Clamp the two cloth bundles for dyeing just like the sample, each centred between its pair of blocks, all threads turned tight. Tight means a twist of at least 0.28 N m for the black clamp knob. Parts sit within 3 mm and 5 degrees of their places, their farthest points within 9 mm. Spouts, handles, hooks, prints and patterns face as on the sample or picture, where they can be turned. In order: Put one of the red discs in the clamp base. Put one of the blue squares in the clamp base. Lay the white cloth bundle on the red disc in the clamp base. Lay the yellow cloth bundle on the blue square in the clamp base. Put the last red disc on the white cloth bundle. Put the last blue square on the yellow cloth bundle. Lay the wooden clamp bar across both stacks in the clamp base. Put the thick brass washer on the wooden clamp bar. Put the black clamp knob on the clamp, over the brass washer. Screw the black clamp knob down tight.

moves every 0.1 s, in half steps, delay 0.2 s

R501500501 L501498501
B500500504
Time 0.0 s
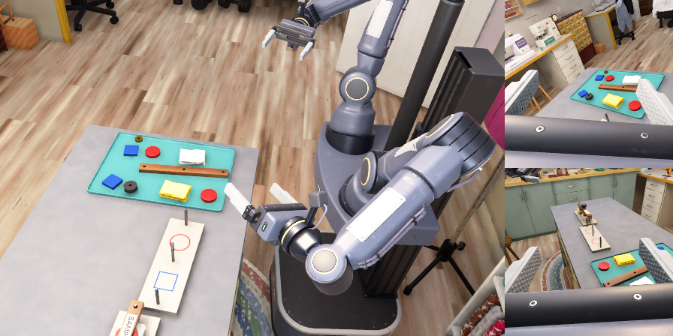C542 R535657551457513411410497543110e615601575 L512654405445507584578542547110e599614399

B502502514
B504504529
B506505543
B507506556
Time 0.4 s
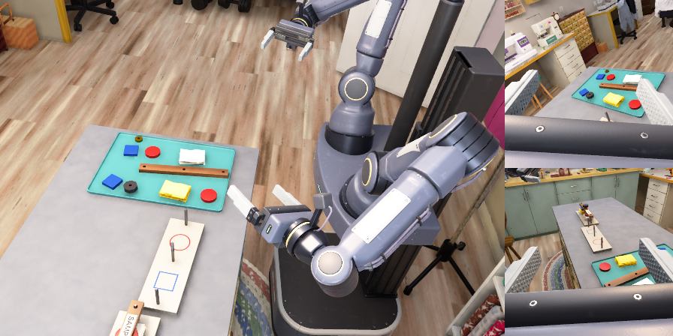C542 R534657549460513410409497540110e614601575 L515653403443507582577542549110e601614399

B508508566
B508509572
B509510576
B509510578
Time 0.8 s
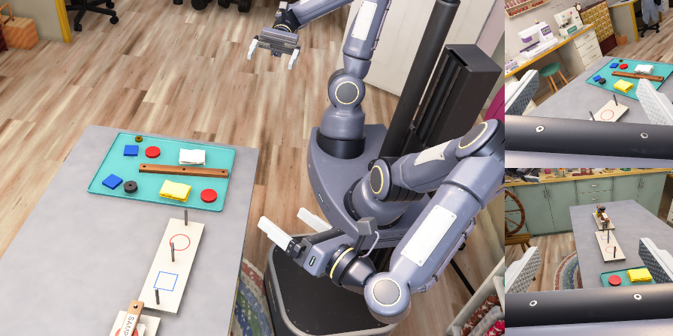C542 R524657532475513404403497525110e600601571 L529653384431507572567541561110e613614395

B509510576
B508509571
B508508564
B506506552
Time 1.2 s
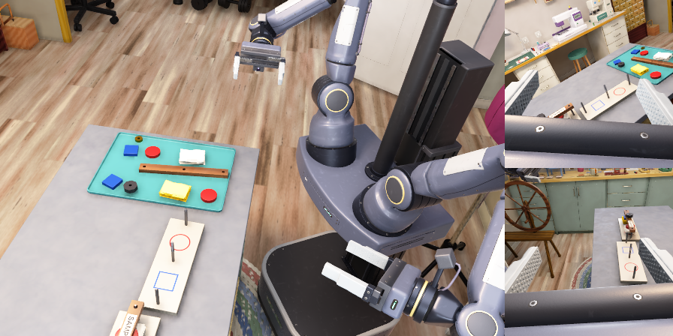C542 R516657507497514401400497503110e582601562 L553654364417507555553541574110e633614393

B505505541
B503503526
B502501512
hold
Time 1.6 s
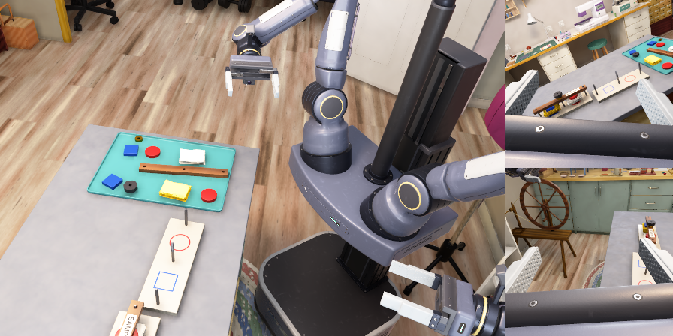C542 R514657490510514401401497489110e571601553 L571654354410507543542541581110e647614395

hold
hold
hold
hold
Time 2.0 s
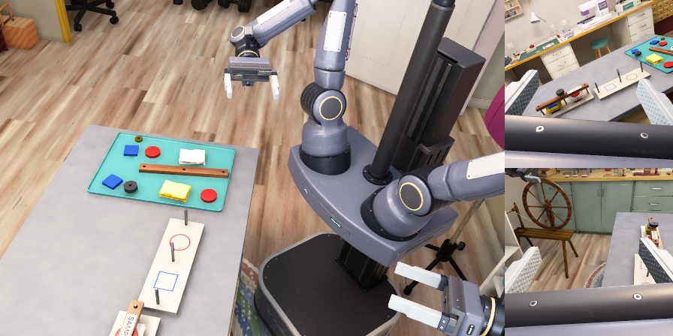C542 R514657489511514402401497488110e569601552 L572654354409507542541541581110e649614395

R497500500
R491504495501502501500
R484508488504506504500
R474514481507508507500
R464518474509512508500
R455522469510514510500e480496489
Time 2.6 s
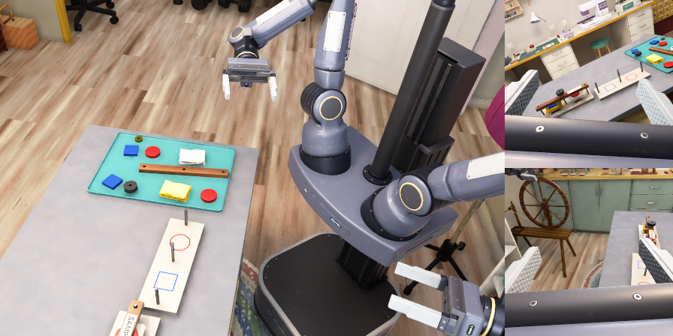C542 R512658488509515402401496490110e568601552 L572654354409507542541541581110e649614395

R449526463513516512500e478496485
R442532459516520512500e474498487
R439534457516522512500e473500491
R436536454519524512500e469500492
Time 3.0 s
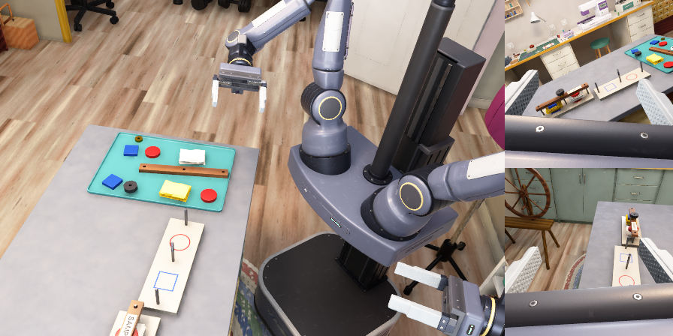C542 R503662481500523403401490498110e564601550 L572654354409507542541541581110e649614395

R436538457519524512500e466502493
R436540457520526511500
R439542459522526509500
R448540465522526509500
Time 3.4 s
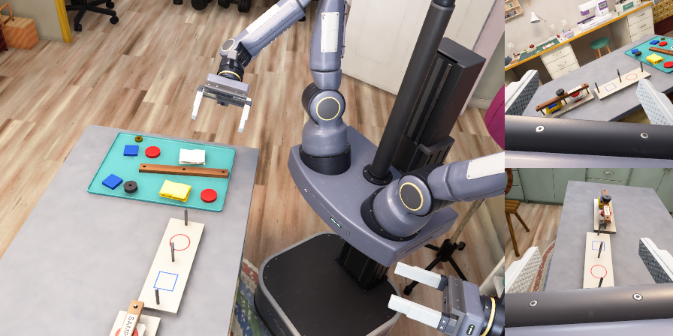C542 R491670472483534408402481511110e557601549 L572654354409507542541541581110e649614395

R455542469523526508500
R464540474526526505500e460510501
R472538480526524502500e459512505
R478538488527526501500e456516508
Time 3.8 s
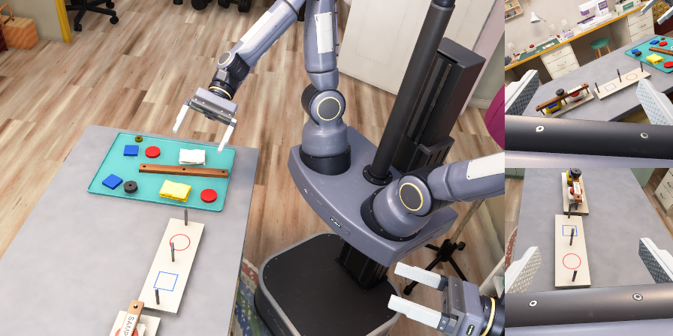C542 R479679464465546418407473525110e549602548 L572654354409507542541541581110e649614395

R491536492527524498500e459516508
R499536504524524489500e462516508
R501544523519532480500e459520511
R505556541516538468500e458524515
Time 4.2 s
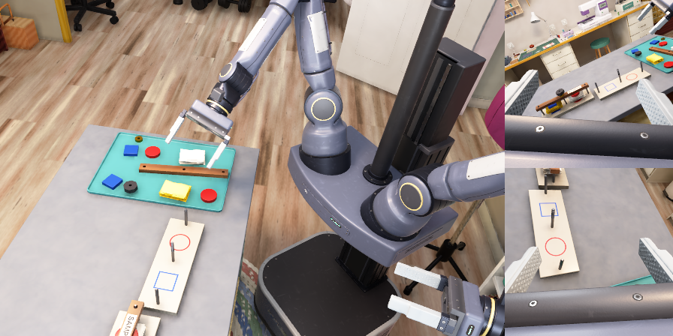C542 R475687461452559435412467535110e541605549 L572654354409507542541541581110e649614395

R513560551514542461500e458526518
R524556550514540459500e462526520
R533548547513534460500e468526519
R538538541512528464500e474524519
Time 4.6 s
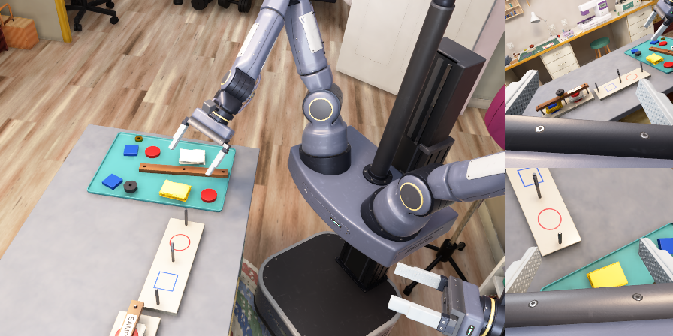C542 R476697467453576456418479553110e532609552 L572654354409507542541541581110e649614395

R538532536510524469500e476520516
R533522529508518474500e482516513
R529516522506514479500e486514512
R522508515505508486500e490510507
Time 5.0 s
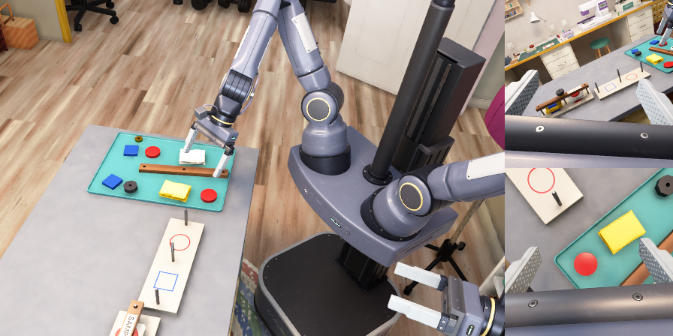C542 R483706475466590471427495568110e527614556 L572654354409507542541541581110e649614395

R513504510504504493500e494506503
hold
hold
hold
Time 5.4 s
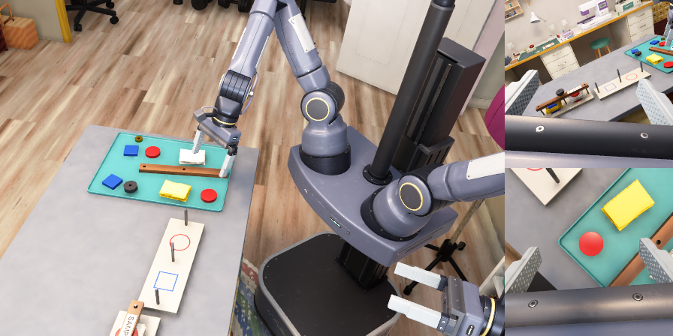C542 R487708479475594477432500573110e525616557 L572654354409507542541541581110e649614395

hold
hold
hold
R503498503
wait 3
R501514501500500500460
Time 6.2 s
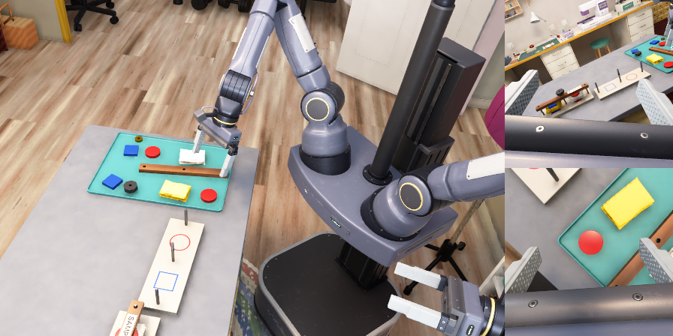C542 R487708479475594477432500573110e525616557 L572654354409507542541541581110e649614395

R500530500500500500460
R500552500499500499460
R501564501500500500462
R501568501500500500500
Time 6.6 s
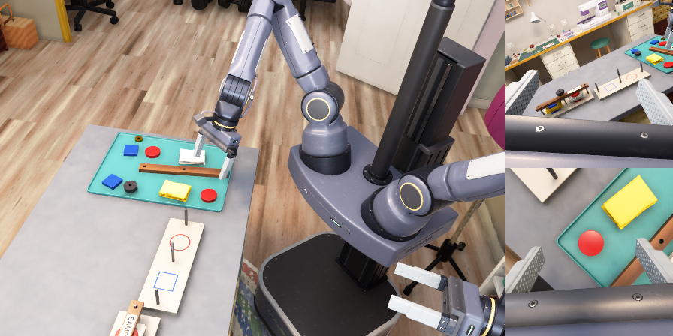C542 R487712478475594477432500573096e523617557 L572654354409507542541541581110e649614395

R501562501
R500546503
R503532503
R501514501
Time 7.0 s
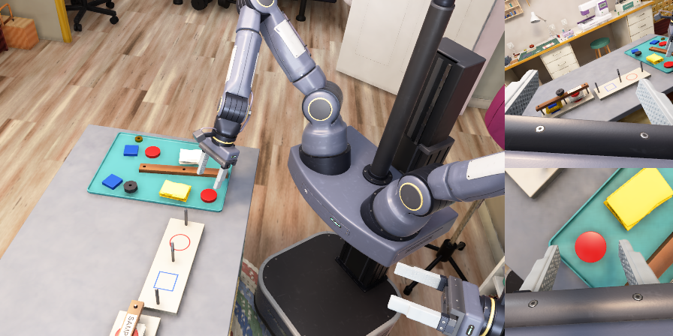C542 R487726478475594477432500573065e514623554 L572654354409507542541541581110e649614395

R501504501
hold
hold
R501510501
R500524503e480522501
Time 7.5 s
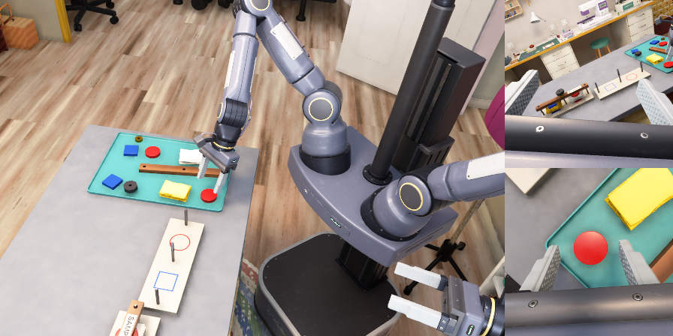C542 R487729478475594477432500573065e511626553 L572654354409507542541541581110e649614395

R500536503
R500540503
R501536501499500501500
R501532501
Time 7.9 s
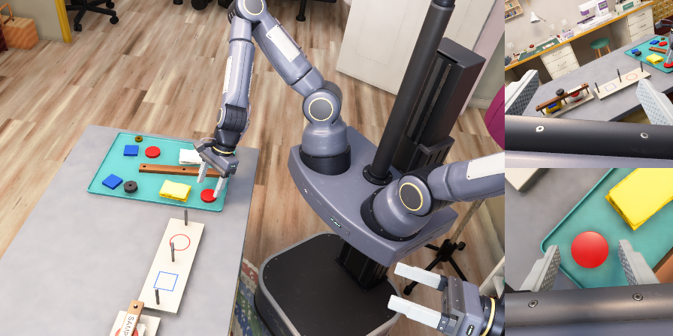C542 R487734479475594477432500573065e507629553 L572654354409507542541541581110e649614395

R501522501
R500514500
hold
hold
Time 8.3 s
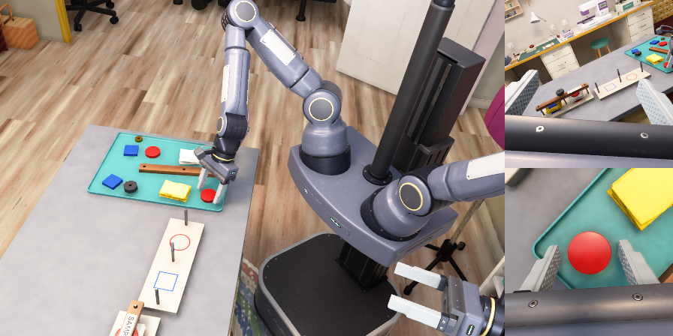C542 R487740479475594477432500573065e503634552 L572654354409507542541541581110e649614395

hold
R501500501500500500478
hold
hold
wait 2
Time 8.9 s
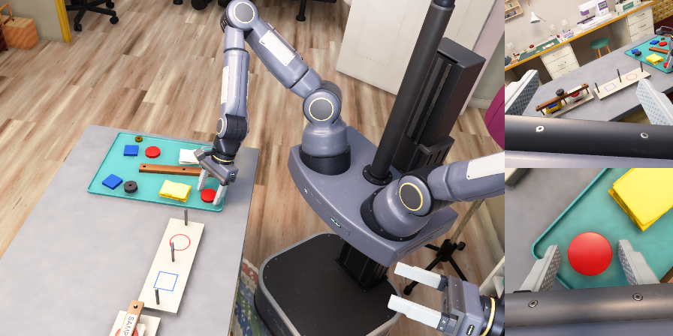C542 R487741478475594477432500573065e502635552 L572654354409507542541541581110e649614395

hold
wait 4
R501484501
R500466500
R495446487
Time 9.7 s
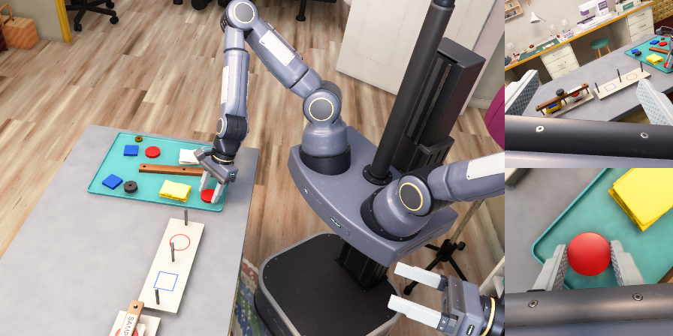C542 R487741479475594477432500573047e502635552 L572654354409507542541541581110e649614395

R491434472e522470494
R484428450500502500500e508480483
R478430433
R472438416500502500500
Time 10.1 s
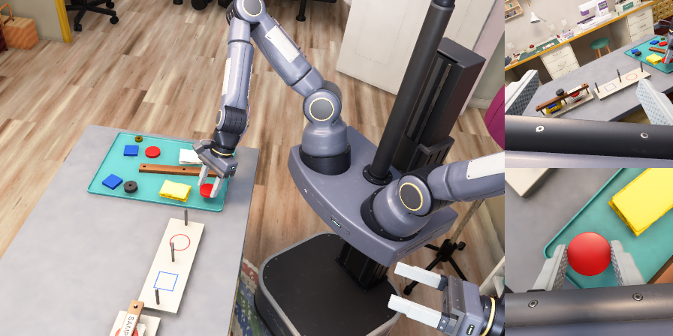C542 R486731476475594477432500573047e507629551 L572654354409507542541541581110e649614395

R469446408
R469462405500502500500
R467476403
R469496405499502501500
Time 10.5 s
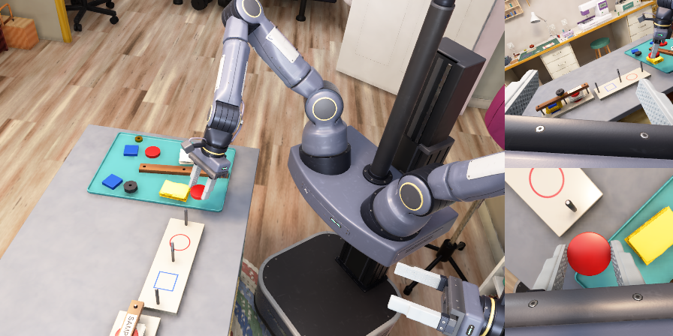C542 R480719460475594477433500574047e503629543 L572654354409507542541541581110e649614395

R471514415499504501500
R477534434
R483550454e473548450
R492560473
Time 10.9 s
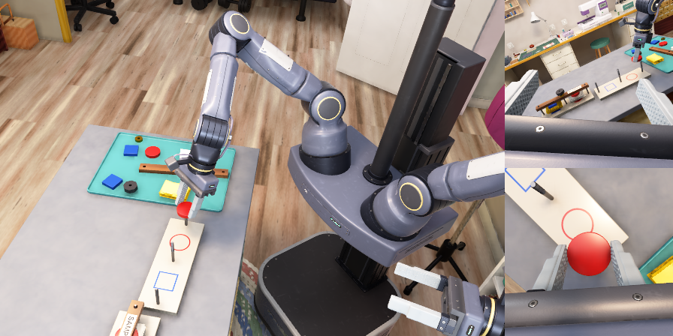C542 R474717440475594478434500575047e496636527 L572654354409507542541541581110e649614395

R495560487
R498548496
R500532503
R503516503
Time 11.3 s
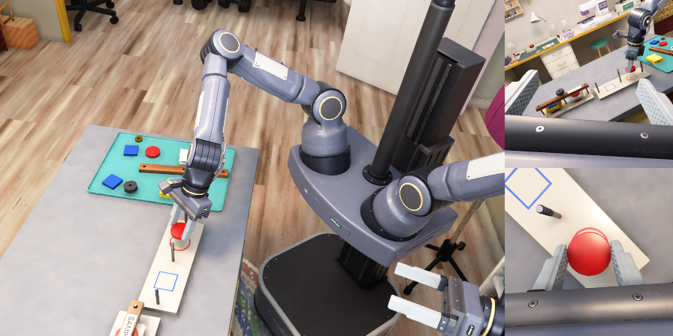C542 R471729433474594478435500576047e491644519 L572654354409507542541541581110e649614395

hold
hold
R500498503
hold
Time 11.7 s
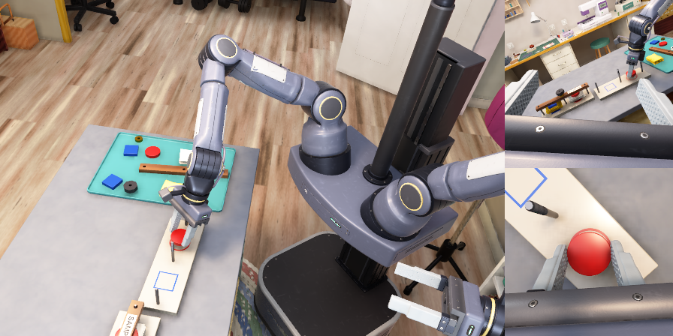C542 R472733433474594478435500576047e491646518 L572654354409507542541541581110e649614395

hold
hold
R499498501
hold
R500498503
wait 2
R501506501
R501514501
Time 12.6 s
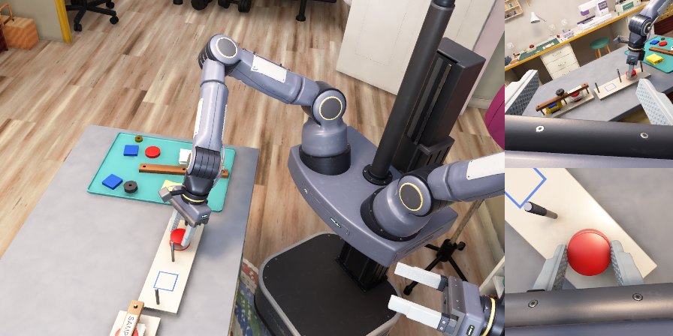C542 R471733433474594478435500576047e491646518 L572654354409507542541541581110e649614395

R501516501
R500514503
R500510503
R500506503499500499512
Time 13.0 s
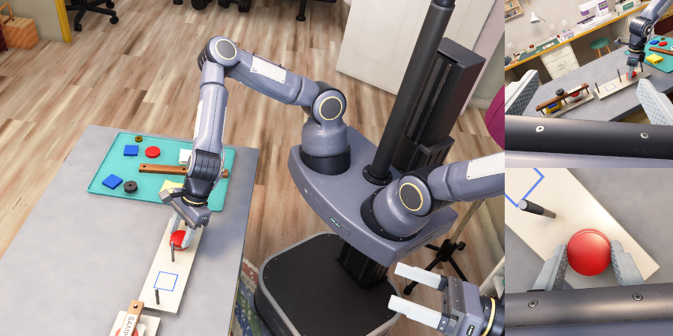C542 R471736433474594478435500576047e490647517 L572654354409507542541541581110e649614395

R501502501
R501500501500500500500
hold
hold
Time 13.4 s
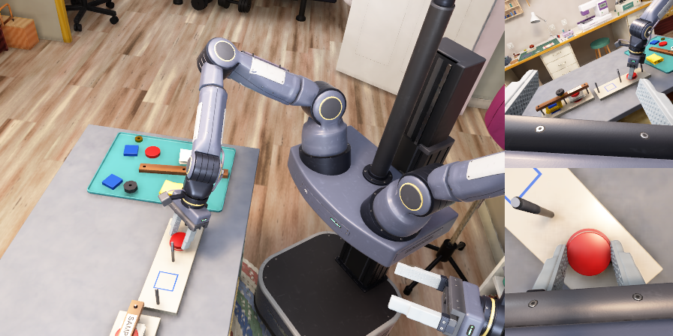C542 R471737433475594477435501576047e490648517 L572654354409507542541541581110e649614395

hold
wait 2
R500484503
R497470509
R491460522499504501500
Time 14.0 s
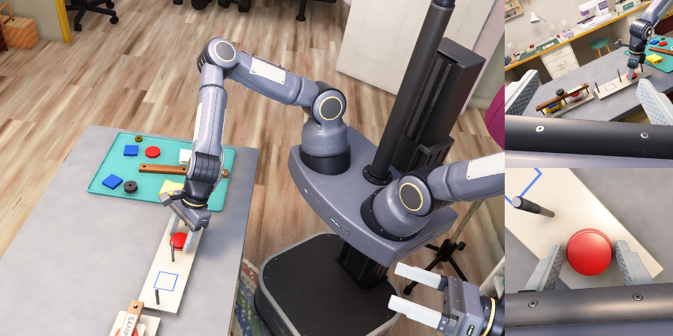C542 R471737433474594478435500576059e490648517 L572654354409507542541541581110e649614395

R480458539497508503500
R467458562499512504500
R454464581497516506500e518470566
R448470594497520506500e519474573
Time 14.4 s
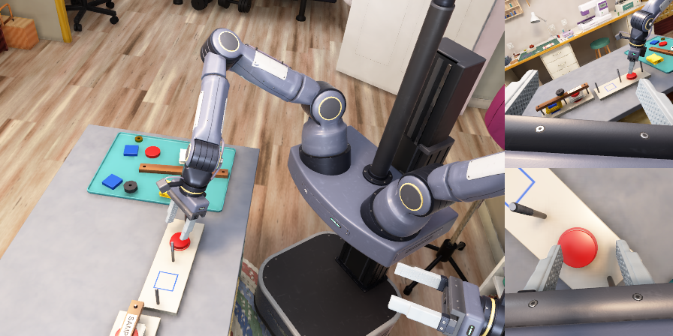C542 R468729438472593478437500578059e492643521 L572654354409507542541541581110e649614395

R446478598497520506500
R448484596497518506500
R446488598497520506500
R445490599499520507500
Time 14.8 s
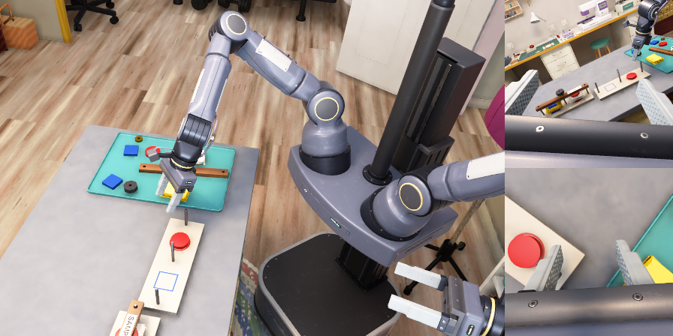C542 R458724457466592480448499586059e496637536 L572654354409507542541541581110e649614395

R445492599499520507500
R445494599496520507500e524490550
R445496602496520507500e523494549
R446498601499520507500e521498542
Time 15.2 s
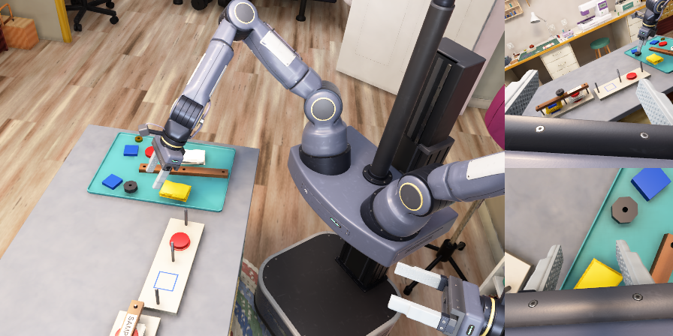C542 R447722477459590484461498592059e502633547 L572654354409507542541541581110e649614395

R445500602499520507500
R446504598496520507500
R446506598496520507500
R448508596499518507500
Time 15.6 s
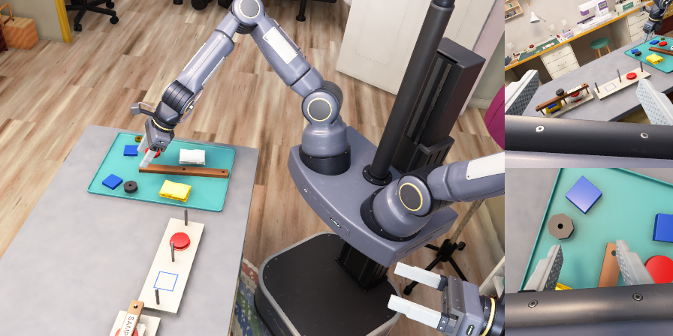C542 R436722497453587489474499597059e506632556 L572654354409507542541541581110e649614395

R453510591499518507500
R460514578497516506500
R467516565499514504500
R477518542500508503500
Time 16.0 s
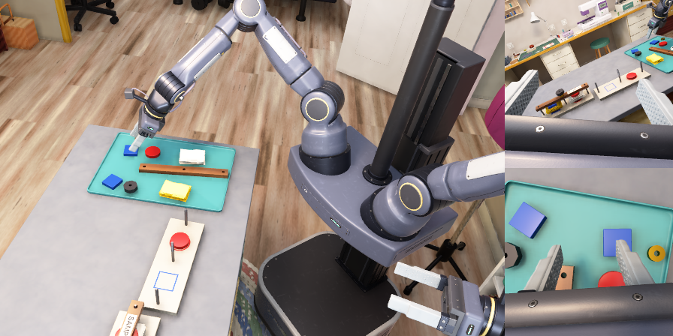C542 R425724517448585494487500599059e508634561 L572654354409507542541541581110e649614395

R488516524500504503500
R496510510
hold
hold
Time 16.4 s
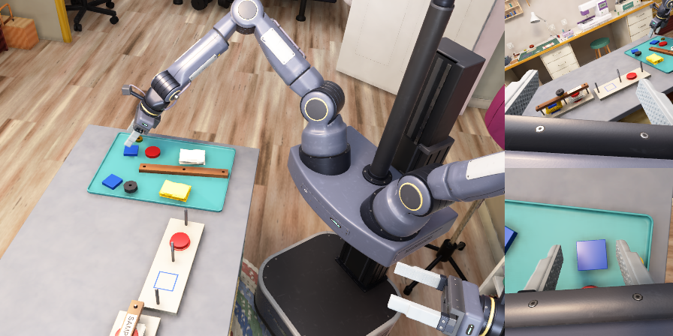C542 R421728524446584496492500600059e508637564 L572654354409507542541541581110e649614395

R501498501
hold
R501500501
R501510501e493512504
R500524500
R499536501
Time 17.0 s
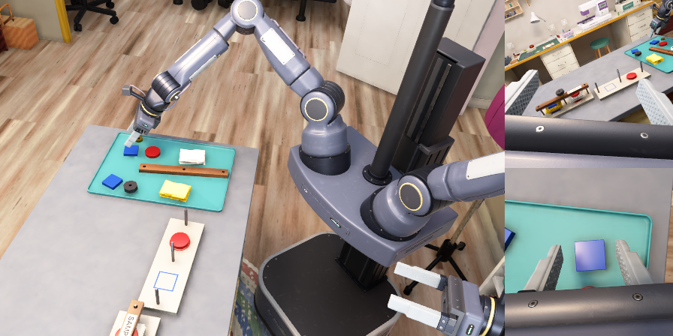C542 R421729524446584496492500600059e508637564 L572654354409507542541541581110e649614395

R500540500
R501536501
R501530501
R501520501
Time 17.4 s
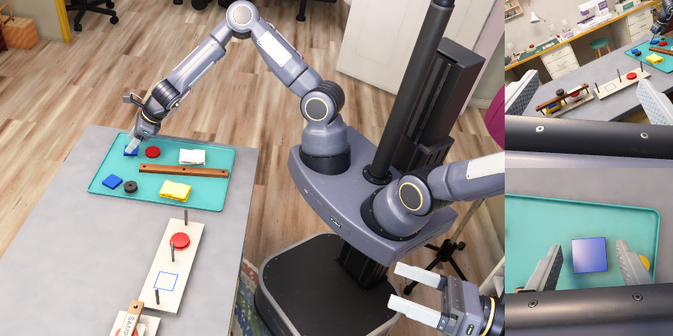C542 R421736524446584496492500600059e505641564 L572654354409507542541541581110e649614395

R500512500
R501506499
hold
hold
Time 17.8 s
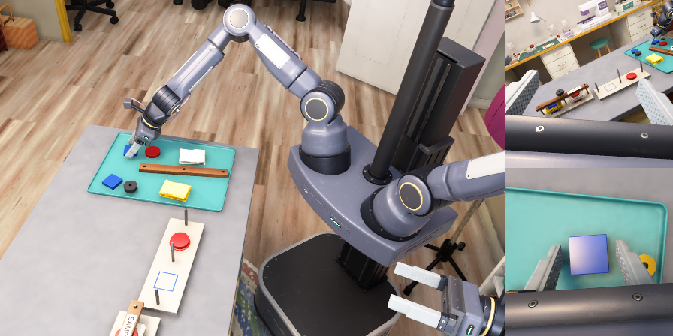C542 R420740524446584496492500600059e503644564 L572654354409507542541541581110e649614395

R501498501500502500478
hold
hold
hold
hold
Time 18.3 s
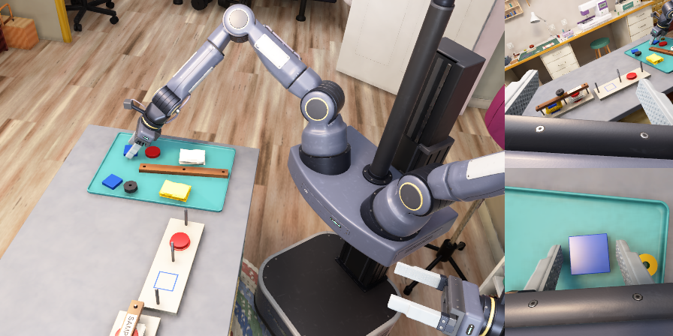C542 R421740524446584496493500600055e503644563 L572654354409507542541541581110e649614395

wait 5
R503498500
hold
hold
hold
R501484499
R504470496
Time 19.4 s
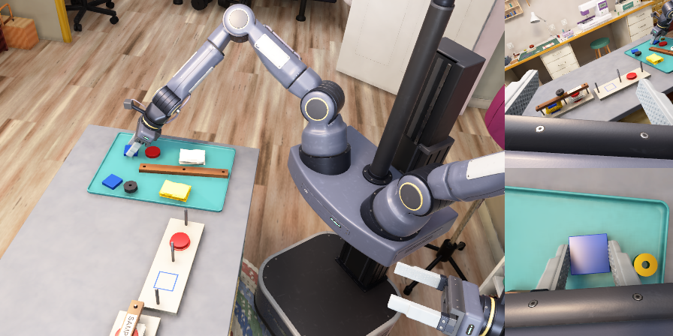C542 R421740524446584496493500600042e503644563 L572654354409507542541541581110e649614395

R511456480
R519450460500502500500
R525444436500504500500
R532448420500504500500
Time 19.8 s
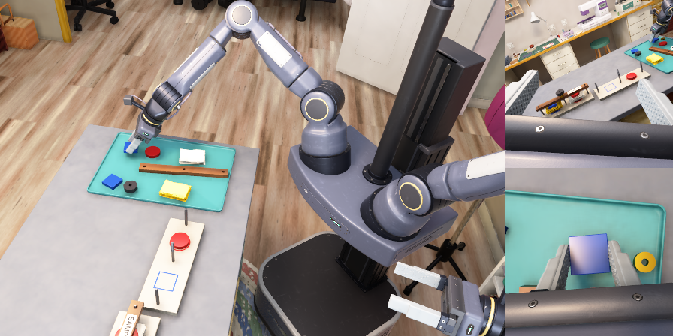C542 R422734522446584496493500600042e504640563 L572653354409507542541541581110e649614395

R535454410500504500500
R538458404500506500500e493482458
R538462404500506500500e489490456
R539466400500506500500
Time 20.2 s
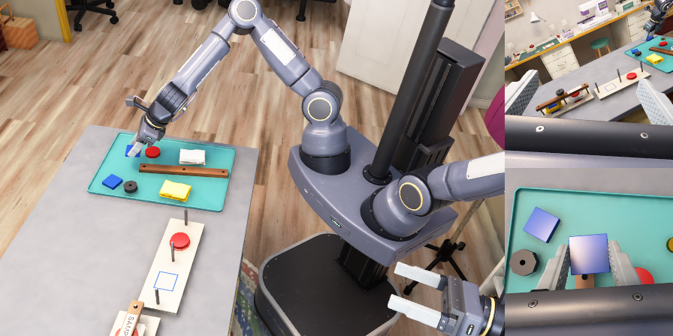C542 R428724505446584498496500600042e505633555 L572654354409507542541541581110e649614395

R539468400500506500500
R539472400500506500500
R539474400
R539478400499504499500
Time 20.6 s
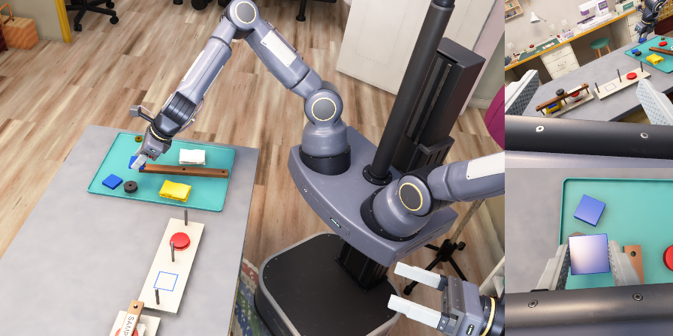C542 R436718484446584501501499600042e503631545 L572654354409507542541541581110e649614395

R539478403497506500500
R541480398499506501500e482516426
R539482400500506500500
R541486398500506500500
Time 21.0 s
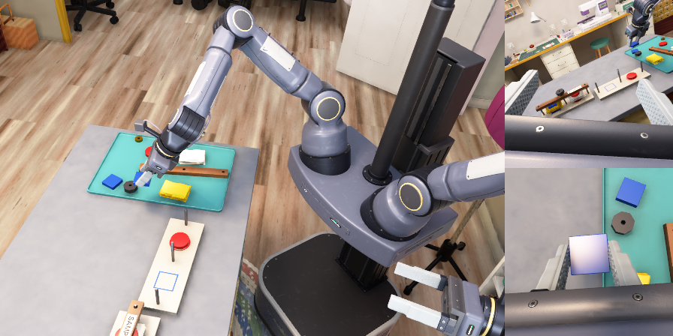C542 R443713464446584502505500600042e499632532 L572654354409507542541541581110e649614395

R541490398500506500500
R539494400500504500500
R541496398500504500500
R539500400499506501500
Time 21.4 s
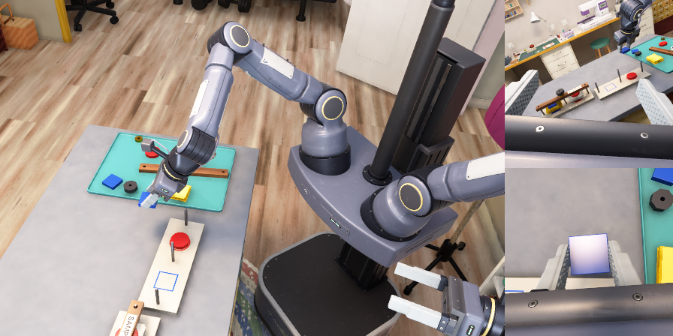C542 R451711442446584505509500600042e497635515 L572654354409507542541541581110e649614395

R541506398499506501500
R539514400499506501500
R537524408
R533536418500504500500
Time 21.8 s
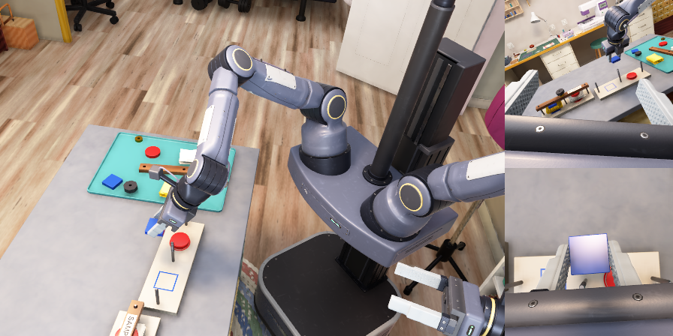C542 R459712421446584507513500599042e499641495 L572654354409507542541541581110e649614395

R525548438
R517558458499502501500
R508562480
R504560496
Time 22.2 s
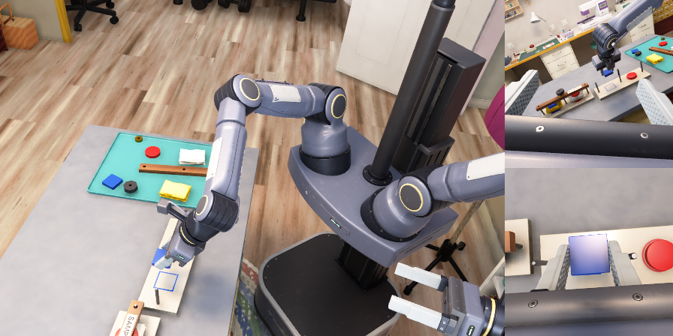C542 R465720405446584509516499599042e504650477 L572654354409507542541541581110e649614395

R500548503
R500532503
R500516503
R500504503
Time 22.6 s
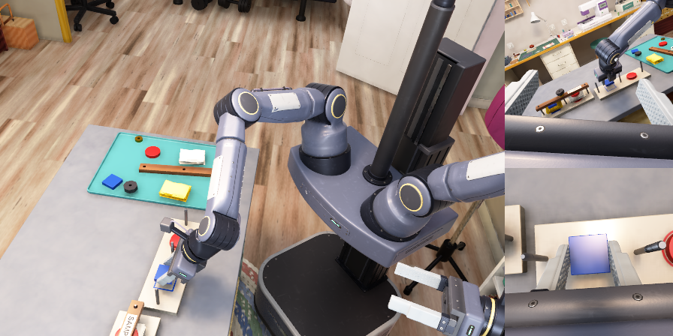C542 R466731404446584508516500599042e504657473 L572654354409507542541541581110e649614395

hold
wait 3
R500496503
hold
hold
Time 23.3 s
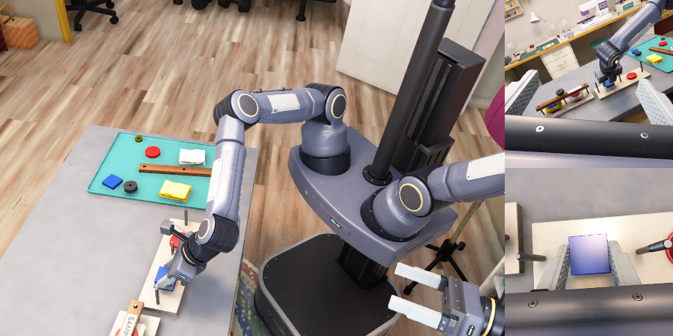C542 R466733404446584508516500599042e504658473 L572654354409507542541541581110e649614395

hold
R502506504501502499500
R502514504
R502516504
R500514503
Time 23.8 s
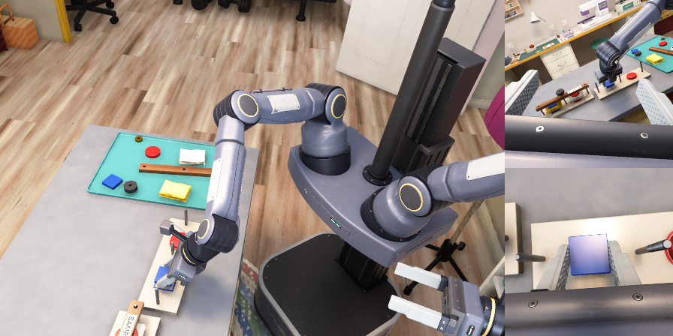C542 R466734404446584509516499599042e504658473 L572654354409507542541541581110e649614395

R500510503
R500508503500500500511
hold
hold
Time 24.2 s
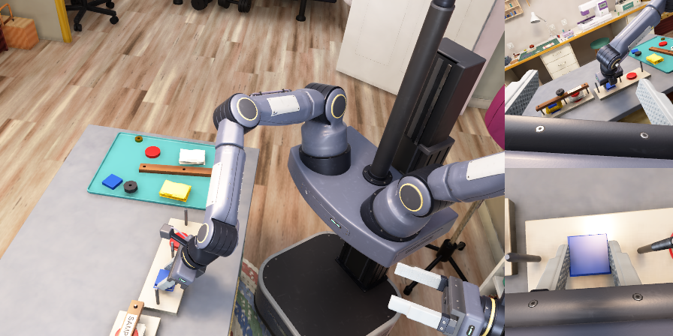C542 R466736404446584510517499599042e504660472 L572654354409507542541541581110e649614395

hold
hold
R501498501
hold
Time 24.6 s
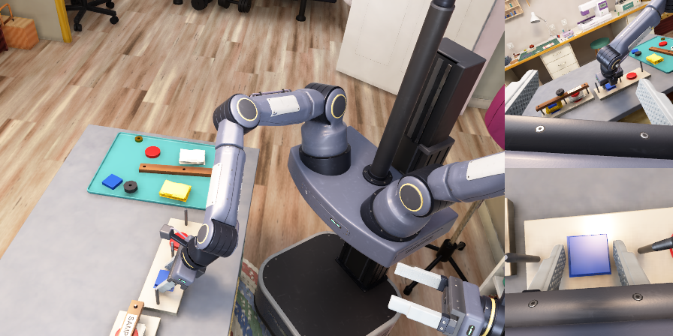C542 R466737404446584510517499599053e504660472 L572654354409507542541541581110e649614395

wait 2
R500482503
R500464503e497488509
R501438501
R500424506499500499517
R501416517
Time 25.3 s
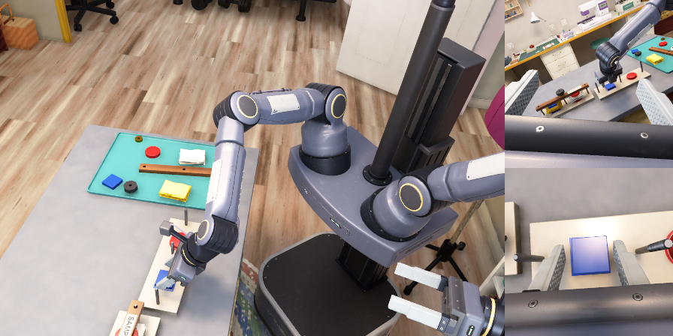C542 R466732404447584510516499599053e504659473 L572654354409507542541541581110e649614395

R501424534499498499500
R502440562501496499500
R503450588500496497500
R505464606498496496500
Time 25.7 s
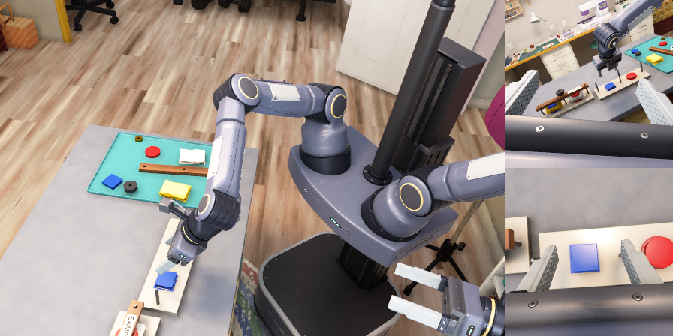C542 R466717408447584508515500599070e503650478 L572654354409507542541541581110e649614395

R503476613500494494500
R505488620501494496500
R504496622500494494500
R504502619500494494500e502466609
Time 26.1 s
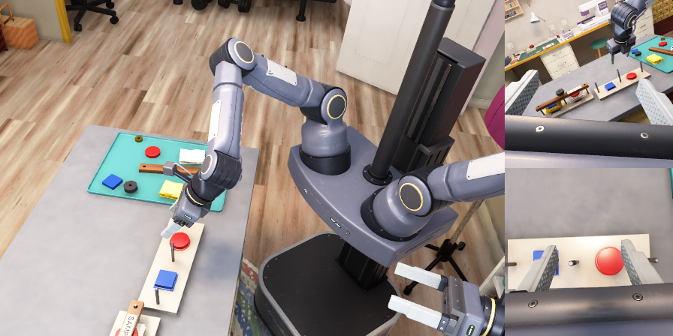C542 R467710429449586506511500599070e499638498 L572654354409507542541541581110e649614395

R504506622500494494500e509470610
R505510620500494494500
R505512617500494494500
R505514617501496496500
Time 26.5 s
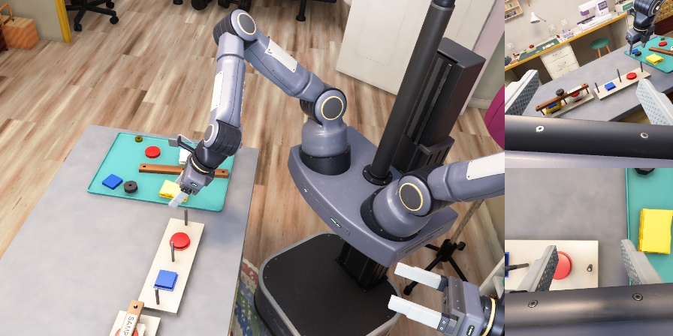C542 R468711453451587503507500600070e500630521 L572654354409507542541541581110e649614395

R505518617501494496500
R505520620500494494500
R505522617500494494500e555474576
R505524614500494494500
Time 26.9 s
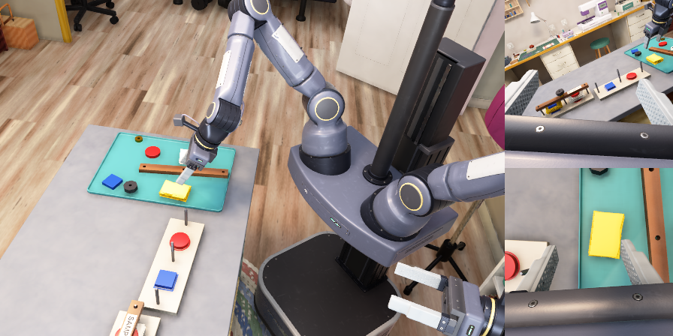C542 R469714477454589501502500600070e509622540 L572654354409507542541541581110e649614395

R504528616501494496500
R505530612501496496500
R505534609501496496500
R503532590500496497500
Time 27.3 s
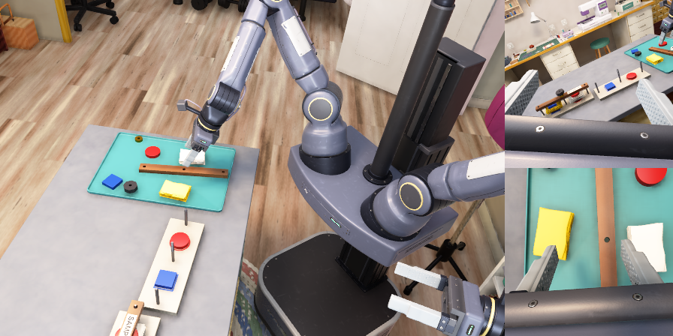C542 R470720501457590500498500600070e521617553 L572654354409507542541541581110e649614395

R502530574500496497500
R503528552
R504522531499498499500
R503512514
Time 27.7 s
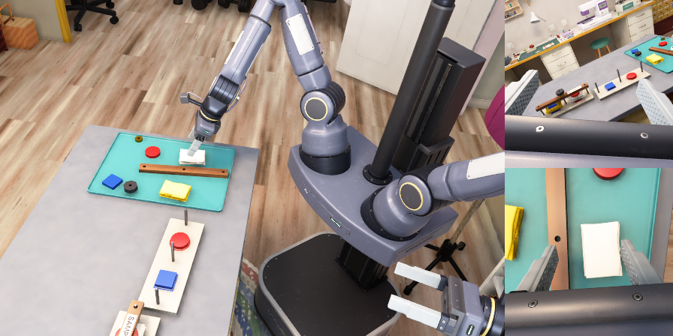C542 R470726518459591498495500600070e528615559 L572654354409507542541541581110e649614395

R500504506500500500500
hold
hold
hold
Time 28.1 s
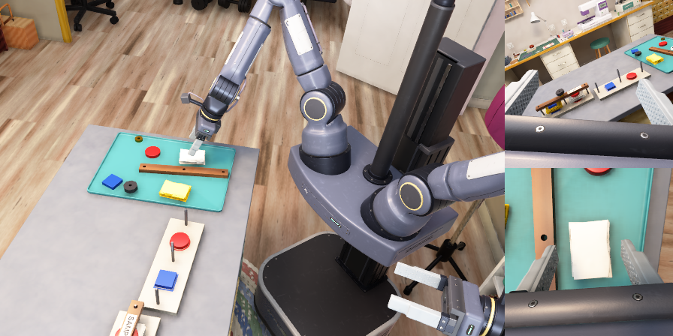C542 R471729520460591498495500600070e528615560 L572654354409507542541541581110e649614395

hold
R503500500
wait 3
R501512501
R503524503e479522513
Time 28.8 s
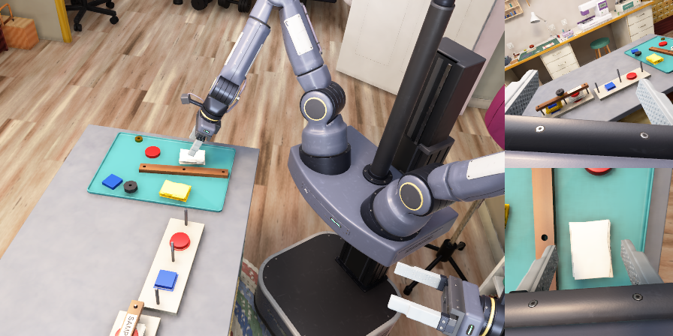C542 R471729520460591498495500600070e528616560 L572654354409507542541541581110e649614395

R503536503
R503540503500502500500
R501538501
R501530501
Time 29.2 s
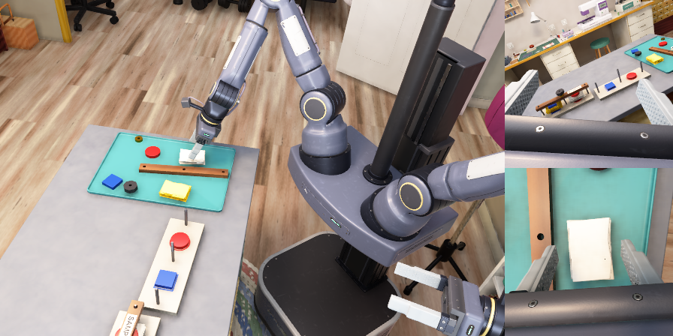C542 R471733521460591498495500600070e524619562 L572654354409507542541541581110e649614395

R500520500
R501514501
R501508501
hold
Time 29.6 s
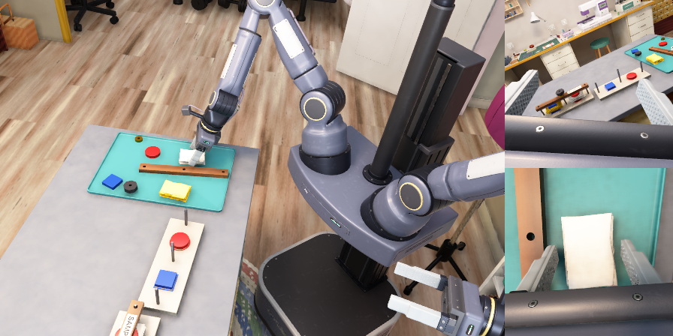C542 R471740520460591498496500600070e518625564 L572654354409507542541541581110e649614395

hold
R501498501500500500486
hold
hold
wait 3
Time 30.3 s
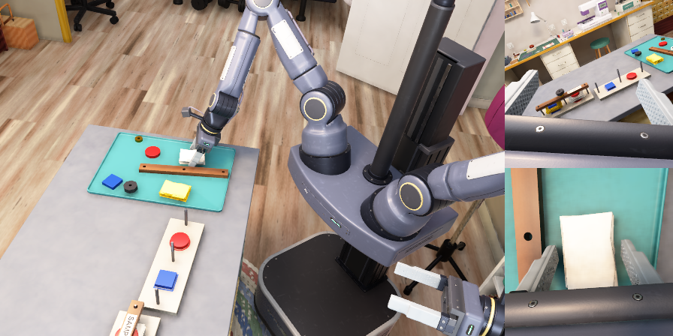C542 R471741521460592498496500600070e518626564 L572654354409507542541541581110e649614395

hold
hold
hold
R501484501
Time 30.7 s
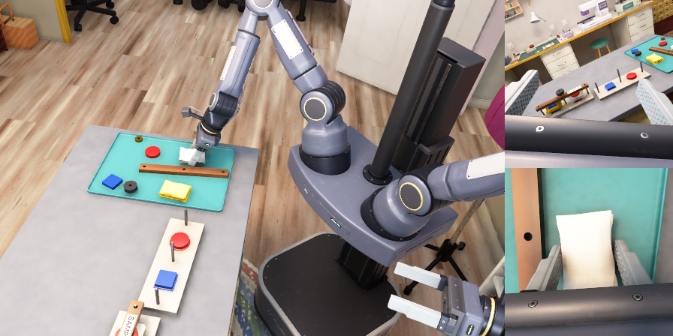C542 R471741521460592498496500600056e518626564 L572654354409507542541541581110e649614395

R501468496500498500500
R501450479499490501500
R502442460500482500500
R500440439500472500500
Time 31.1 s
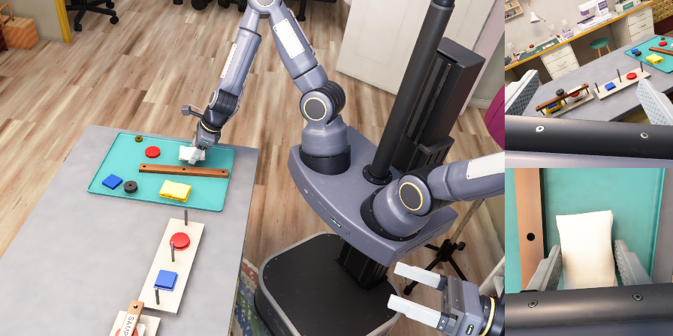C542 R471738520460592498495500600056e520623563 L572654354409507542541541581110e649614395

R499446422500464500500
R502456414500460500500e497498492
R503464412500460500500e486508495
R502470414500462500500e476516496
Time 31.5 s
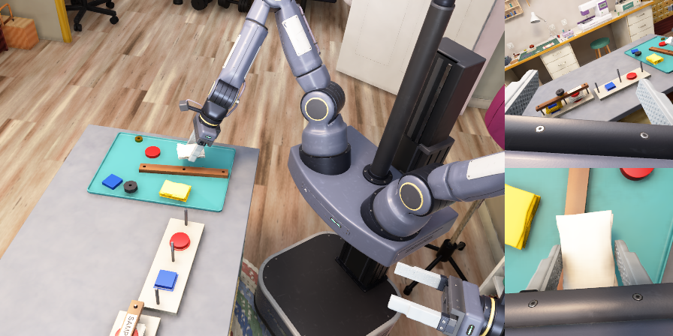C542 R471727509461591491478500598056e525617558 L572654354409507542541541581110e649614395

R502474414500462500500
R502478414499460501500
R502480414499460501500
R502482414500460500500
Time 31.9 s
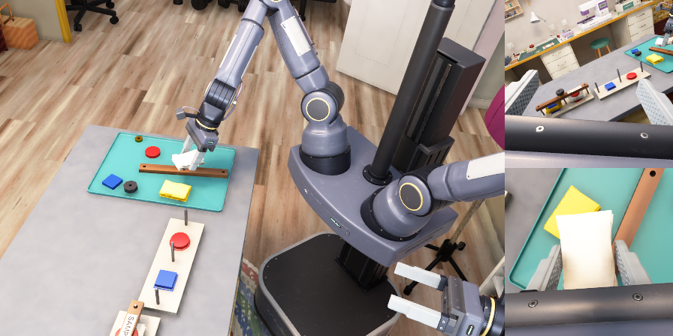C542 R471721491465592481452500588056e520619557 L572654354409507542541541581110e649614395

R503484412500460500500
R505488416499462499500
R505490416499462499500
R502494416500462500500
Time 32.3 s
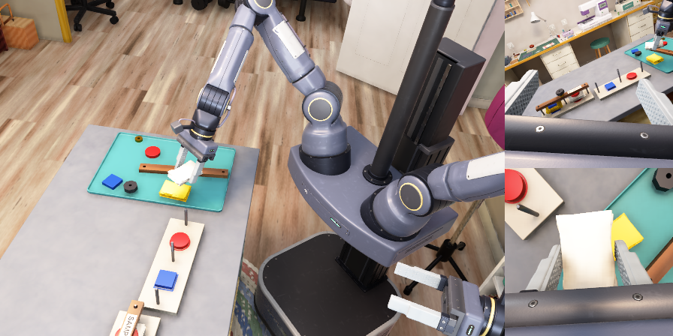C542 R471717473471592472429500571056e511625554 L572654354409507542541541581110e649614395

R503496415499460501500
R504500414499460501500
R505502416499462501500
R505508422500464500500
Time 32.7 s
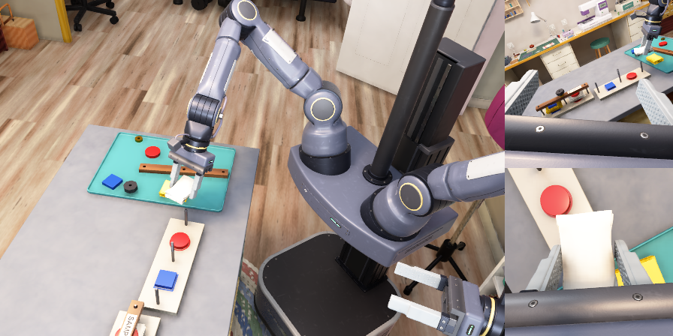C542 R471716455480592465413500549056e501634547 L572654354409507542541541581110e649614395

R503514429500466500500
R502524442500474500500
R502532460499482501500
R502542480499490501500e481540482
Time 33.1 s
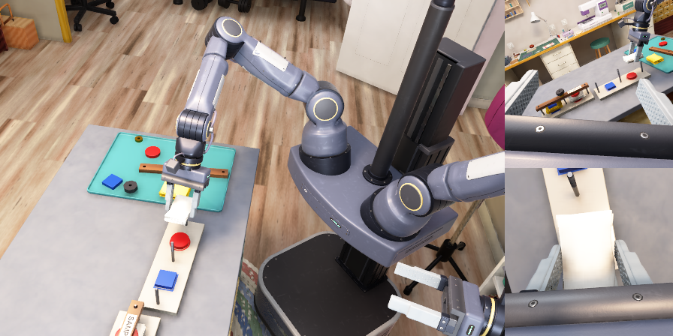C542 R472718439490592461403500525056e492644536 L572654354409507542541541581110e649614395

R501548496e486534492
R501544501499500499500
R500532503
R500514503500500500500
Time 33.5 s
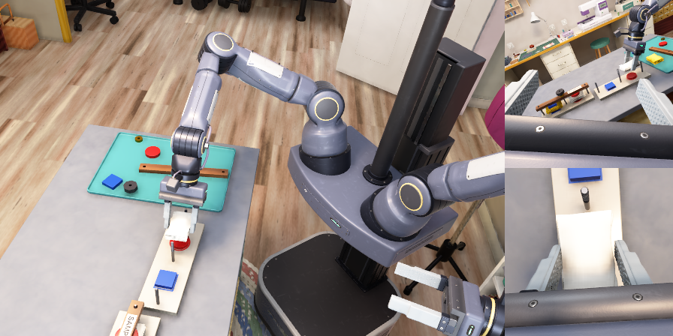C542 R472726433493592460401500516056e489652531 L572654354409507542541541581110e649614395

hold
hold
hold
R500508500
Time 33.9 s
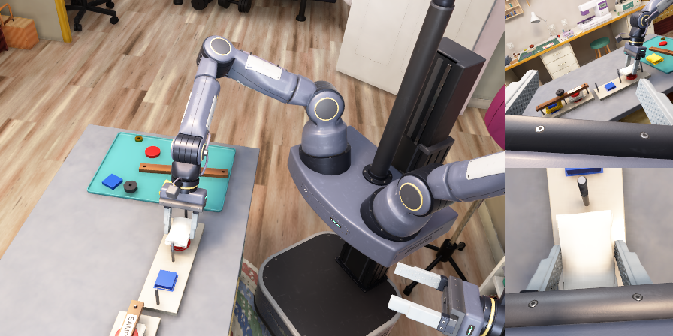C542 R472731433494592460401500516056e488654531 L572654354409507542541541581110e649614395

R500518500
R500522500
R500518503
R500512503
R500510503500500500513
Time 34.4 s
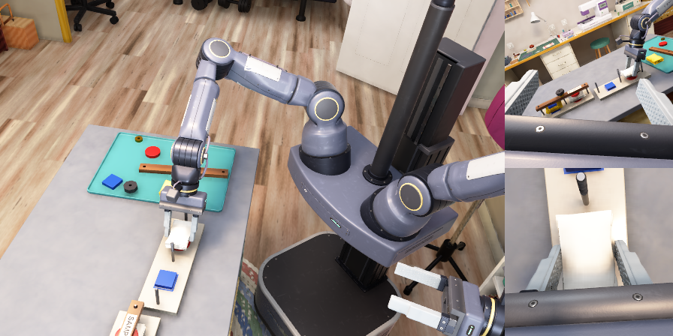C542 R472734433494592460401500516056e487655530 L572654354409507542541541581110e649614395

hold
hold
hold
hold
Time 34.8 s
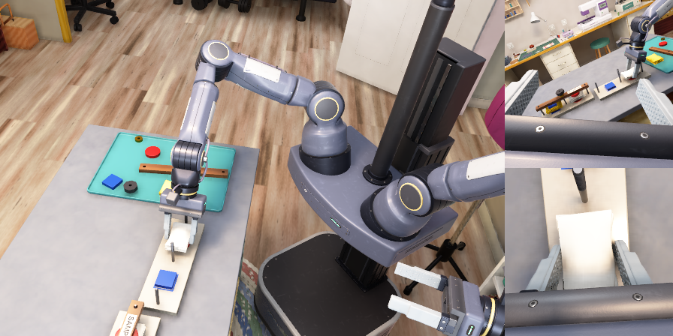C542 R472736433494592460401500516056e487656530 L572654354409507542541541581110e649614395

hold
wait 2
R501484501
R500466503500502500500
R499442510500508500500
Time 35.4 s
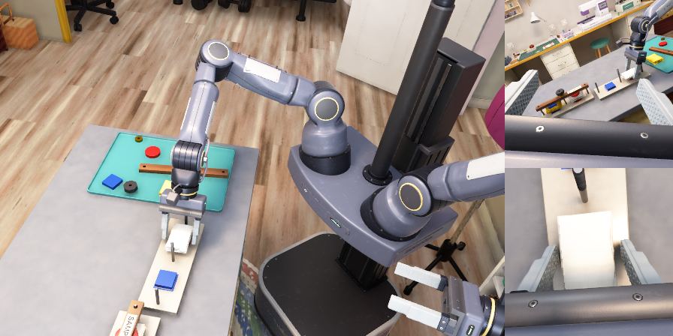C542 R472736433494592460401500516069e487656530 L572654354409507542541541581110e649614395

R498432520500518500500
R494438530500528500500
R493450537501534499494
R491464541501538499500
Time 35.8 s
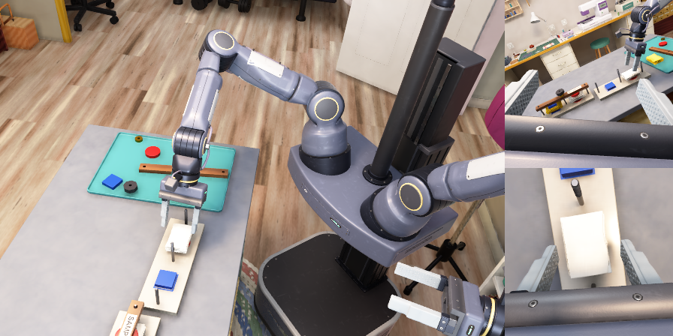C542 R471725435490592461403500524069e489650532 L572654354409507542541541581110e649614395

R490476543501540499500
R490486543501540499500
R490490543500540497500
R493494543500540497500
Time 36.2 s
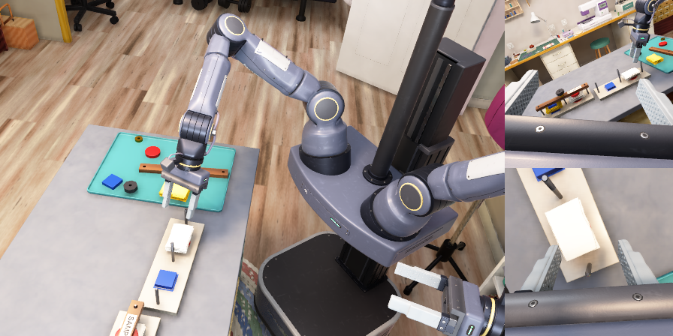C542 R469718443481592466413501549063e495640536 L572654354409507542541541581110e649614395

R493498543501538499500
R491500541501538499500e516480507
R493504543501540499500e513484507
R491506544501540499500
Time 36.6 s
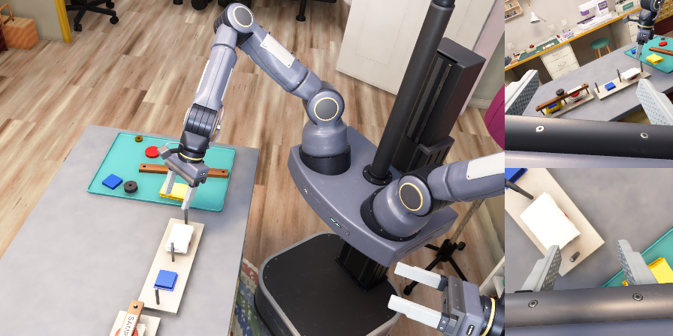C542 R467717452474593472430502571063e499633538 L572654354409507542541541581110e649614395

R491506544501540499500
R493508543501540499500
R494510544501540499500
R494512544501538499500
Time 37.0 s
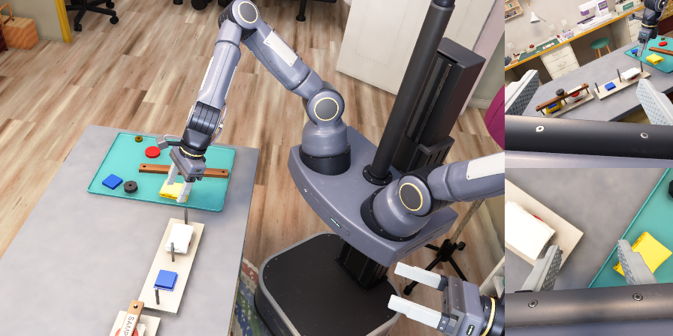C542 R466719460469593481453502588063e502629539 L572654354409507542541541581110e649614395

R493514545501538499500
R493516543501538499500
R493516543501540499500
R494518544501540499500
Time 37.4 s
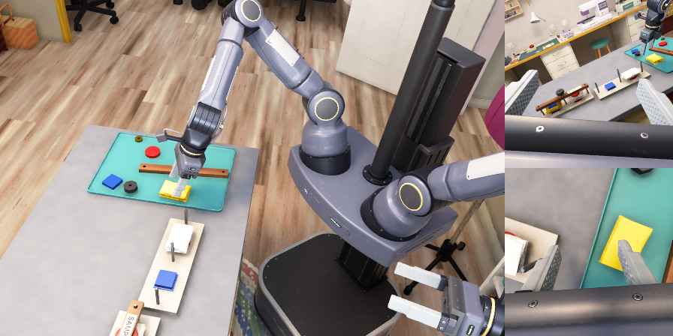C542 R464722469466594491479501598063e504627539 L572654354409507542541541581110e649614395

R496518543500536500500
R497518535500532500500
R497518530501526499500
R496518521501520499500
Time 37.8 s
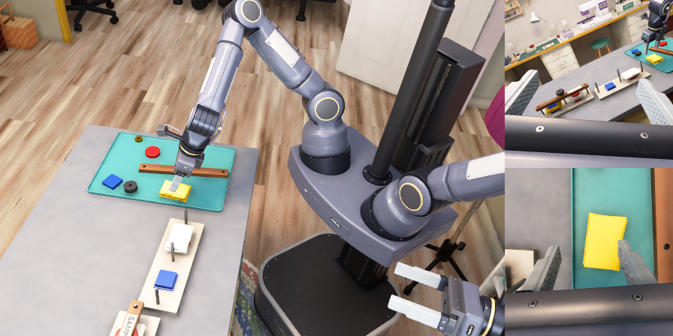C542 R463726477465594501506501600063e504626538 L572654354409507542541541581110e649614395

R499514516500512500500
R500508508500506500500
hold
R501500501
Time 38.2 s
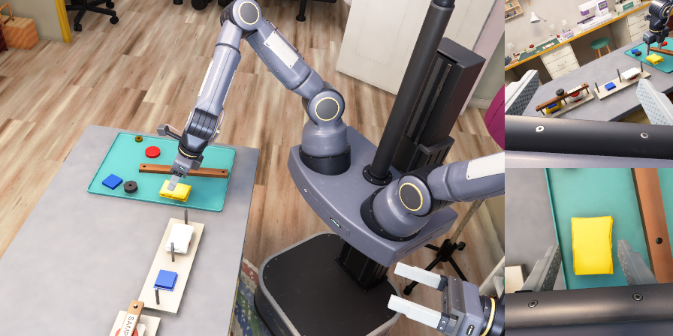C542 R462729481466594506518501598063e503627538 L572654354409507542541541581110e649614395

hold
R501500501
R500512503500502500500e490512499
R499524504500504500500e484518496
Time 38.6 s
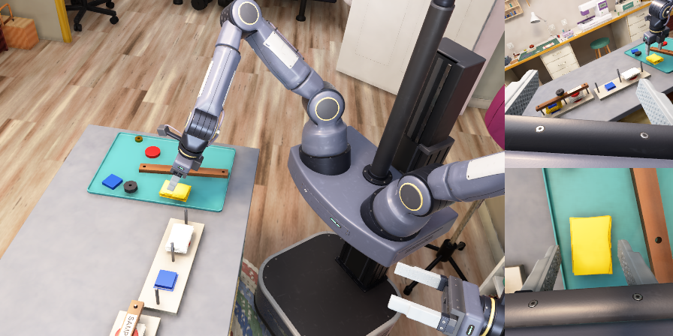C542 R462729481467594506519500598063e503628537 L572654354409507542541541581110e649614395

R500536503500506500500e481522491
R500538503e481524488
R501536501
R503530503
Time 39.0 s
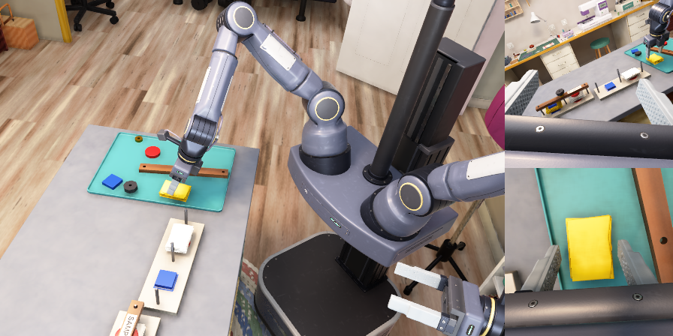C542 R462735482467594507522500598063e501631537 L572654354409507542541541581110e649614395

R501522501
R501516501
hold
R500500503500502500500
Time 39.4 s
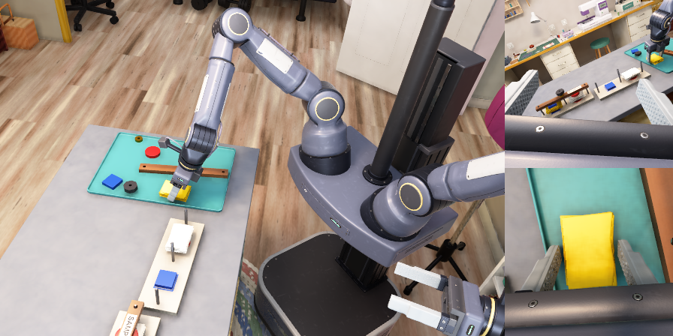C542 R462741482467594507522500598063e498634535 L572654354409507542541541581110e649614395

hold
R501498501500500500493
hold
hold
hold
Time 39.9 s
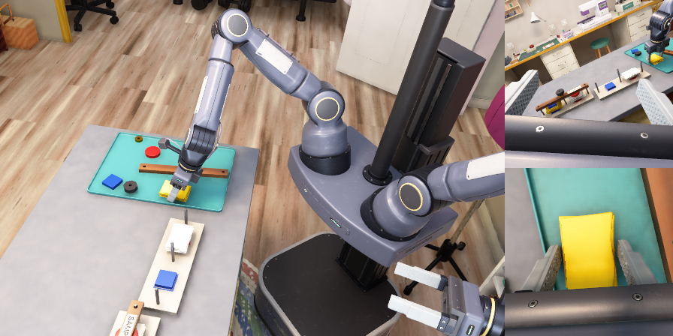C542 R462741482467594508522500598063e497635535 L572654354409507542541541581110e649614395

hold
hold
hold
hold
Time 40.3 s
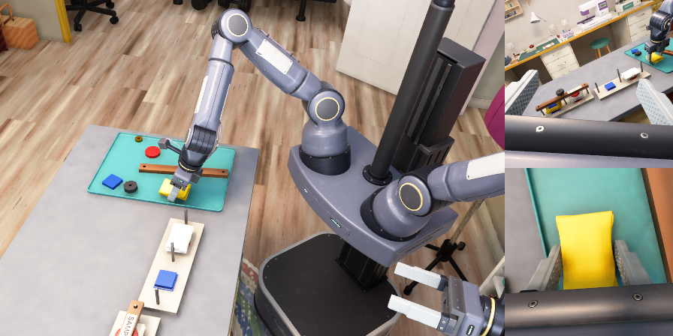C542 R462741482467594508522500598056e498635535 L572654354409507542541541581110e649614395

R501484501
R500466497500498500500
R501446484500490500500
R502436469500480500500
R503434450500470500500
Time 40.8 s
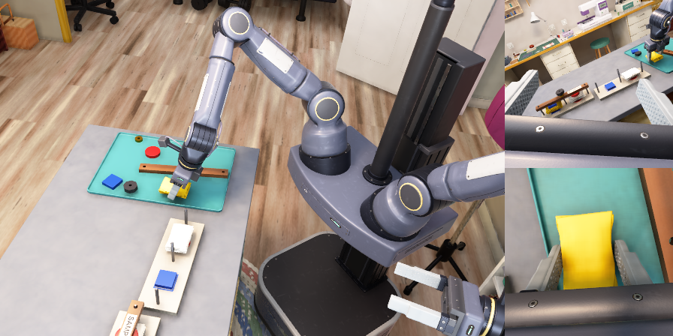C542 R462738482467594507522500598056e499633535 L572654354409507542541541581110e649614395

R502442439500464500500
R504454435500462500500
R505462433499460501500
R505470433500460500500e488512486
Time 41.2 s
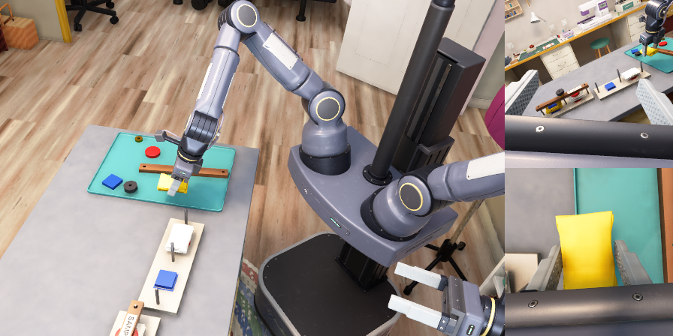C542 R463726472466594501503500600056e502629535 L572654354409507542541541581110e649614395

R504472435500460500500e484516485
R504476435500460500500e484518482
R505478433499460501500
R505480433500460500500
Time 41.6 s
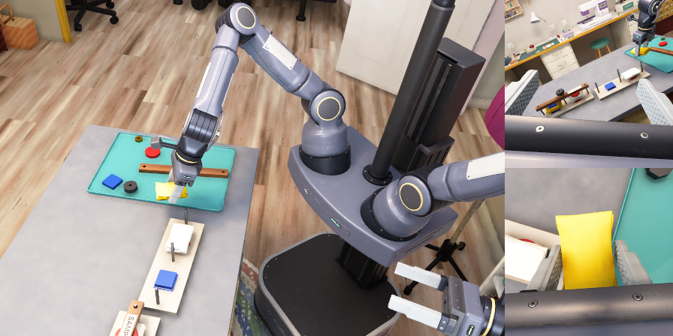C542 R463719458467594492475500597056e500630532 L572654354409507542541541581110e649614395

R505482436500460500500
R505486436500460500500
R505486436497462500500
R506488435499460499500
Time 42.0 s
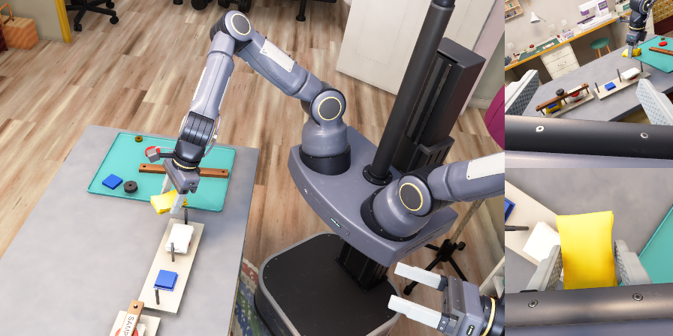C542 R464715445471594483448499586056e497634527 L572654354409507542541541581110e649614395

R506490435500460500500
R505492436500460500500
R508494433499460501500
R507496438499460501500
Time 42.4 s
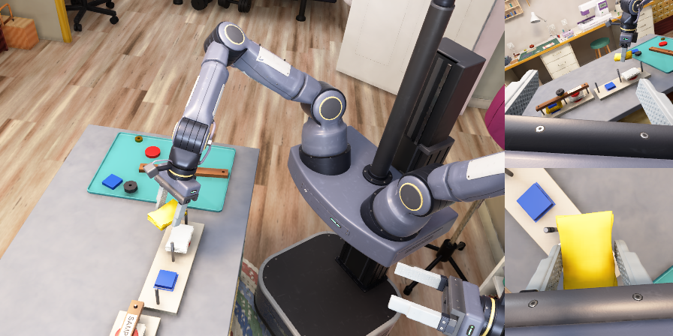C542 R465713431477594476427500568056e494639520 L572654354409507542541541581110e649614395

R507498438499460501500
R507502438500460500500
R507508438500462500500
R507514446500466500500
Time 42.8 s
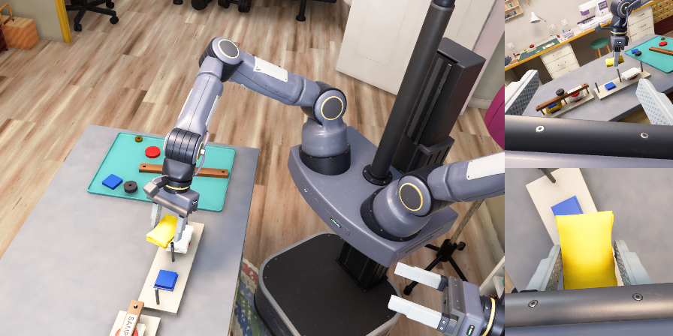C542 R466713417485594470411500545056e491646511 L572654354409507542541541581110e649614395

R506520456497472500500
R503530470497480500500
R502540483500488500500
R500552494
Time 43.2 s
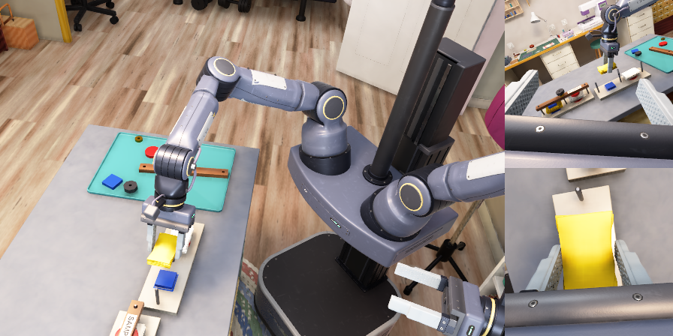C542 R467716406493594467402500522056e491654501 L572654354409507542541541581110e649614395

R500560500
R500550503499500501500
R500534503
R501516501
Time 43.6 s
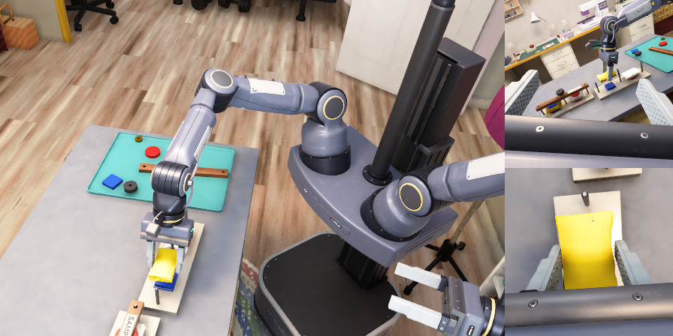C542 R467726403495594467401500516056e490661498 L572654354409507542541541581110e649614395

hold
hold
hold
hold
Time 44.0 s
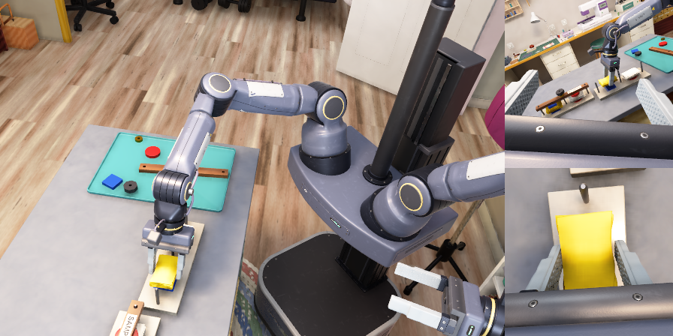C542 R467731403494594467401500516056e489663498 L572654354409507542541541581110e649614395

hold
R500496506
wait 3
R500508500
R500518500
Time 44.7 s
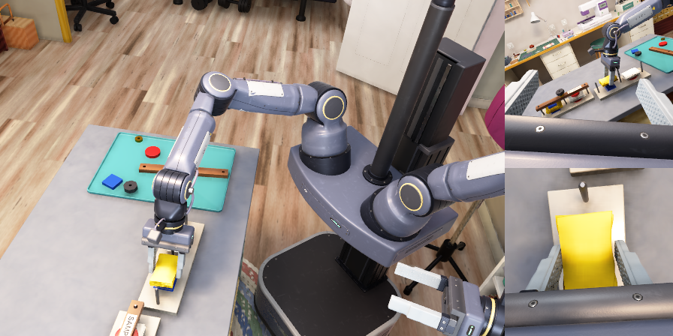C542 R467731403494594467401500516056e489663498 L572654354409507542541541581110e649614395

R500522500
R500518503
R500514503499500499500
R501510501499500499513
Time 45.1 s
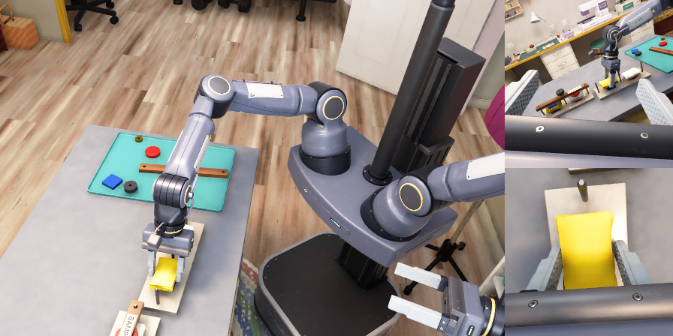C542 R467734403494594467401500516056e489664498 L572654354409507542541541581110e649614395

R501504501
hold
hold
hold
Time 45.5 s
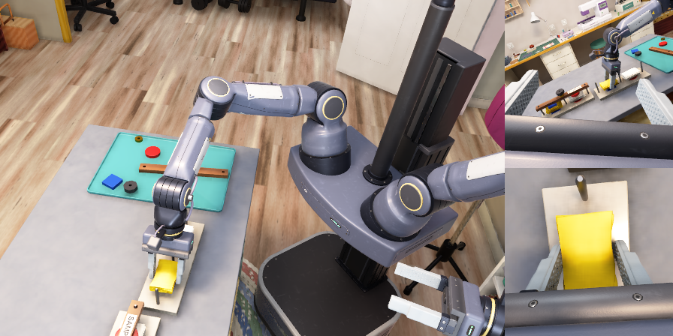C542 R467736403495594466401500516056e489666498 L572654354409507542541541581110e649614395

hold
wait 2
R500482503
R500464503
R499444507500502500500
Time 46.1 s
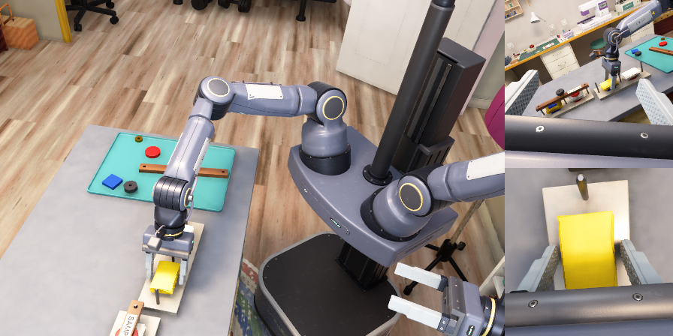C542 R467736403495594466401500516069e489666498 L572654354409507542541541581110e649614395

R496434516500504500496
R491430536499512501500
R488436560499518501500
R480450586497526503500
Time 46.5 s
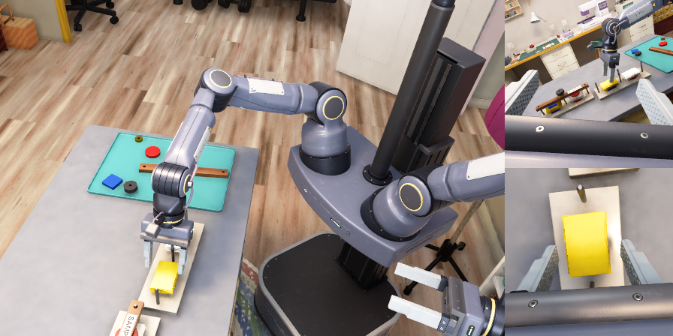C542 R466725405494594466402500518069e489660499 L572654354409507542541541581110e649614395

R473462601497532503500e501452592
R470472614496536504500e507454600
R471480615497538503500
R472490614497536503500
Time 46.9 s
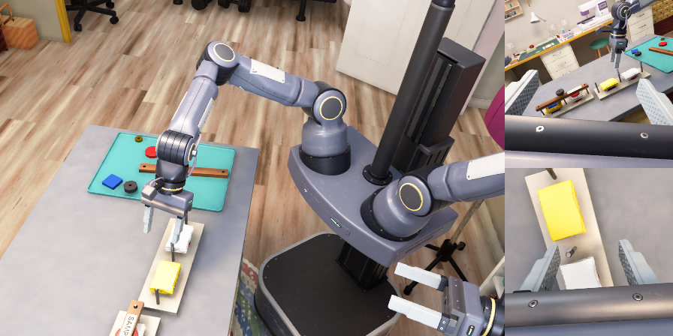C542 R462715422485593467407498537065e489650515 L572654354409507542541541581110e649614395

R472494614497536503500
R471500618496538504500
R472502617496538504500
R472506617497536503500
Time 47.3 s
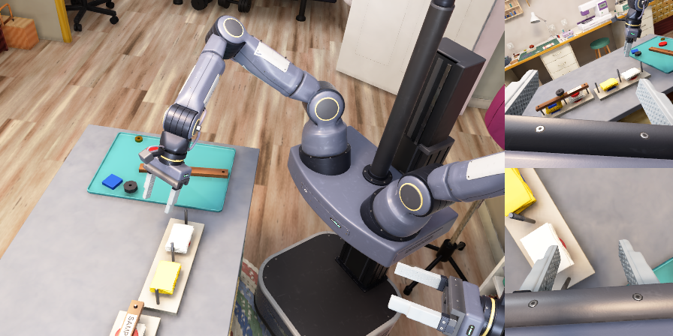C542 R456713446474592470420497560065e494640534 L572654354409507542541541581110e649614395

R471508618497536503500
R472510617497538503500e538474555
R474512615496538504500
R472516617497536506500
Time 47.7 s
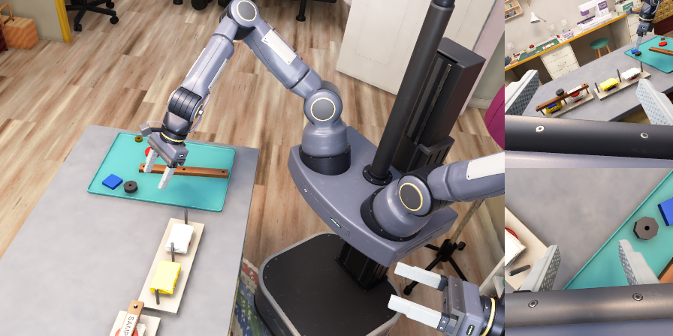C542 R451715469465590475438497579065e502632547 L572654354409507542541541581110e649614395

R472518617499536504500
R474518613497536503500
R474522615497536503500
R475524614497536503500
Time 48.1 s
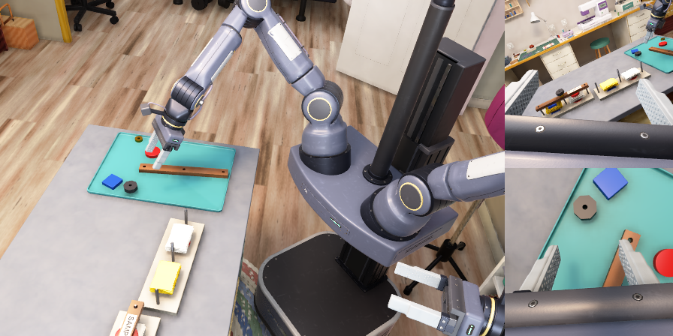C542 R445718493457589484461498592065e510628556 L572654354409507542541541581110e649614395

R478526605497534503500e515502525
R480528591497528503500
R484528575499524504500
R489524550499516504500
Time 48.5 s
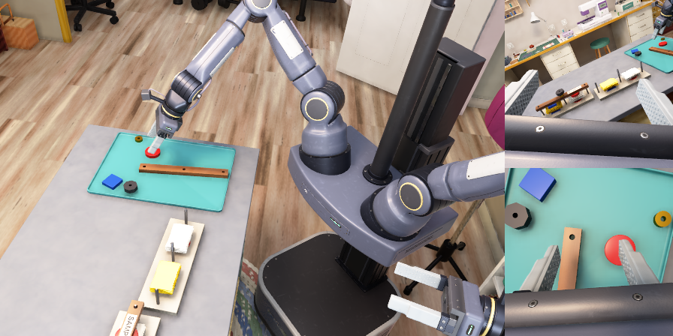C542 R440723515452587493485499599065e515626561 L572654354409507542541541581110e649614395

R494520530499510501500
R499512516
hold
hold
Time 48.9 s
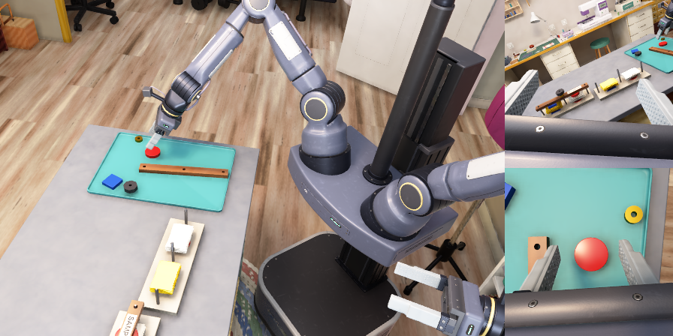C542 R438729524450587497495501600065e515628564 L572654354409507542541541581110e649614395

hold
hold
hold
R501498499
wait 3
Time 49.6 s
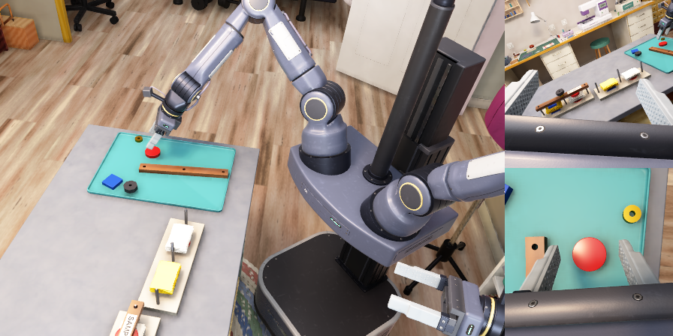C542 R438729524450587497495500600065e515628564 L572654354409507542541541581110e649614395

R500512500
R500526500
R501536499
R501540499
R501536499
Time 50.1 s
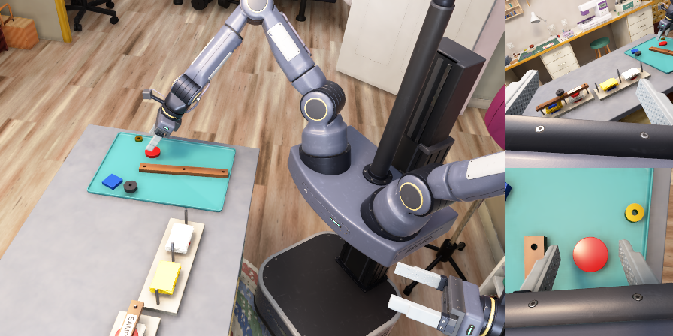C542 R438731524450587497495500600065e513630564 L572654354409507542541541581110e649614395

R501530501
R501520501
R501514501
R501508501
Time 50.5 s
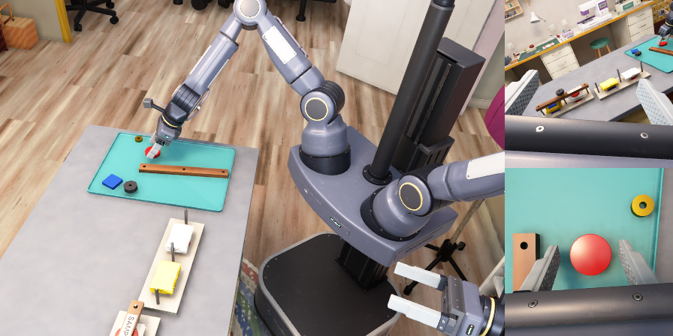C542 R438739524450587497495500600065e509634563 L572654354409507542541541581110e649614395

hold
R501498501
R501498501501500501478
hold
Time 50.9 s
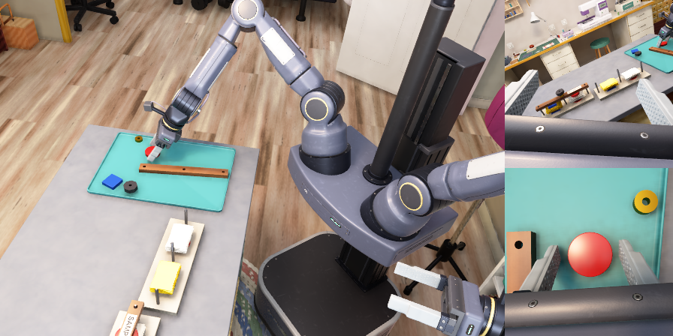C542 R438741524450587497495500600065e508635564 L572654354409507542541541581110e649614395

R501498501
hold
hold
hold
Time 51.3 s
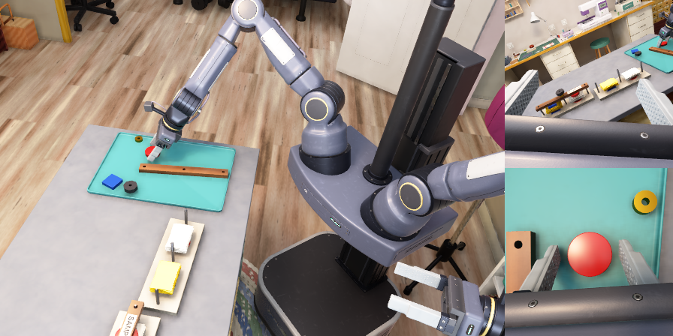C542 R438741524450586498495500600060e508635563 L572654354409507542541541581110e649614395

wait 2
R501484499
R503470497
R509454481500496500500
R516448463500492500500e520472494
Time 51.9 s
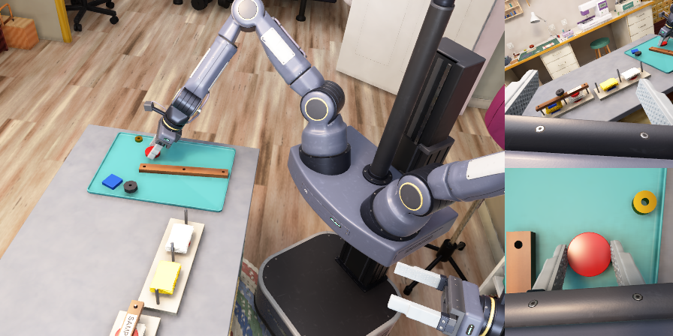C542 R438740524450586498495500600047e509635563 L572654354409507542541541581110e649614395

R524444437500486500500
R530446418500482500500
R537452405500480500500
R537458403500480500500
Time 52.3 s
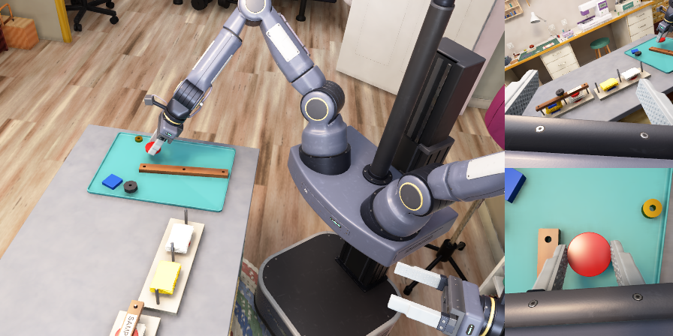C542 R440730517450586495490500600047e513629561 L572654354409507542541541581110e649614395

R537466403500478500500
R538470401499478499500
R539474400499478499500e482504472
R541476398500480500500e476508470
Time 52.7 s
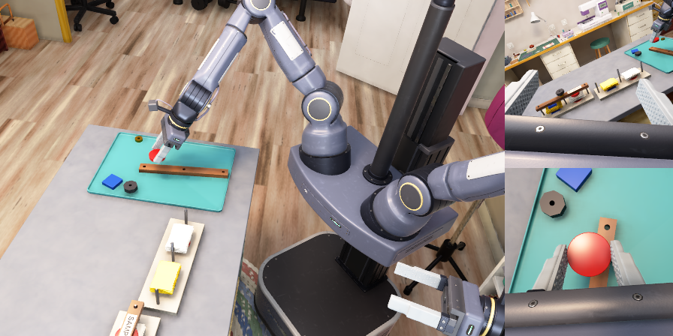C542 R447721497451586488476499597047e513625555 L572654354409507542541541581110e649614395

R541480398500478500500
R541482395500478500500
R539488397497478500500
R539492397499478501500
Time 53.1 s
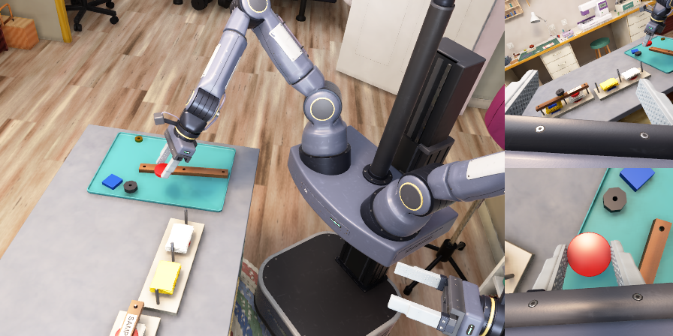C542 R455717476454587481461499592047e509625549 L572654354409507542541541581110e649614395

R539498397500478500500
R541504398500478500500e464530439
R539514403499480499500e464536439
R534522414499482501500e470536439
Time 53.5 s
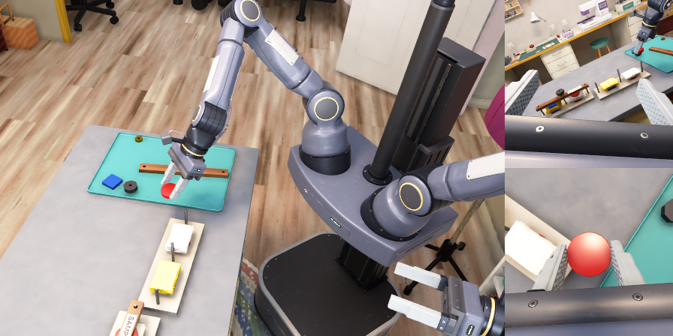C542 R463715454457587474447499585047e503629538 L572654354409507542541541581110e649614395

R526532434499486501500
R518536454499488501500
R509532478
R505526491
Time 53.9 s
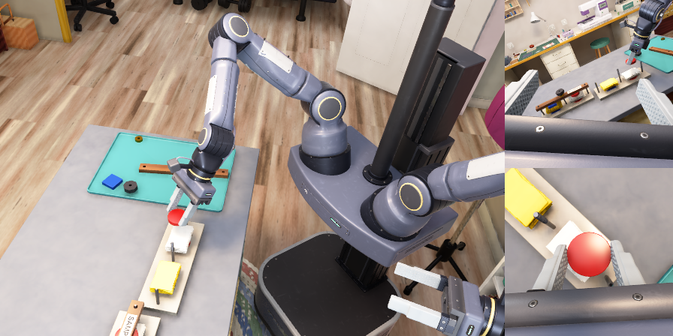C542 R470720436461586469437499578047e496636525 L572654354409507542541541581110e649614395

R501514499
R501504501
hold
hold
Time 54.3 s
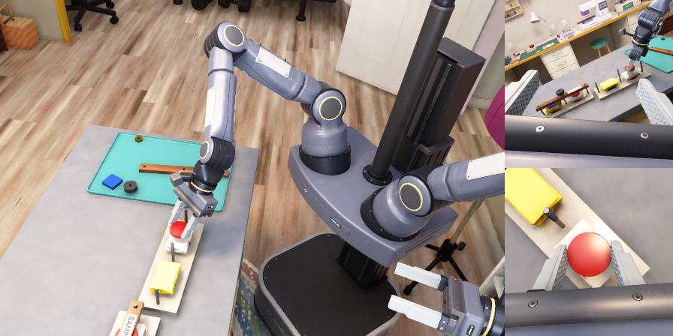C542 R471726433461586467435500576047e494639522 L572654354409507542541541581110e649614395

hold
hold
R500498503
hold
R500498503
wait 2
R500506503
R501512501
R501516501501500499500
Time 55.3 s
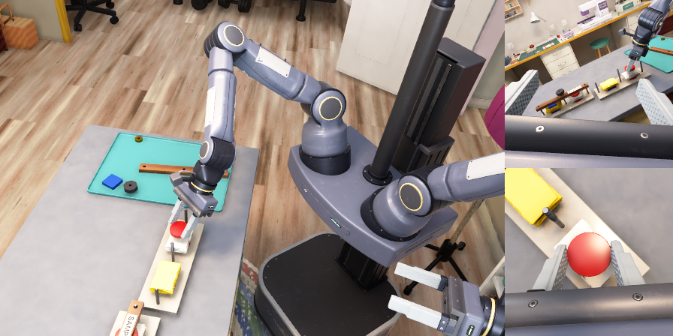C542 R471726433461586467435500576047e494639522 L572654354409507542541541581110e649614395

R501514501
R500510503
R500506503500500500512
hold
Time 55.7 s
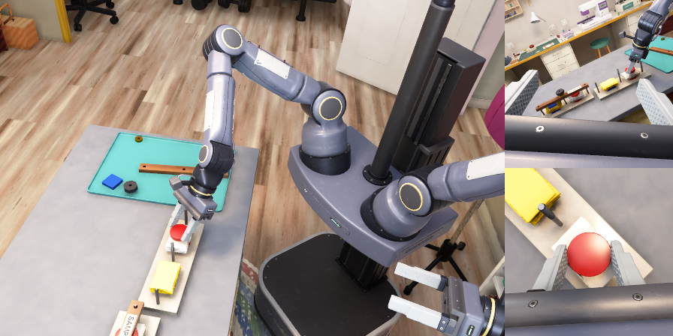C542 R471729433462587468435500576047e493641521 L572654354409507542541541581110e649614395

R501500501
hold
hold
hold
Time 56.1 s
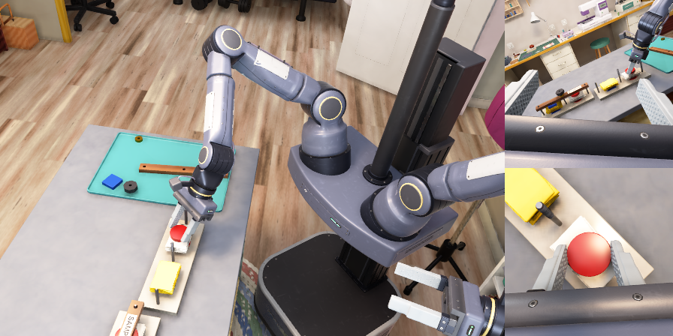C542 R471729433462587468435499576050e493641521 L572654354409507542541541581110e649614395

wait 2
R500484503
R497470506499498501500
R485460516499496501500
R471462531500496500500
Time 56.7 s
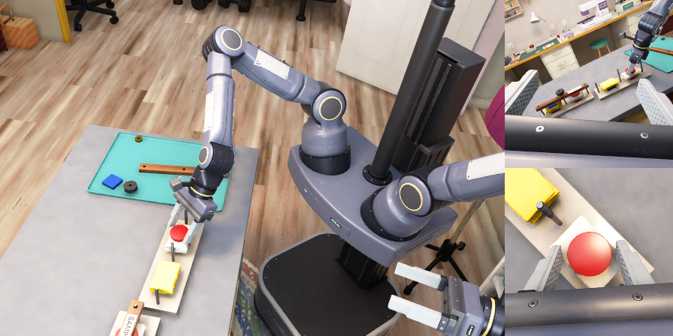C542 R471729433462587468435500576059e493641521 L572654354409507542541541581110e649614395

R451466550499492499500
R435472563497488500500e505500573
R424482574499488501500e502512579
R422490575499488501500
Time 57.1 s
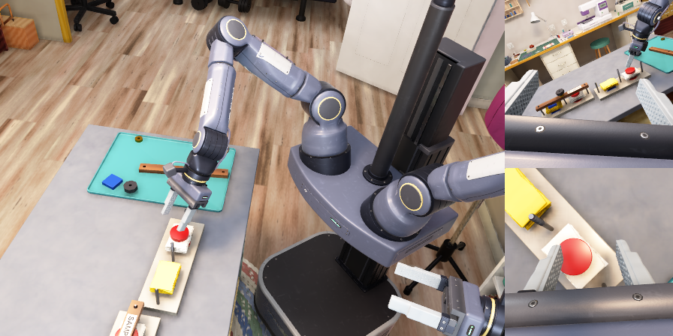C542 R466721438463587466432500573059e496637528 L572654354409507542541541581110e649614395

R423496576499486501500
R422500575497486503500
R420504579497486503500
R420508579499486501500
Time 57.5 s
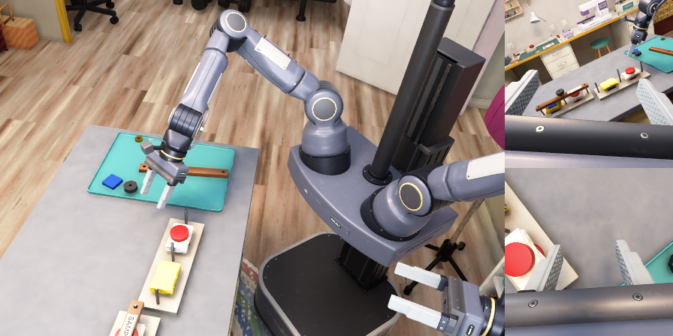C542 R450719453466586462426500567059e496640544 L572654354409507542541541581110e649614395

R423510576499486501500
R422516575499486501500
R426518573499486501500
R429520570499486501500
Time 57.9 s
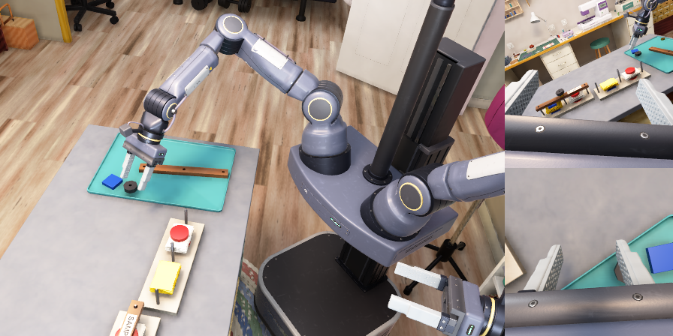C542 R434720469469585457420500560059e496649555 L572654354409507542541541581110e649614395

R442522558499490501500
R452524548499492501500
R468522531500494503500
R481518520
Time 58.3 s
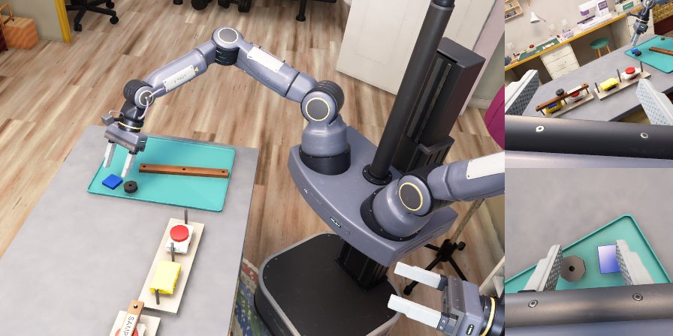C542 R419725483472584454415501552059e494662561 L572654354409507542541541581110e649614395

R495510506
R500502503500500500500
hold
R501498501
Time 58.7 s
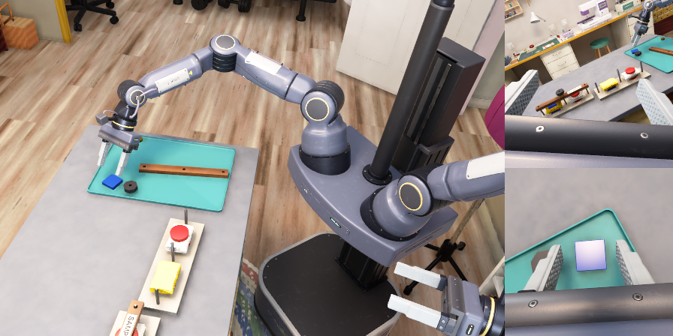C542 R414729487473584453413500550059e493667561 L572654354409507542541541581110e649614395

R501500501
R500510500
R501524499
R501534499
R500540500
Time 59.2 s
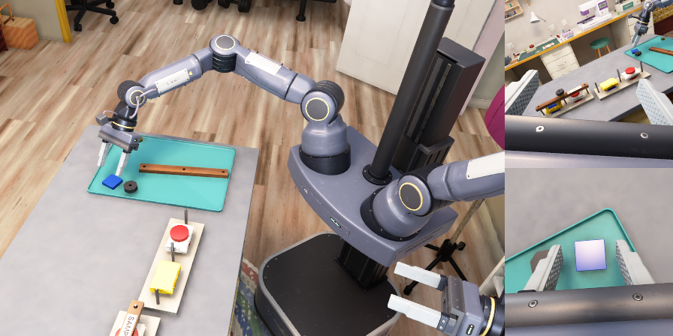C542 R415729487473584453413500550059e493668561 L572654354409507542541541581110e649614395

R500536500
R501530501
R501520501
R501514501
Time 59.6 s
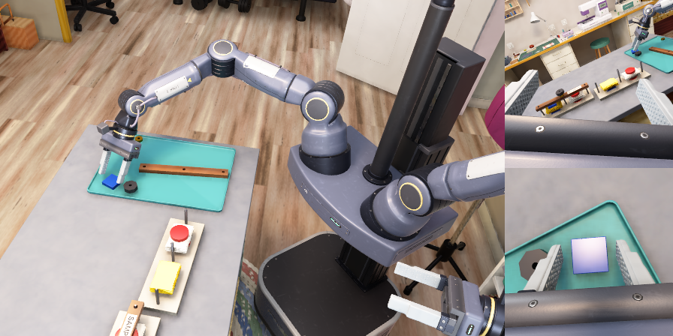C542 R414737487473584453413500550059e492672560 L572654354409507542541541581110e649614395

hold
R501500501
R501498501500500500478
hold
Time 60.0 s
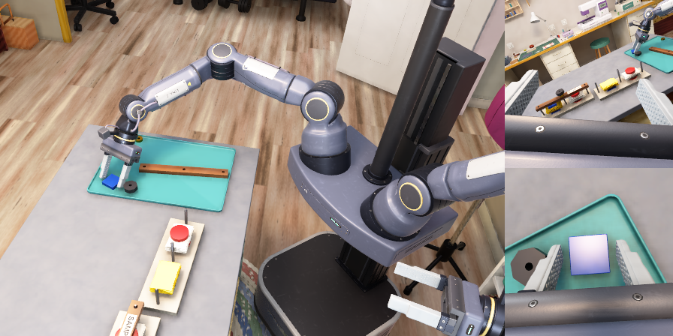C542 R414741487473584453413500550059e492674560 L572654354409507542541541581110e649614395

hold
hold
hold
hold
hold
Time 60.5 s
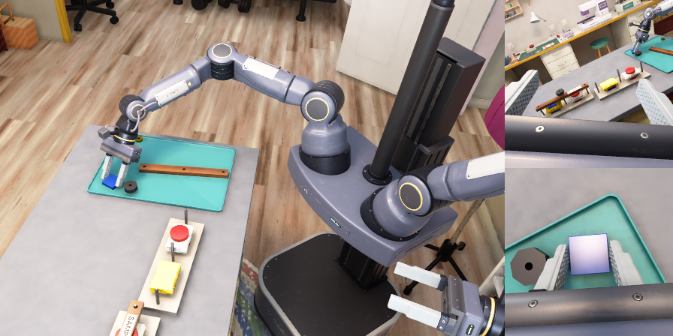C542 R414741487473584453413500550043e492674560 L572654354409507542541541581110e649614395

hold
hold
hold
R503498500
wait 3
R501484499
R505466494500498500500
R515448478500496500500
R527440460500494500500
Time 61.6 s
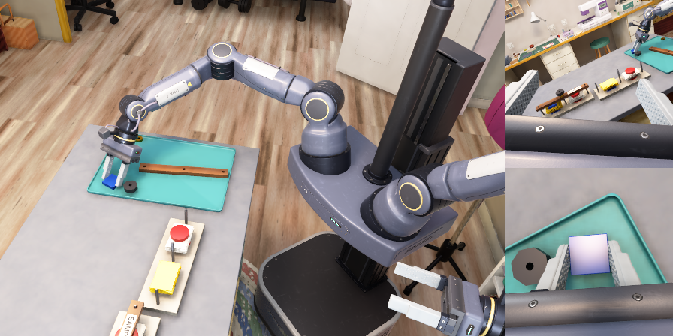C542 R415740487473584453413500550042e492673560 L572654354409507542541541581110e649614395

R539436438500492500500
R551440425500492500500
R558444412500490500500
R558452412500488500500
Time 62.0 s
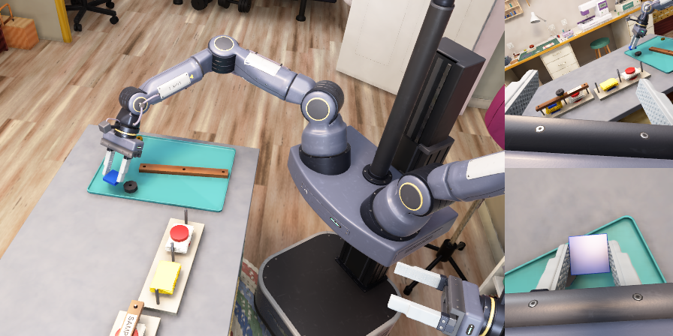C542 R419729479475584452411500547042e492666559 L572654354409507542541541581110e649614395

R559458408500488500500
R562462405499488501500
R562466405499488501500
R562472408499488499500
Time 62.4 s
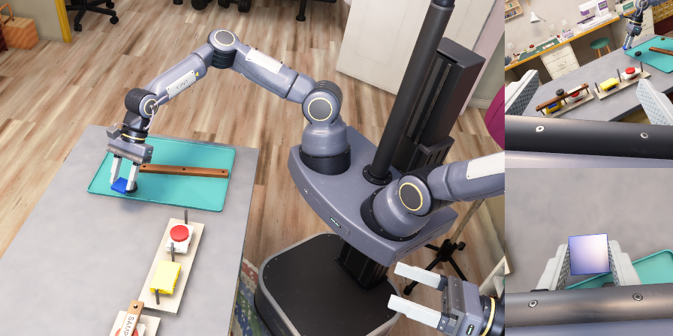C542 R431719461479584450408500540042e491658551 L572654354409507542541541581110e649614395

R564474403499488499500
R564480403500488500500
R564484403500488500500
R564490403500488500500
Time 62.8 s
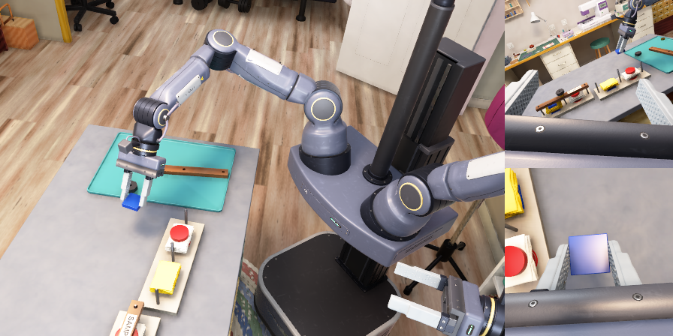C542 R443713441483584448405500532042e489654540 L572654354409507542541541581110e649614395

R562500405500488500500
R564508403500488500500
R558524412499490499500
R550538423497490500500
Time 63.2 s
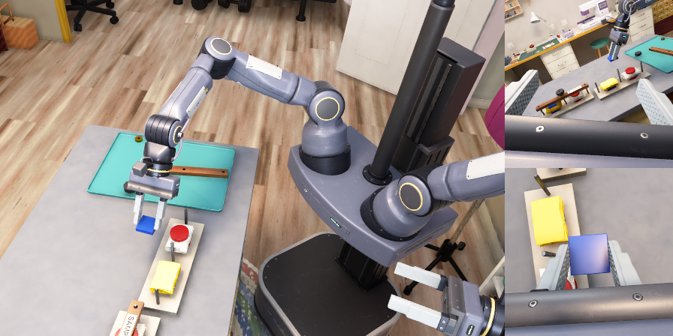C542 R456711421487584447403500524042e488653526 L572654354409507542541541581110e649614395

R538548445e494538451
R523550467499496501500e495536468
R511540486500498500500
R504528496500498500500
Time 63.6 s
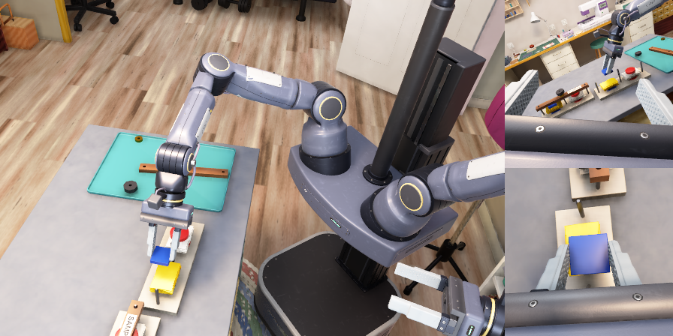C542 R466719405491584446401501517042e487658512 L572654354409507542541541581110e649614395

R501514501
hold
hold
hold
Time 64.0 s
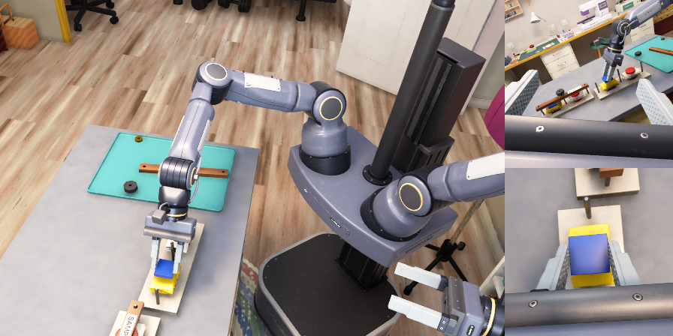C542 R467725402492584446401501516042e486662510 L572654354409507542541541581110e649614395

hold
hold
R499498504
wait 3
R501504501
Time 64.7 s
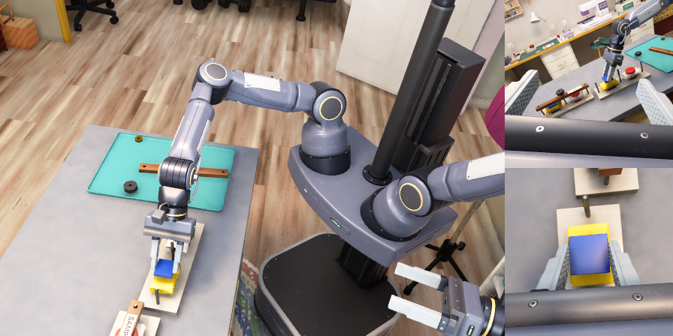C542 R467725403492584446401501516042e486662510 L572654354409507542541541581110e649614395

R501512501
R501516501
R500514503
R500510503
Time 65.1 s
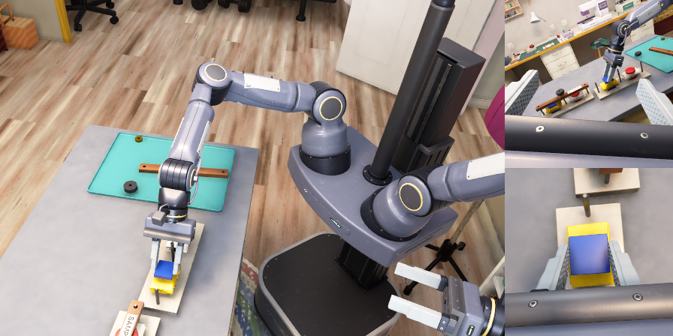C542 R467727402492584446401501516042e486663510 L572654354409507542541541581110e649614395

R500506503500500500511
hold
hold
hold
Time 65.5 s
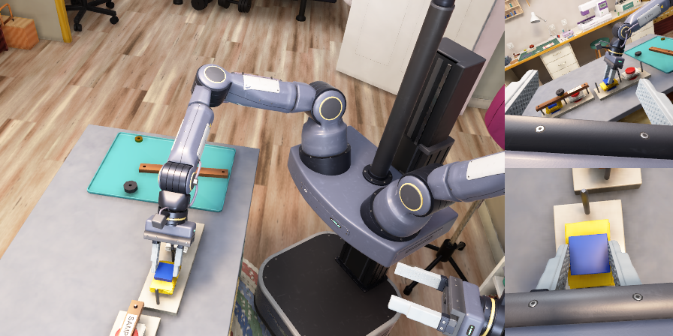C542 R467729403492584446401501516042e486664510 L572654354409507542541541581110e649614395

hold
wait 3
R502484504
R502468507500502500500
R501454520500508500500
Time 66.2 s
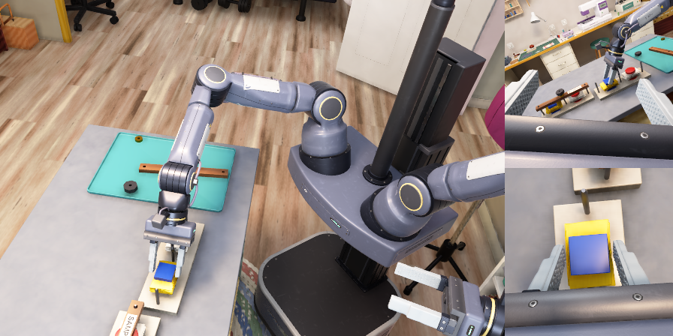C542 R467729403492584446401501516053e486664510 L572654354409507542541541581110e649614395

R500450538500516500491
R498452564501526499500
R498462584501532499500
R496474595503538497500
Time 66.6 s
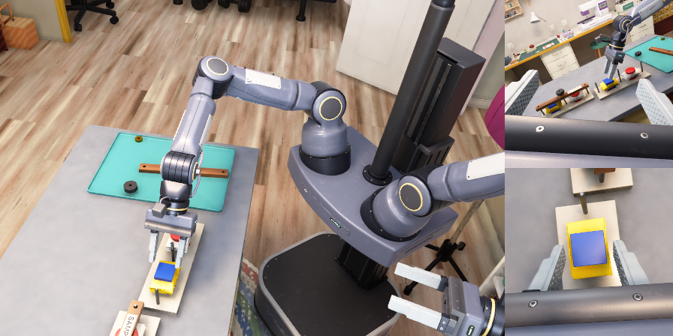C542 R467721406489584447402501521053e487657513 L572654354409507542541541581110e649614395

R497482599503540497500
R497490599503540497500
R497494599503538497500
R497498599503538497500
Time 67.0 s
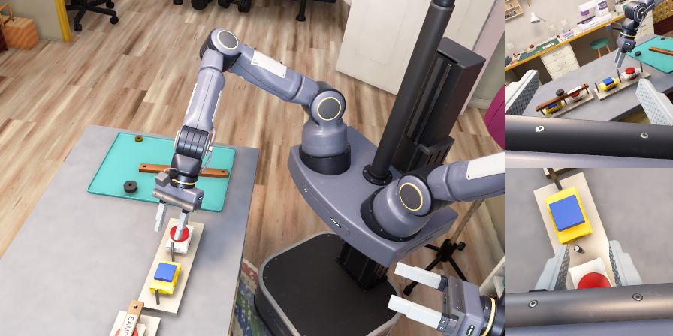C542 R466716424477585452411501545044e492643526 L572654354409507542541541581110e649614395

R499502600503538497500
R499504600503538497500
R497508599503540497500e537464540
R499508598501540499500e535468536
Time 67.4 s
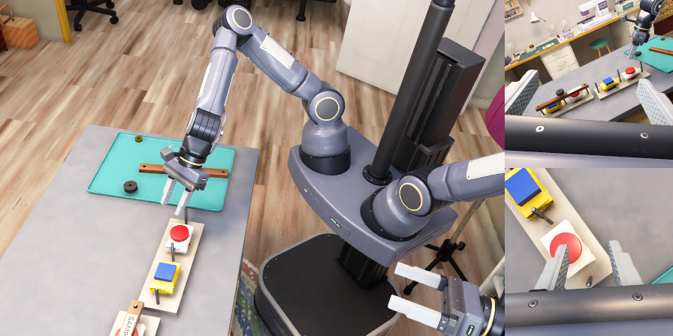C542 R466715444467586461426502568044e500632537 L572654354409507542541541581110e649614395

R499512600501540499500
R500512599503538497500
R500516602503540497500
R500516602503540497500
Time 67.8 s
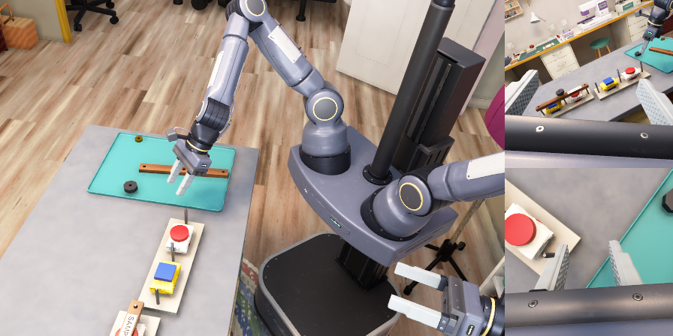C542 R466717464459587473448502585044e508624544 L572653354409507542541541581110e649614395

R502520600503540497500
R500522599503538497500
R501524592503536497500
R500524582501532499500
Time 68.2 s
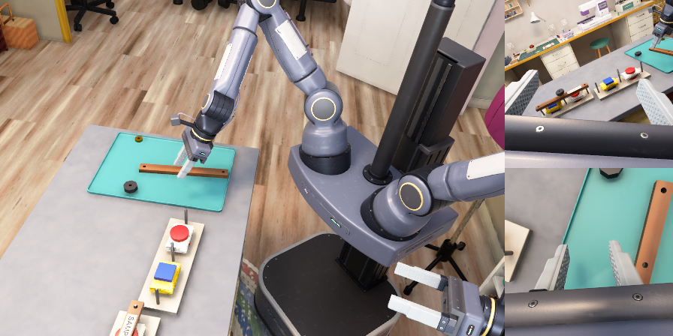C542 R466721484455588486474502597044e515619549 L572654354409507542541541581110e649614395

R502524565501526499500e503506514
R501524545501518499500
R502522530501510499500
R502512513
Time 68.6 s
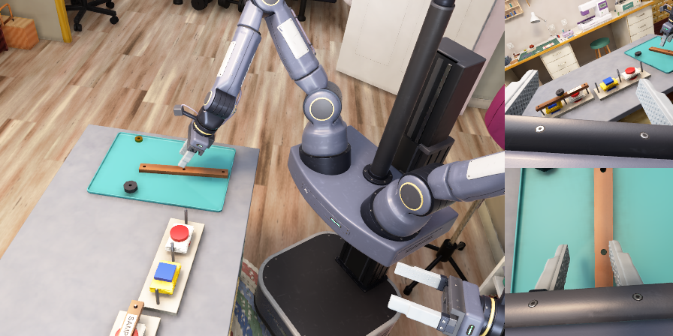C542 R466726501454589498496501600044e518618552 L572654354409507542541541581110e649614395

R503504506
hold
hold
hold
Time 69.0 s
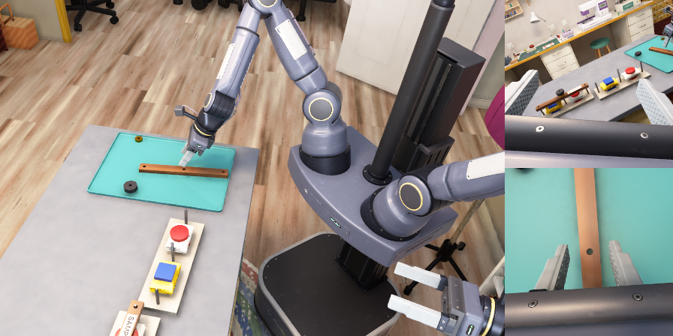C542 R466729505455589500501500600044e517620553 L572654354409507542541541581110e649614395

hold
hold
R500500500
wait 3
R501510501500502500500
R501524501
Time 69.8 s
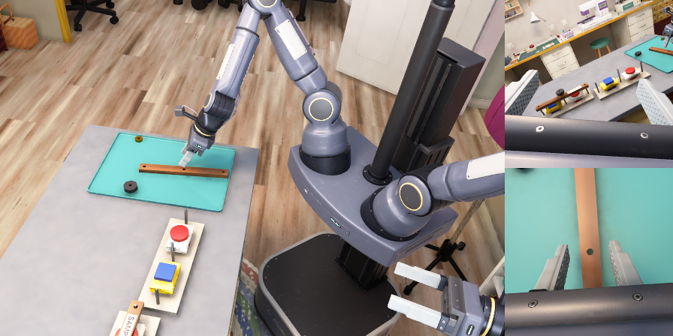C542 R466729504455589500500500600044e517620553 L572654354409507542541541581110e649614395

R501536501
R501540501
R501538501
R501530501
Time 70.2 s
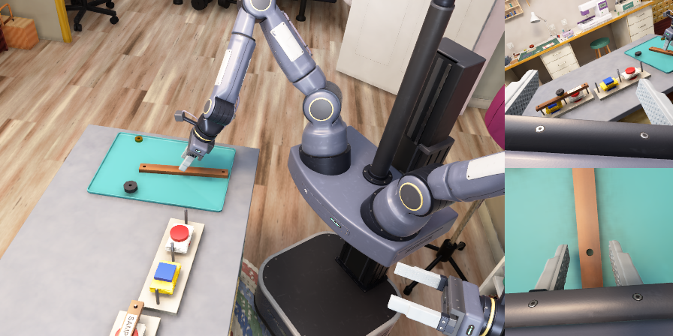C542 R466734504455589501501500600044e513623552 L572654354409507542541541581110e649614395

R501522501
R501514501
hold
hold
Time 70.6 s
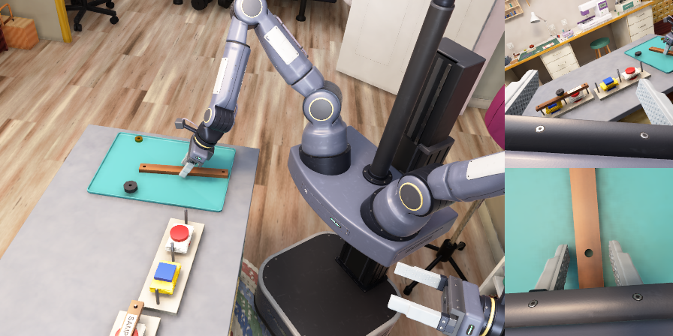C542 R466740504455589501501500600044e508628552 L572654354409507542541541581110e649614395

hold
R501498501501500501478
hold
R501500501
hold
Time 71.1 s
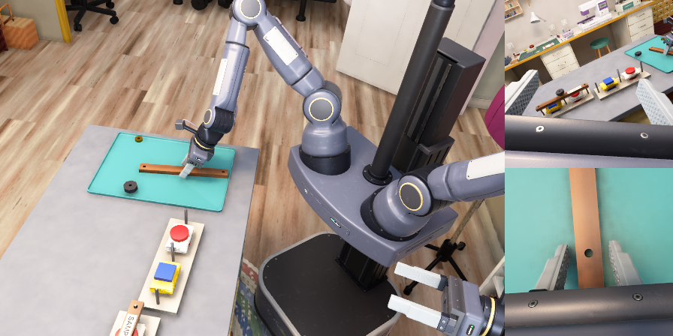C542 R466741504455589501501500600044e507629552 L572654354409507542541541581110e649614395

hold
hold
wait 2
R500484500
R500468497497498500500
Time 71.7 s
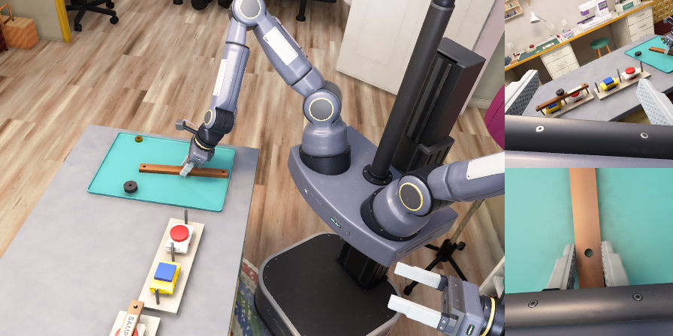C542 R466741504454589501501499600027e507629552 L572654354409507542541541581110e649614395

R501446484499492501500
R503436470500484500500
R503432445500474500500e531466491
R502438428500466500500e518480492
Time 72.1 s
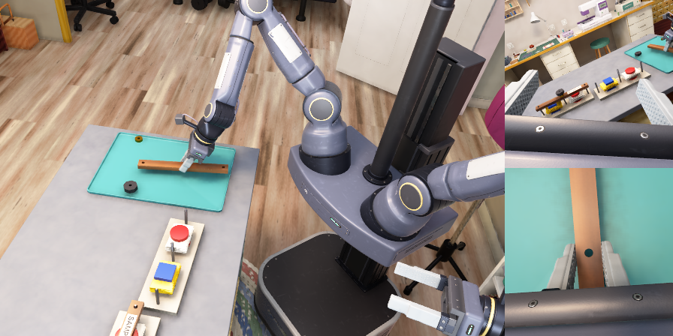C542 R466733502454589499498500600027e511624552 L572654354409507542541541581110e649614395

R502448419500462500500
R503460418500462500500
R505466416500460500500
R503472418500462500500
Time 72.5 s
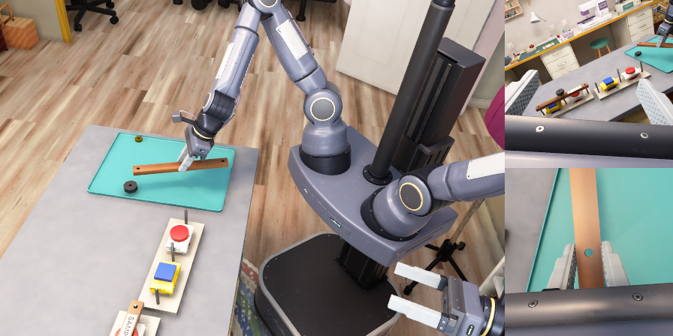C542 R466722488456589489474500597027e516619550 L572654354409507542541541581110e649614395

R505476419499462501500
R505480416499460501500
R506484418500460500500
R505484419500460500500e460536481
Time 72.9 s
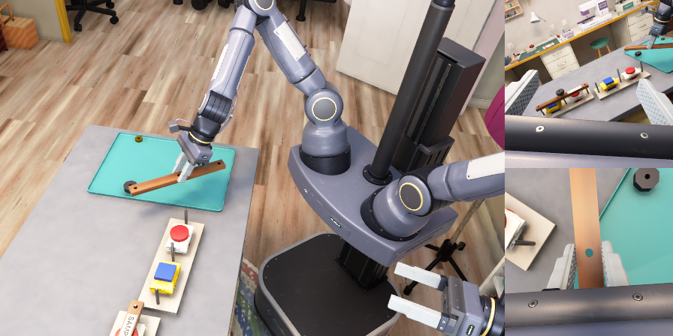C542 R467717471460589477449499586027e512621546 L572654354409507542541541581110e649614395

R506486418500460500500
R505490422500462500500
R506492418500462500500
R506492418499460501500
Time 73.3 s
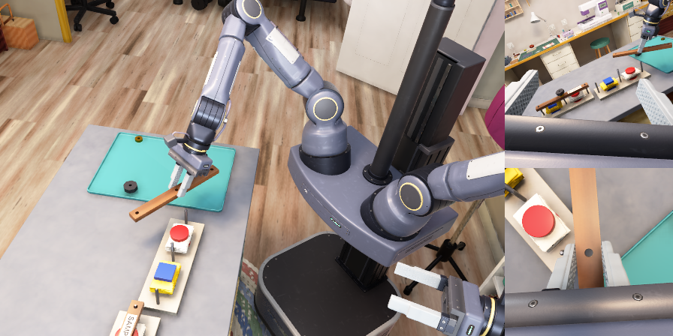C542 R467714454468589468427499569027e505627542 L572654354409507542541541581110e649614395

R506494421499462501500
R506496423497462500500
R506500423500462500500
R506504426500464500500
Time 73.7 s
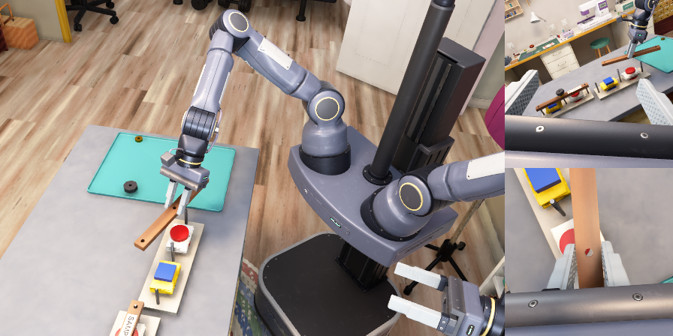C542 R468713436478589460411499546027e497636534 L572654354409507542541541581110e649614395

R506508435500468500500
R504510449499474501500
R505512466499482501500
R502514480499490501500
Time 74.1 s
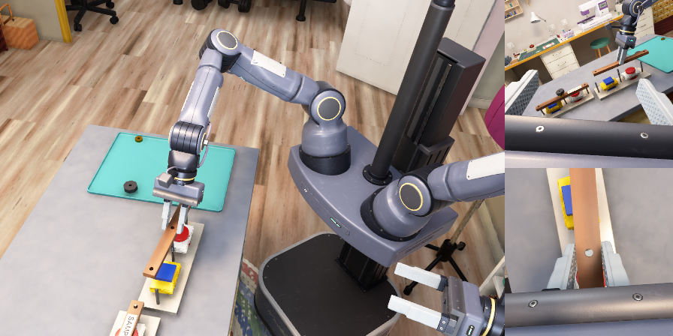C542 R469714422489589456403499523027e491646524 L572654354409507542541541581110e649614395

hold
hold
R500498503
hold
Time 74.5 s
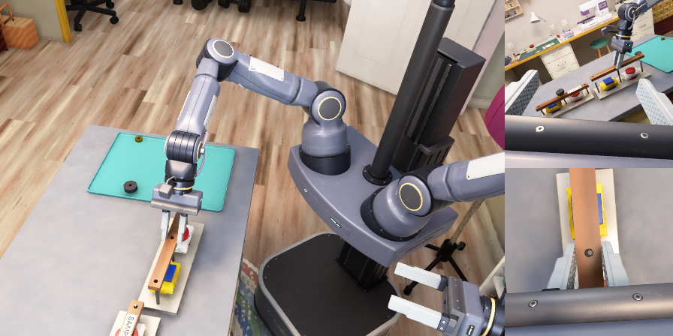C542 R470717418491589455401499517027e489650520 L572654354409507542541541581110e649614395

hold
R500500503
R500502503
R500506503
R501508501
R501510501
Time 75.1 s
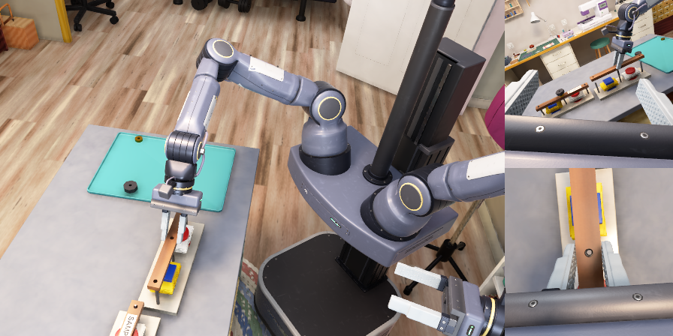C542 R469717418491589455401499517027e489650520 L572654354409507542541541581110e649614395

R501510501501498499500
R500510503
R500510503
R500510503
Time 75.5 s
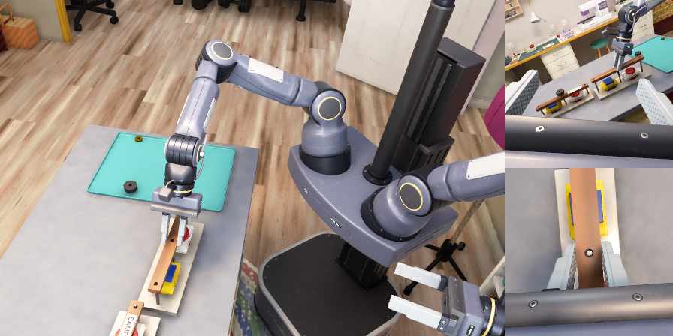C542 R469720418492589456401499516027e488651520 L572654354409507542541541581110e649614395

R501510501
R501510501
R501510501
R500510503
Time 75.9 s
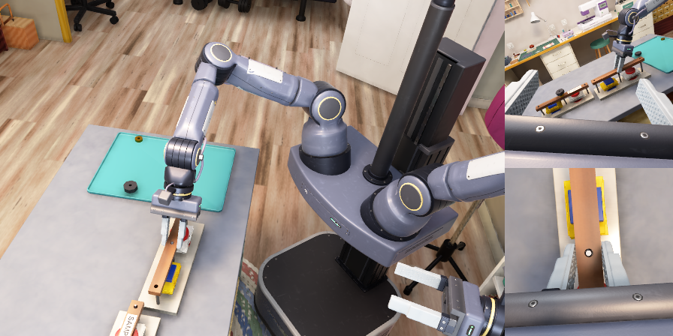C542 R469722418492589456401499516027e488653519 L572654354409507542541541581110e649614395

R500510503
R500510503
R501508501
R501508501
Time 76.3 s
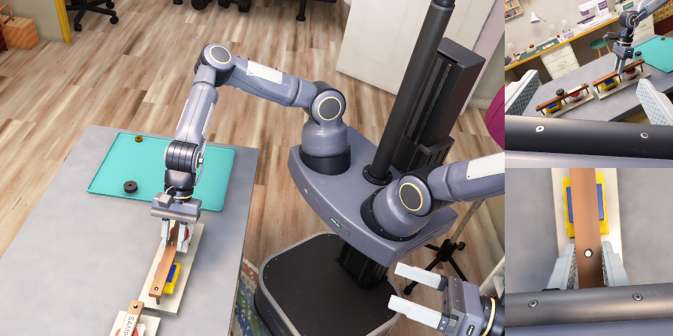C542 R469725418492589456401499516027e488654519 L572654354409507542541541581110e649614395

R501508501
hold
R500502503
R500502503500500500500
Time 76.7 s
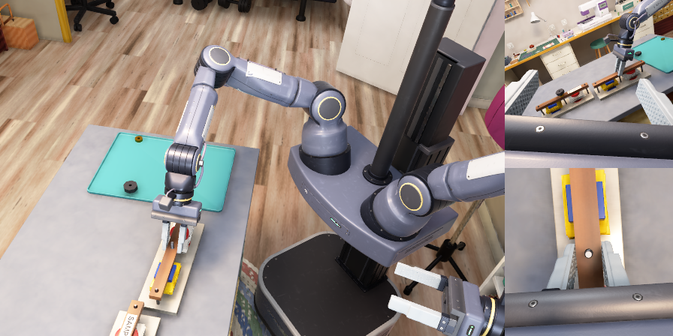C542 R469727418492589455401499516027e487655519 L572654354409507542541541581110e649614395

hold
hold
R500498503500500500500
hold
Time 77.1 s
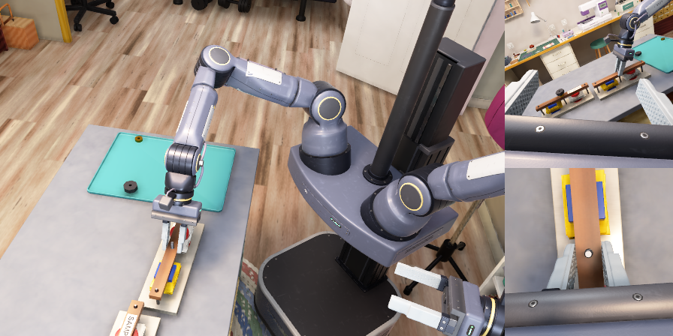C542 R469727418492589455401499516027e487655519 L572654354409507542541541581110e649614395

hold
R501498501
R501498501500500500511
hold
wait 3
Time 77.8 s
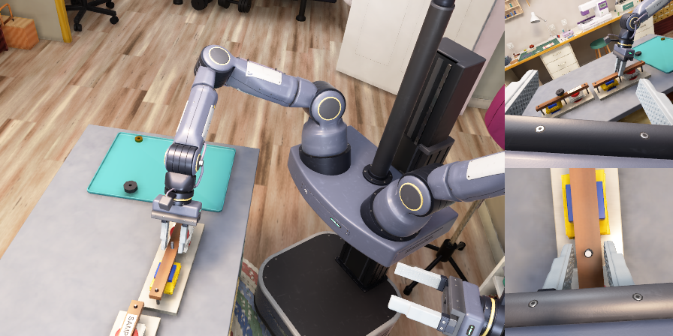C542 R469727418492589455401500516038e487655519 L572654354409507542541541581110e649614395

R500488503
R500476506
R492466520500502500500
R487464540500502500504
R477468566500502500500
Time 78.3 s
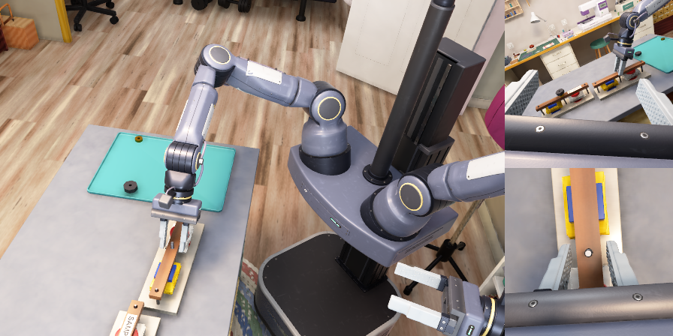C542 R469724418492589455401500516038e487654520 L572654354409507542541541581110e649614395

R469472586499502501500
R463482600
R462486607499504499500
R460492610499504499500
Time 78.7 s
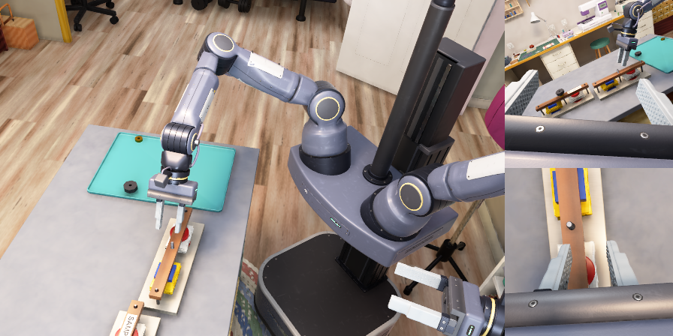C542 R465718430491589455402499518042e489650530 L572654354409507542541541581110e649614395

R461496606499504499500
R461500606
R461502609500504500500
R461502609499504501500
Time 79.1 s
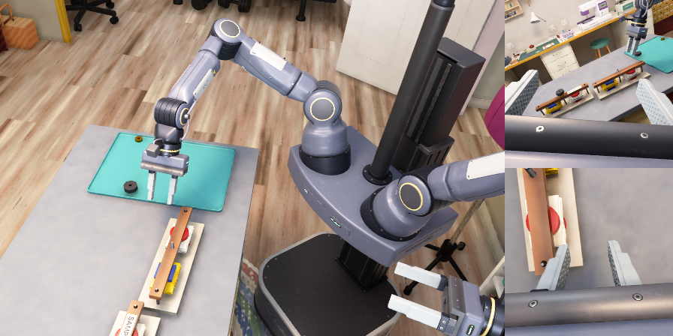C542 R457716451490588454402500520042e493648548 L572654354409507542541541581110e649614395

R462504607
R460506610500502500500
R459508607499504499500
R461508606
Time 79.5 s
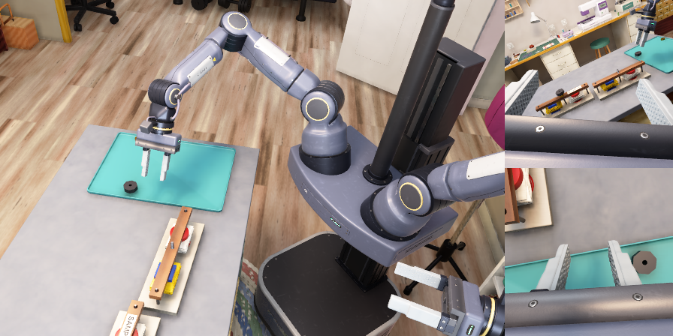C542 R449717473489588454403499522042e500650563 L572654354409507542541541581110e649614395

R461510606499504501500
R461510606499504501500
R461514606
R461516609500504500500
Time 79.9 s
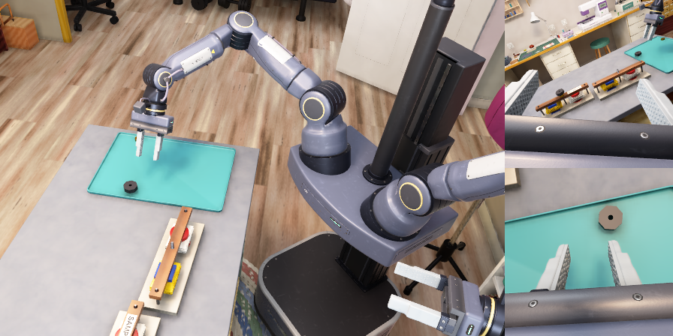C542 R441719495488587453403500524042e505654574 L572654354409507542541541581110e649614395

R462516604500504500500
R462518604500504500500
R463520600497504500500
R470522587
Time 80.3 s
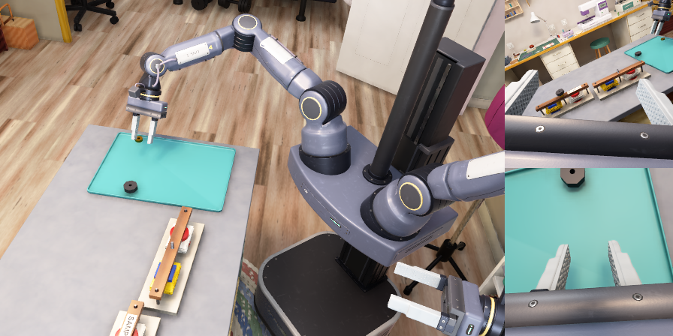C542 R433722516487587453404500527042e509660581 L572654354409507542541541581110e649614395

R475522573
R482520549501502501500
R490520531
R495512514
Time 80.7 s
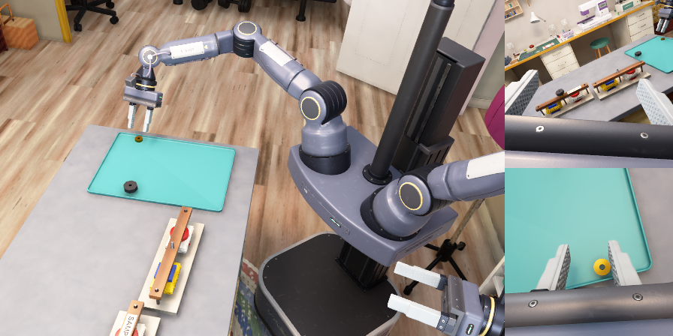C542 R426726534486586452404500529042e509666584 L572653354409507542541541581110e649614395

hold
hold
R503498500
hold
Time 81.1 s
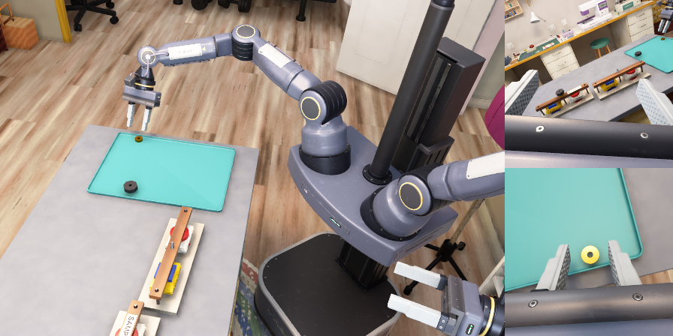C542 R424729539485587452404500529042e509669584 L572653354409507542541541581110e649614395

hold
R501510499
R501522499
R501536499
R500538500
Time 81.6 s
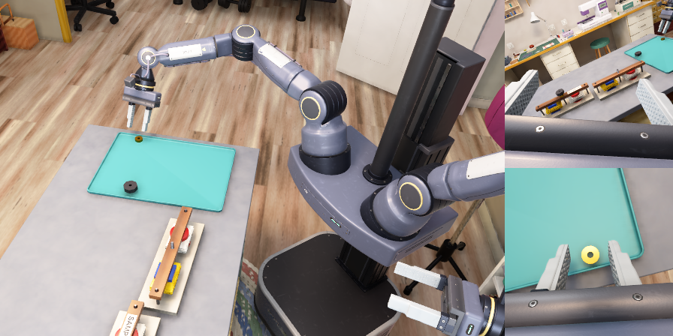C542 R424731539485587452404500530042e509669584 L572654354409507542541541581110e649614395

R501536501
R503530500
R503522500
R503514500
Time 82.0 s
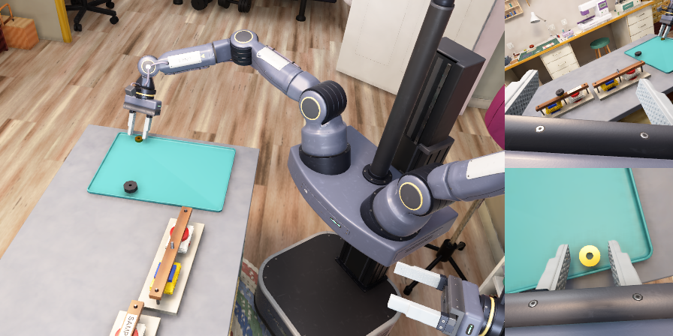C542 R424738538485587452404500529042e508673584 L572654354409507542541541581110e649614395

R501506501
hold
hold
R500498500500500500478
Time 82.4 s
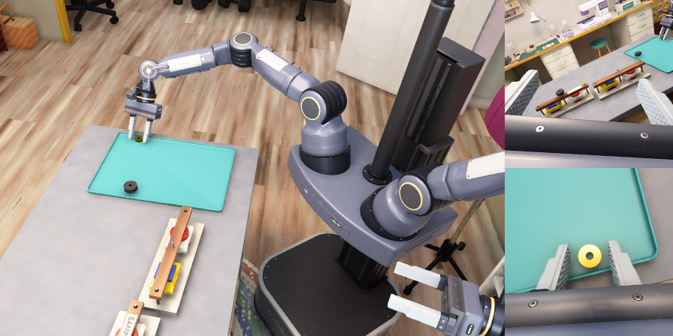C542 R424741538485587452404500530042e508675584 L572654354409507542541541581110e649614395

hold
hold
hold
hold
hold
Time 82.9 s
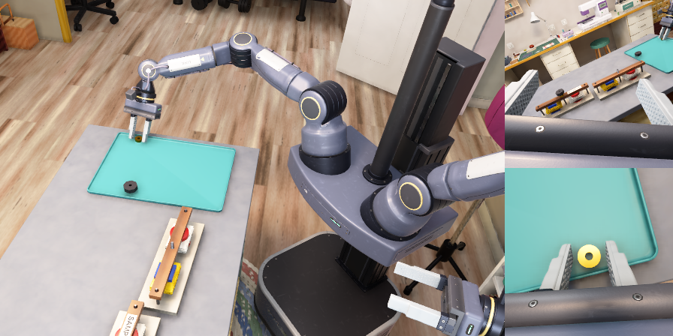C542 R424741538485587452404500530029e508675583 L572654354409507542541541581110e649614395

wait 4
R503482500
R504466496500502500500
R509446481500506500500
R516438460500512500500
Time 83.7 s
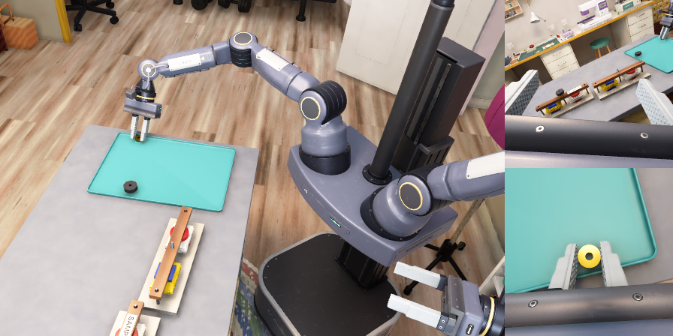C542 R424739538485587452405500530024e508675584 L572653354409507542541541581110e649614395

R525438436500518500500
R531442414500524500500
R537452403497528500500
R537460400497530500500
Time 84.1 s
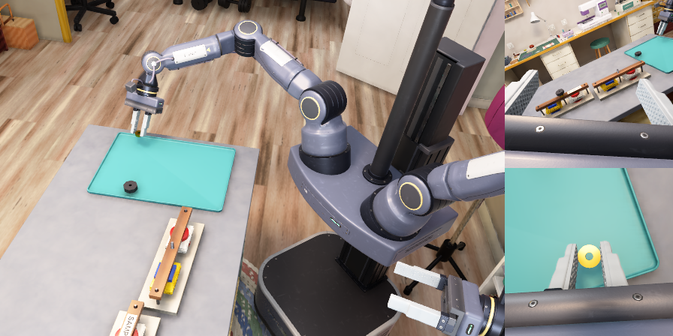C542 R428728529481587455408500539024e510665584 L572653354409507542541541581110e649614395

R539466397500532500500
R539470397500532500500
R539474397500532500500
R538478398500532500500
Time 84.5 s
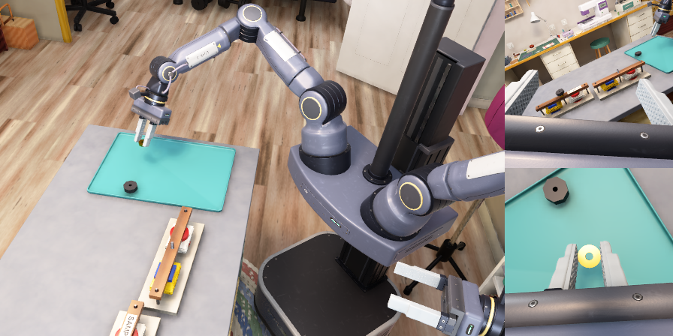C542 R435720508471587460418500558024e512650579 L572654354409507542541541581110e649614395

R539480397500532500500
R541482395497532500500
R542484394497532500500
R541486395500534500500e479472406
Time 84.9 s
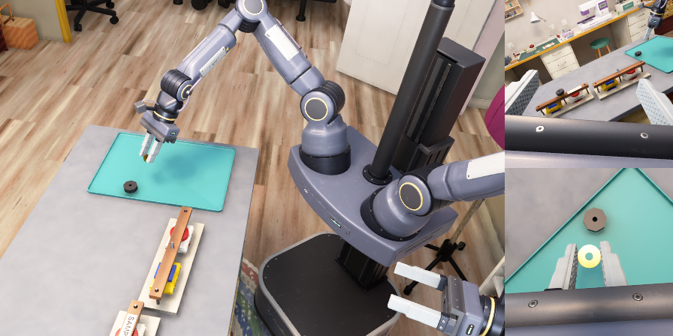C542 R443716486463587467433500574024e509635564 L572654354409507542541541581110e649614395

R539488397500534500500
R539490397500534500500
R542492397499532499500
R542494394500532500500
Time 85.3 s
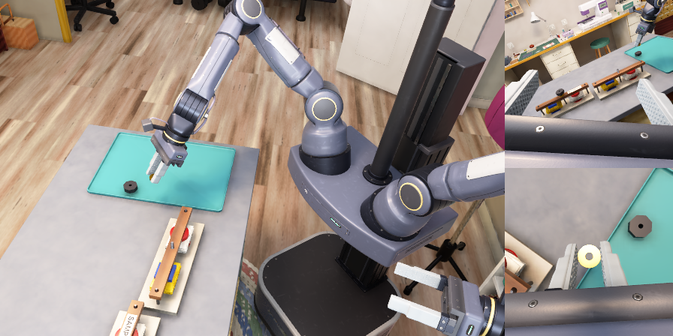C542 R450714465456587476452500588024e505628545 L572654354409507542541541581110e649614395

R542496394500534500500
R542498397499532501500
R542500400499532501500
R540504405499530501500e497534390
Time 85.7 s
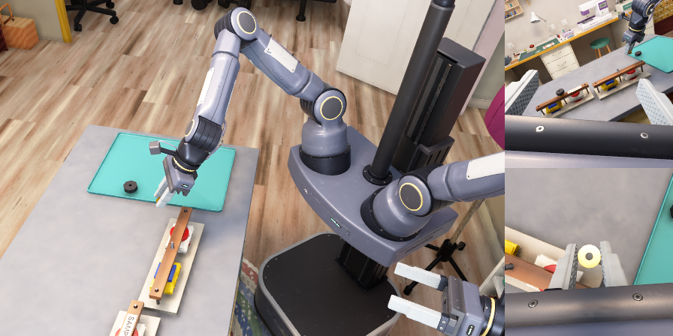C542 R458713443452587487473499596024e501629523 L572654354409507542541541581110e649614395

R534508417500526500500
R529512431499522499500
R518514454500514500500
R512514473499508501500
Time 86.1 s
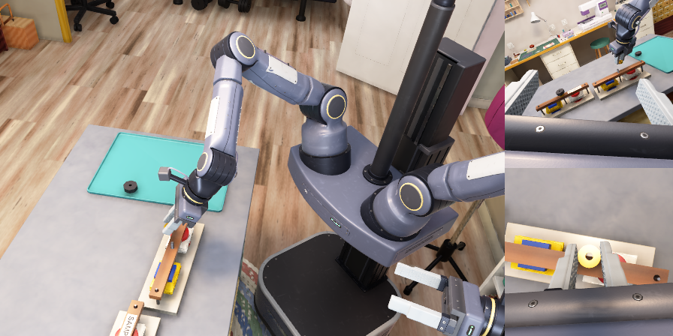C542 R466715424450587497493499600024e500635501 L572654354409507542541541581110e649614395

R505508489
hold
hold
hold
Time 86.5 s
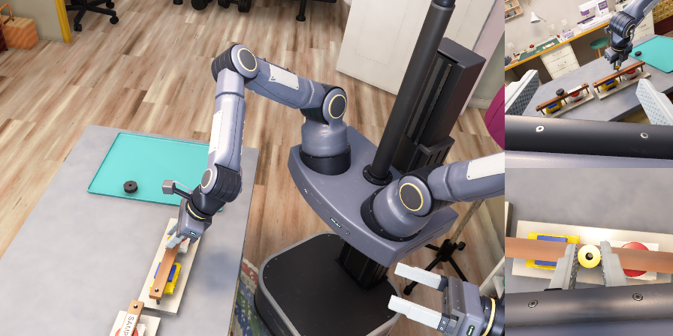C542 R468717418450586499498500600024e501639492 L572654354409507542541541581110e649614395

hold
hold
R500498506
hold
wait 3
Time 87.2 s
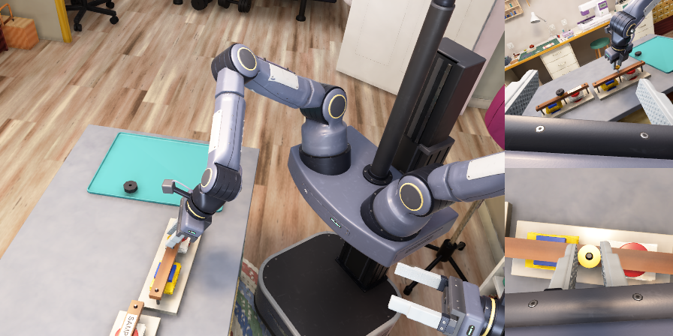C542 R468717419450587499498500600024e501639493 L572654354409507542541541581110e649614395

R501500501
R499504501500502500500
R499508501
R500510503
R503510503
R500510503
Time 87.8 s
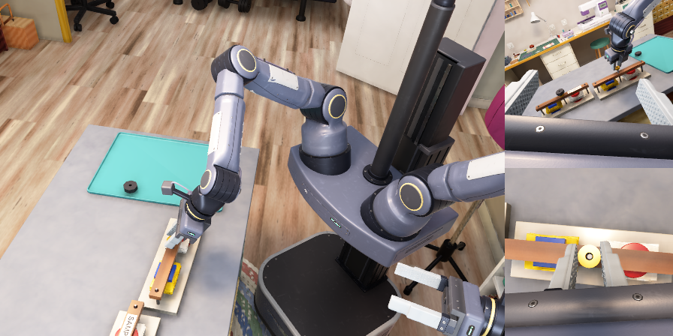C542 R468718419450587500499500600024e501639492 L572654354409507542541541581110e649614395

R500510503
R500510503
R500510503
R500510503
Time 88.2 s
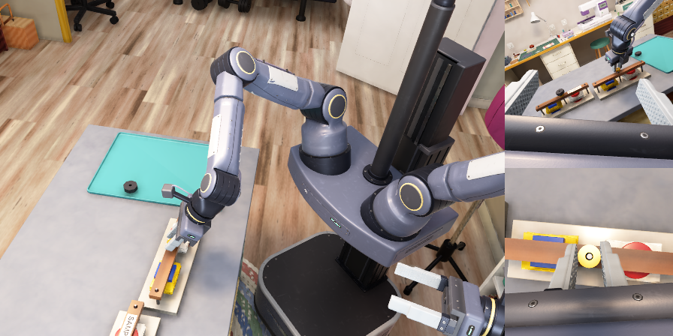C542 R468721419450587500499500600024e501640492 L572654354409507542541541581110e649614395

R500510503
R500510503
R500506503
hold
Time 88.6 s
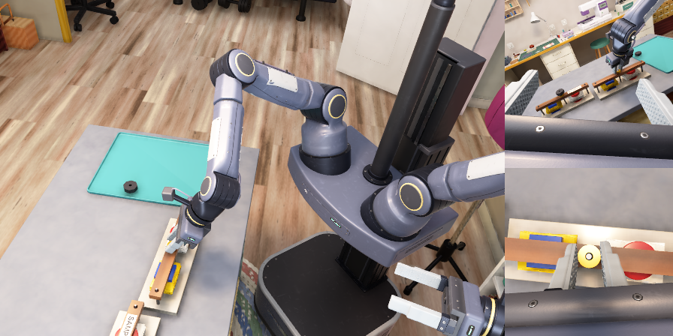C542 R468723419450587500499500600024e500641491 L572654354409507542541541581110e649614395

R501500501
hold
R501500501499500499511
hold
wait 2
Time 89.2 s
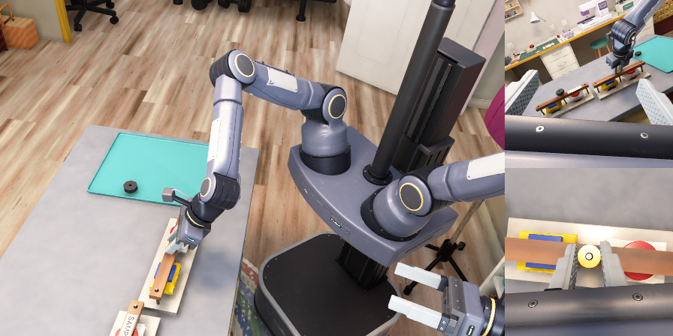C542 R468724419450587499499500600024e500642491 L572654354409507542541541581110e649614395

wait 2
R500498503
R499486504
R497472509501498499500
R492464517503492497500
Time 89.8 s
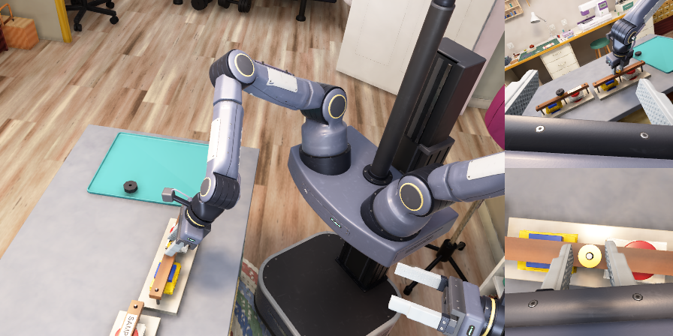C542 R468724418450587499499500600035e500642491 L572654354409507542541541581110e649614395

R483466530505484494500
R472474545505476491500
R465482558507472487522
R461490565510468487500
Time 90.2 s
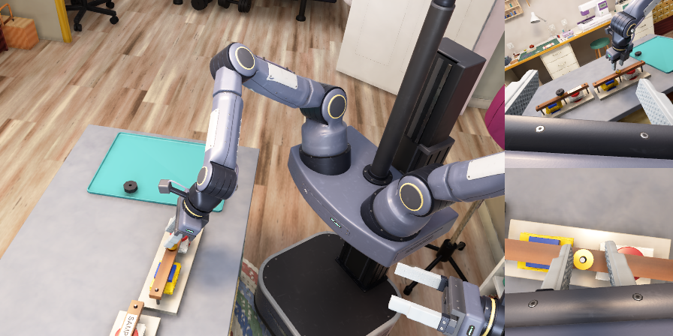C542 R466718422452588499493498600035e500638496 L572654354409507542541541581110e649614395

R461496565510466487500
R461500568510464487500
R461502568508464486500
R461506568508464486500
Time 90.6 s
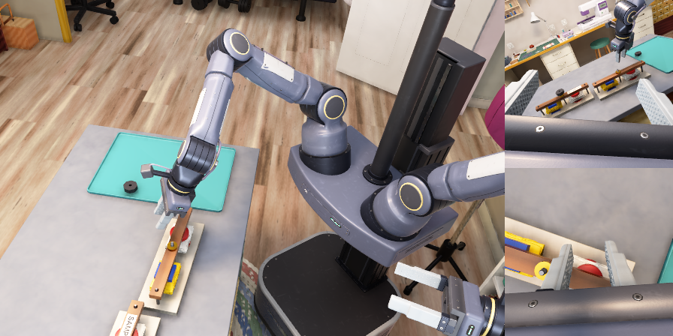C542 R458716433461592494471494596035e497637510 L572654354409507542541541581110e649614395

R460510569510466487500
R460510569511466486500
R460512569511466486500e483534544
R460514569510464487500
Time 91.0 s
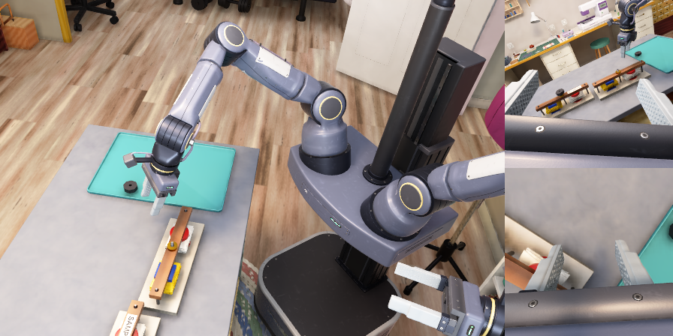C542 R450717447472596492448492585057e494639523 L572654354409507542541541581110e649614395

R461516571510464487500
R461518571510464487500
R461518568510466487500
R461522568510466487500
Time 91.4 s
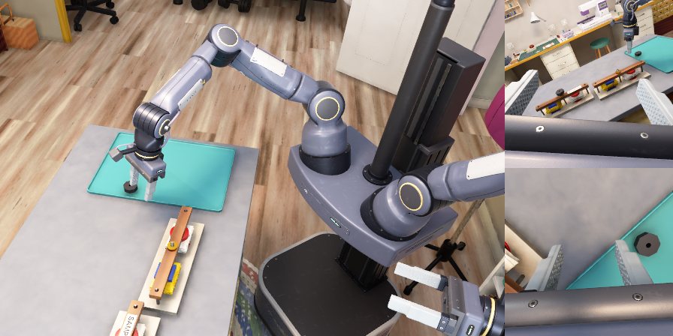C542 R442720461484598493428493569057e491645531 L572654354409507542541541581110e649614395

R464522565510466487500
R469524559508470488500
R476522546507476490500
R483522533505484494500
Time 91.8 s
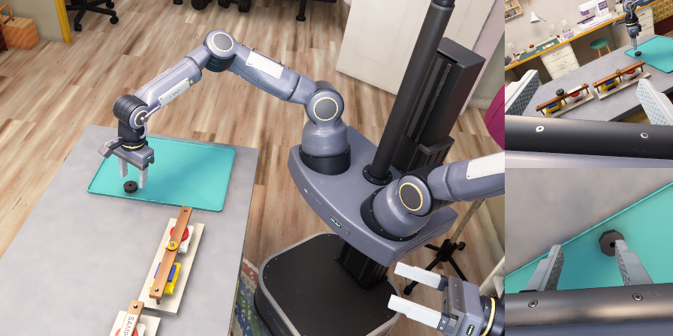C542 R434724475495600497413497550057e489652535 L572654354409507542541541581110e649614395

R488520522503490497500
hold
R499502504
hold
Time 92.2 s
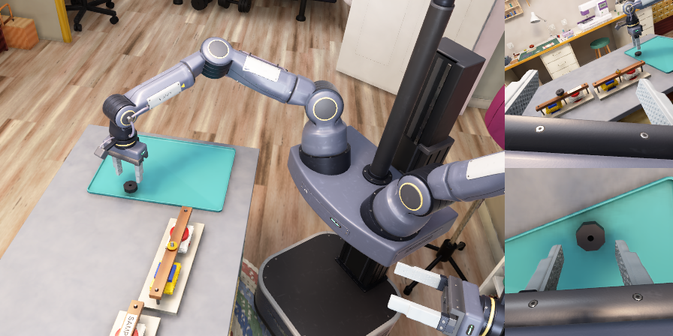C542 R430729482500600500408500538057e487657534 L572654354409507542541541581110e649614395

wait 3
R503500500
hold
R503498500
hold
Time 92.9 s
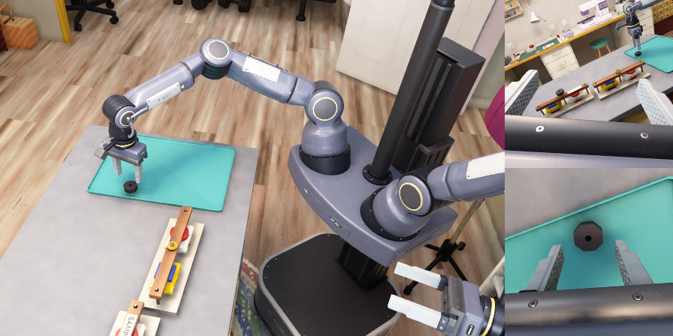C542 R430730482500600500407500538057e487657534 L572654354409507542541541581110e649614395

hold
R501512501
R500524500
R501538501
R500538500
R501538501
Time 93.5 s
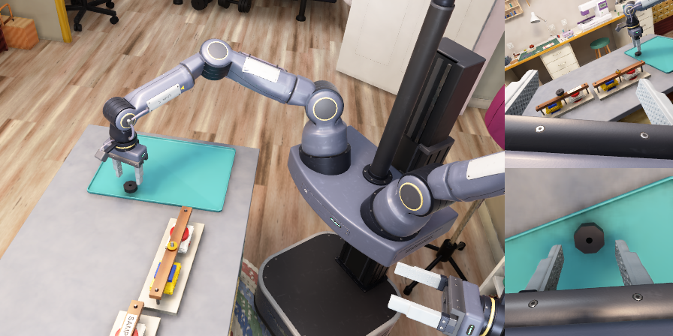C542 R430732482500600500407500538057e487659534 L572654354409507542541541581110e649614395

R501530501500498500500
R501520501
R501514501
hold
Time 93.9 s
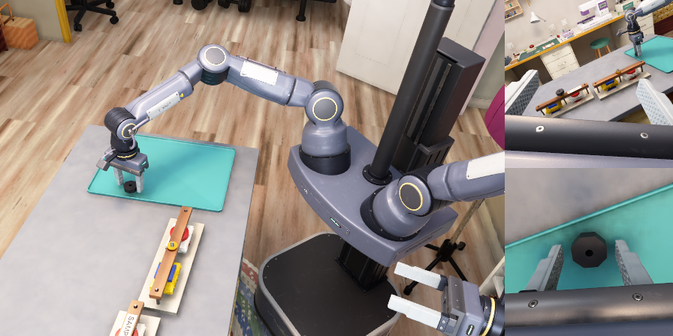C542 R430740482500600500407500537057e486662534 L572654354409507542541541581110e649614395

hold
hold
R501498501500500500478
hold
hold
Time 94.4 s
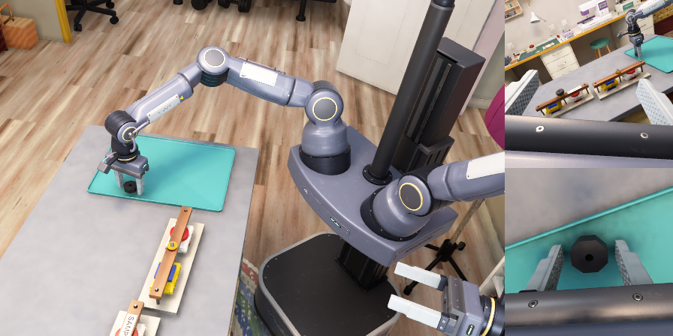C542 R430742482500600500407500537057e485663534 L572654354409507542541541581110e649614395

hold
hold
hold
hold
hold
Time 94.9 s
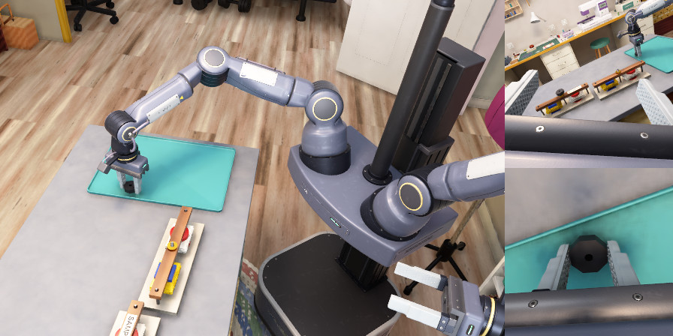C542 R430742482500600500407500537040e485664534 L572654354409507542541541581110e649614395

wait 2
R500482500
R503464497500498500500
R510444487500490500500
R519436477500480500500
R526436464500470500500
R530446457500464500500
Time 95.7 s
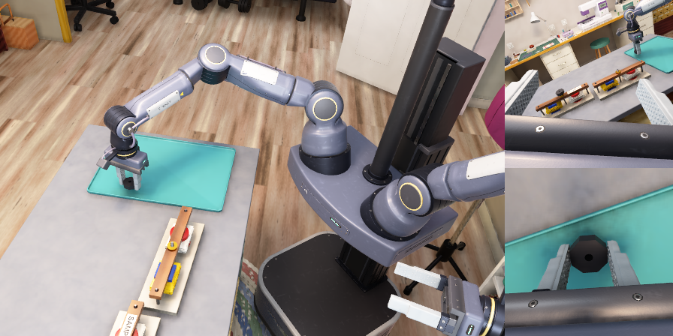C542 R430736481500600500406500535040e486660534 L572654354409507542541541581110e649614395

R532458451500460500500
R532466451500458500500
R531470452500460500500
R531474452500460500500
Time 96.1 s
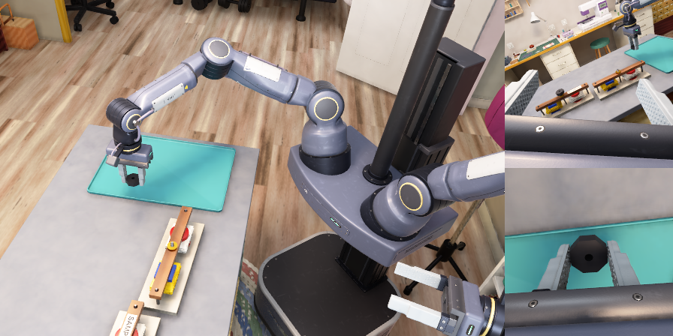C542 R436725472500600500401500511040e487655530 L572654354409507542541541581110e649614395

R534478452500460500500
R534482452500460500500
R534484452500460500500
R531486452500460500500
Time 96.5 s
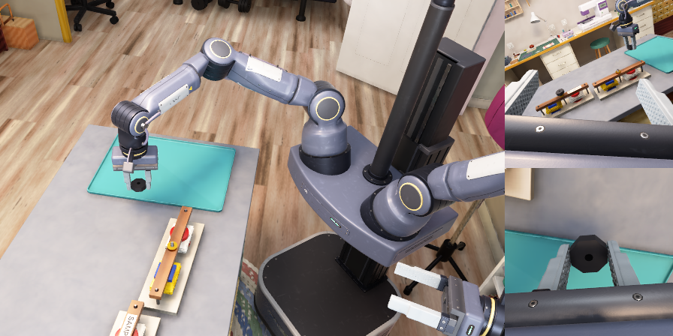C542 R442719462500600500402500483040e488653525 L572654354409507542541541581110e649614395

R531486452500460500500
R531488452500460500500
R534488452499460499500
R534490452499460499500
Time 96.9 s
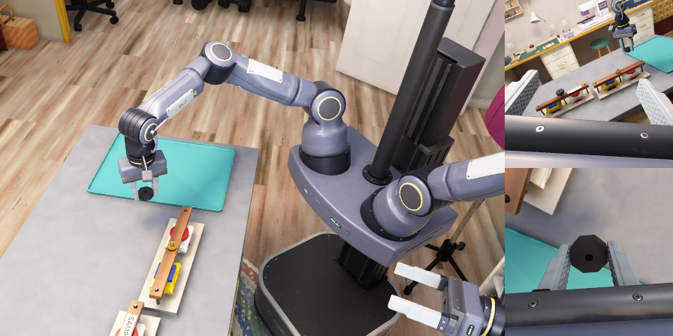C542 R448717452500600501410500455040e488652519 L572654354409507542541541581110e649614395

R531492455500460500500
R531494452500458500500
R531496452500460500500
R532496451500460500500
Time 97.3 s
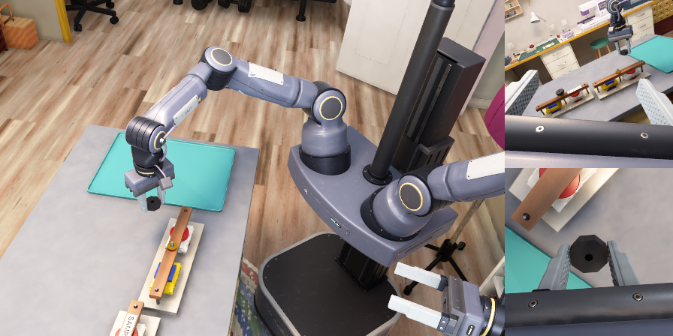C542 R455715442500600500427500432040e488653513 L572654354409507542541541581110e649614395

R533496454500460500500
R533498454500460500500
R533502454500460500500
R531504455499462501500
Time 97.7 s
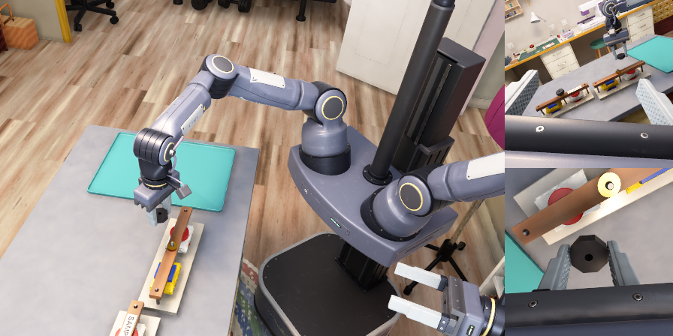C542 R461714432500600500449500414040e490654504 L572654354409507542541541581110e649614395

R526506461499468501500
R520506470500474500500
R516512480500480500500
R512512487500486500500
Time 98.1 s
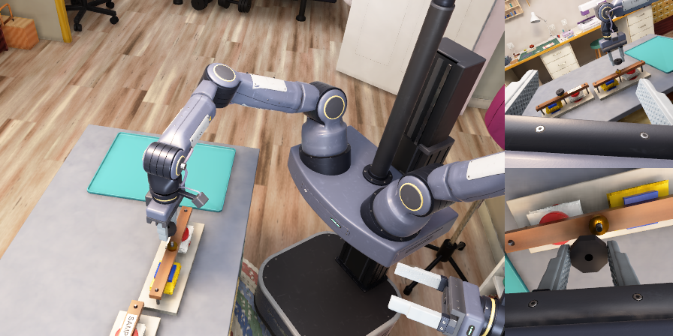C542 R467715422499600500474500403040e491656497 L572654354409507542541541581110e649614395

R505508494
hold
hold
hold
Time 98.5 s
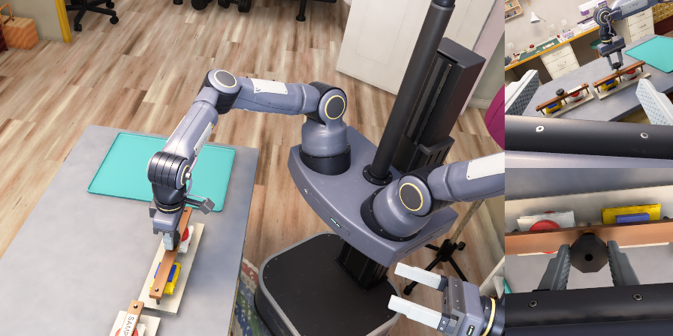C542 R470717418500600501484501401040e492658493 L572654354409507542541541581110e649614395

hold
hold
R500498506
hold
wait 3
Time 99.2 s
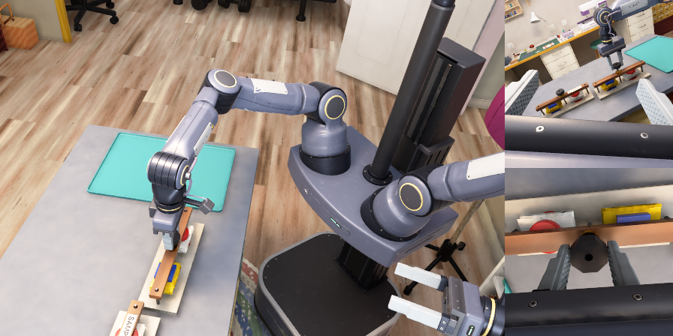C542 R469717419500600501484501401040e492658494 L572654354409507542541541581110e649614395

R501500501
R501504501
R501506501
R500508503499500499500
R500508503
R500508503
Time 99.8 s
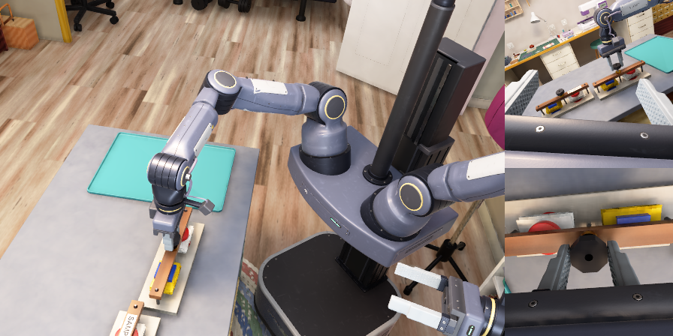C542 R470718419500600501484501401040e492658494 L572654354409507542541541581110e649614395

R501506501
R500506503
R500508503
R500498503
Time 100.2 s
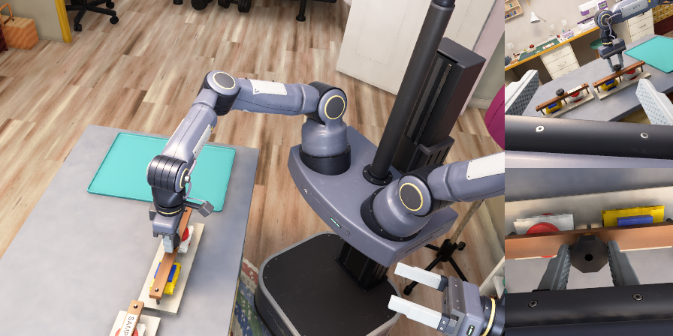C542 R469720419500600500484500401040e491659494 L572654354409507542541541581110e649614395

hold
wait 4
R500498503500506500500
R500498503500544500500
R500498503500588500500
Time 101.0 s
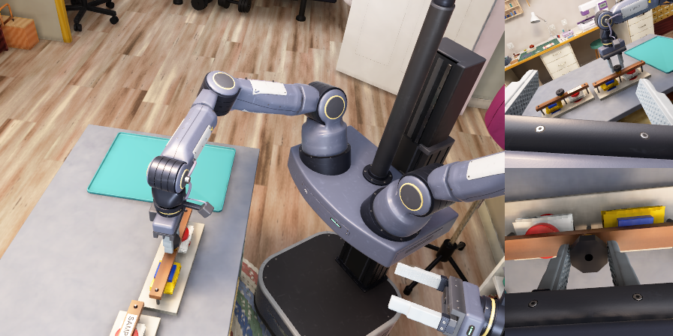C542 R469721419500600500484500401040e491659494 L572654354409507542541541581110e649614395

R500498503500614500500
R500500503499618501500
R502500504499620501500
R502500504500616500500
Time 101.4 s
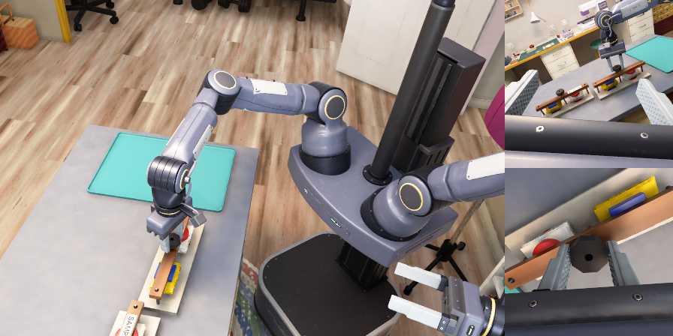C542 R469721419500600500439500421040e492658494 L572654354409507542541541581110e649614395

R502500504500618500500
R502500504500618500500
R502500504500616500500
R503500503500616500500
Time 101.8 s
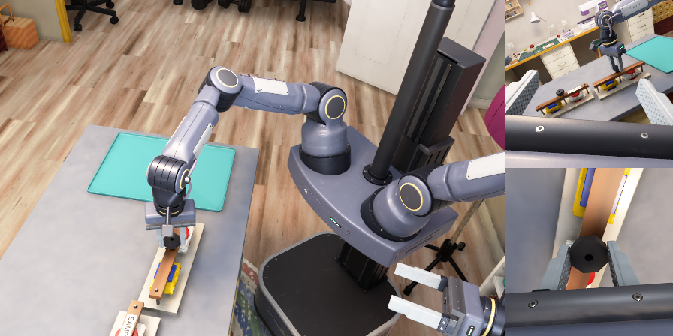C542 R469721419500600500400500492040e493655494 L572654354409507542541541581110e649614395

R503500503500616500500
R503500503500616500500
R503500503500618500500
R503500503500618500500
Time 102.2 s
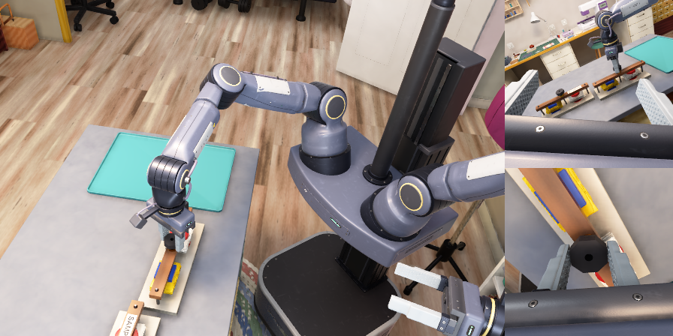C542 R470721419500600500426500568040e494653493 L572654354409507542541541581110e649614395

R501500501500620500500
R501500501500618500500
R501500501500616500500
R501500501500618500500
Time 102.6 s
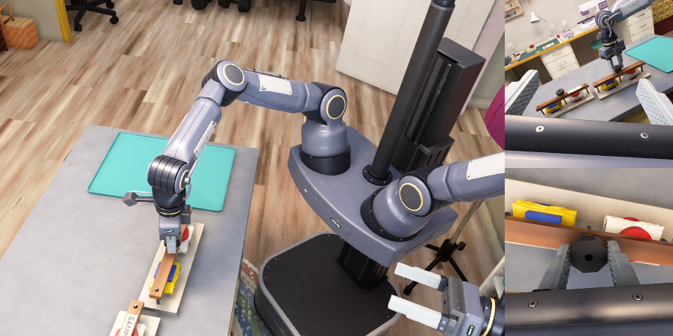C542 R470721419500600500500500600040e496650492 L572654354409507542541541581110e649614395

R501500501500616500500
R501500501500618500500
R501500501500616500500
R501502501500610500510
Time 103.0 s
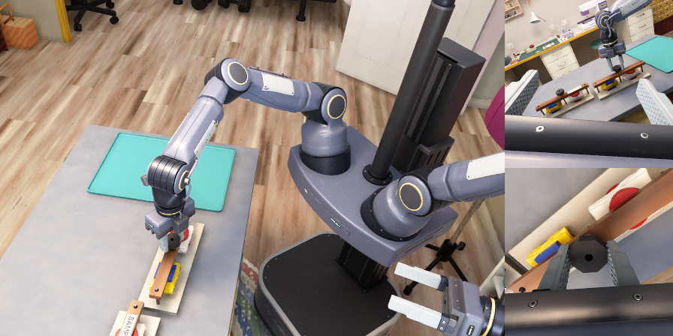C542 R470721419500600500574500568040e497647491 L572654354409507542541541581110e649614395

R501502501500574500500
hold
hold
hold
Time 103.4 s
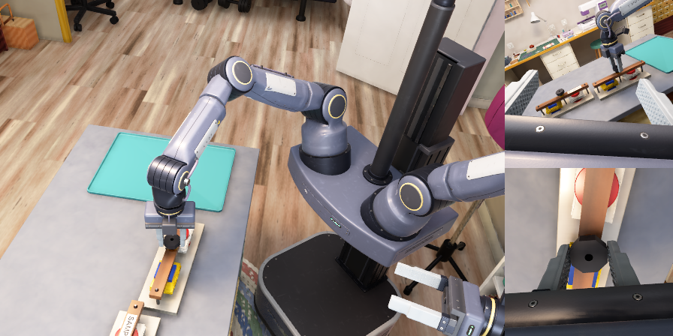C542 R469721419500600500600500504040e499645489 L572654354409507542541541581110e649614395

R500498503
R499496504500492500500
R499496504500454500500
R500498503500412500500
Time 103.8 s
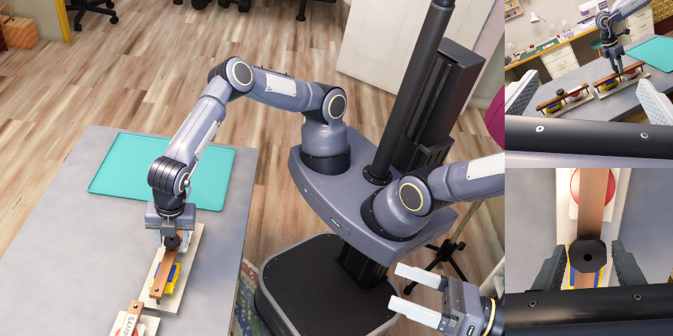C542 R470721418500600500600500502050e499645489 L572654354409507542541541581110e649614395

R503500503500386500500
R502500504500382500500
R502500504500380500500
R501498501500380500500
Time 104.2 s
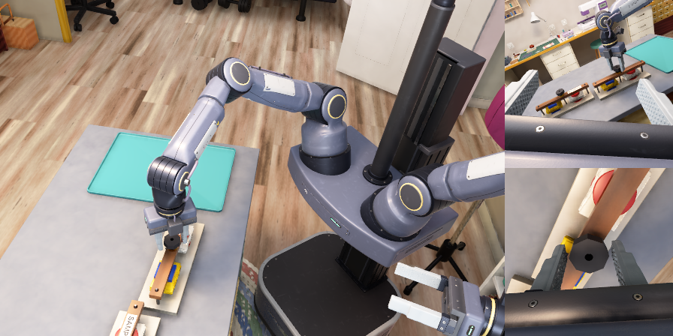C542 R470721418500600500586500551050e498647490 L572654354409507542541541581110e649614395

R501498501500382500500
R500498503500382500500
R500498503500382500500
R500500503500380500500
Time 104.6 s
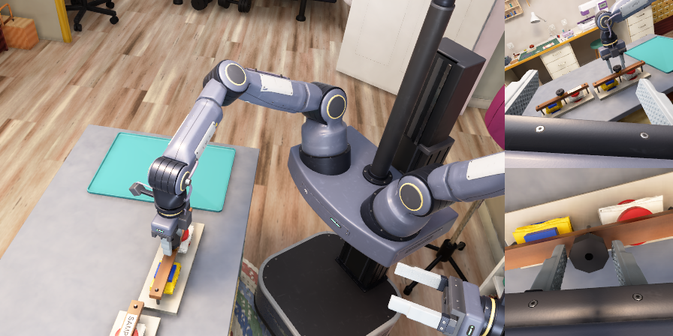C542 R470721418500600501520499598050e496650491 L572654354409507542541541581110e649614395

R500500503500382500500
R500500503500380500500
R500498503499382499500
R500498503500382500500
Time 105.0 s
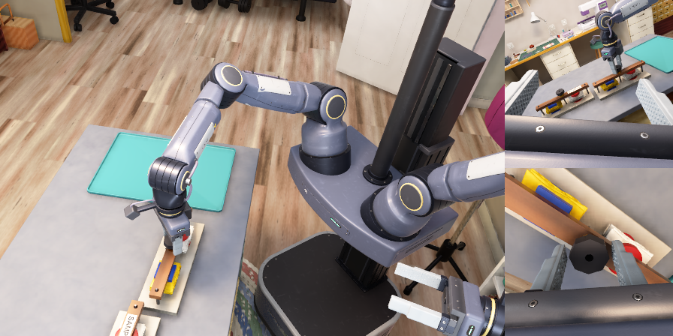C542 R470721419500600501441499580050e494652492 L572654354409507542541541581110e649614395

R499498504500382500500
R501498501500382500500
R500498503500380500500
R500498503500380500500
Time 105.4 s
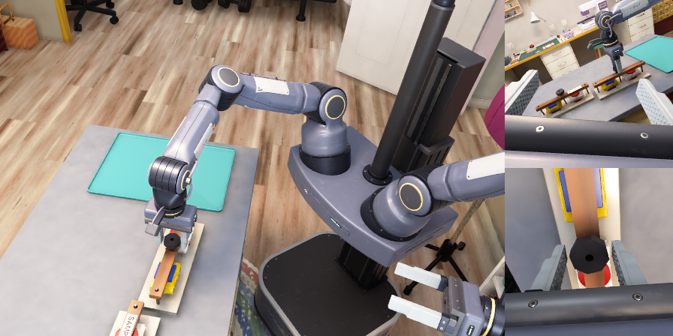C542 R470721419500600500401500510050e493655493 L572654354409507542541541581110e649614395

R500498503500380500500
R500500503500382500500
R501500501500382500500
R501500501500382500500
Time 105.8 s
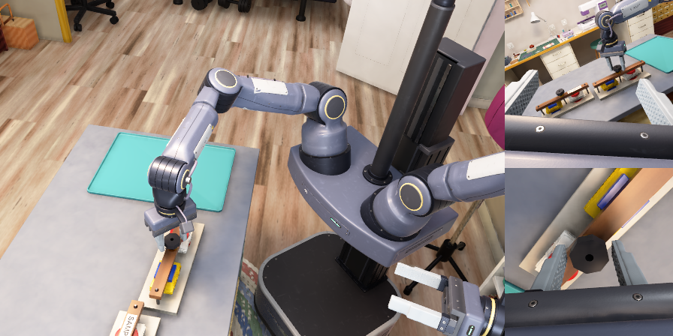C542 R469721419500600500427500432050e492657494 L572654354409507542541541581110e649614395

R501498501500380500500
R500498503501380501500
R500498503501378501500
R500500503500388500500
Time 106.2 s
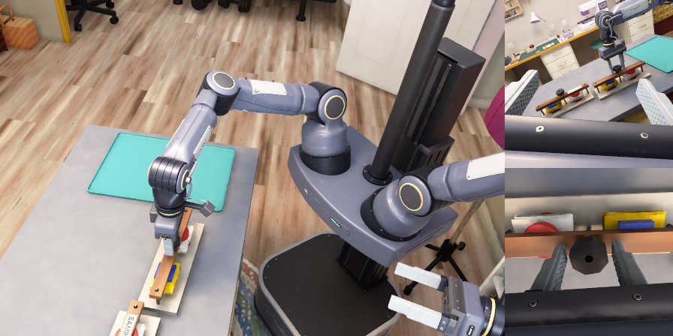C542 R470721419500600500499500400050e491660494 L572654354409507542541541581110e649614395

R500498503501428499500
R500498503500472500500
R501498501500494500500
R500498503500500500486
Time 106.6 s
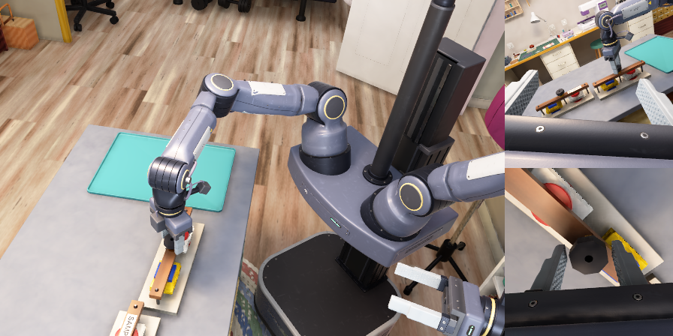C542 R469721419500600500566500425050e491661494 L572654354409507542541541581110e649614395

hold
hold
hold
hold
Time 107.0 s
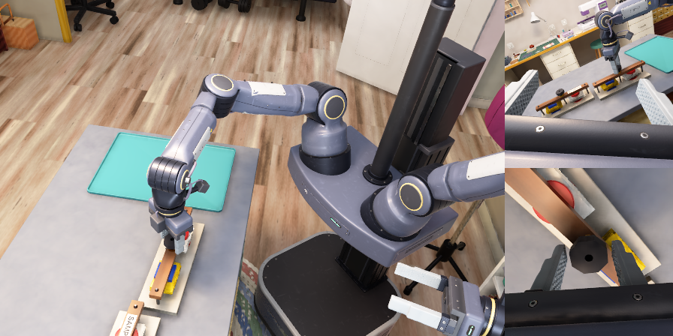C542 R469721419500600500568500427050e491661494 L572654354409507542541541581110e649614395

hold
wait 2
R501500501500546500500
R500500503500592500500
R500500503499616501500
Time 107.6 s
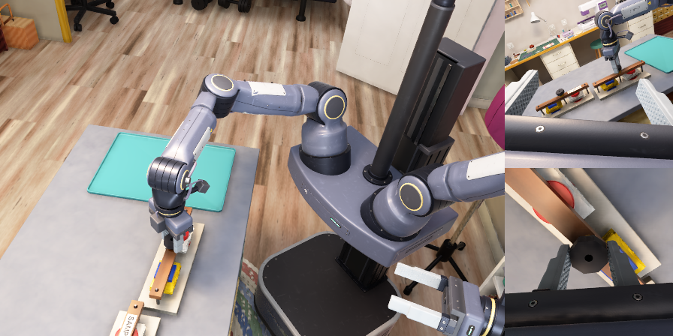C542 R469721419500600500568500427040e491661494 L572654354409507542541541581110e649614395

R500500503499618501500
R500500503499618501500
R500500503500620500500
R500500503500620500500
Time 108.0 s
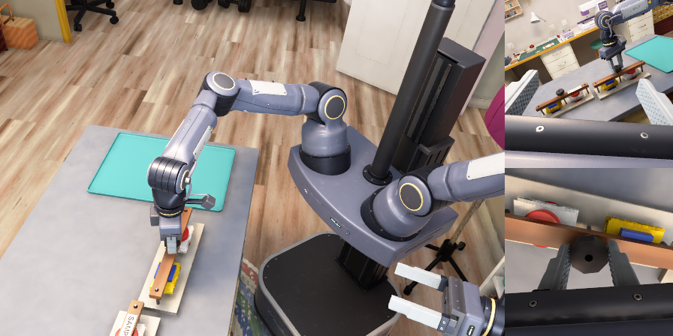C542 R469721419500600500503500400040e491659494 L572654354409507542541541581110e649614395

R500500503499618501500
R502500504499620501500
R502500504499618501500
R502500504499620501500
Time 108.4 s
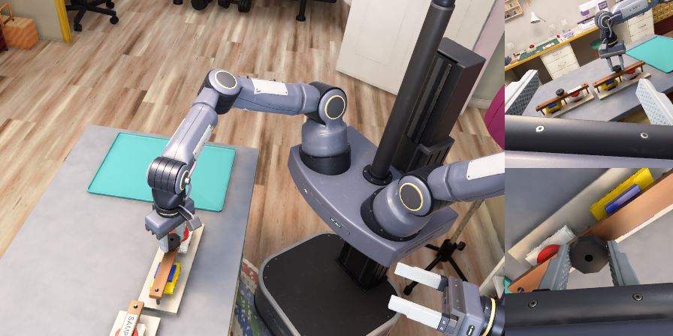C542 R469721419500600500427500431040e492657494 L572654354409507542541541581110e649614395

R502500504499622501500
R502500504499622501500e501494496
R502500504500620500500
R502500504500620500500
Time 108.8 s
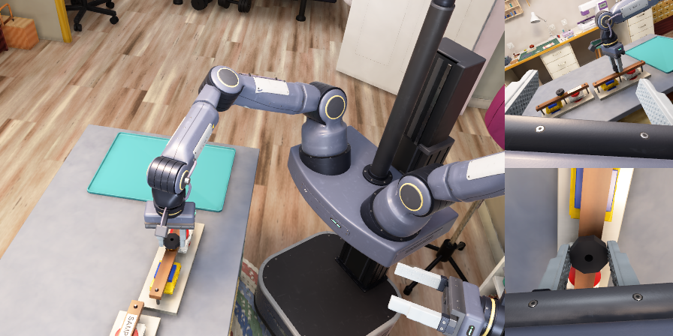C542 R470721419500600500400500507040e493655493 L572654354409507542541541581110e649614395

R503500503501618501500
R503500503501620501500
R503500503500620500500
R503500503500620500500
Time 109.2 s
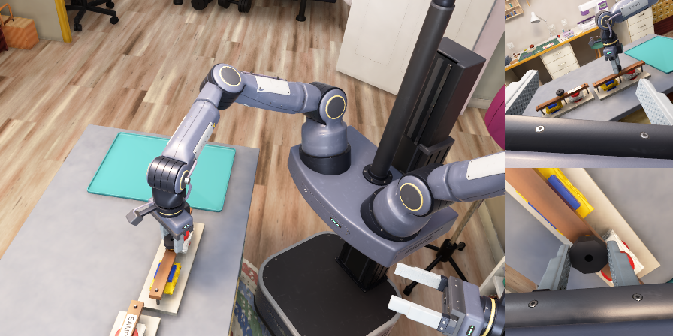C542 R470721419500600500439500579040e494653493 L572654354409507542541541581110e649614395

R503500503501620501500
R503500503500618500500
R503500503500618500500
R503500503500620500500
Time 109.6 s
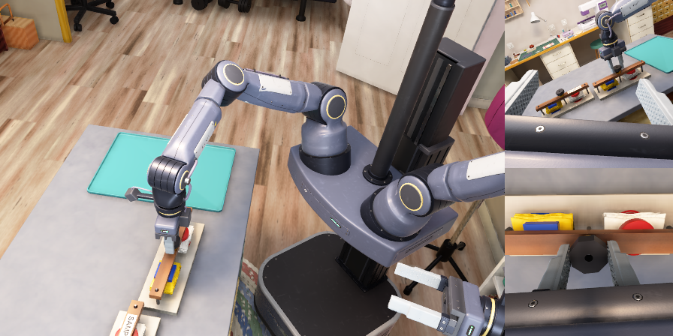C542 R470721419500600500519500598040e496650492 L572654354409507542541541581110e649614395

R501500501500618500500
R501500501500620500500
R501500501500612500510
R501500501500570500500
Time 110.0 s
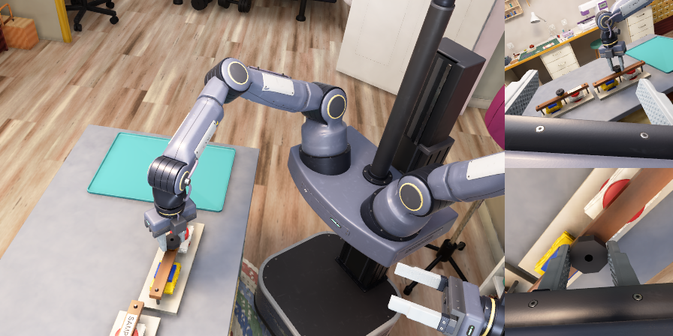C542 R470721419500600500585500552040e498647490 L572654354409507542541541581110e649614395

R501500501500530500500
hold
hold
hold
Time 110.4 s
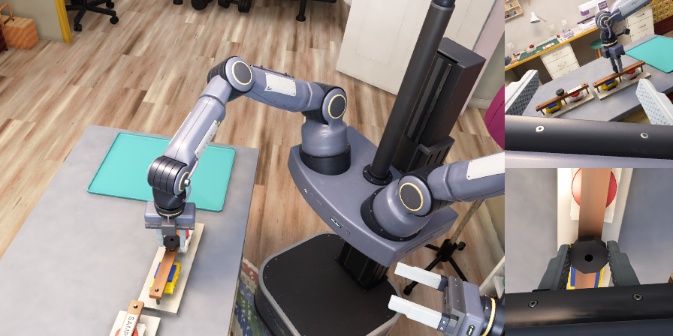C542 R469721419500600500600500502040e499645489 L572654354409507542541541581110e649614395

R500498503500492500500
R502498504500454500500
R502498504500410500500
R500498503500384500500
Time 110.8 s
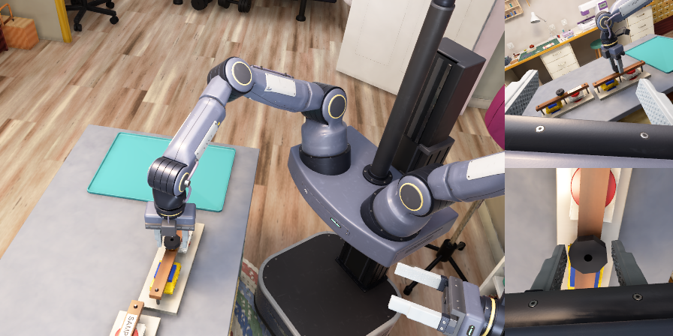C542 R470722418500600500600500503050e499645489 L572654354409507542541541581110e649614395

R500498503500380500500
R500500503500380500500
R501500501500382500500
R500498503500380500500
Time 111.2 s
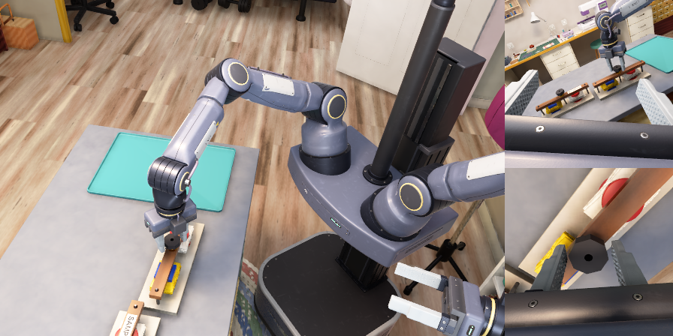C542 R470721419500600500574500568050e497648491 L572654354409507542541541581110e649614395

R500498503500382500500
R502498504500382500500
R502500504500380500500
R500498503500382500500
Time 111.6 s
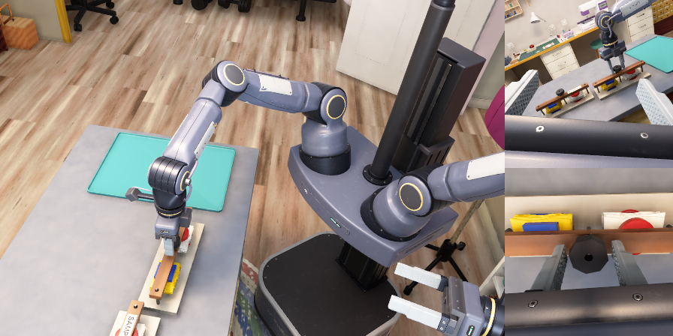C542 R470721419500600500499500600050e495651492 L572654354409507542541541581110e649614395

R500500503500380500500
R500498503500382500500
R500498503500380500500
R500498503500382500500
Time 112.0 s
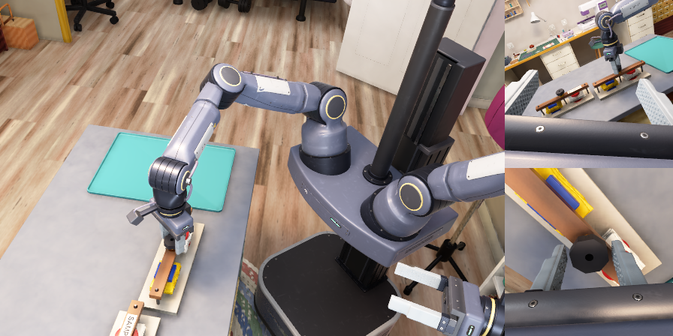C542 R470722419500600500425500567050e494653493 L572654354409507542541541581110e649614395

R500500503500382500500
R501500501500382500500
R500498503500382500500
R500498503501382499500
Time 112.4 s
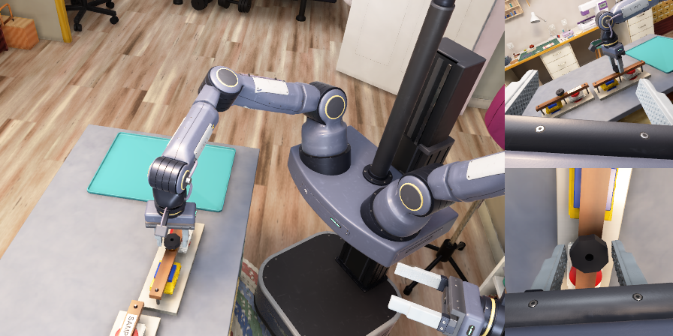C542 R470722419500600500401500488050e492656494 L572654354409507542541541581110e649614395

R500498503500380500500
R500500500500382500500
R500498503500382500500
R501498501500380500500
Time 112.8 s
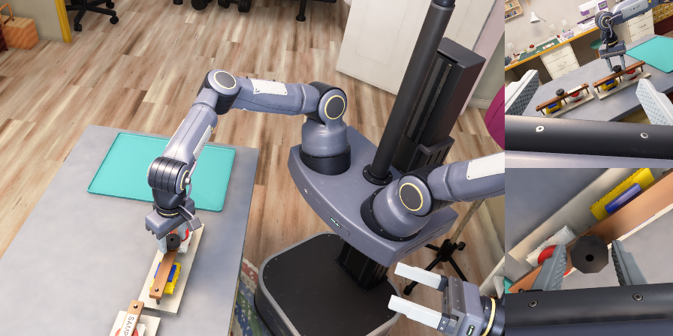C542 R470722419500600500442500418050e492658494 L572654354409507542541541581110e649614395

R500498503500380500500
R501500501500380500500
R500500503500390500500
R501498501500426500500
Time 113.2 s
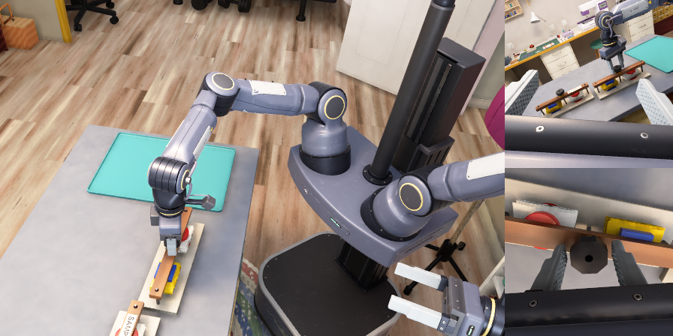C542 R470721419500600500522500402050e491660494 L572654354409507542541541581110e649614395

R500498503
hold
R500498503500500500486
hold
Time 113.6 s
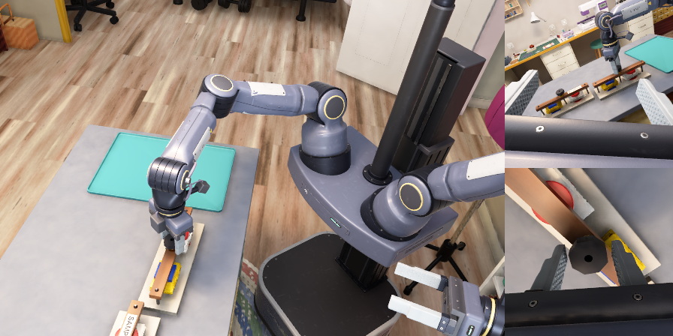C542 R470722419500600500568500427050e491662494 L572654354409507542541541581110e649614395

hold
hold
hold
hold
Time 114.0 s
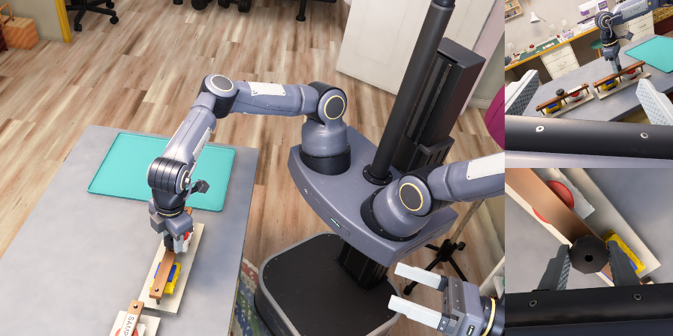C542 R469721419500600500568500427040e491662494 L572654354409507542541541581110e649614395

R500500503500548500500
R500500503500594500500
R500500503500618500500
R500500503500618500500
R500500503500620500500
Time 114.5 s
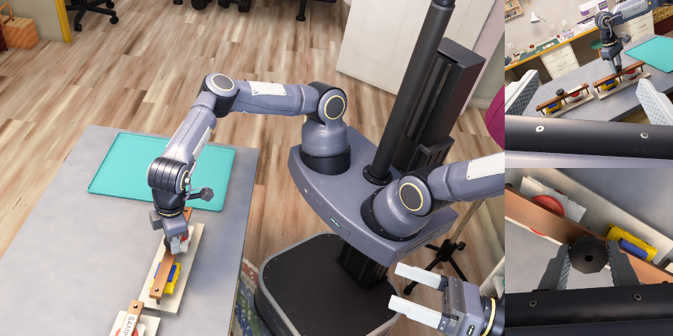C542 R469722419500600500534500406040e491661494 L572654354409507542541541581110e649614395

R500500503500620500500
R502500504500622500500
R502500504500620500500
R502500504500620500500
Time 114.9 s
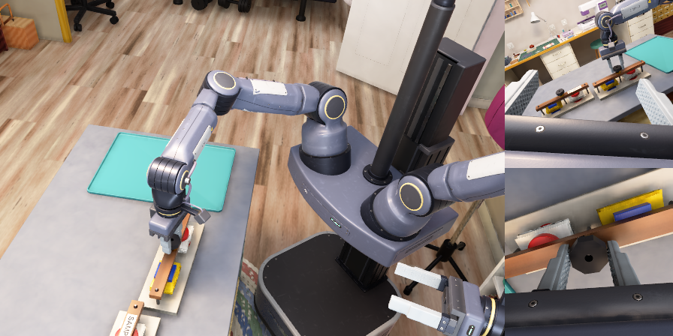C542 R469722419500600500453500412040e492659494 L572654354409507542541541581110e649614395

R502500504500620500500
R502500504500618500500
R502500504500620500500e503494497
R502500504500622500500
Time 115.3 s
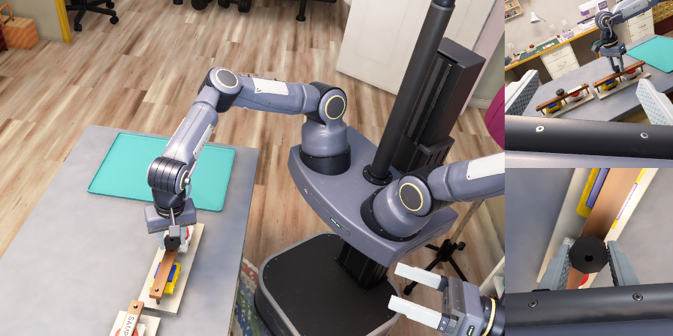C542 R469722419500600500403500476040e492656494 L572654354409507542541541581110e649614395

R502500504500620500500
R502500504500618500500
R502500504500620500500
R503500503500620500500
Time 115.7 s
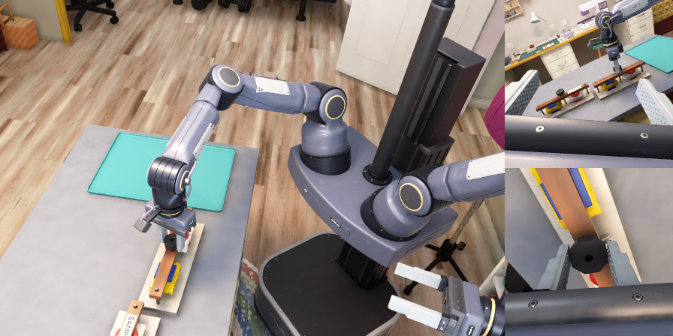C542 R470722419500600500417500556040e493654493 L572654354409507542541541581110e649614395

R503500503500618500500
R503500503500622500500
R503500503500620500500
R503500503500620500500
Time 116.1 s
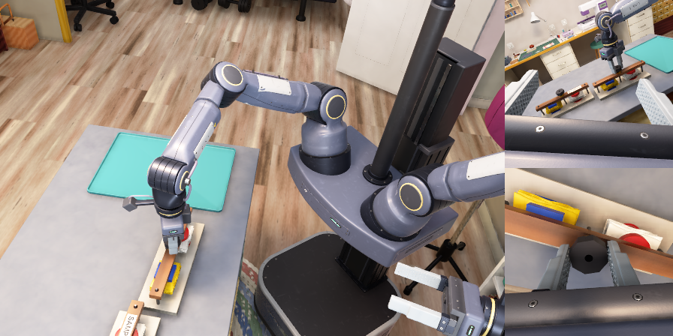C542 R470722419500600500486500599040e495651492 L572654354409507542541541581110e649614395

R503500503500618500500
R503500503500620500500
R503500503500620500500
R503500503500620500500
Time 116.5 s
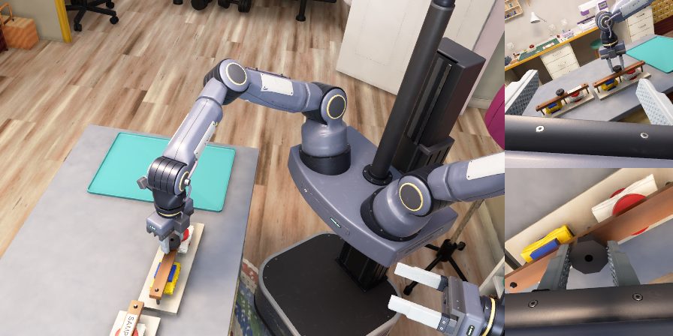C542 R470722419500600500565500576040e497648491 L572654354409507542541541581110e649614395

R501500501500610500510
R501500501500570500509
R501500501500528500500
hold
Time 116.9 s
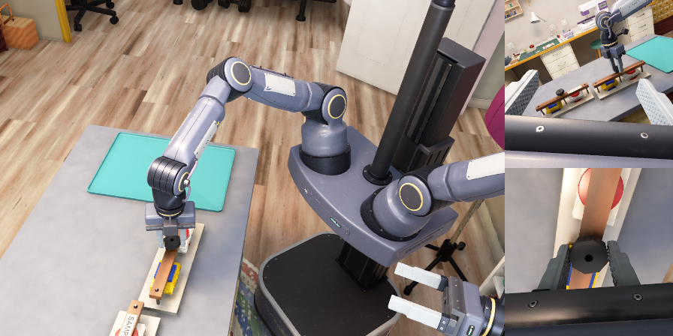C542 R469722419500600500600500507040e499646490 L572654354409507542541541581110e649614395

hold
hold
R502498504500492500500
R502498504500454500500
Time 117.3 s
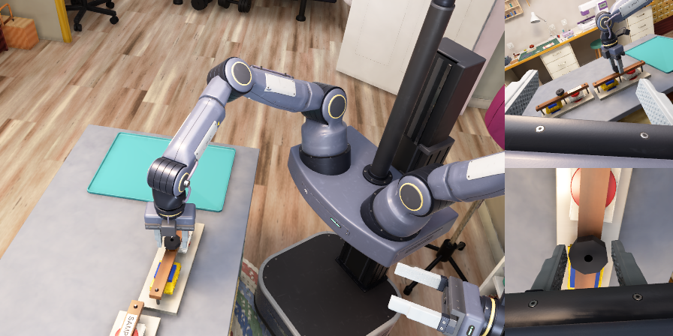C542 R470722418500600500600500502049e499645489 L572654354409507542541541581110e649614395

R500498503500412500500
R500498503500388500500
R500498503500382500500
R502500504500380500500
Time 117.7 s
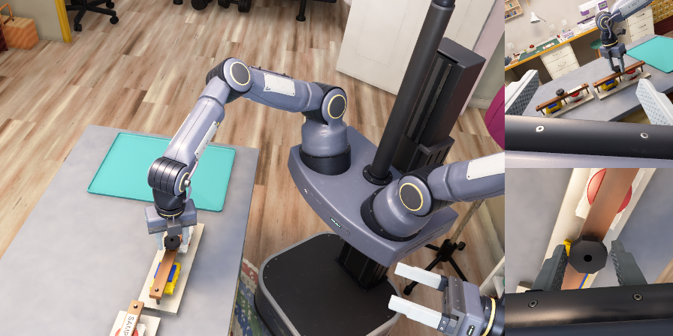C542 R470722418500600500591500541049e498646490 L572654354409507542541541581110e649614395

R501500501500380500500
R500498503500382500500
R500498503500382500500
R500498503500382500500
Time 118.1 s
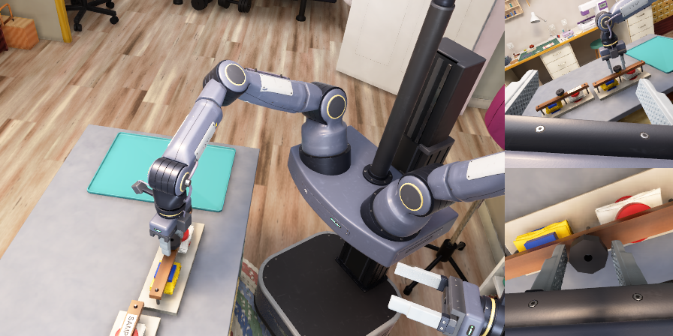C542 R470722419500600500530500596049e496649491 L572654354409507542541541581110e649614395

R500500503500382500500
R500498503500382500500
R502498504500382500500
R500498503500382500500
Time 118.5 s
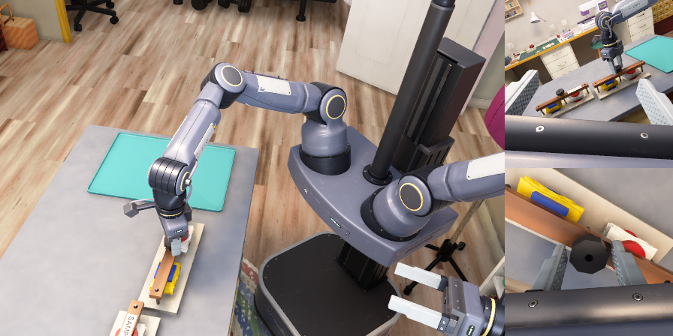C542 R470722419500600501449499586049e494652492 L572654354409507542541541581110e649614395

R500500503500382500500
R500500503500382500500
R500498503500382500500
R501498501501380499500
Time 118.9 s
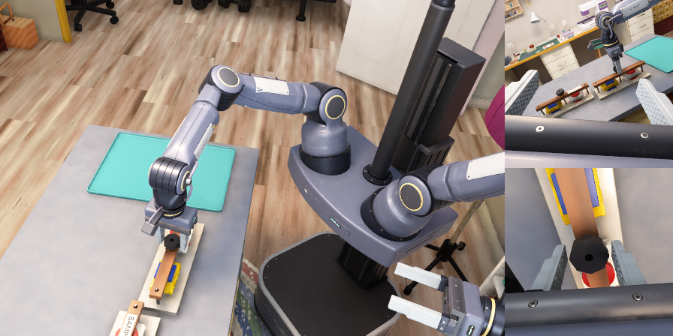C542 R470722419499600500402499521049e493655493 L572654354409507542541541581110e649614395

R500498503501382499500
R500500503500382500500
R500500503500382500500
R501498501500380500500
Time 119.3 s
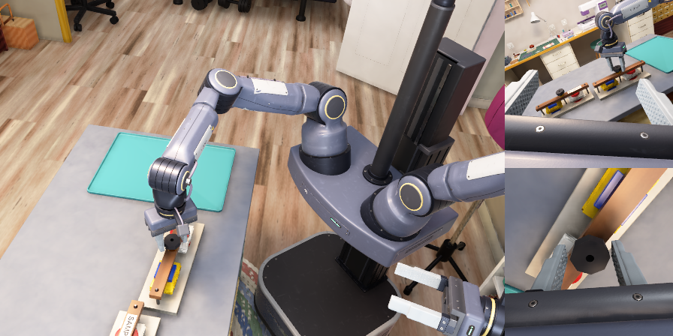C542 R470722419500600500420500441049e492657494 L572654354409507542541541581110e649614395

R500498500500380500500
R500498503500382500500
R500500503501380499500
R501498501501380499500
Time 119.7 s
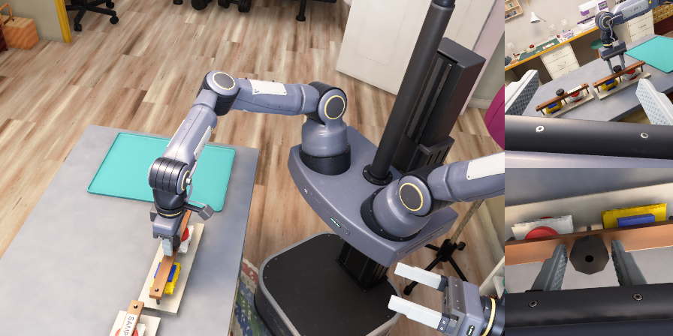C542 R470722419500600500490500401049e491659494 L572654354409507542541541581110e649614395

R501498501500388500500
R500498503500428500500
R500500503500472500500
hold
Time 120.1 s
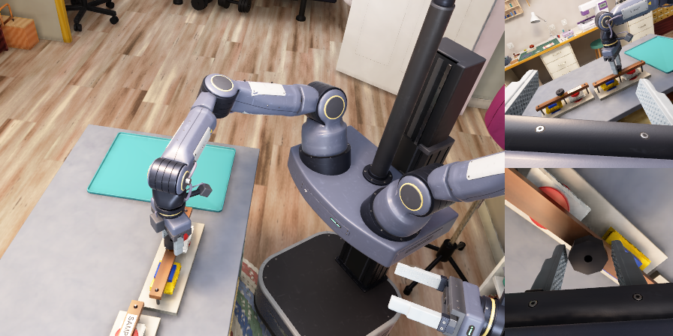C542 R470722419500600500564500423049e491661494 L572654354409507542541541581110e649614395

R501498501500500500460
R500498503500500500460
R500498503500500500460
hold
hold
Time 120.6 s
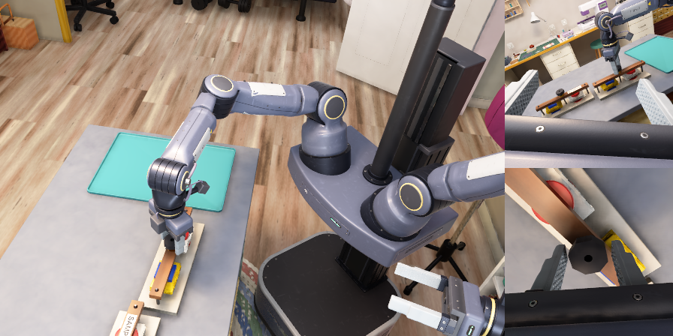C542 R470722419500600500568500427049e491662494 L572654354409507542541541581110e649614395

R500498503499502501490
R500498503499502501490
R500498503500500500490
hold
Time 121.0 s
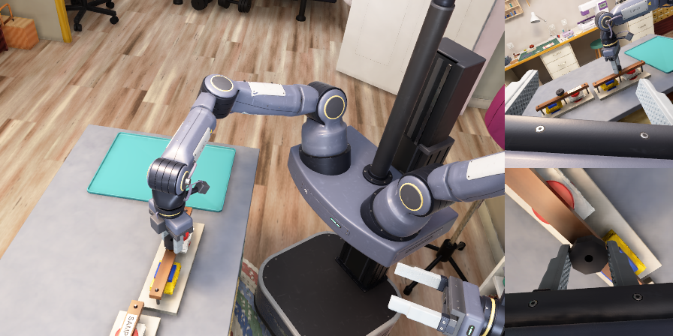C542 R469722419500600500568500427039e491662494 L572654354409507542541541581110e649614395

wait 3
R500504503
R500510503500508500500
R500510503499546501500
R500510503499590501500
R502510504499614501500
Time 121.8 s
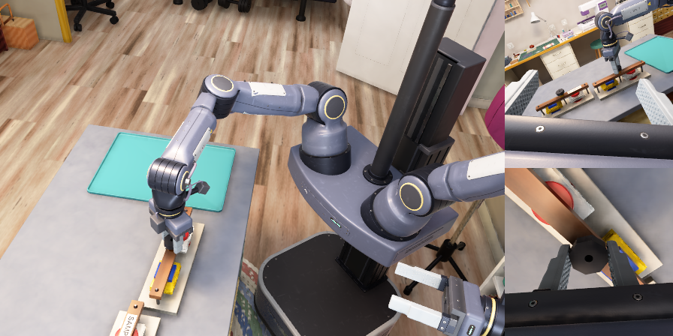C542 R469722419500600500565500424039e491662494 L572654354409507542541541581110e649614395

R502510504499620501500
R502510504499622501500
R502510504499620501500e499502501
R502510504499620501500
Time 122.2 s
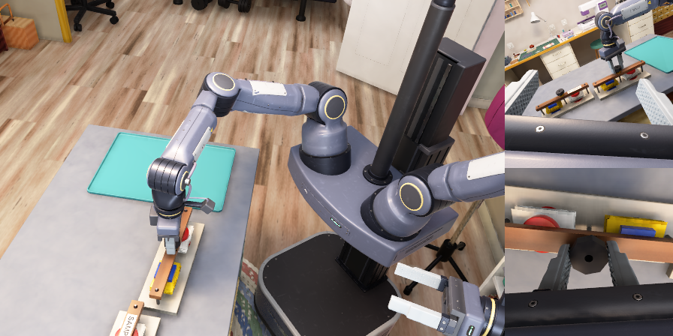C542 R469722419500600500493500400039e491660494 L572654354409507542541541581110e649614395

R502510504499620501500
R502510504499622501500
R502510504499620501500
R502510504500620503500
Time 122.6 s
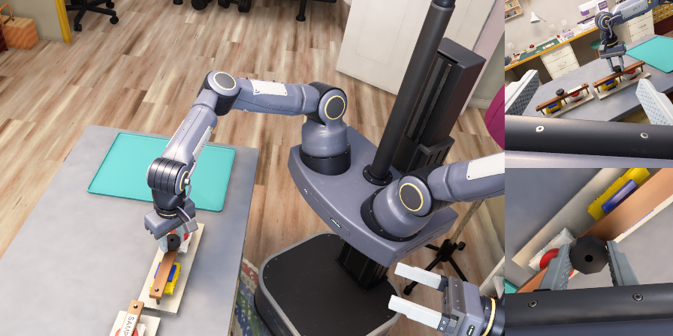C542 R469722419501600500421501439039e492659494 L572654354409507542541541581110e649614395

R502510504500618503500
R502510504501622501500
R502510504501622501500
R502510504501622501500
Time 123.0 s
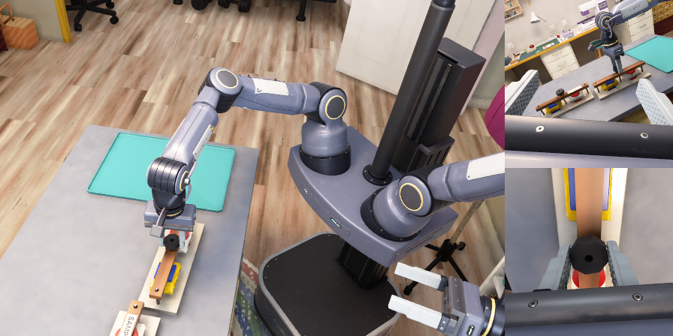C542 R470722419501600500401501517039e492656493 L572654354409507542541541581110e649614395

R502510504501620501500
R502510504501622501500
R502510504501620501500
R502510504501622501500
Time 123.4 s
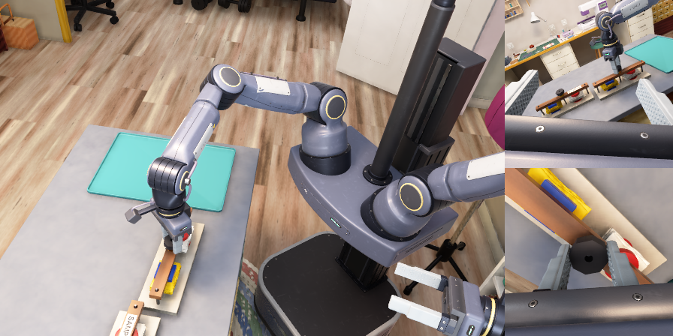C542 R470722419500600499447501585039e494654493 L572654354409507542541541581110e649614395

R502510504500620500500
R503510503500620500500
R503510503500620500500
R503510503500618500500
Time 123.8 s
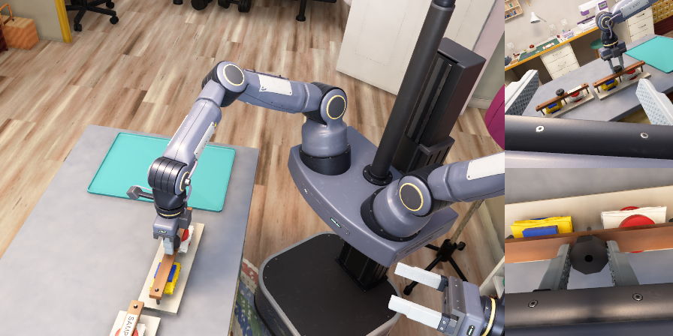C542 R470722419500600500528500596039e495651492 L572654354409507542541541581110e649614395

R503510503500620500500
R503510503500622500500
R502510504500614500500
R503506503500574500500
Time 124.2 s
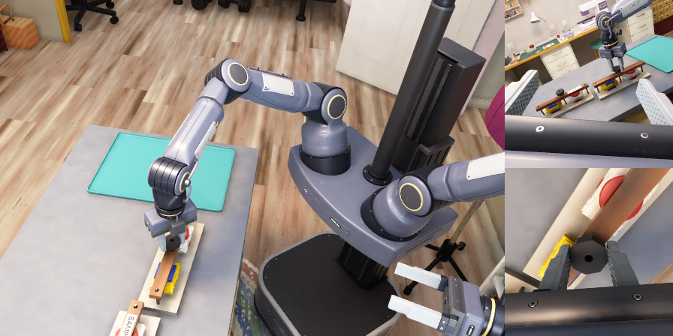C542 R470722419500600500590500544039e497648491 L572654354409507542541541581110e649614395

R503500503500532500511
hold
R503498503
hold
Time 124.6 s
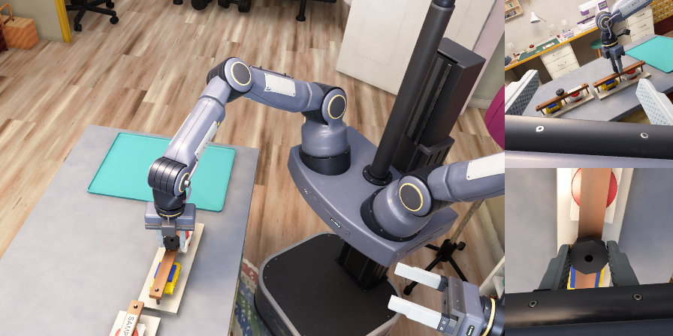C542 R469722419500600500600500502039e499646489 L572654354409507542541541581110e649614395

hold
hold
R499500501500492500500
R500500503500454500500
R500500503500412500500
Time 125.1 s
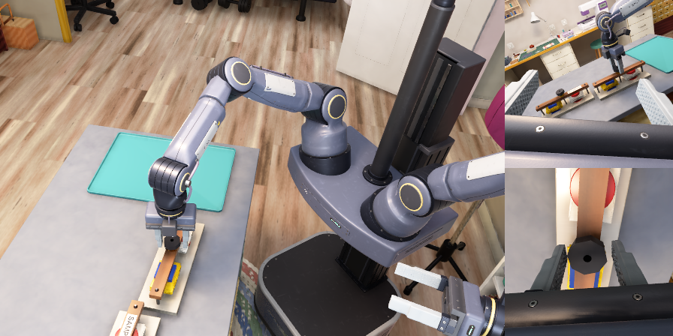C542 R470722419500600500600500502050e499646490 L572654354409507542541541581110e649614395

R500498503500386500500
R500498503500380500500
R503500503500382500500
R503500503500382500500
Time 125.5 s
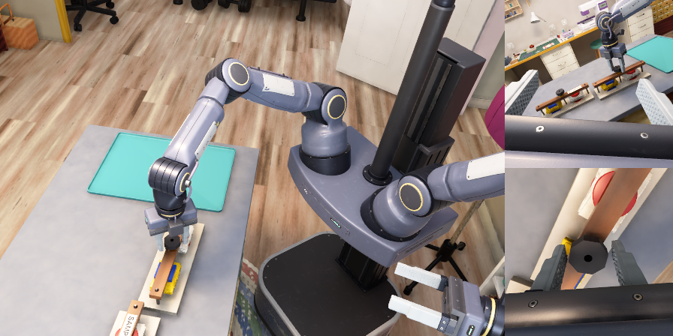C542 R470722419500600500586500551050e497648490 L572654354409507542541541581110e649614395

R500498503500382500500
R500498503500382500500
R500500503500382500500
R500500503500378500500
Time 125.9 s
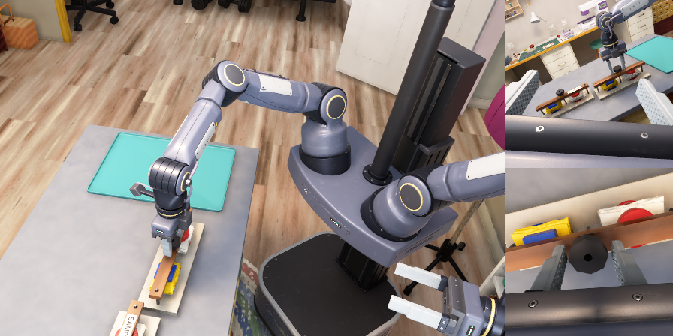C542 R470722419500600500520500598050e495650492 L572654354409507542541541581110e649614395

R500498503500380500500
R500498503500382500500
R500500503500380500500
R500500503500380500500
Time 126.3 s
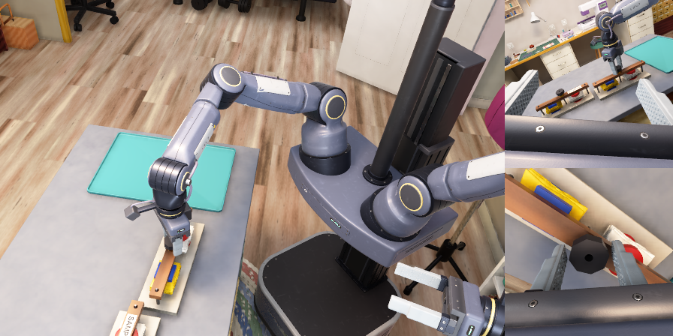C542 R470722419500600500441500581050e494653493 L572654354409507542541541581110e649614395

R501498501500380500500
R500498503500380500500
R500498503500382500500
R500500503500380500500
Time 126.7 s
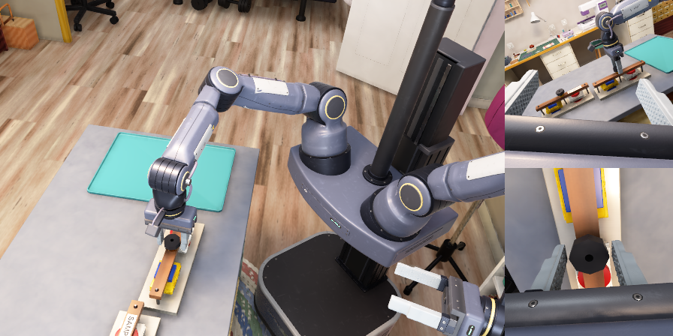C542 R470722419500600500400500509050e493656494 L572654354409507542541541581110e649614395

R500500503500382500500
R500498503500380500500
R500498503500380500500
R501498501500380500500
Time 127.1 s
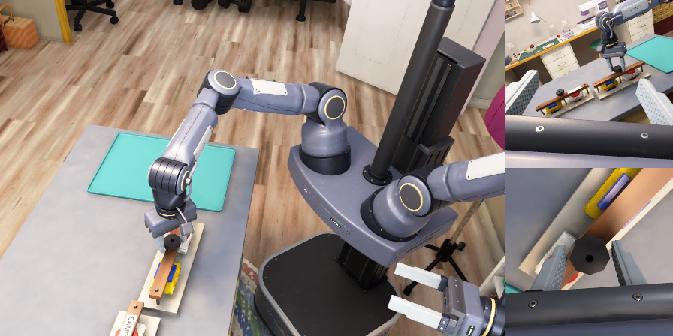C542 R470722419500600500426500433050e492658494 L572654354409507542541541581110e649614395

R501500501500382500500
R501498501500380500500
R500498503501384501500
R500498503500390500500
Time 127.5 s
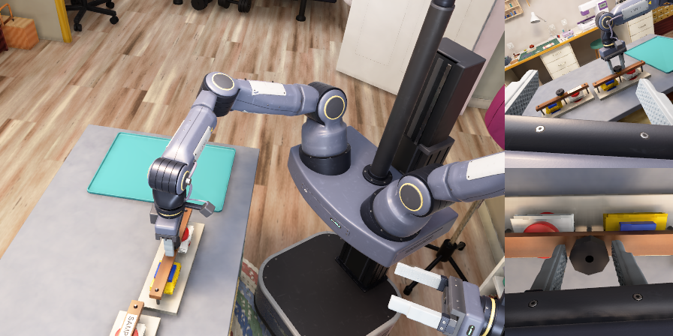C542 R470722419500600500502500400050e491661494 L572654354409507542541541581110e649614395

R500500503500428500500
R500500503
hold
R501498501500500500460
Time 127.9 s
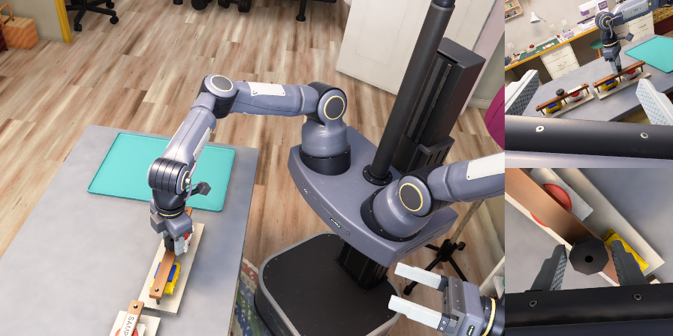C542 R470722419500600500567500425050e490662495 L572654354409507542541541581110e649614395

R500498503500500500460
R500498503500500500460
R500498503500500500460
hold
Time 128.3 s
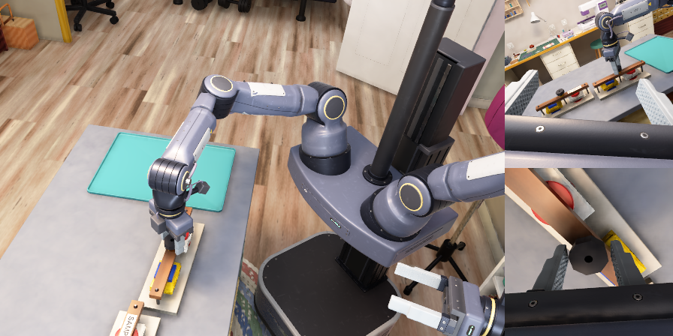C542 R470722419500600500568500427041e491662494 L572654354409507542541541581110e649614395

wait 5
R500504503
R500508503500508500500
R500510503500548500500
R500510503500590500500
R500510503500616500500
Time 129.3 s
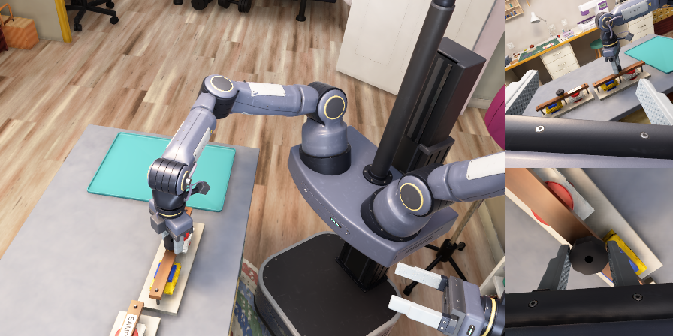C542 R470722419500600500565500424040e491662494 L572654354409507542541541581110e649614395

R500510503500622500500
R500510503500620500500
R500510503499618501500
R502510504499622501500
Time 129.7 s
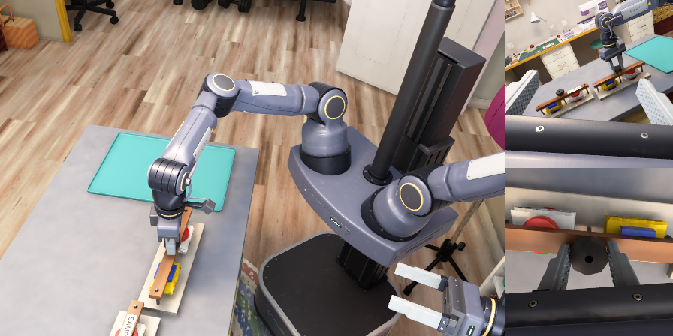C542 R470722419500600500493500400040e491661494 L572654354409507542541541581110e649614395

R502510504499620501500e499500501
R502510504499622501500
R502510504499618501500
R502510504499618501500
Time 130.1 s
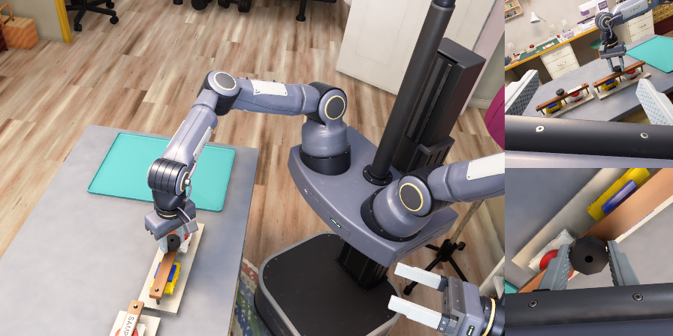C542 R470722419500600500421500439040e492659494 L572654354409507542541541581110e649614395

R502510504499620501500
R502510504500622500500
R502510504500620500500
R502510504501622501500
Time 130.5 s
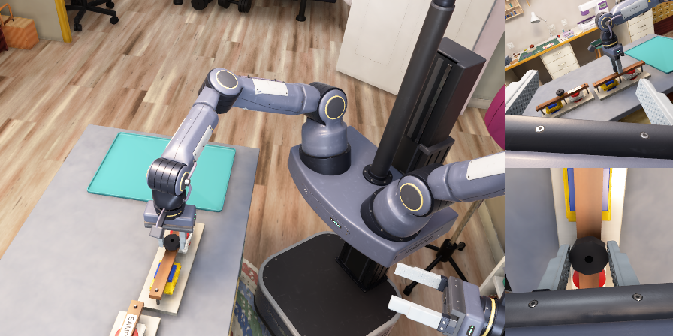C542 R469722419500600500402500518040e492657493 L572654354409507542541541581110e649614395

R503510506501620501500
R503510506501620501500
R503510506501618501500
R504510504501622501500
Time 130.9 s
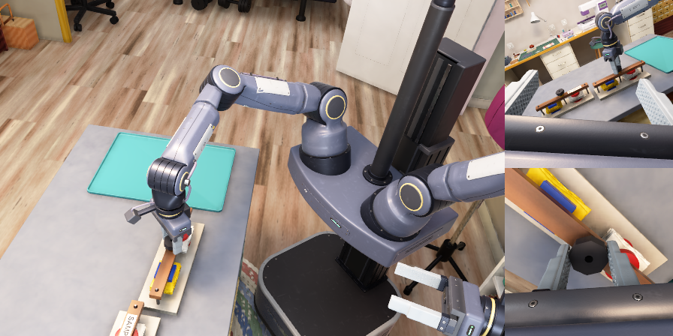C542 R469722419500600500447500585040e494654493 L572654354409507542541541581110e649614395

R503510503501622501500
R503510503501620501500
R503510503500622500500
R503510503500622500500
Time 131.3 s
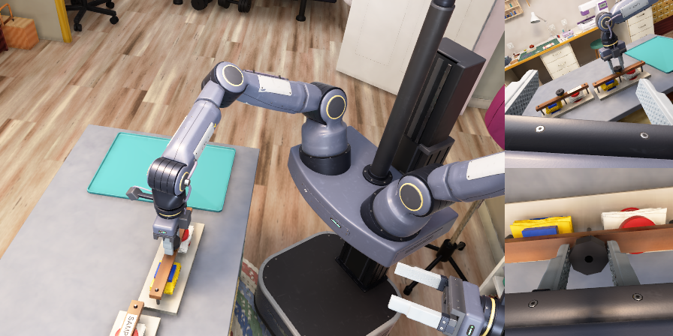C542 R469722419500600499527500596040e495651492 L572654354409507542541541581110e649614395

R503510503500620500500
R503510503500596500500
R500498503500478500500
hold
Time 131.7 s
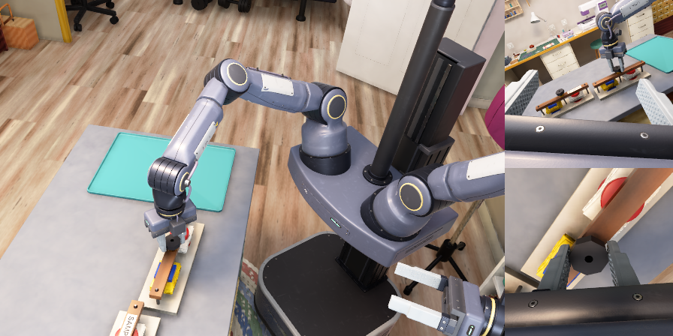C542 R469723419500600500587500549040e497648491 L572654354409507542541541581110e649614395

hold
hold
hold
R501498501500498500518
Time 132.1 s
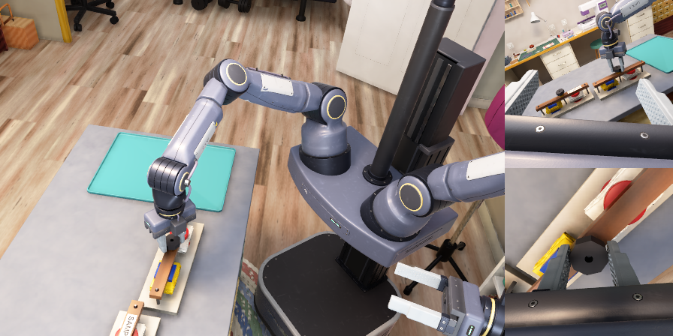C542 R469723419500600500578500563040e497649491 L572654354409507542541541581110e649614395

hold
hold
hold
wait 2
R500496503500500500537
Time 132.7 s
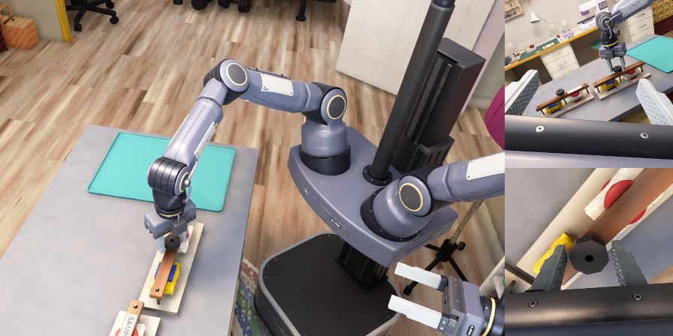C542 R469722419500600500577500563057e497649491 L572654354409507542541541581110e649614395

R500484503
R502466504499500501500
R504446507494500503500
R509432511490500507500
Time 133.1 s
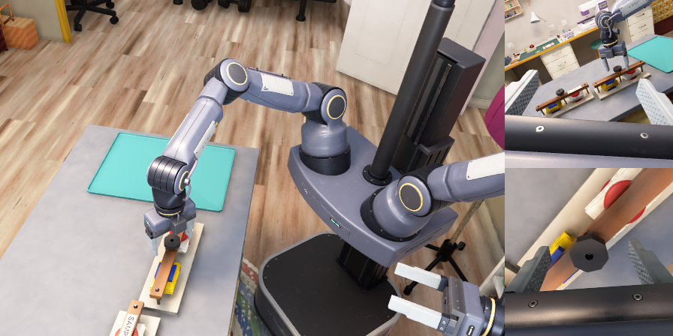C542 R469720419500600500577500563094e497648491 L572654354409507542541541581110e649614395

R516428521483500515500
R526430530478500520500
R535440541474500522500
R540446545474500522500
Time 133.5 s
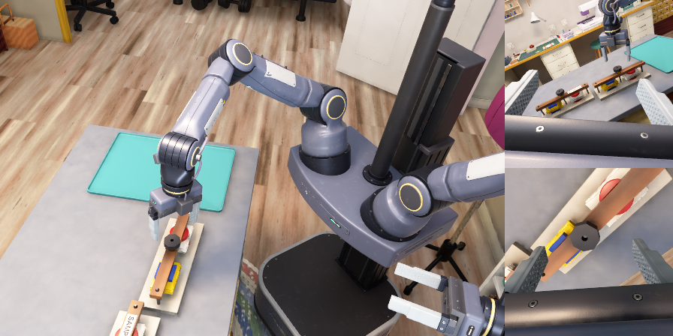C542 R472707421492599491577512563095e499639498 L572654354409507542541541581110e649614395

R540456548481500518500
R537466543488500510500
R529476533493498504500
R519486523
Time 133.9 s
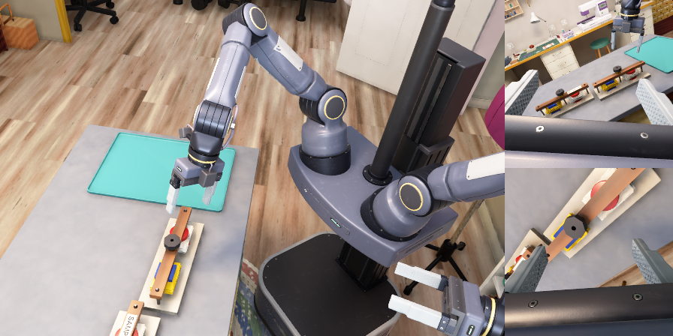C542 R479697430478595476574532559095e506623517 L572654354409507542541541581110e649614395

R510492512500500500500
hold
hold
hold
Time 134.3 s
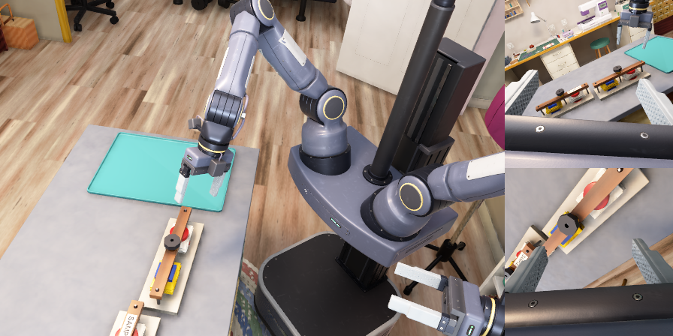C542 R483695433477594474573534559095e510619523 L572654354409507542541541581110e649614395

hold
hold
hold
hold
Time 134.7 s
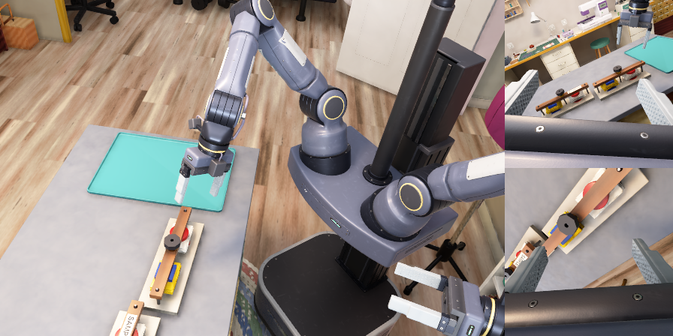C542 R483695433477594474573534559095e510619523 L572654354409507542541541581110e649614395

hold
hold
hold
hold
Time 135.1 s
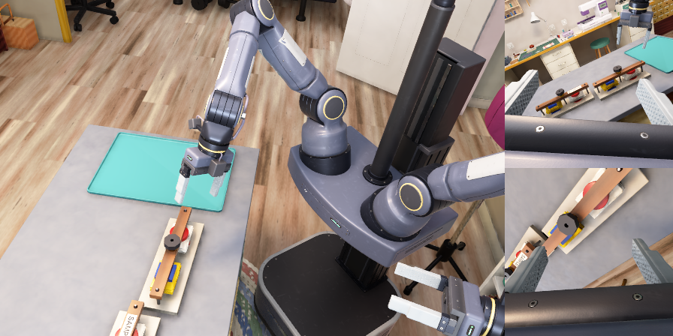C542 R483695433477594474573534559095e510619523 L572654354409507542541541581110e649614395

done
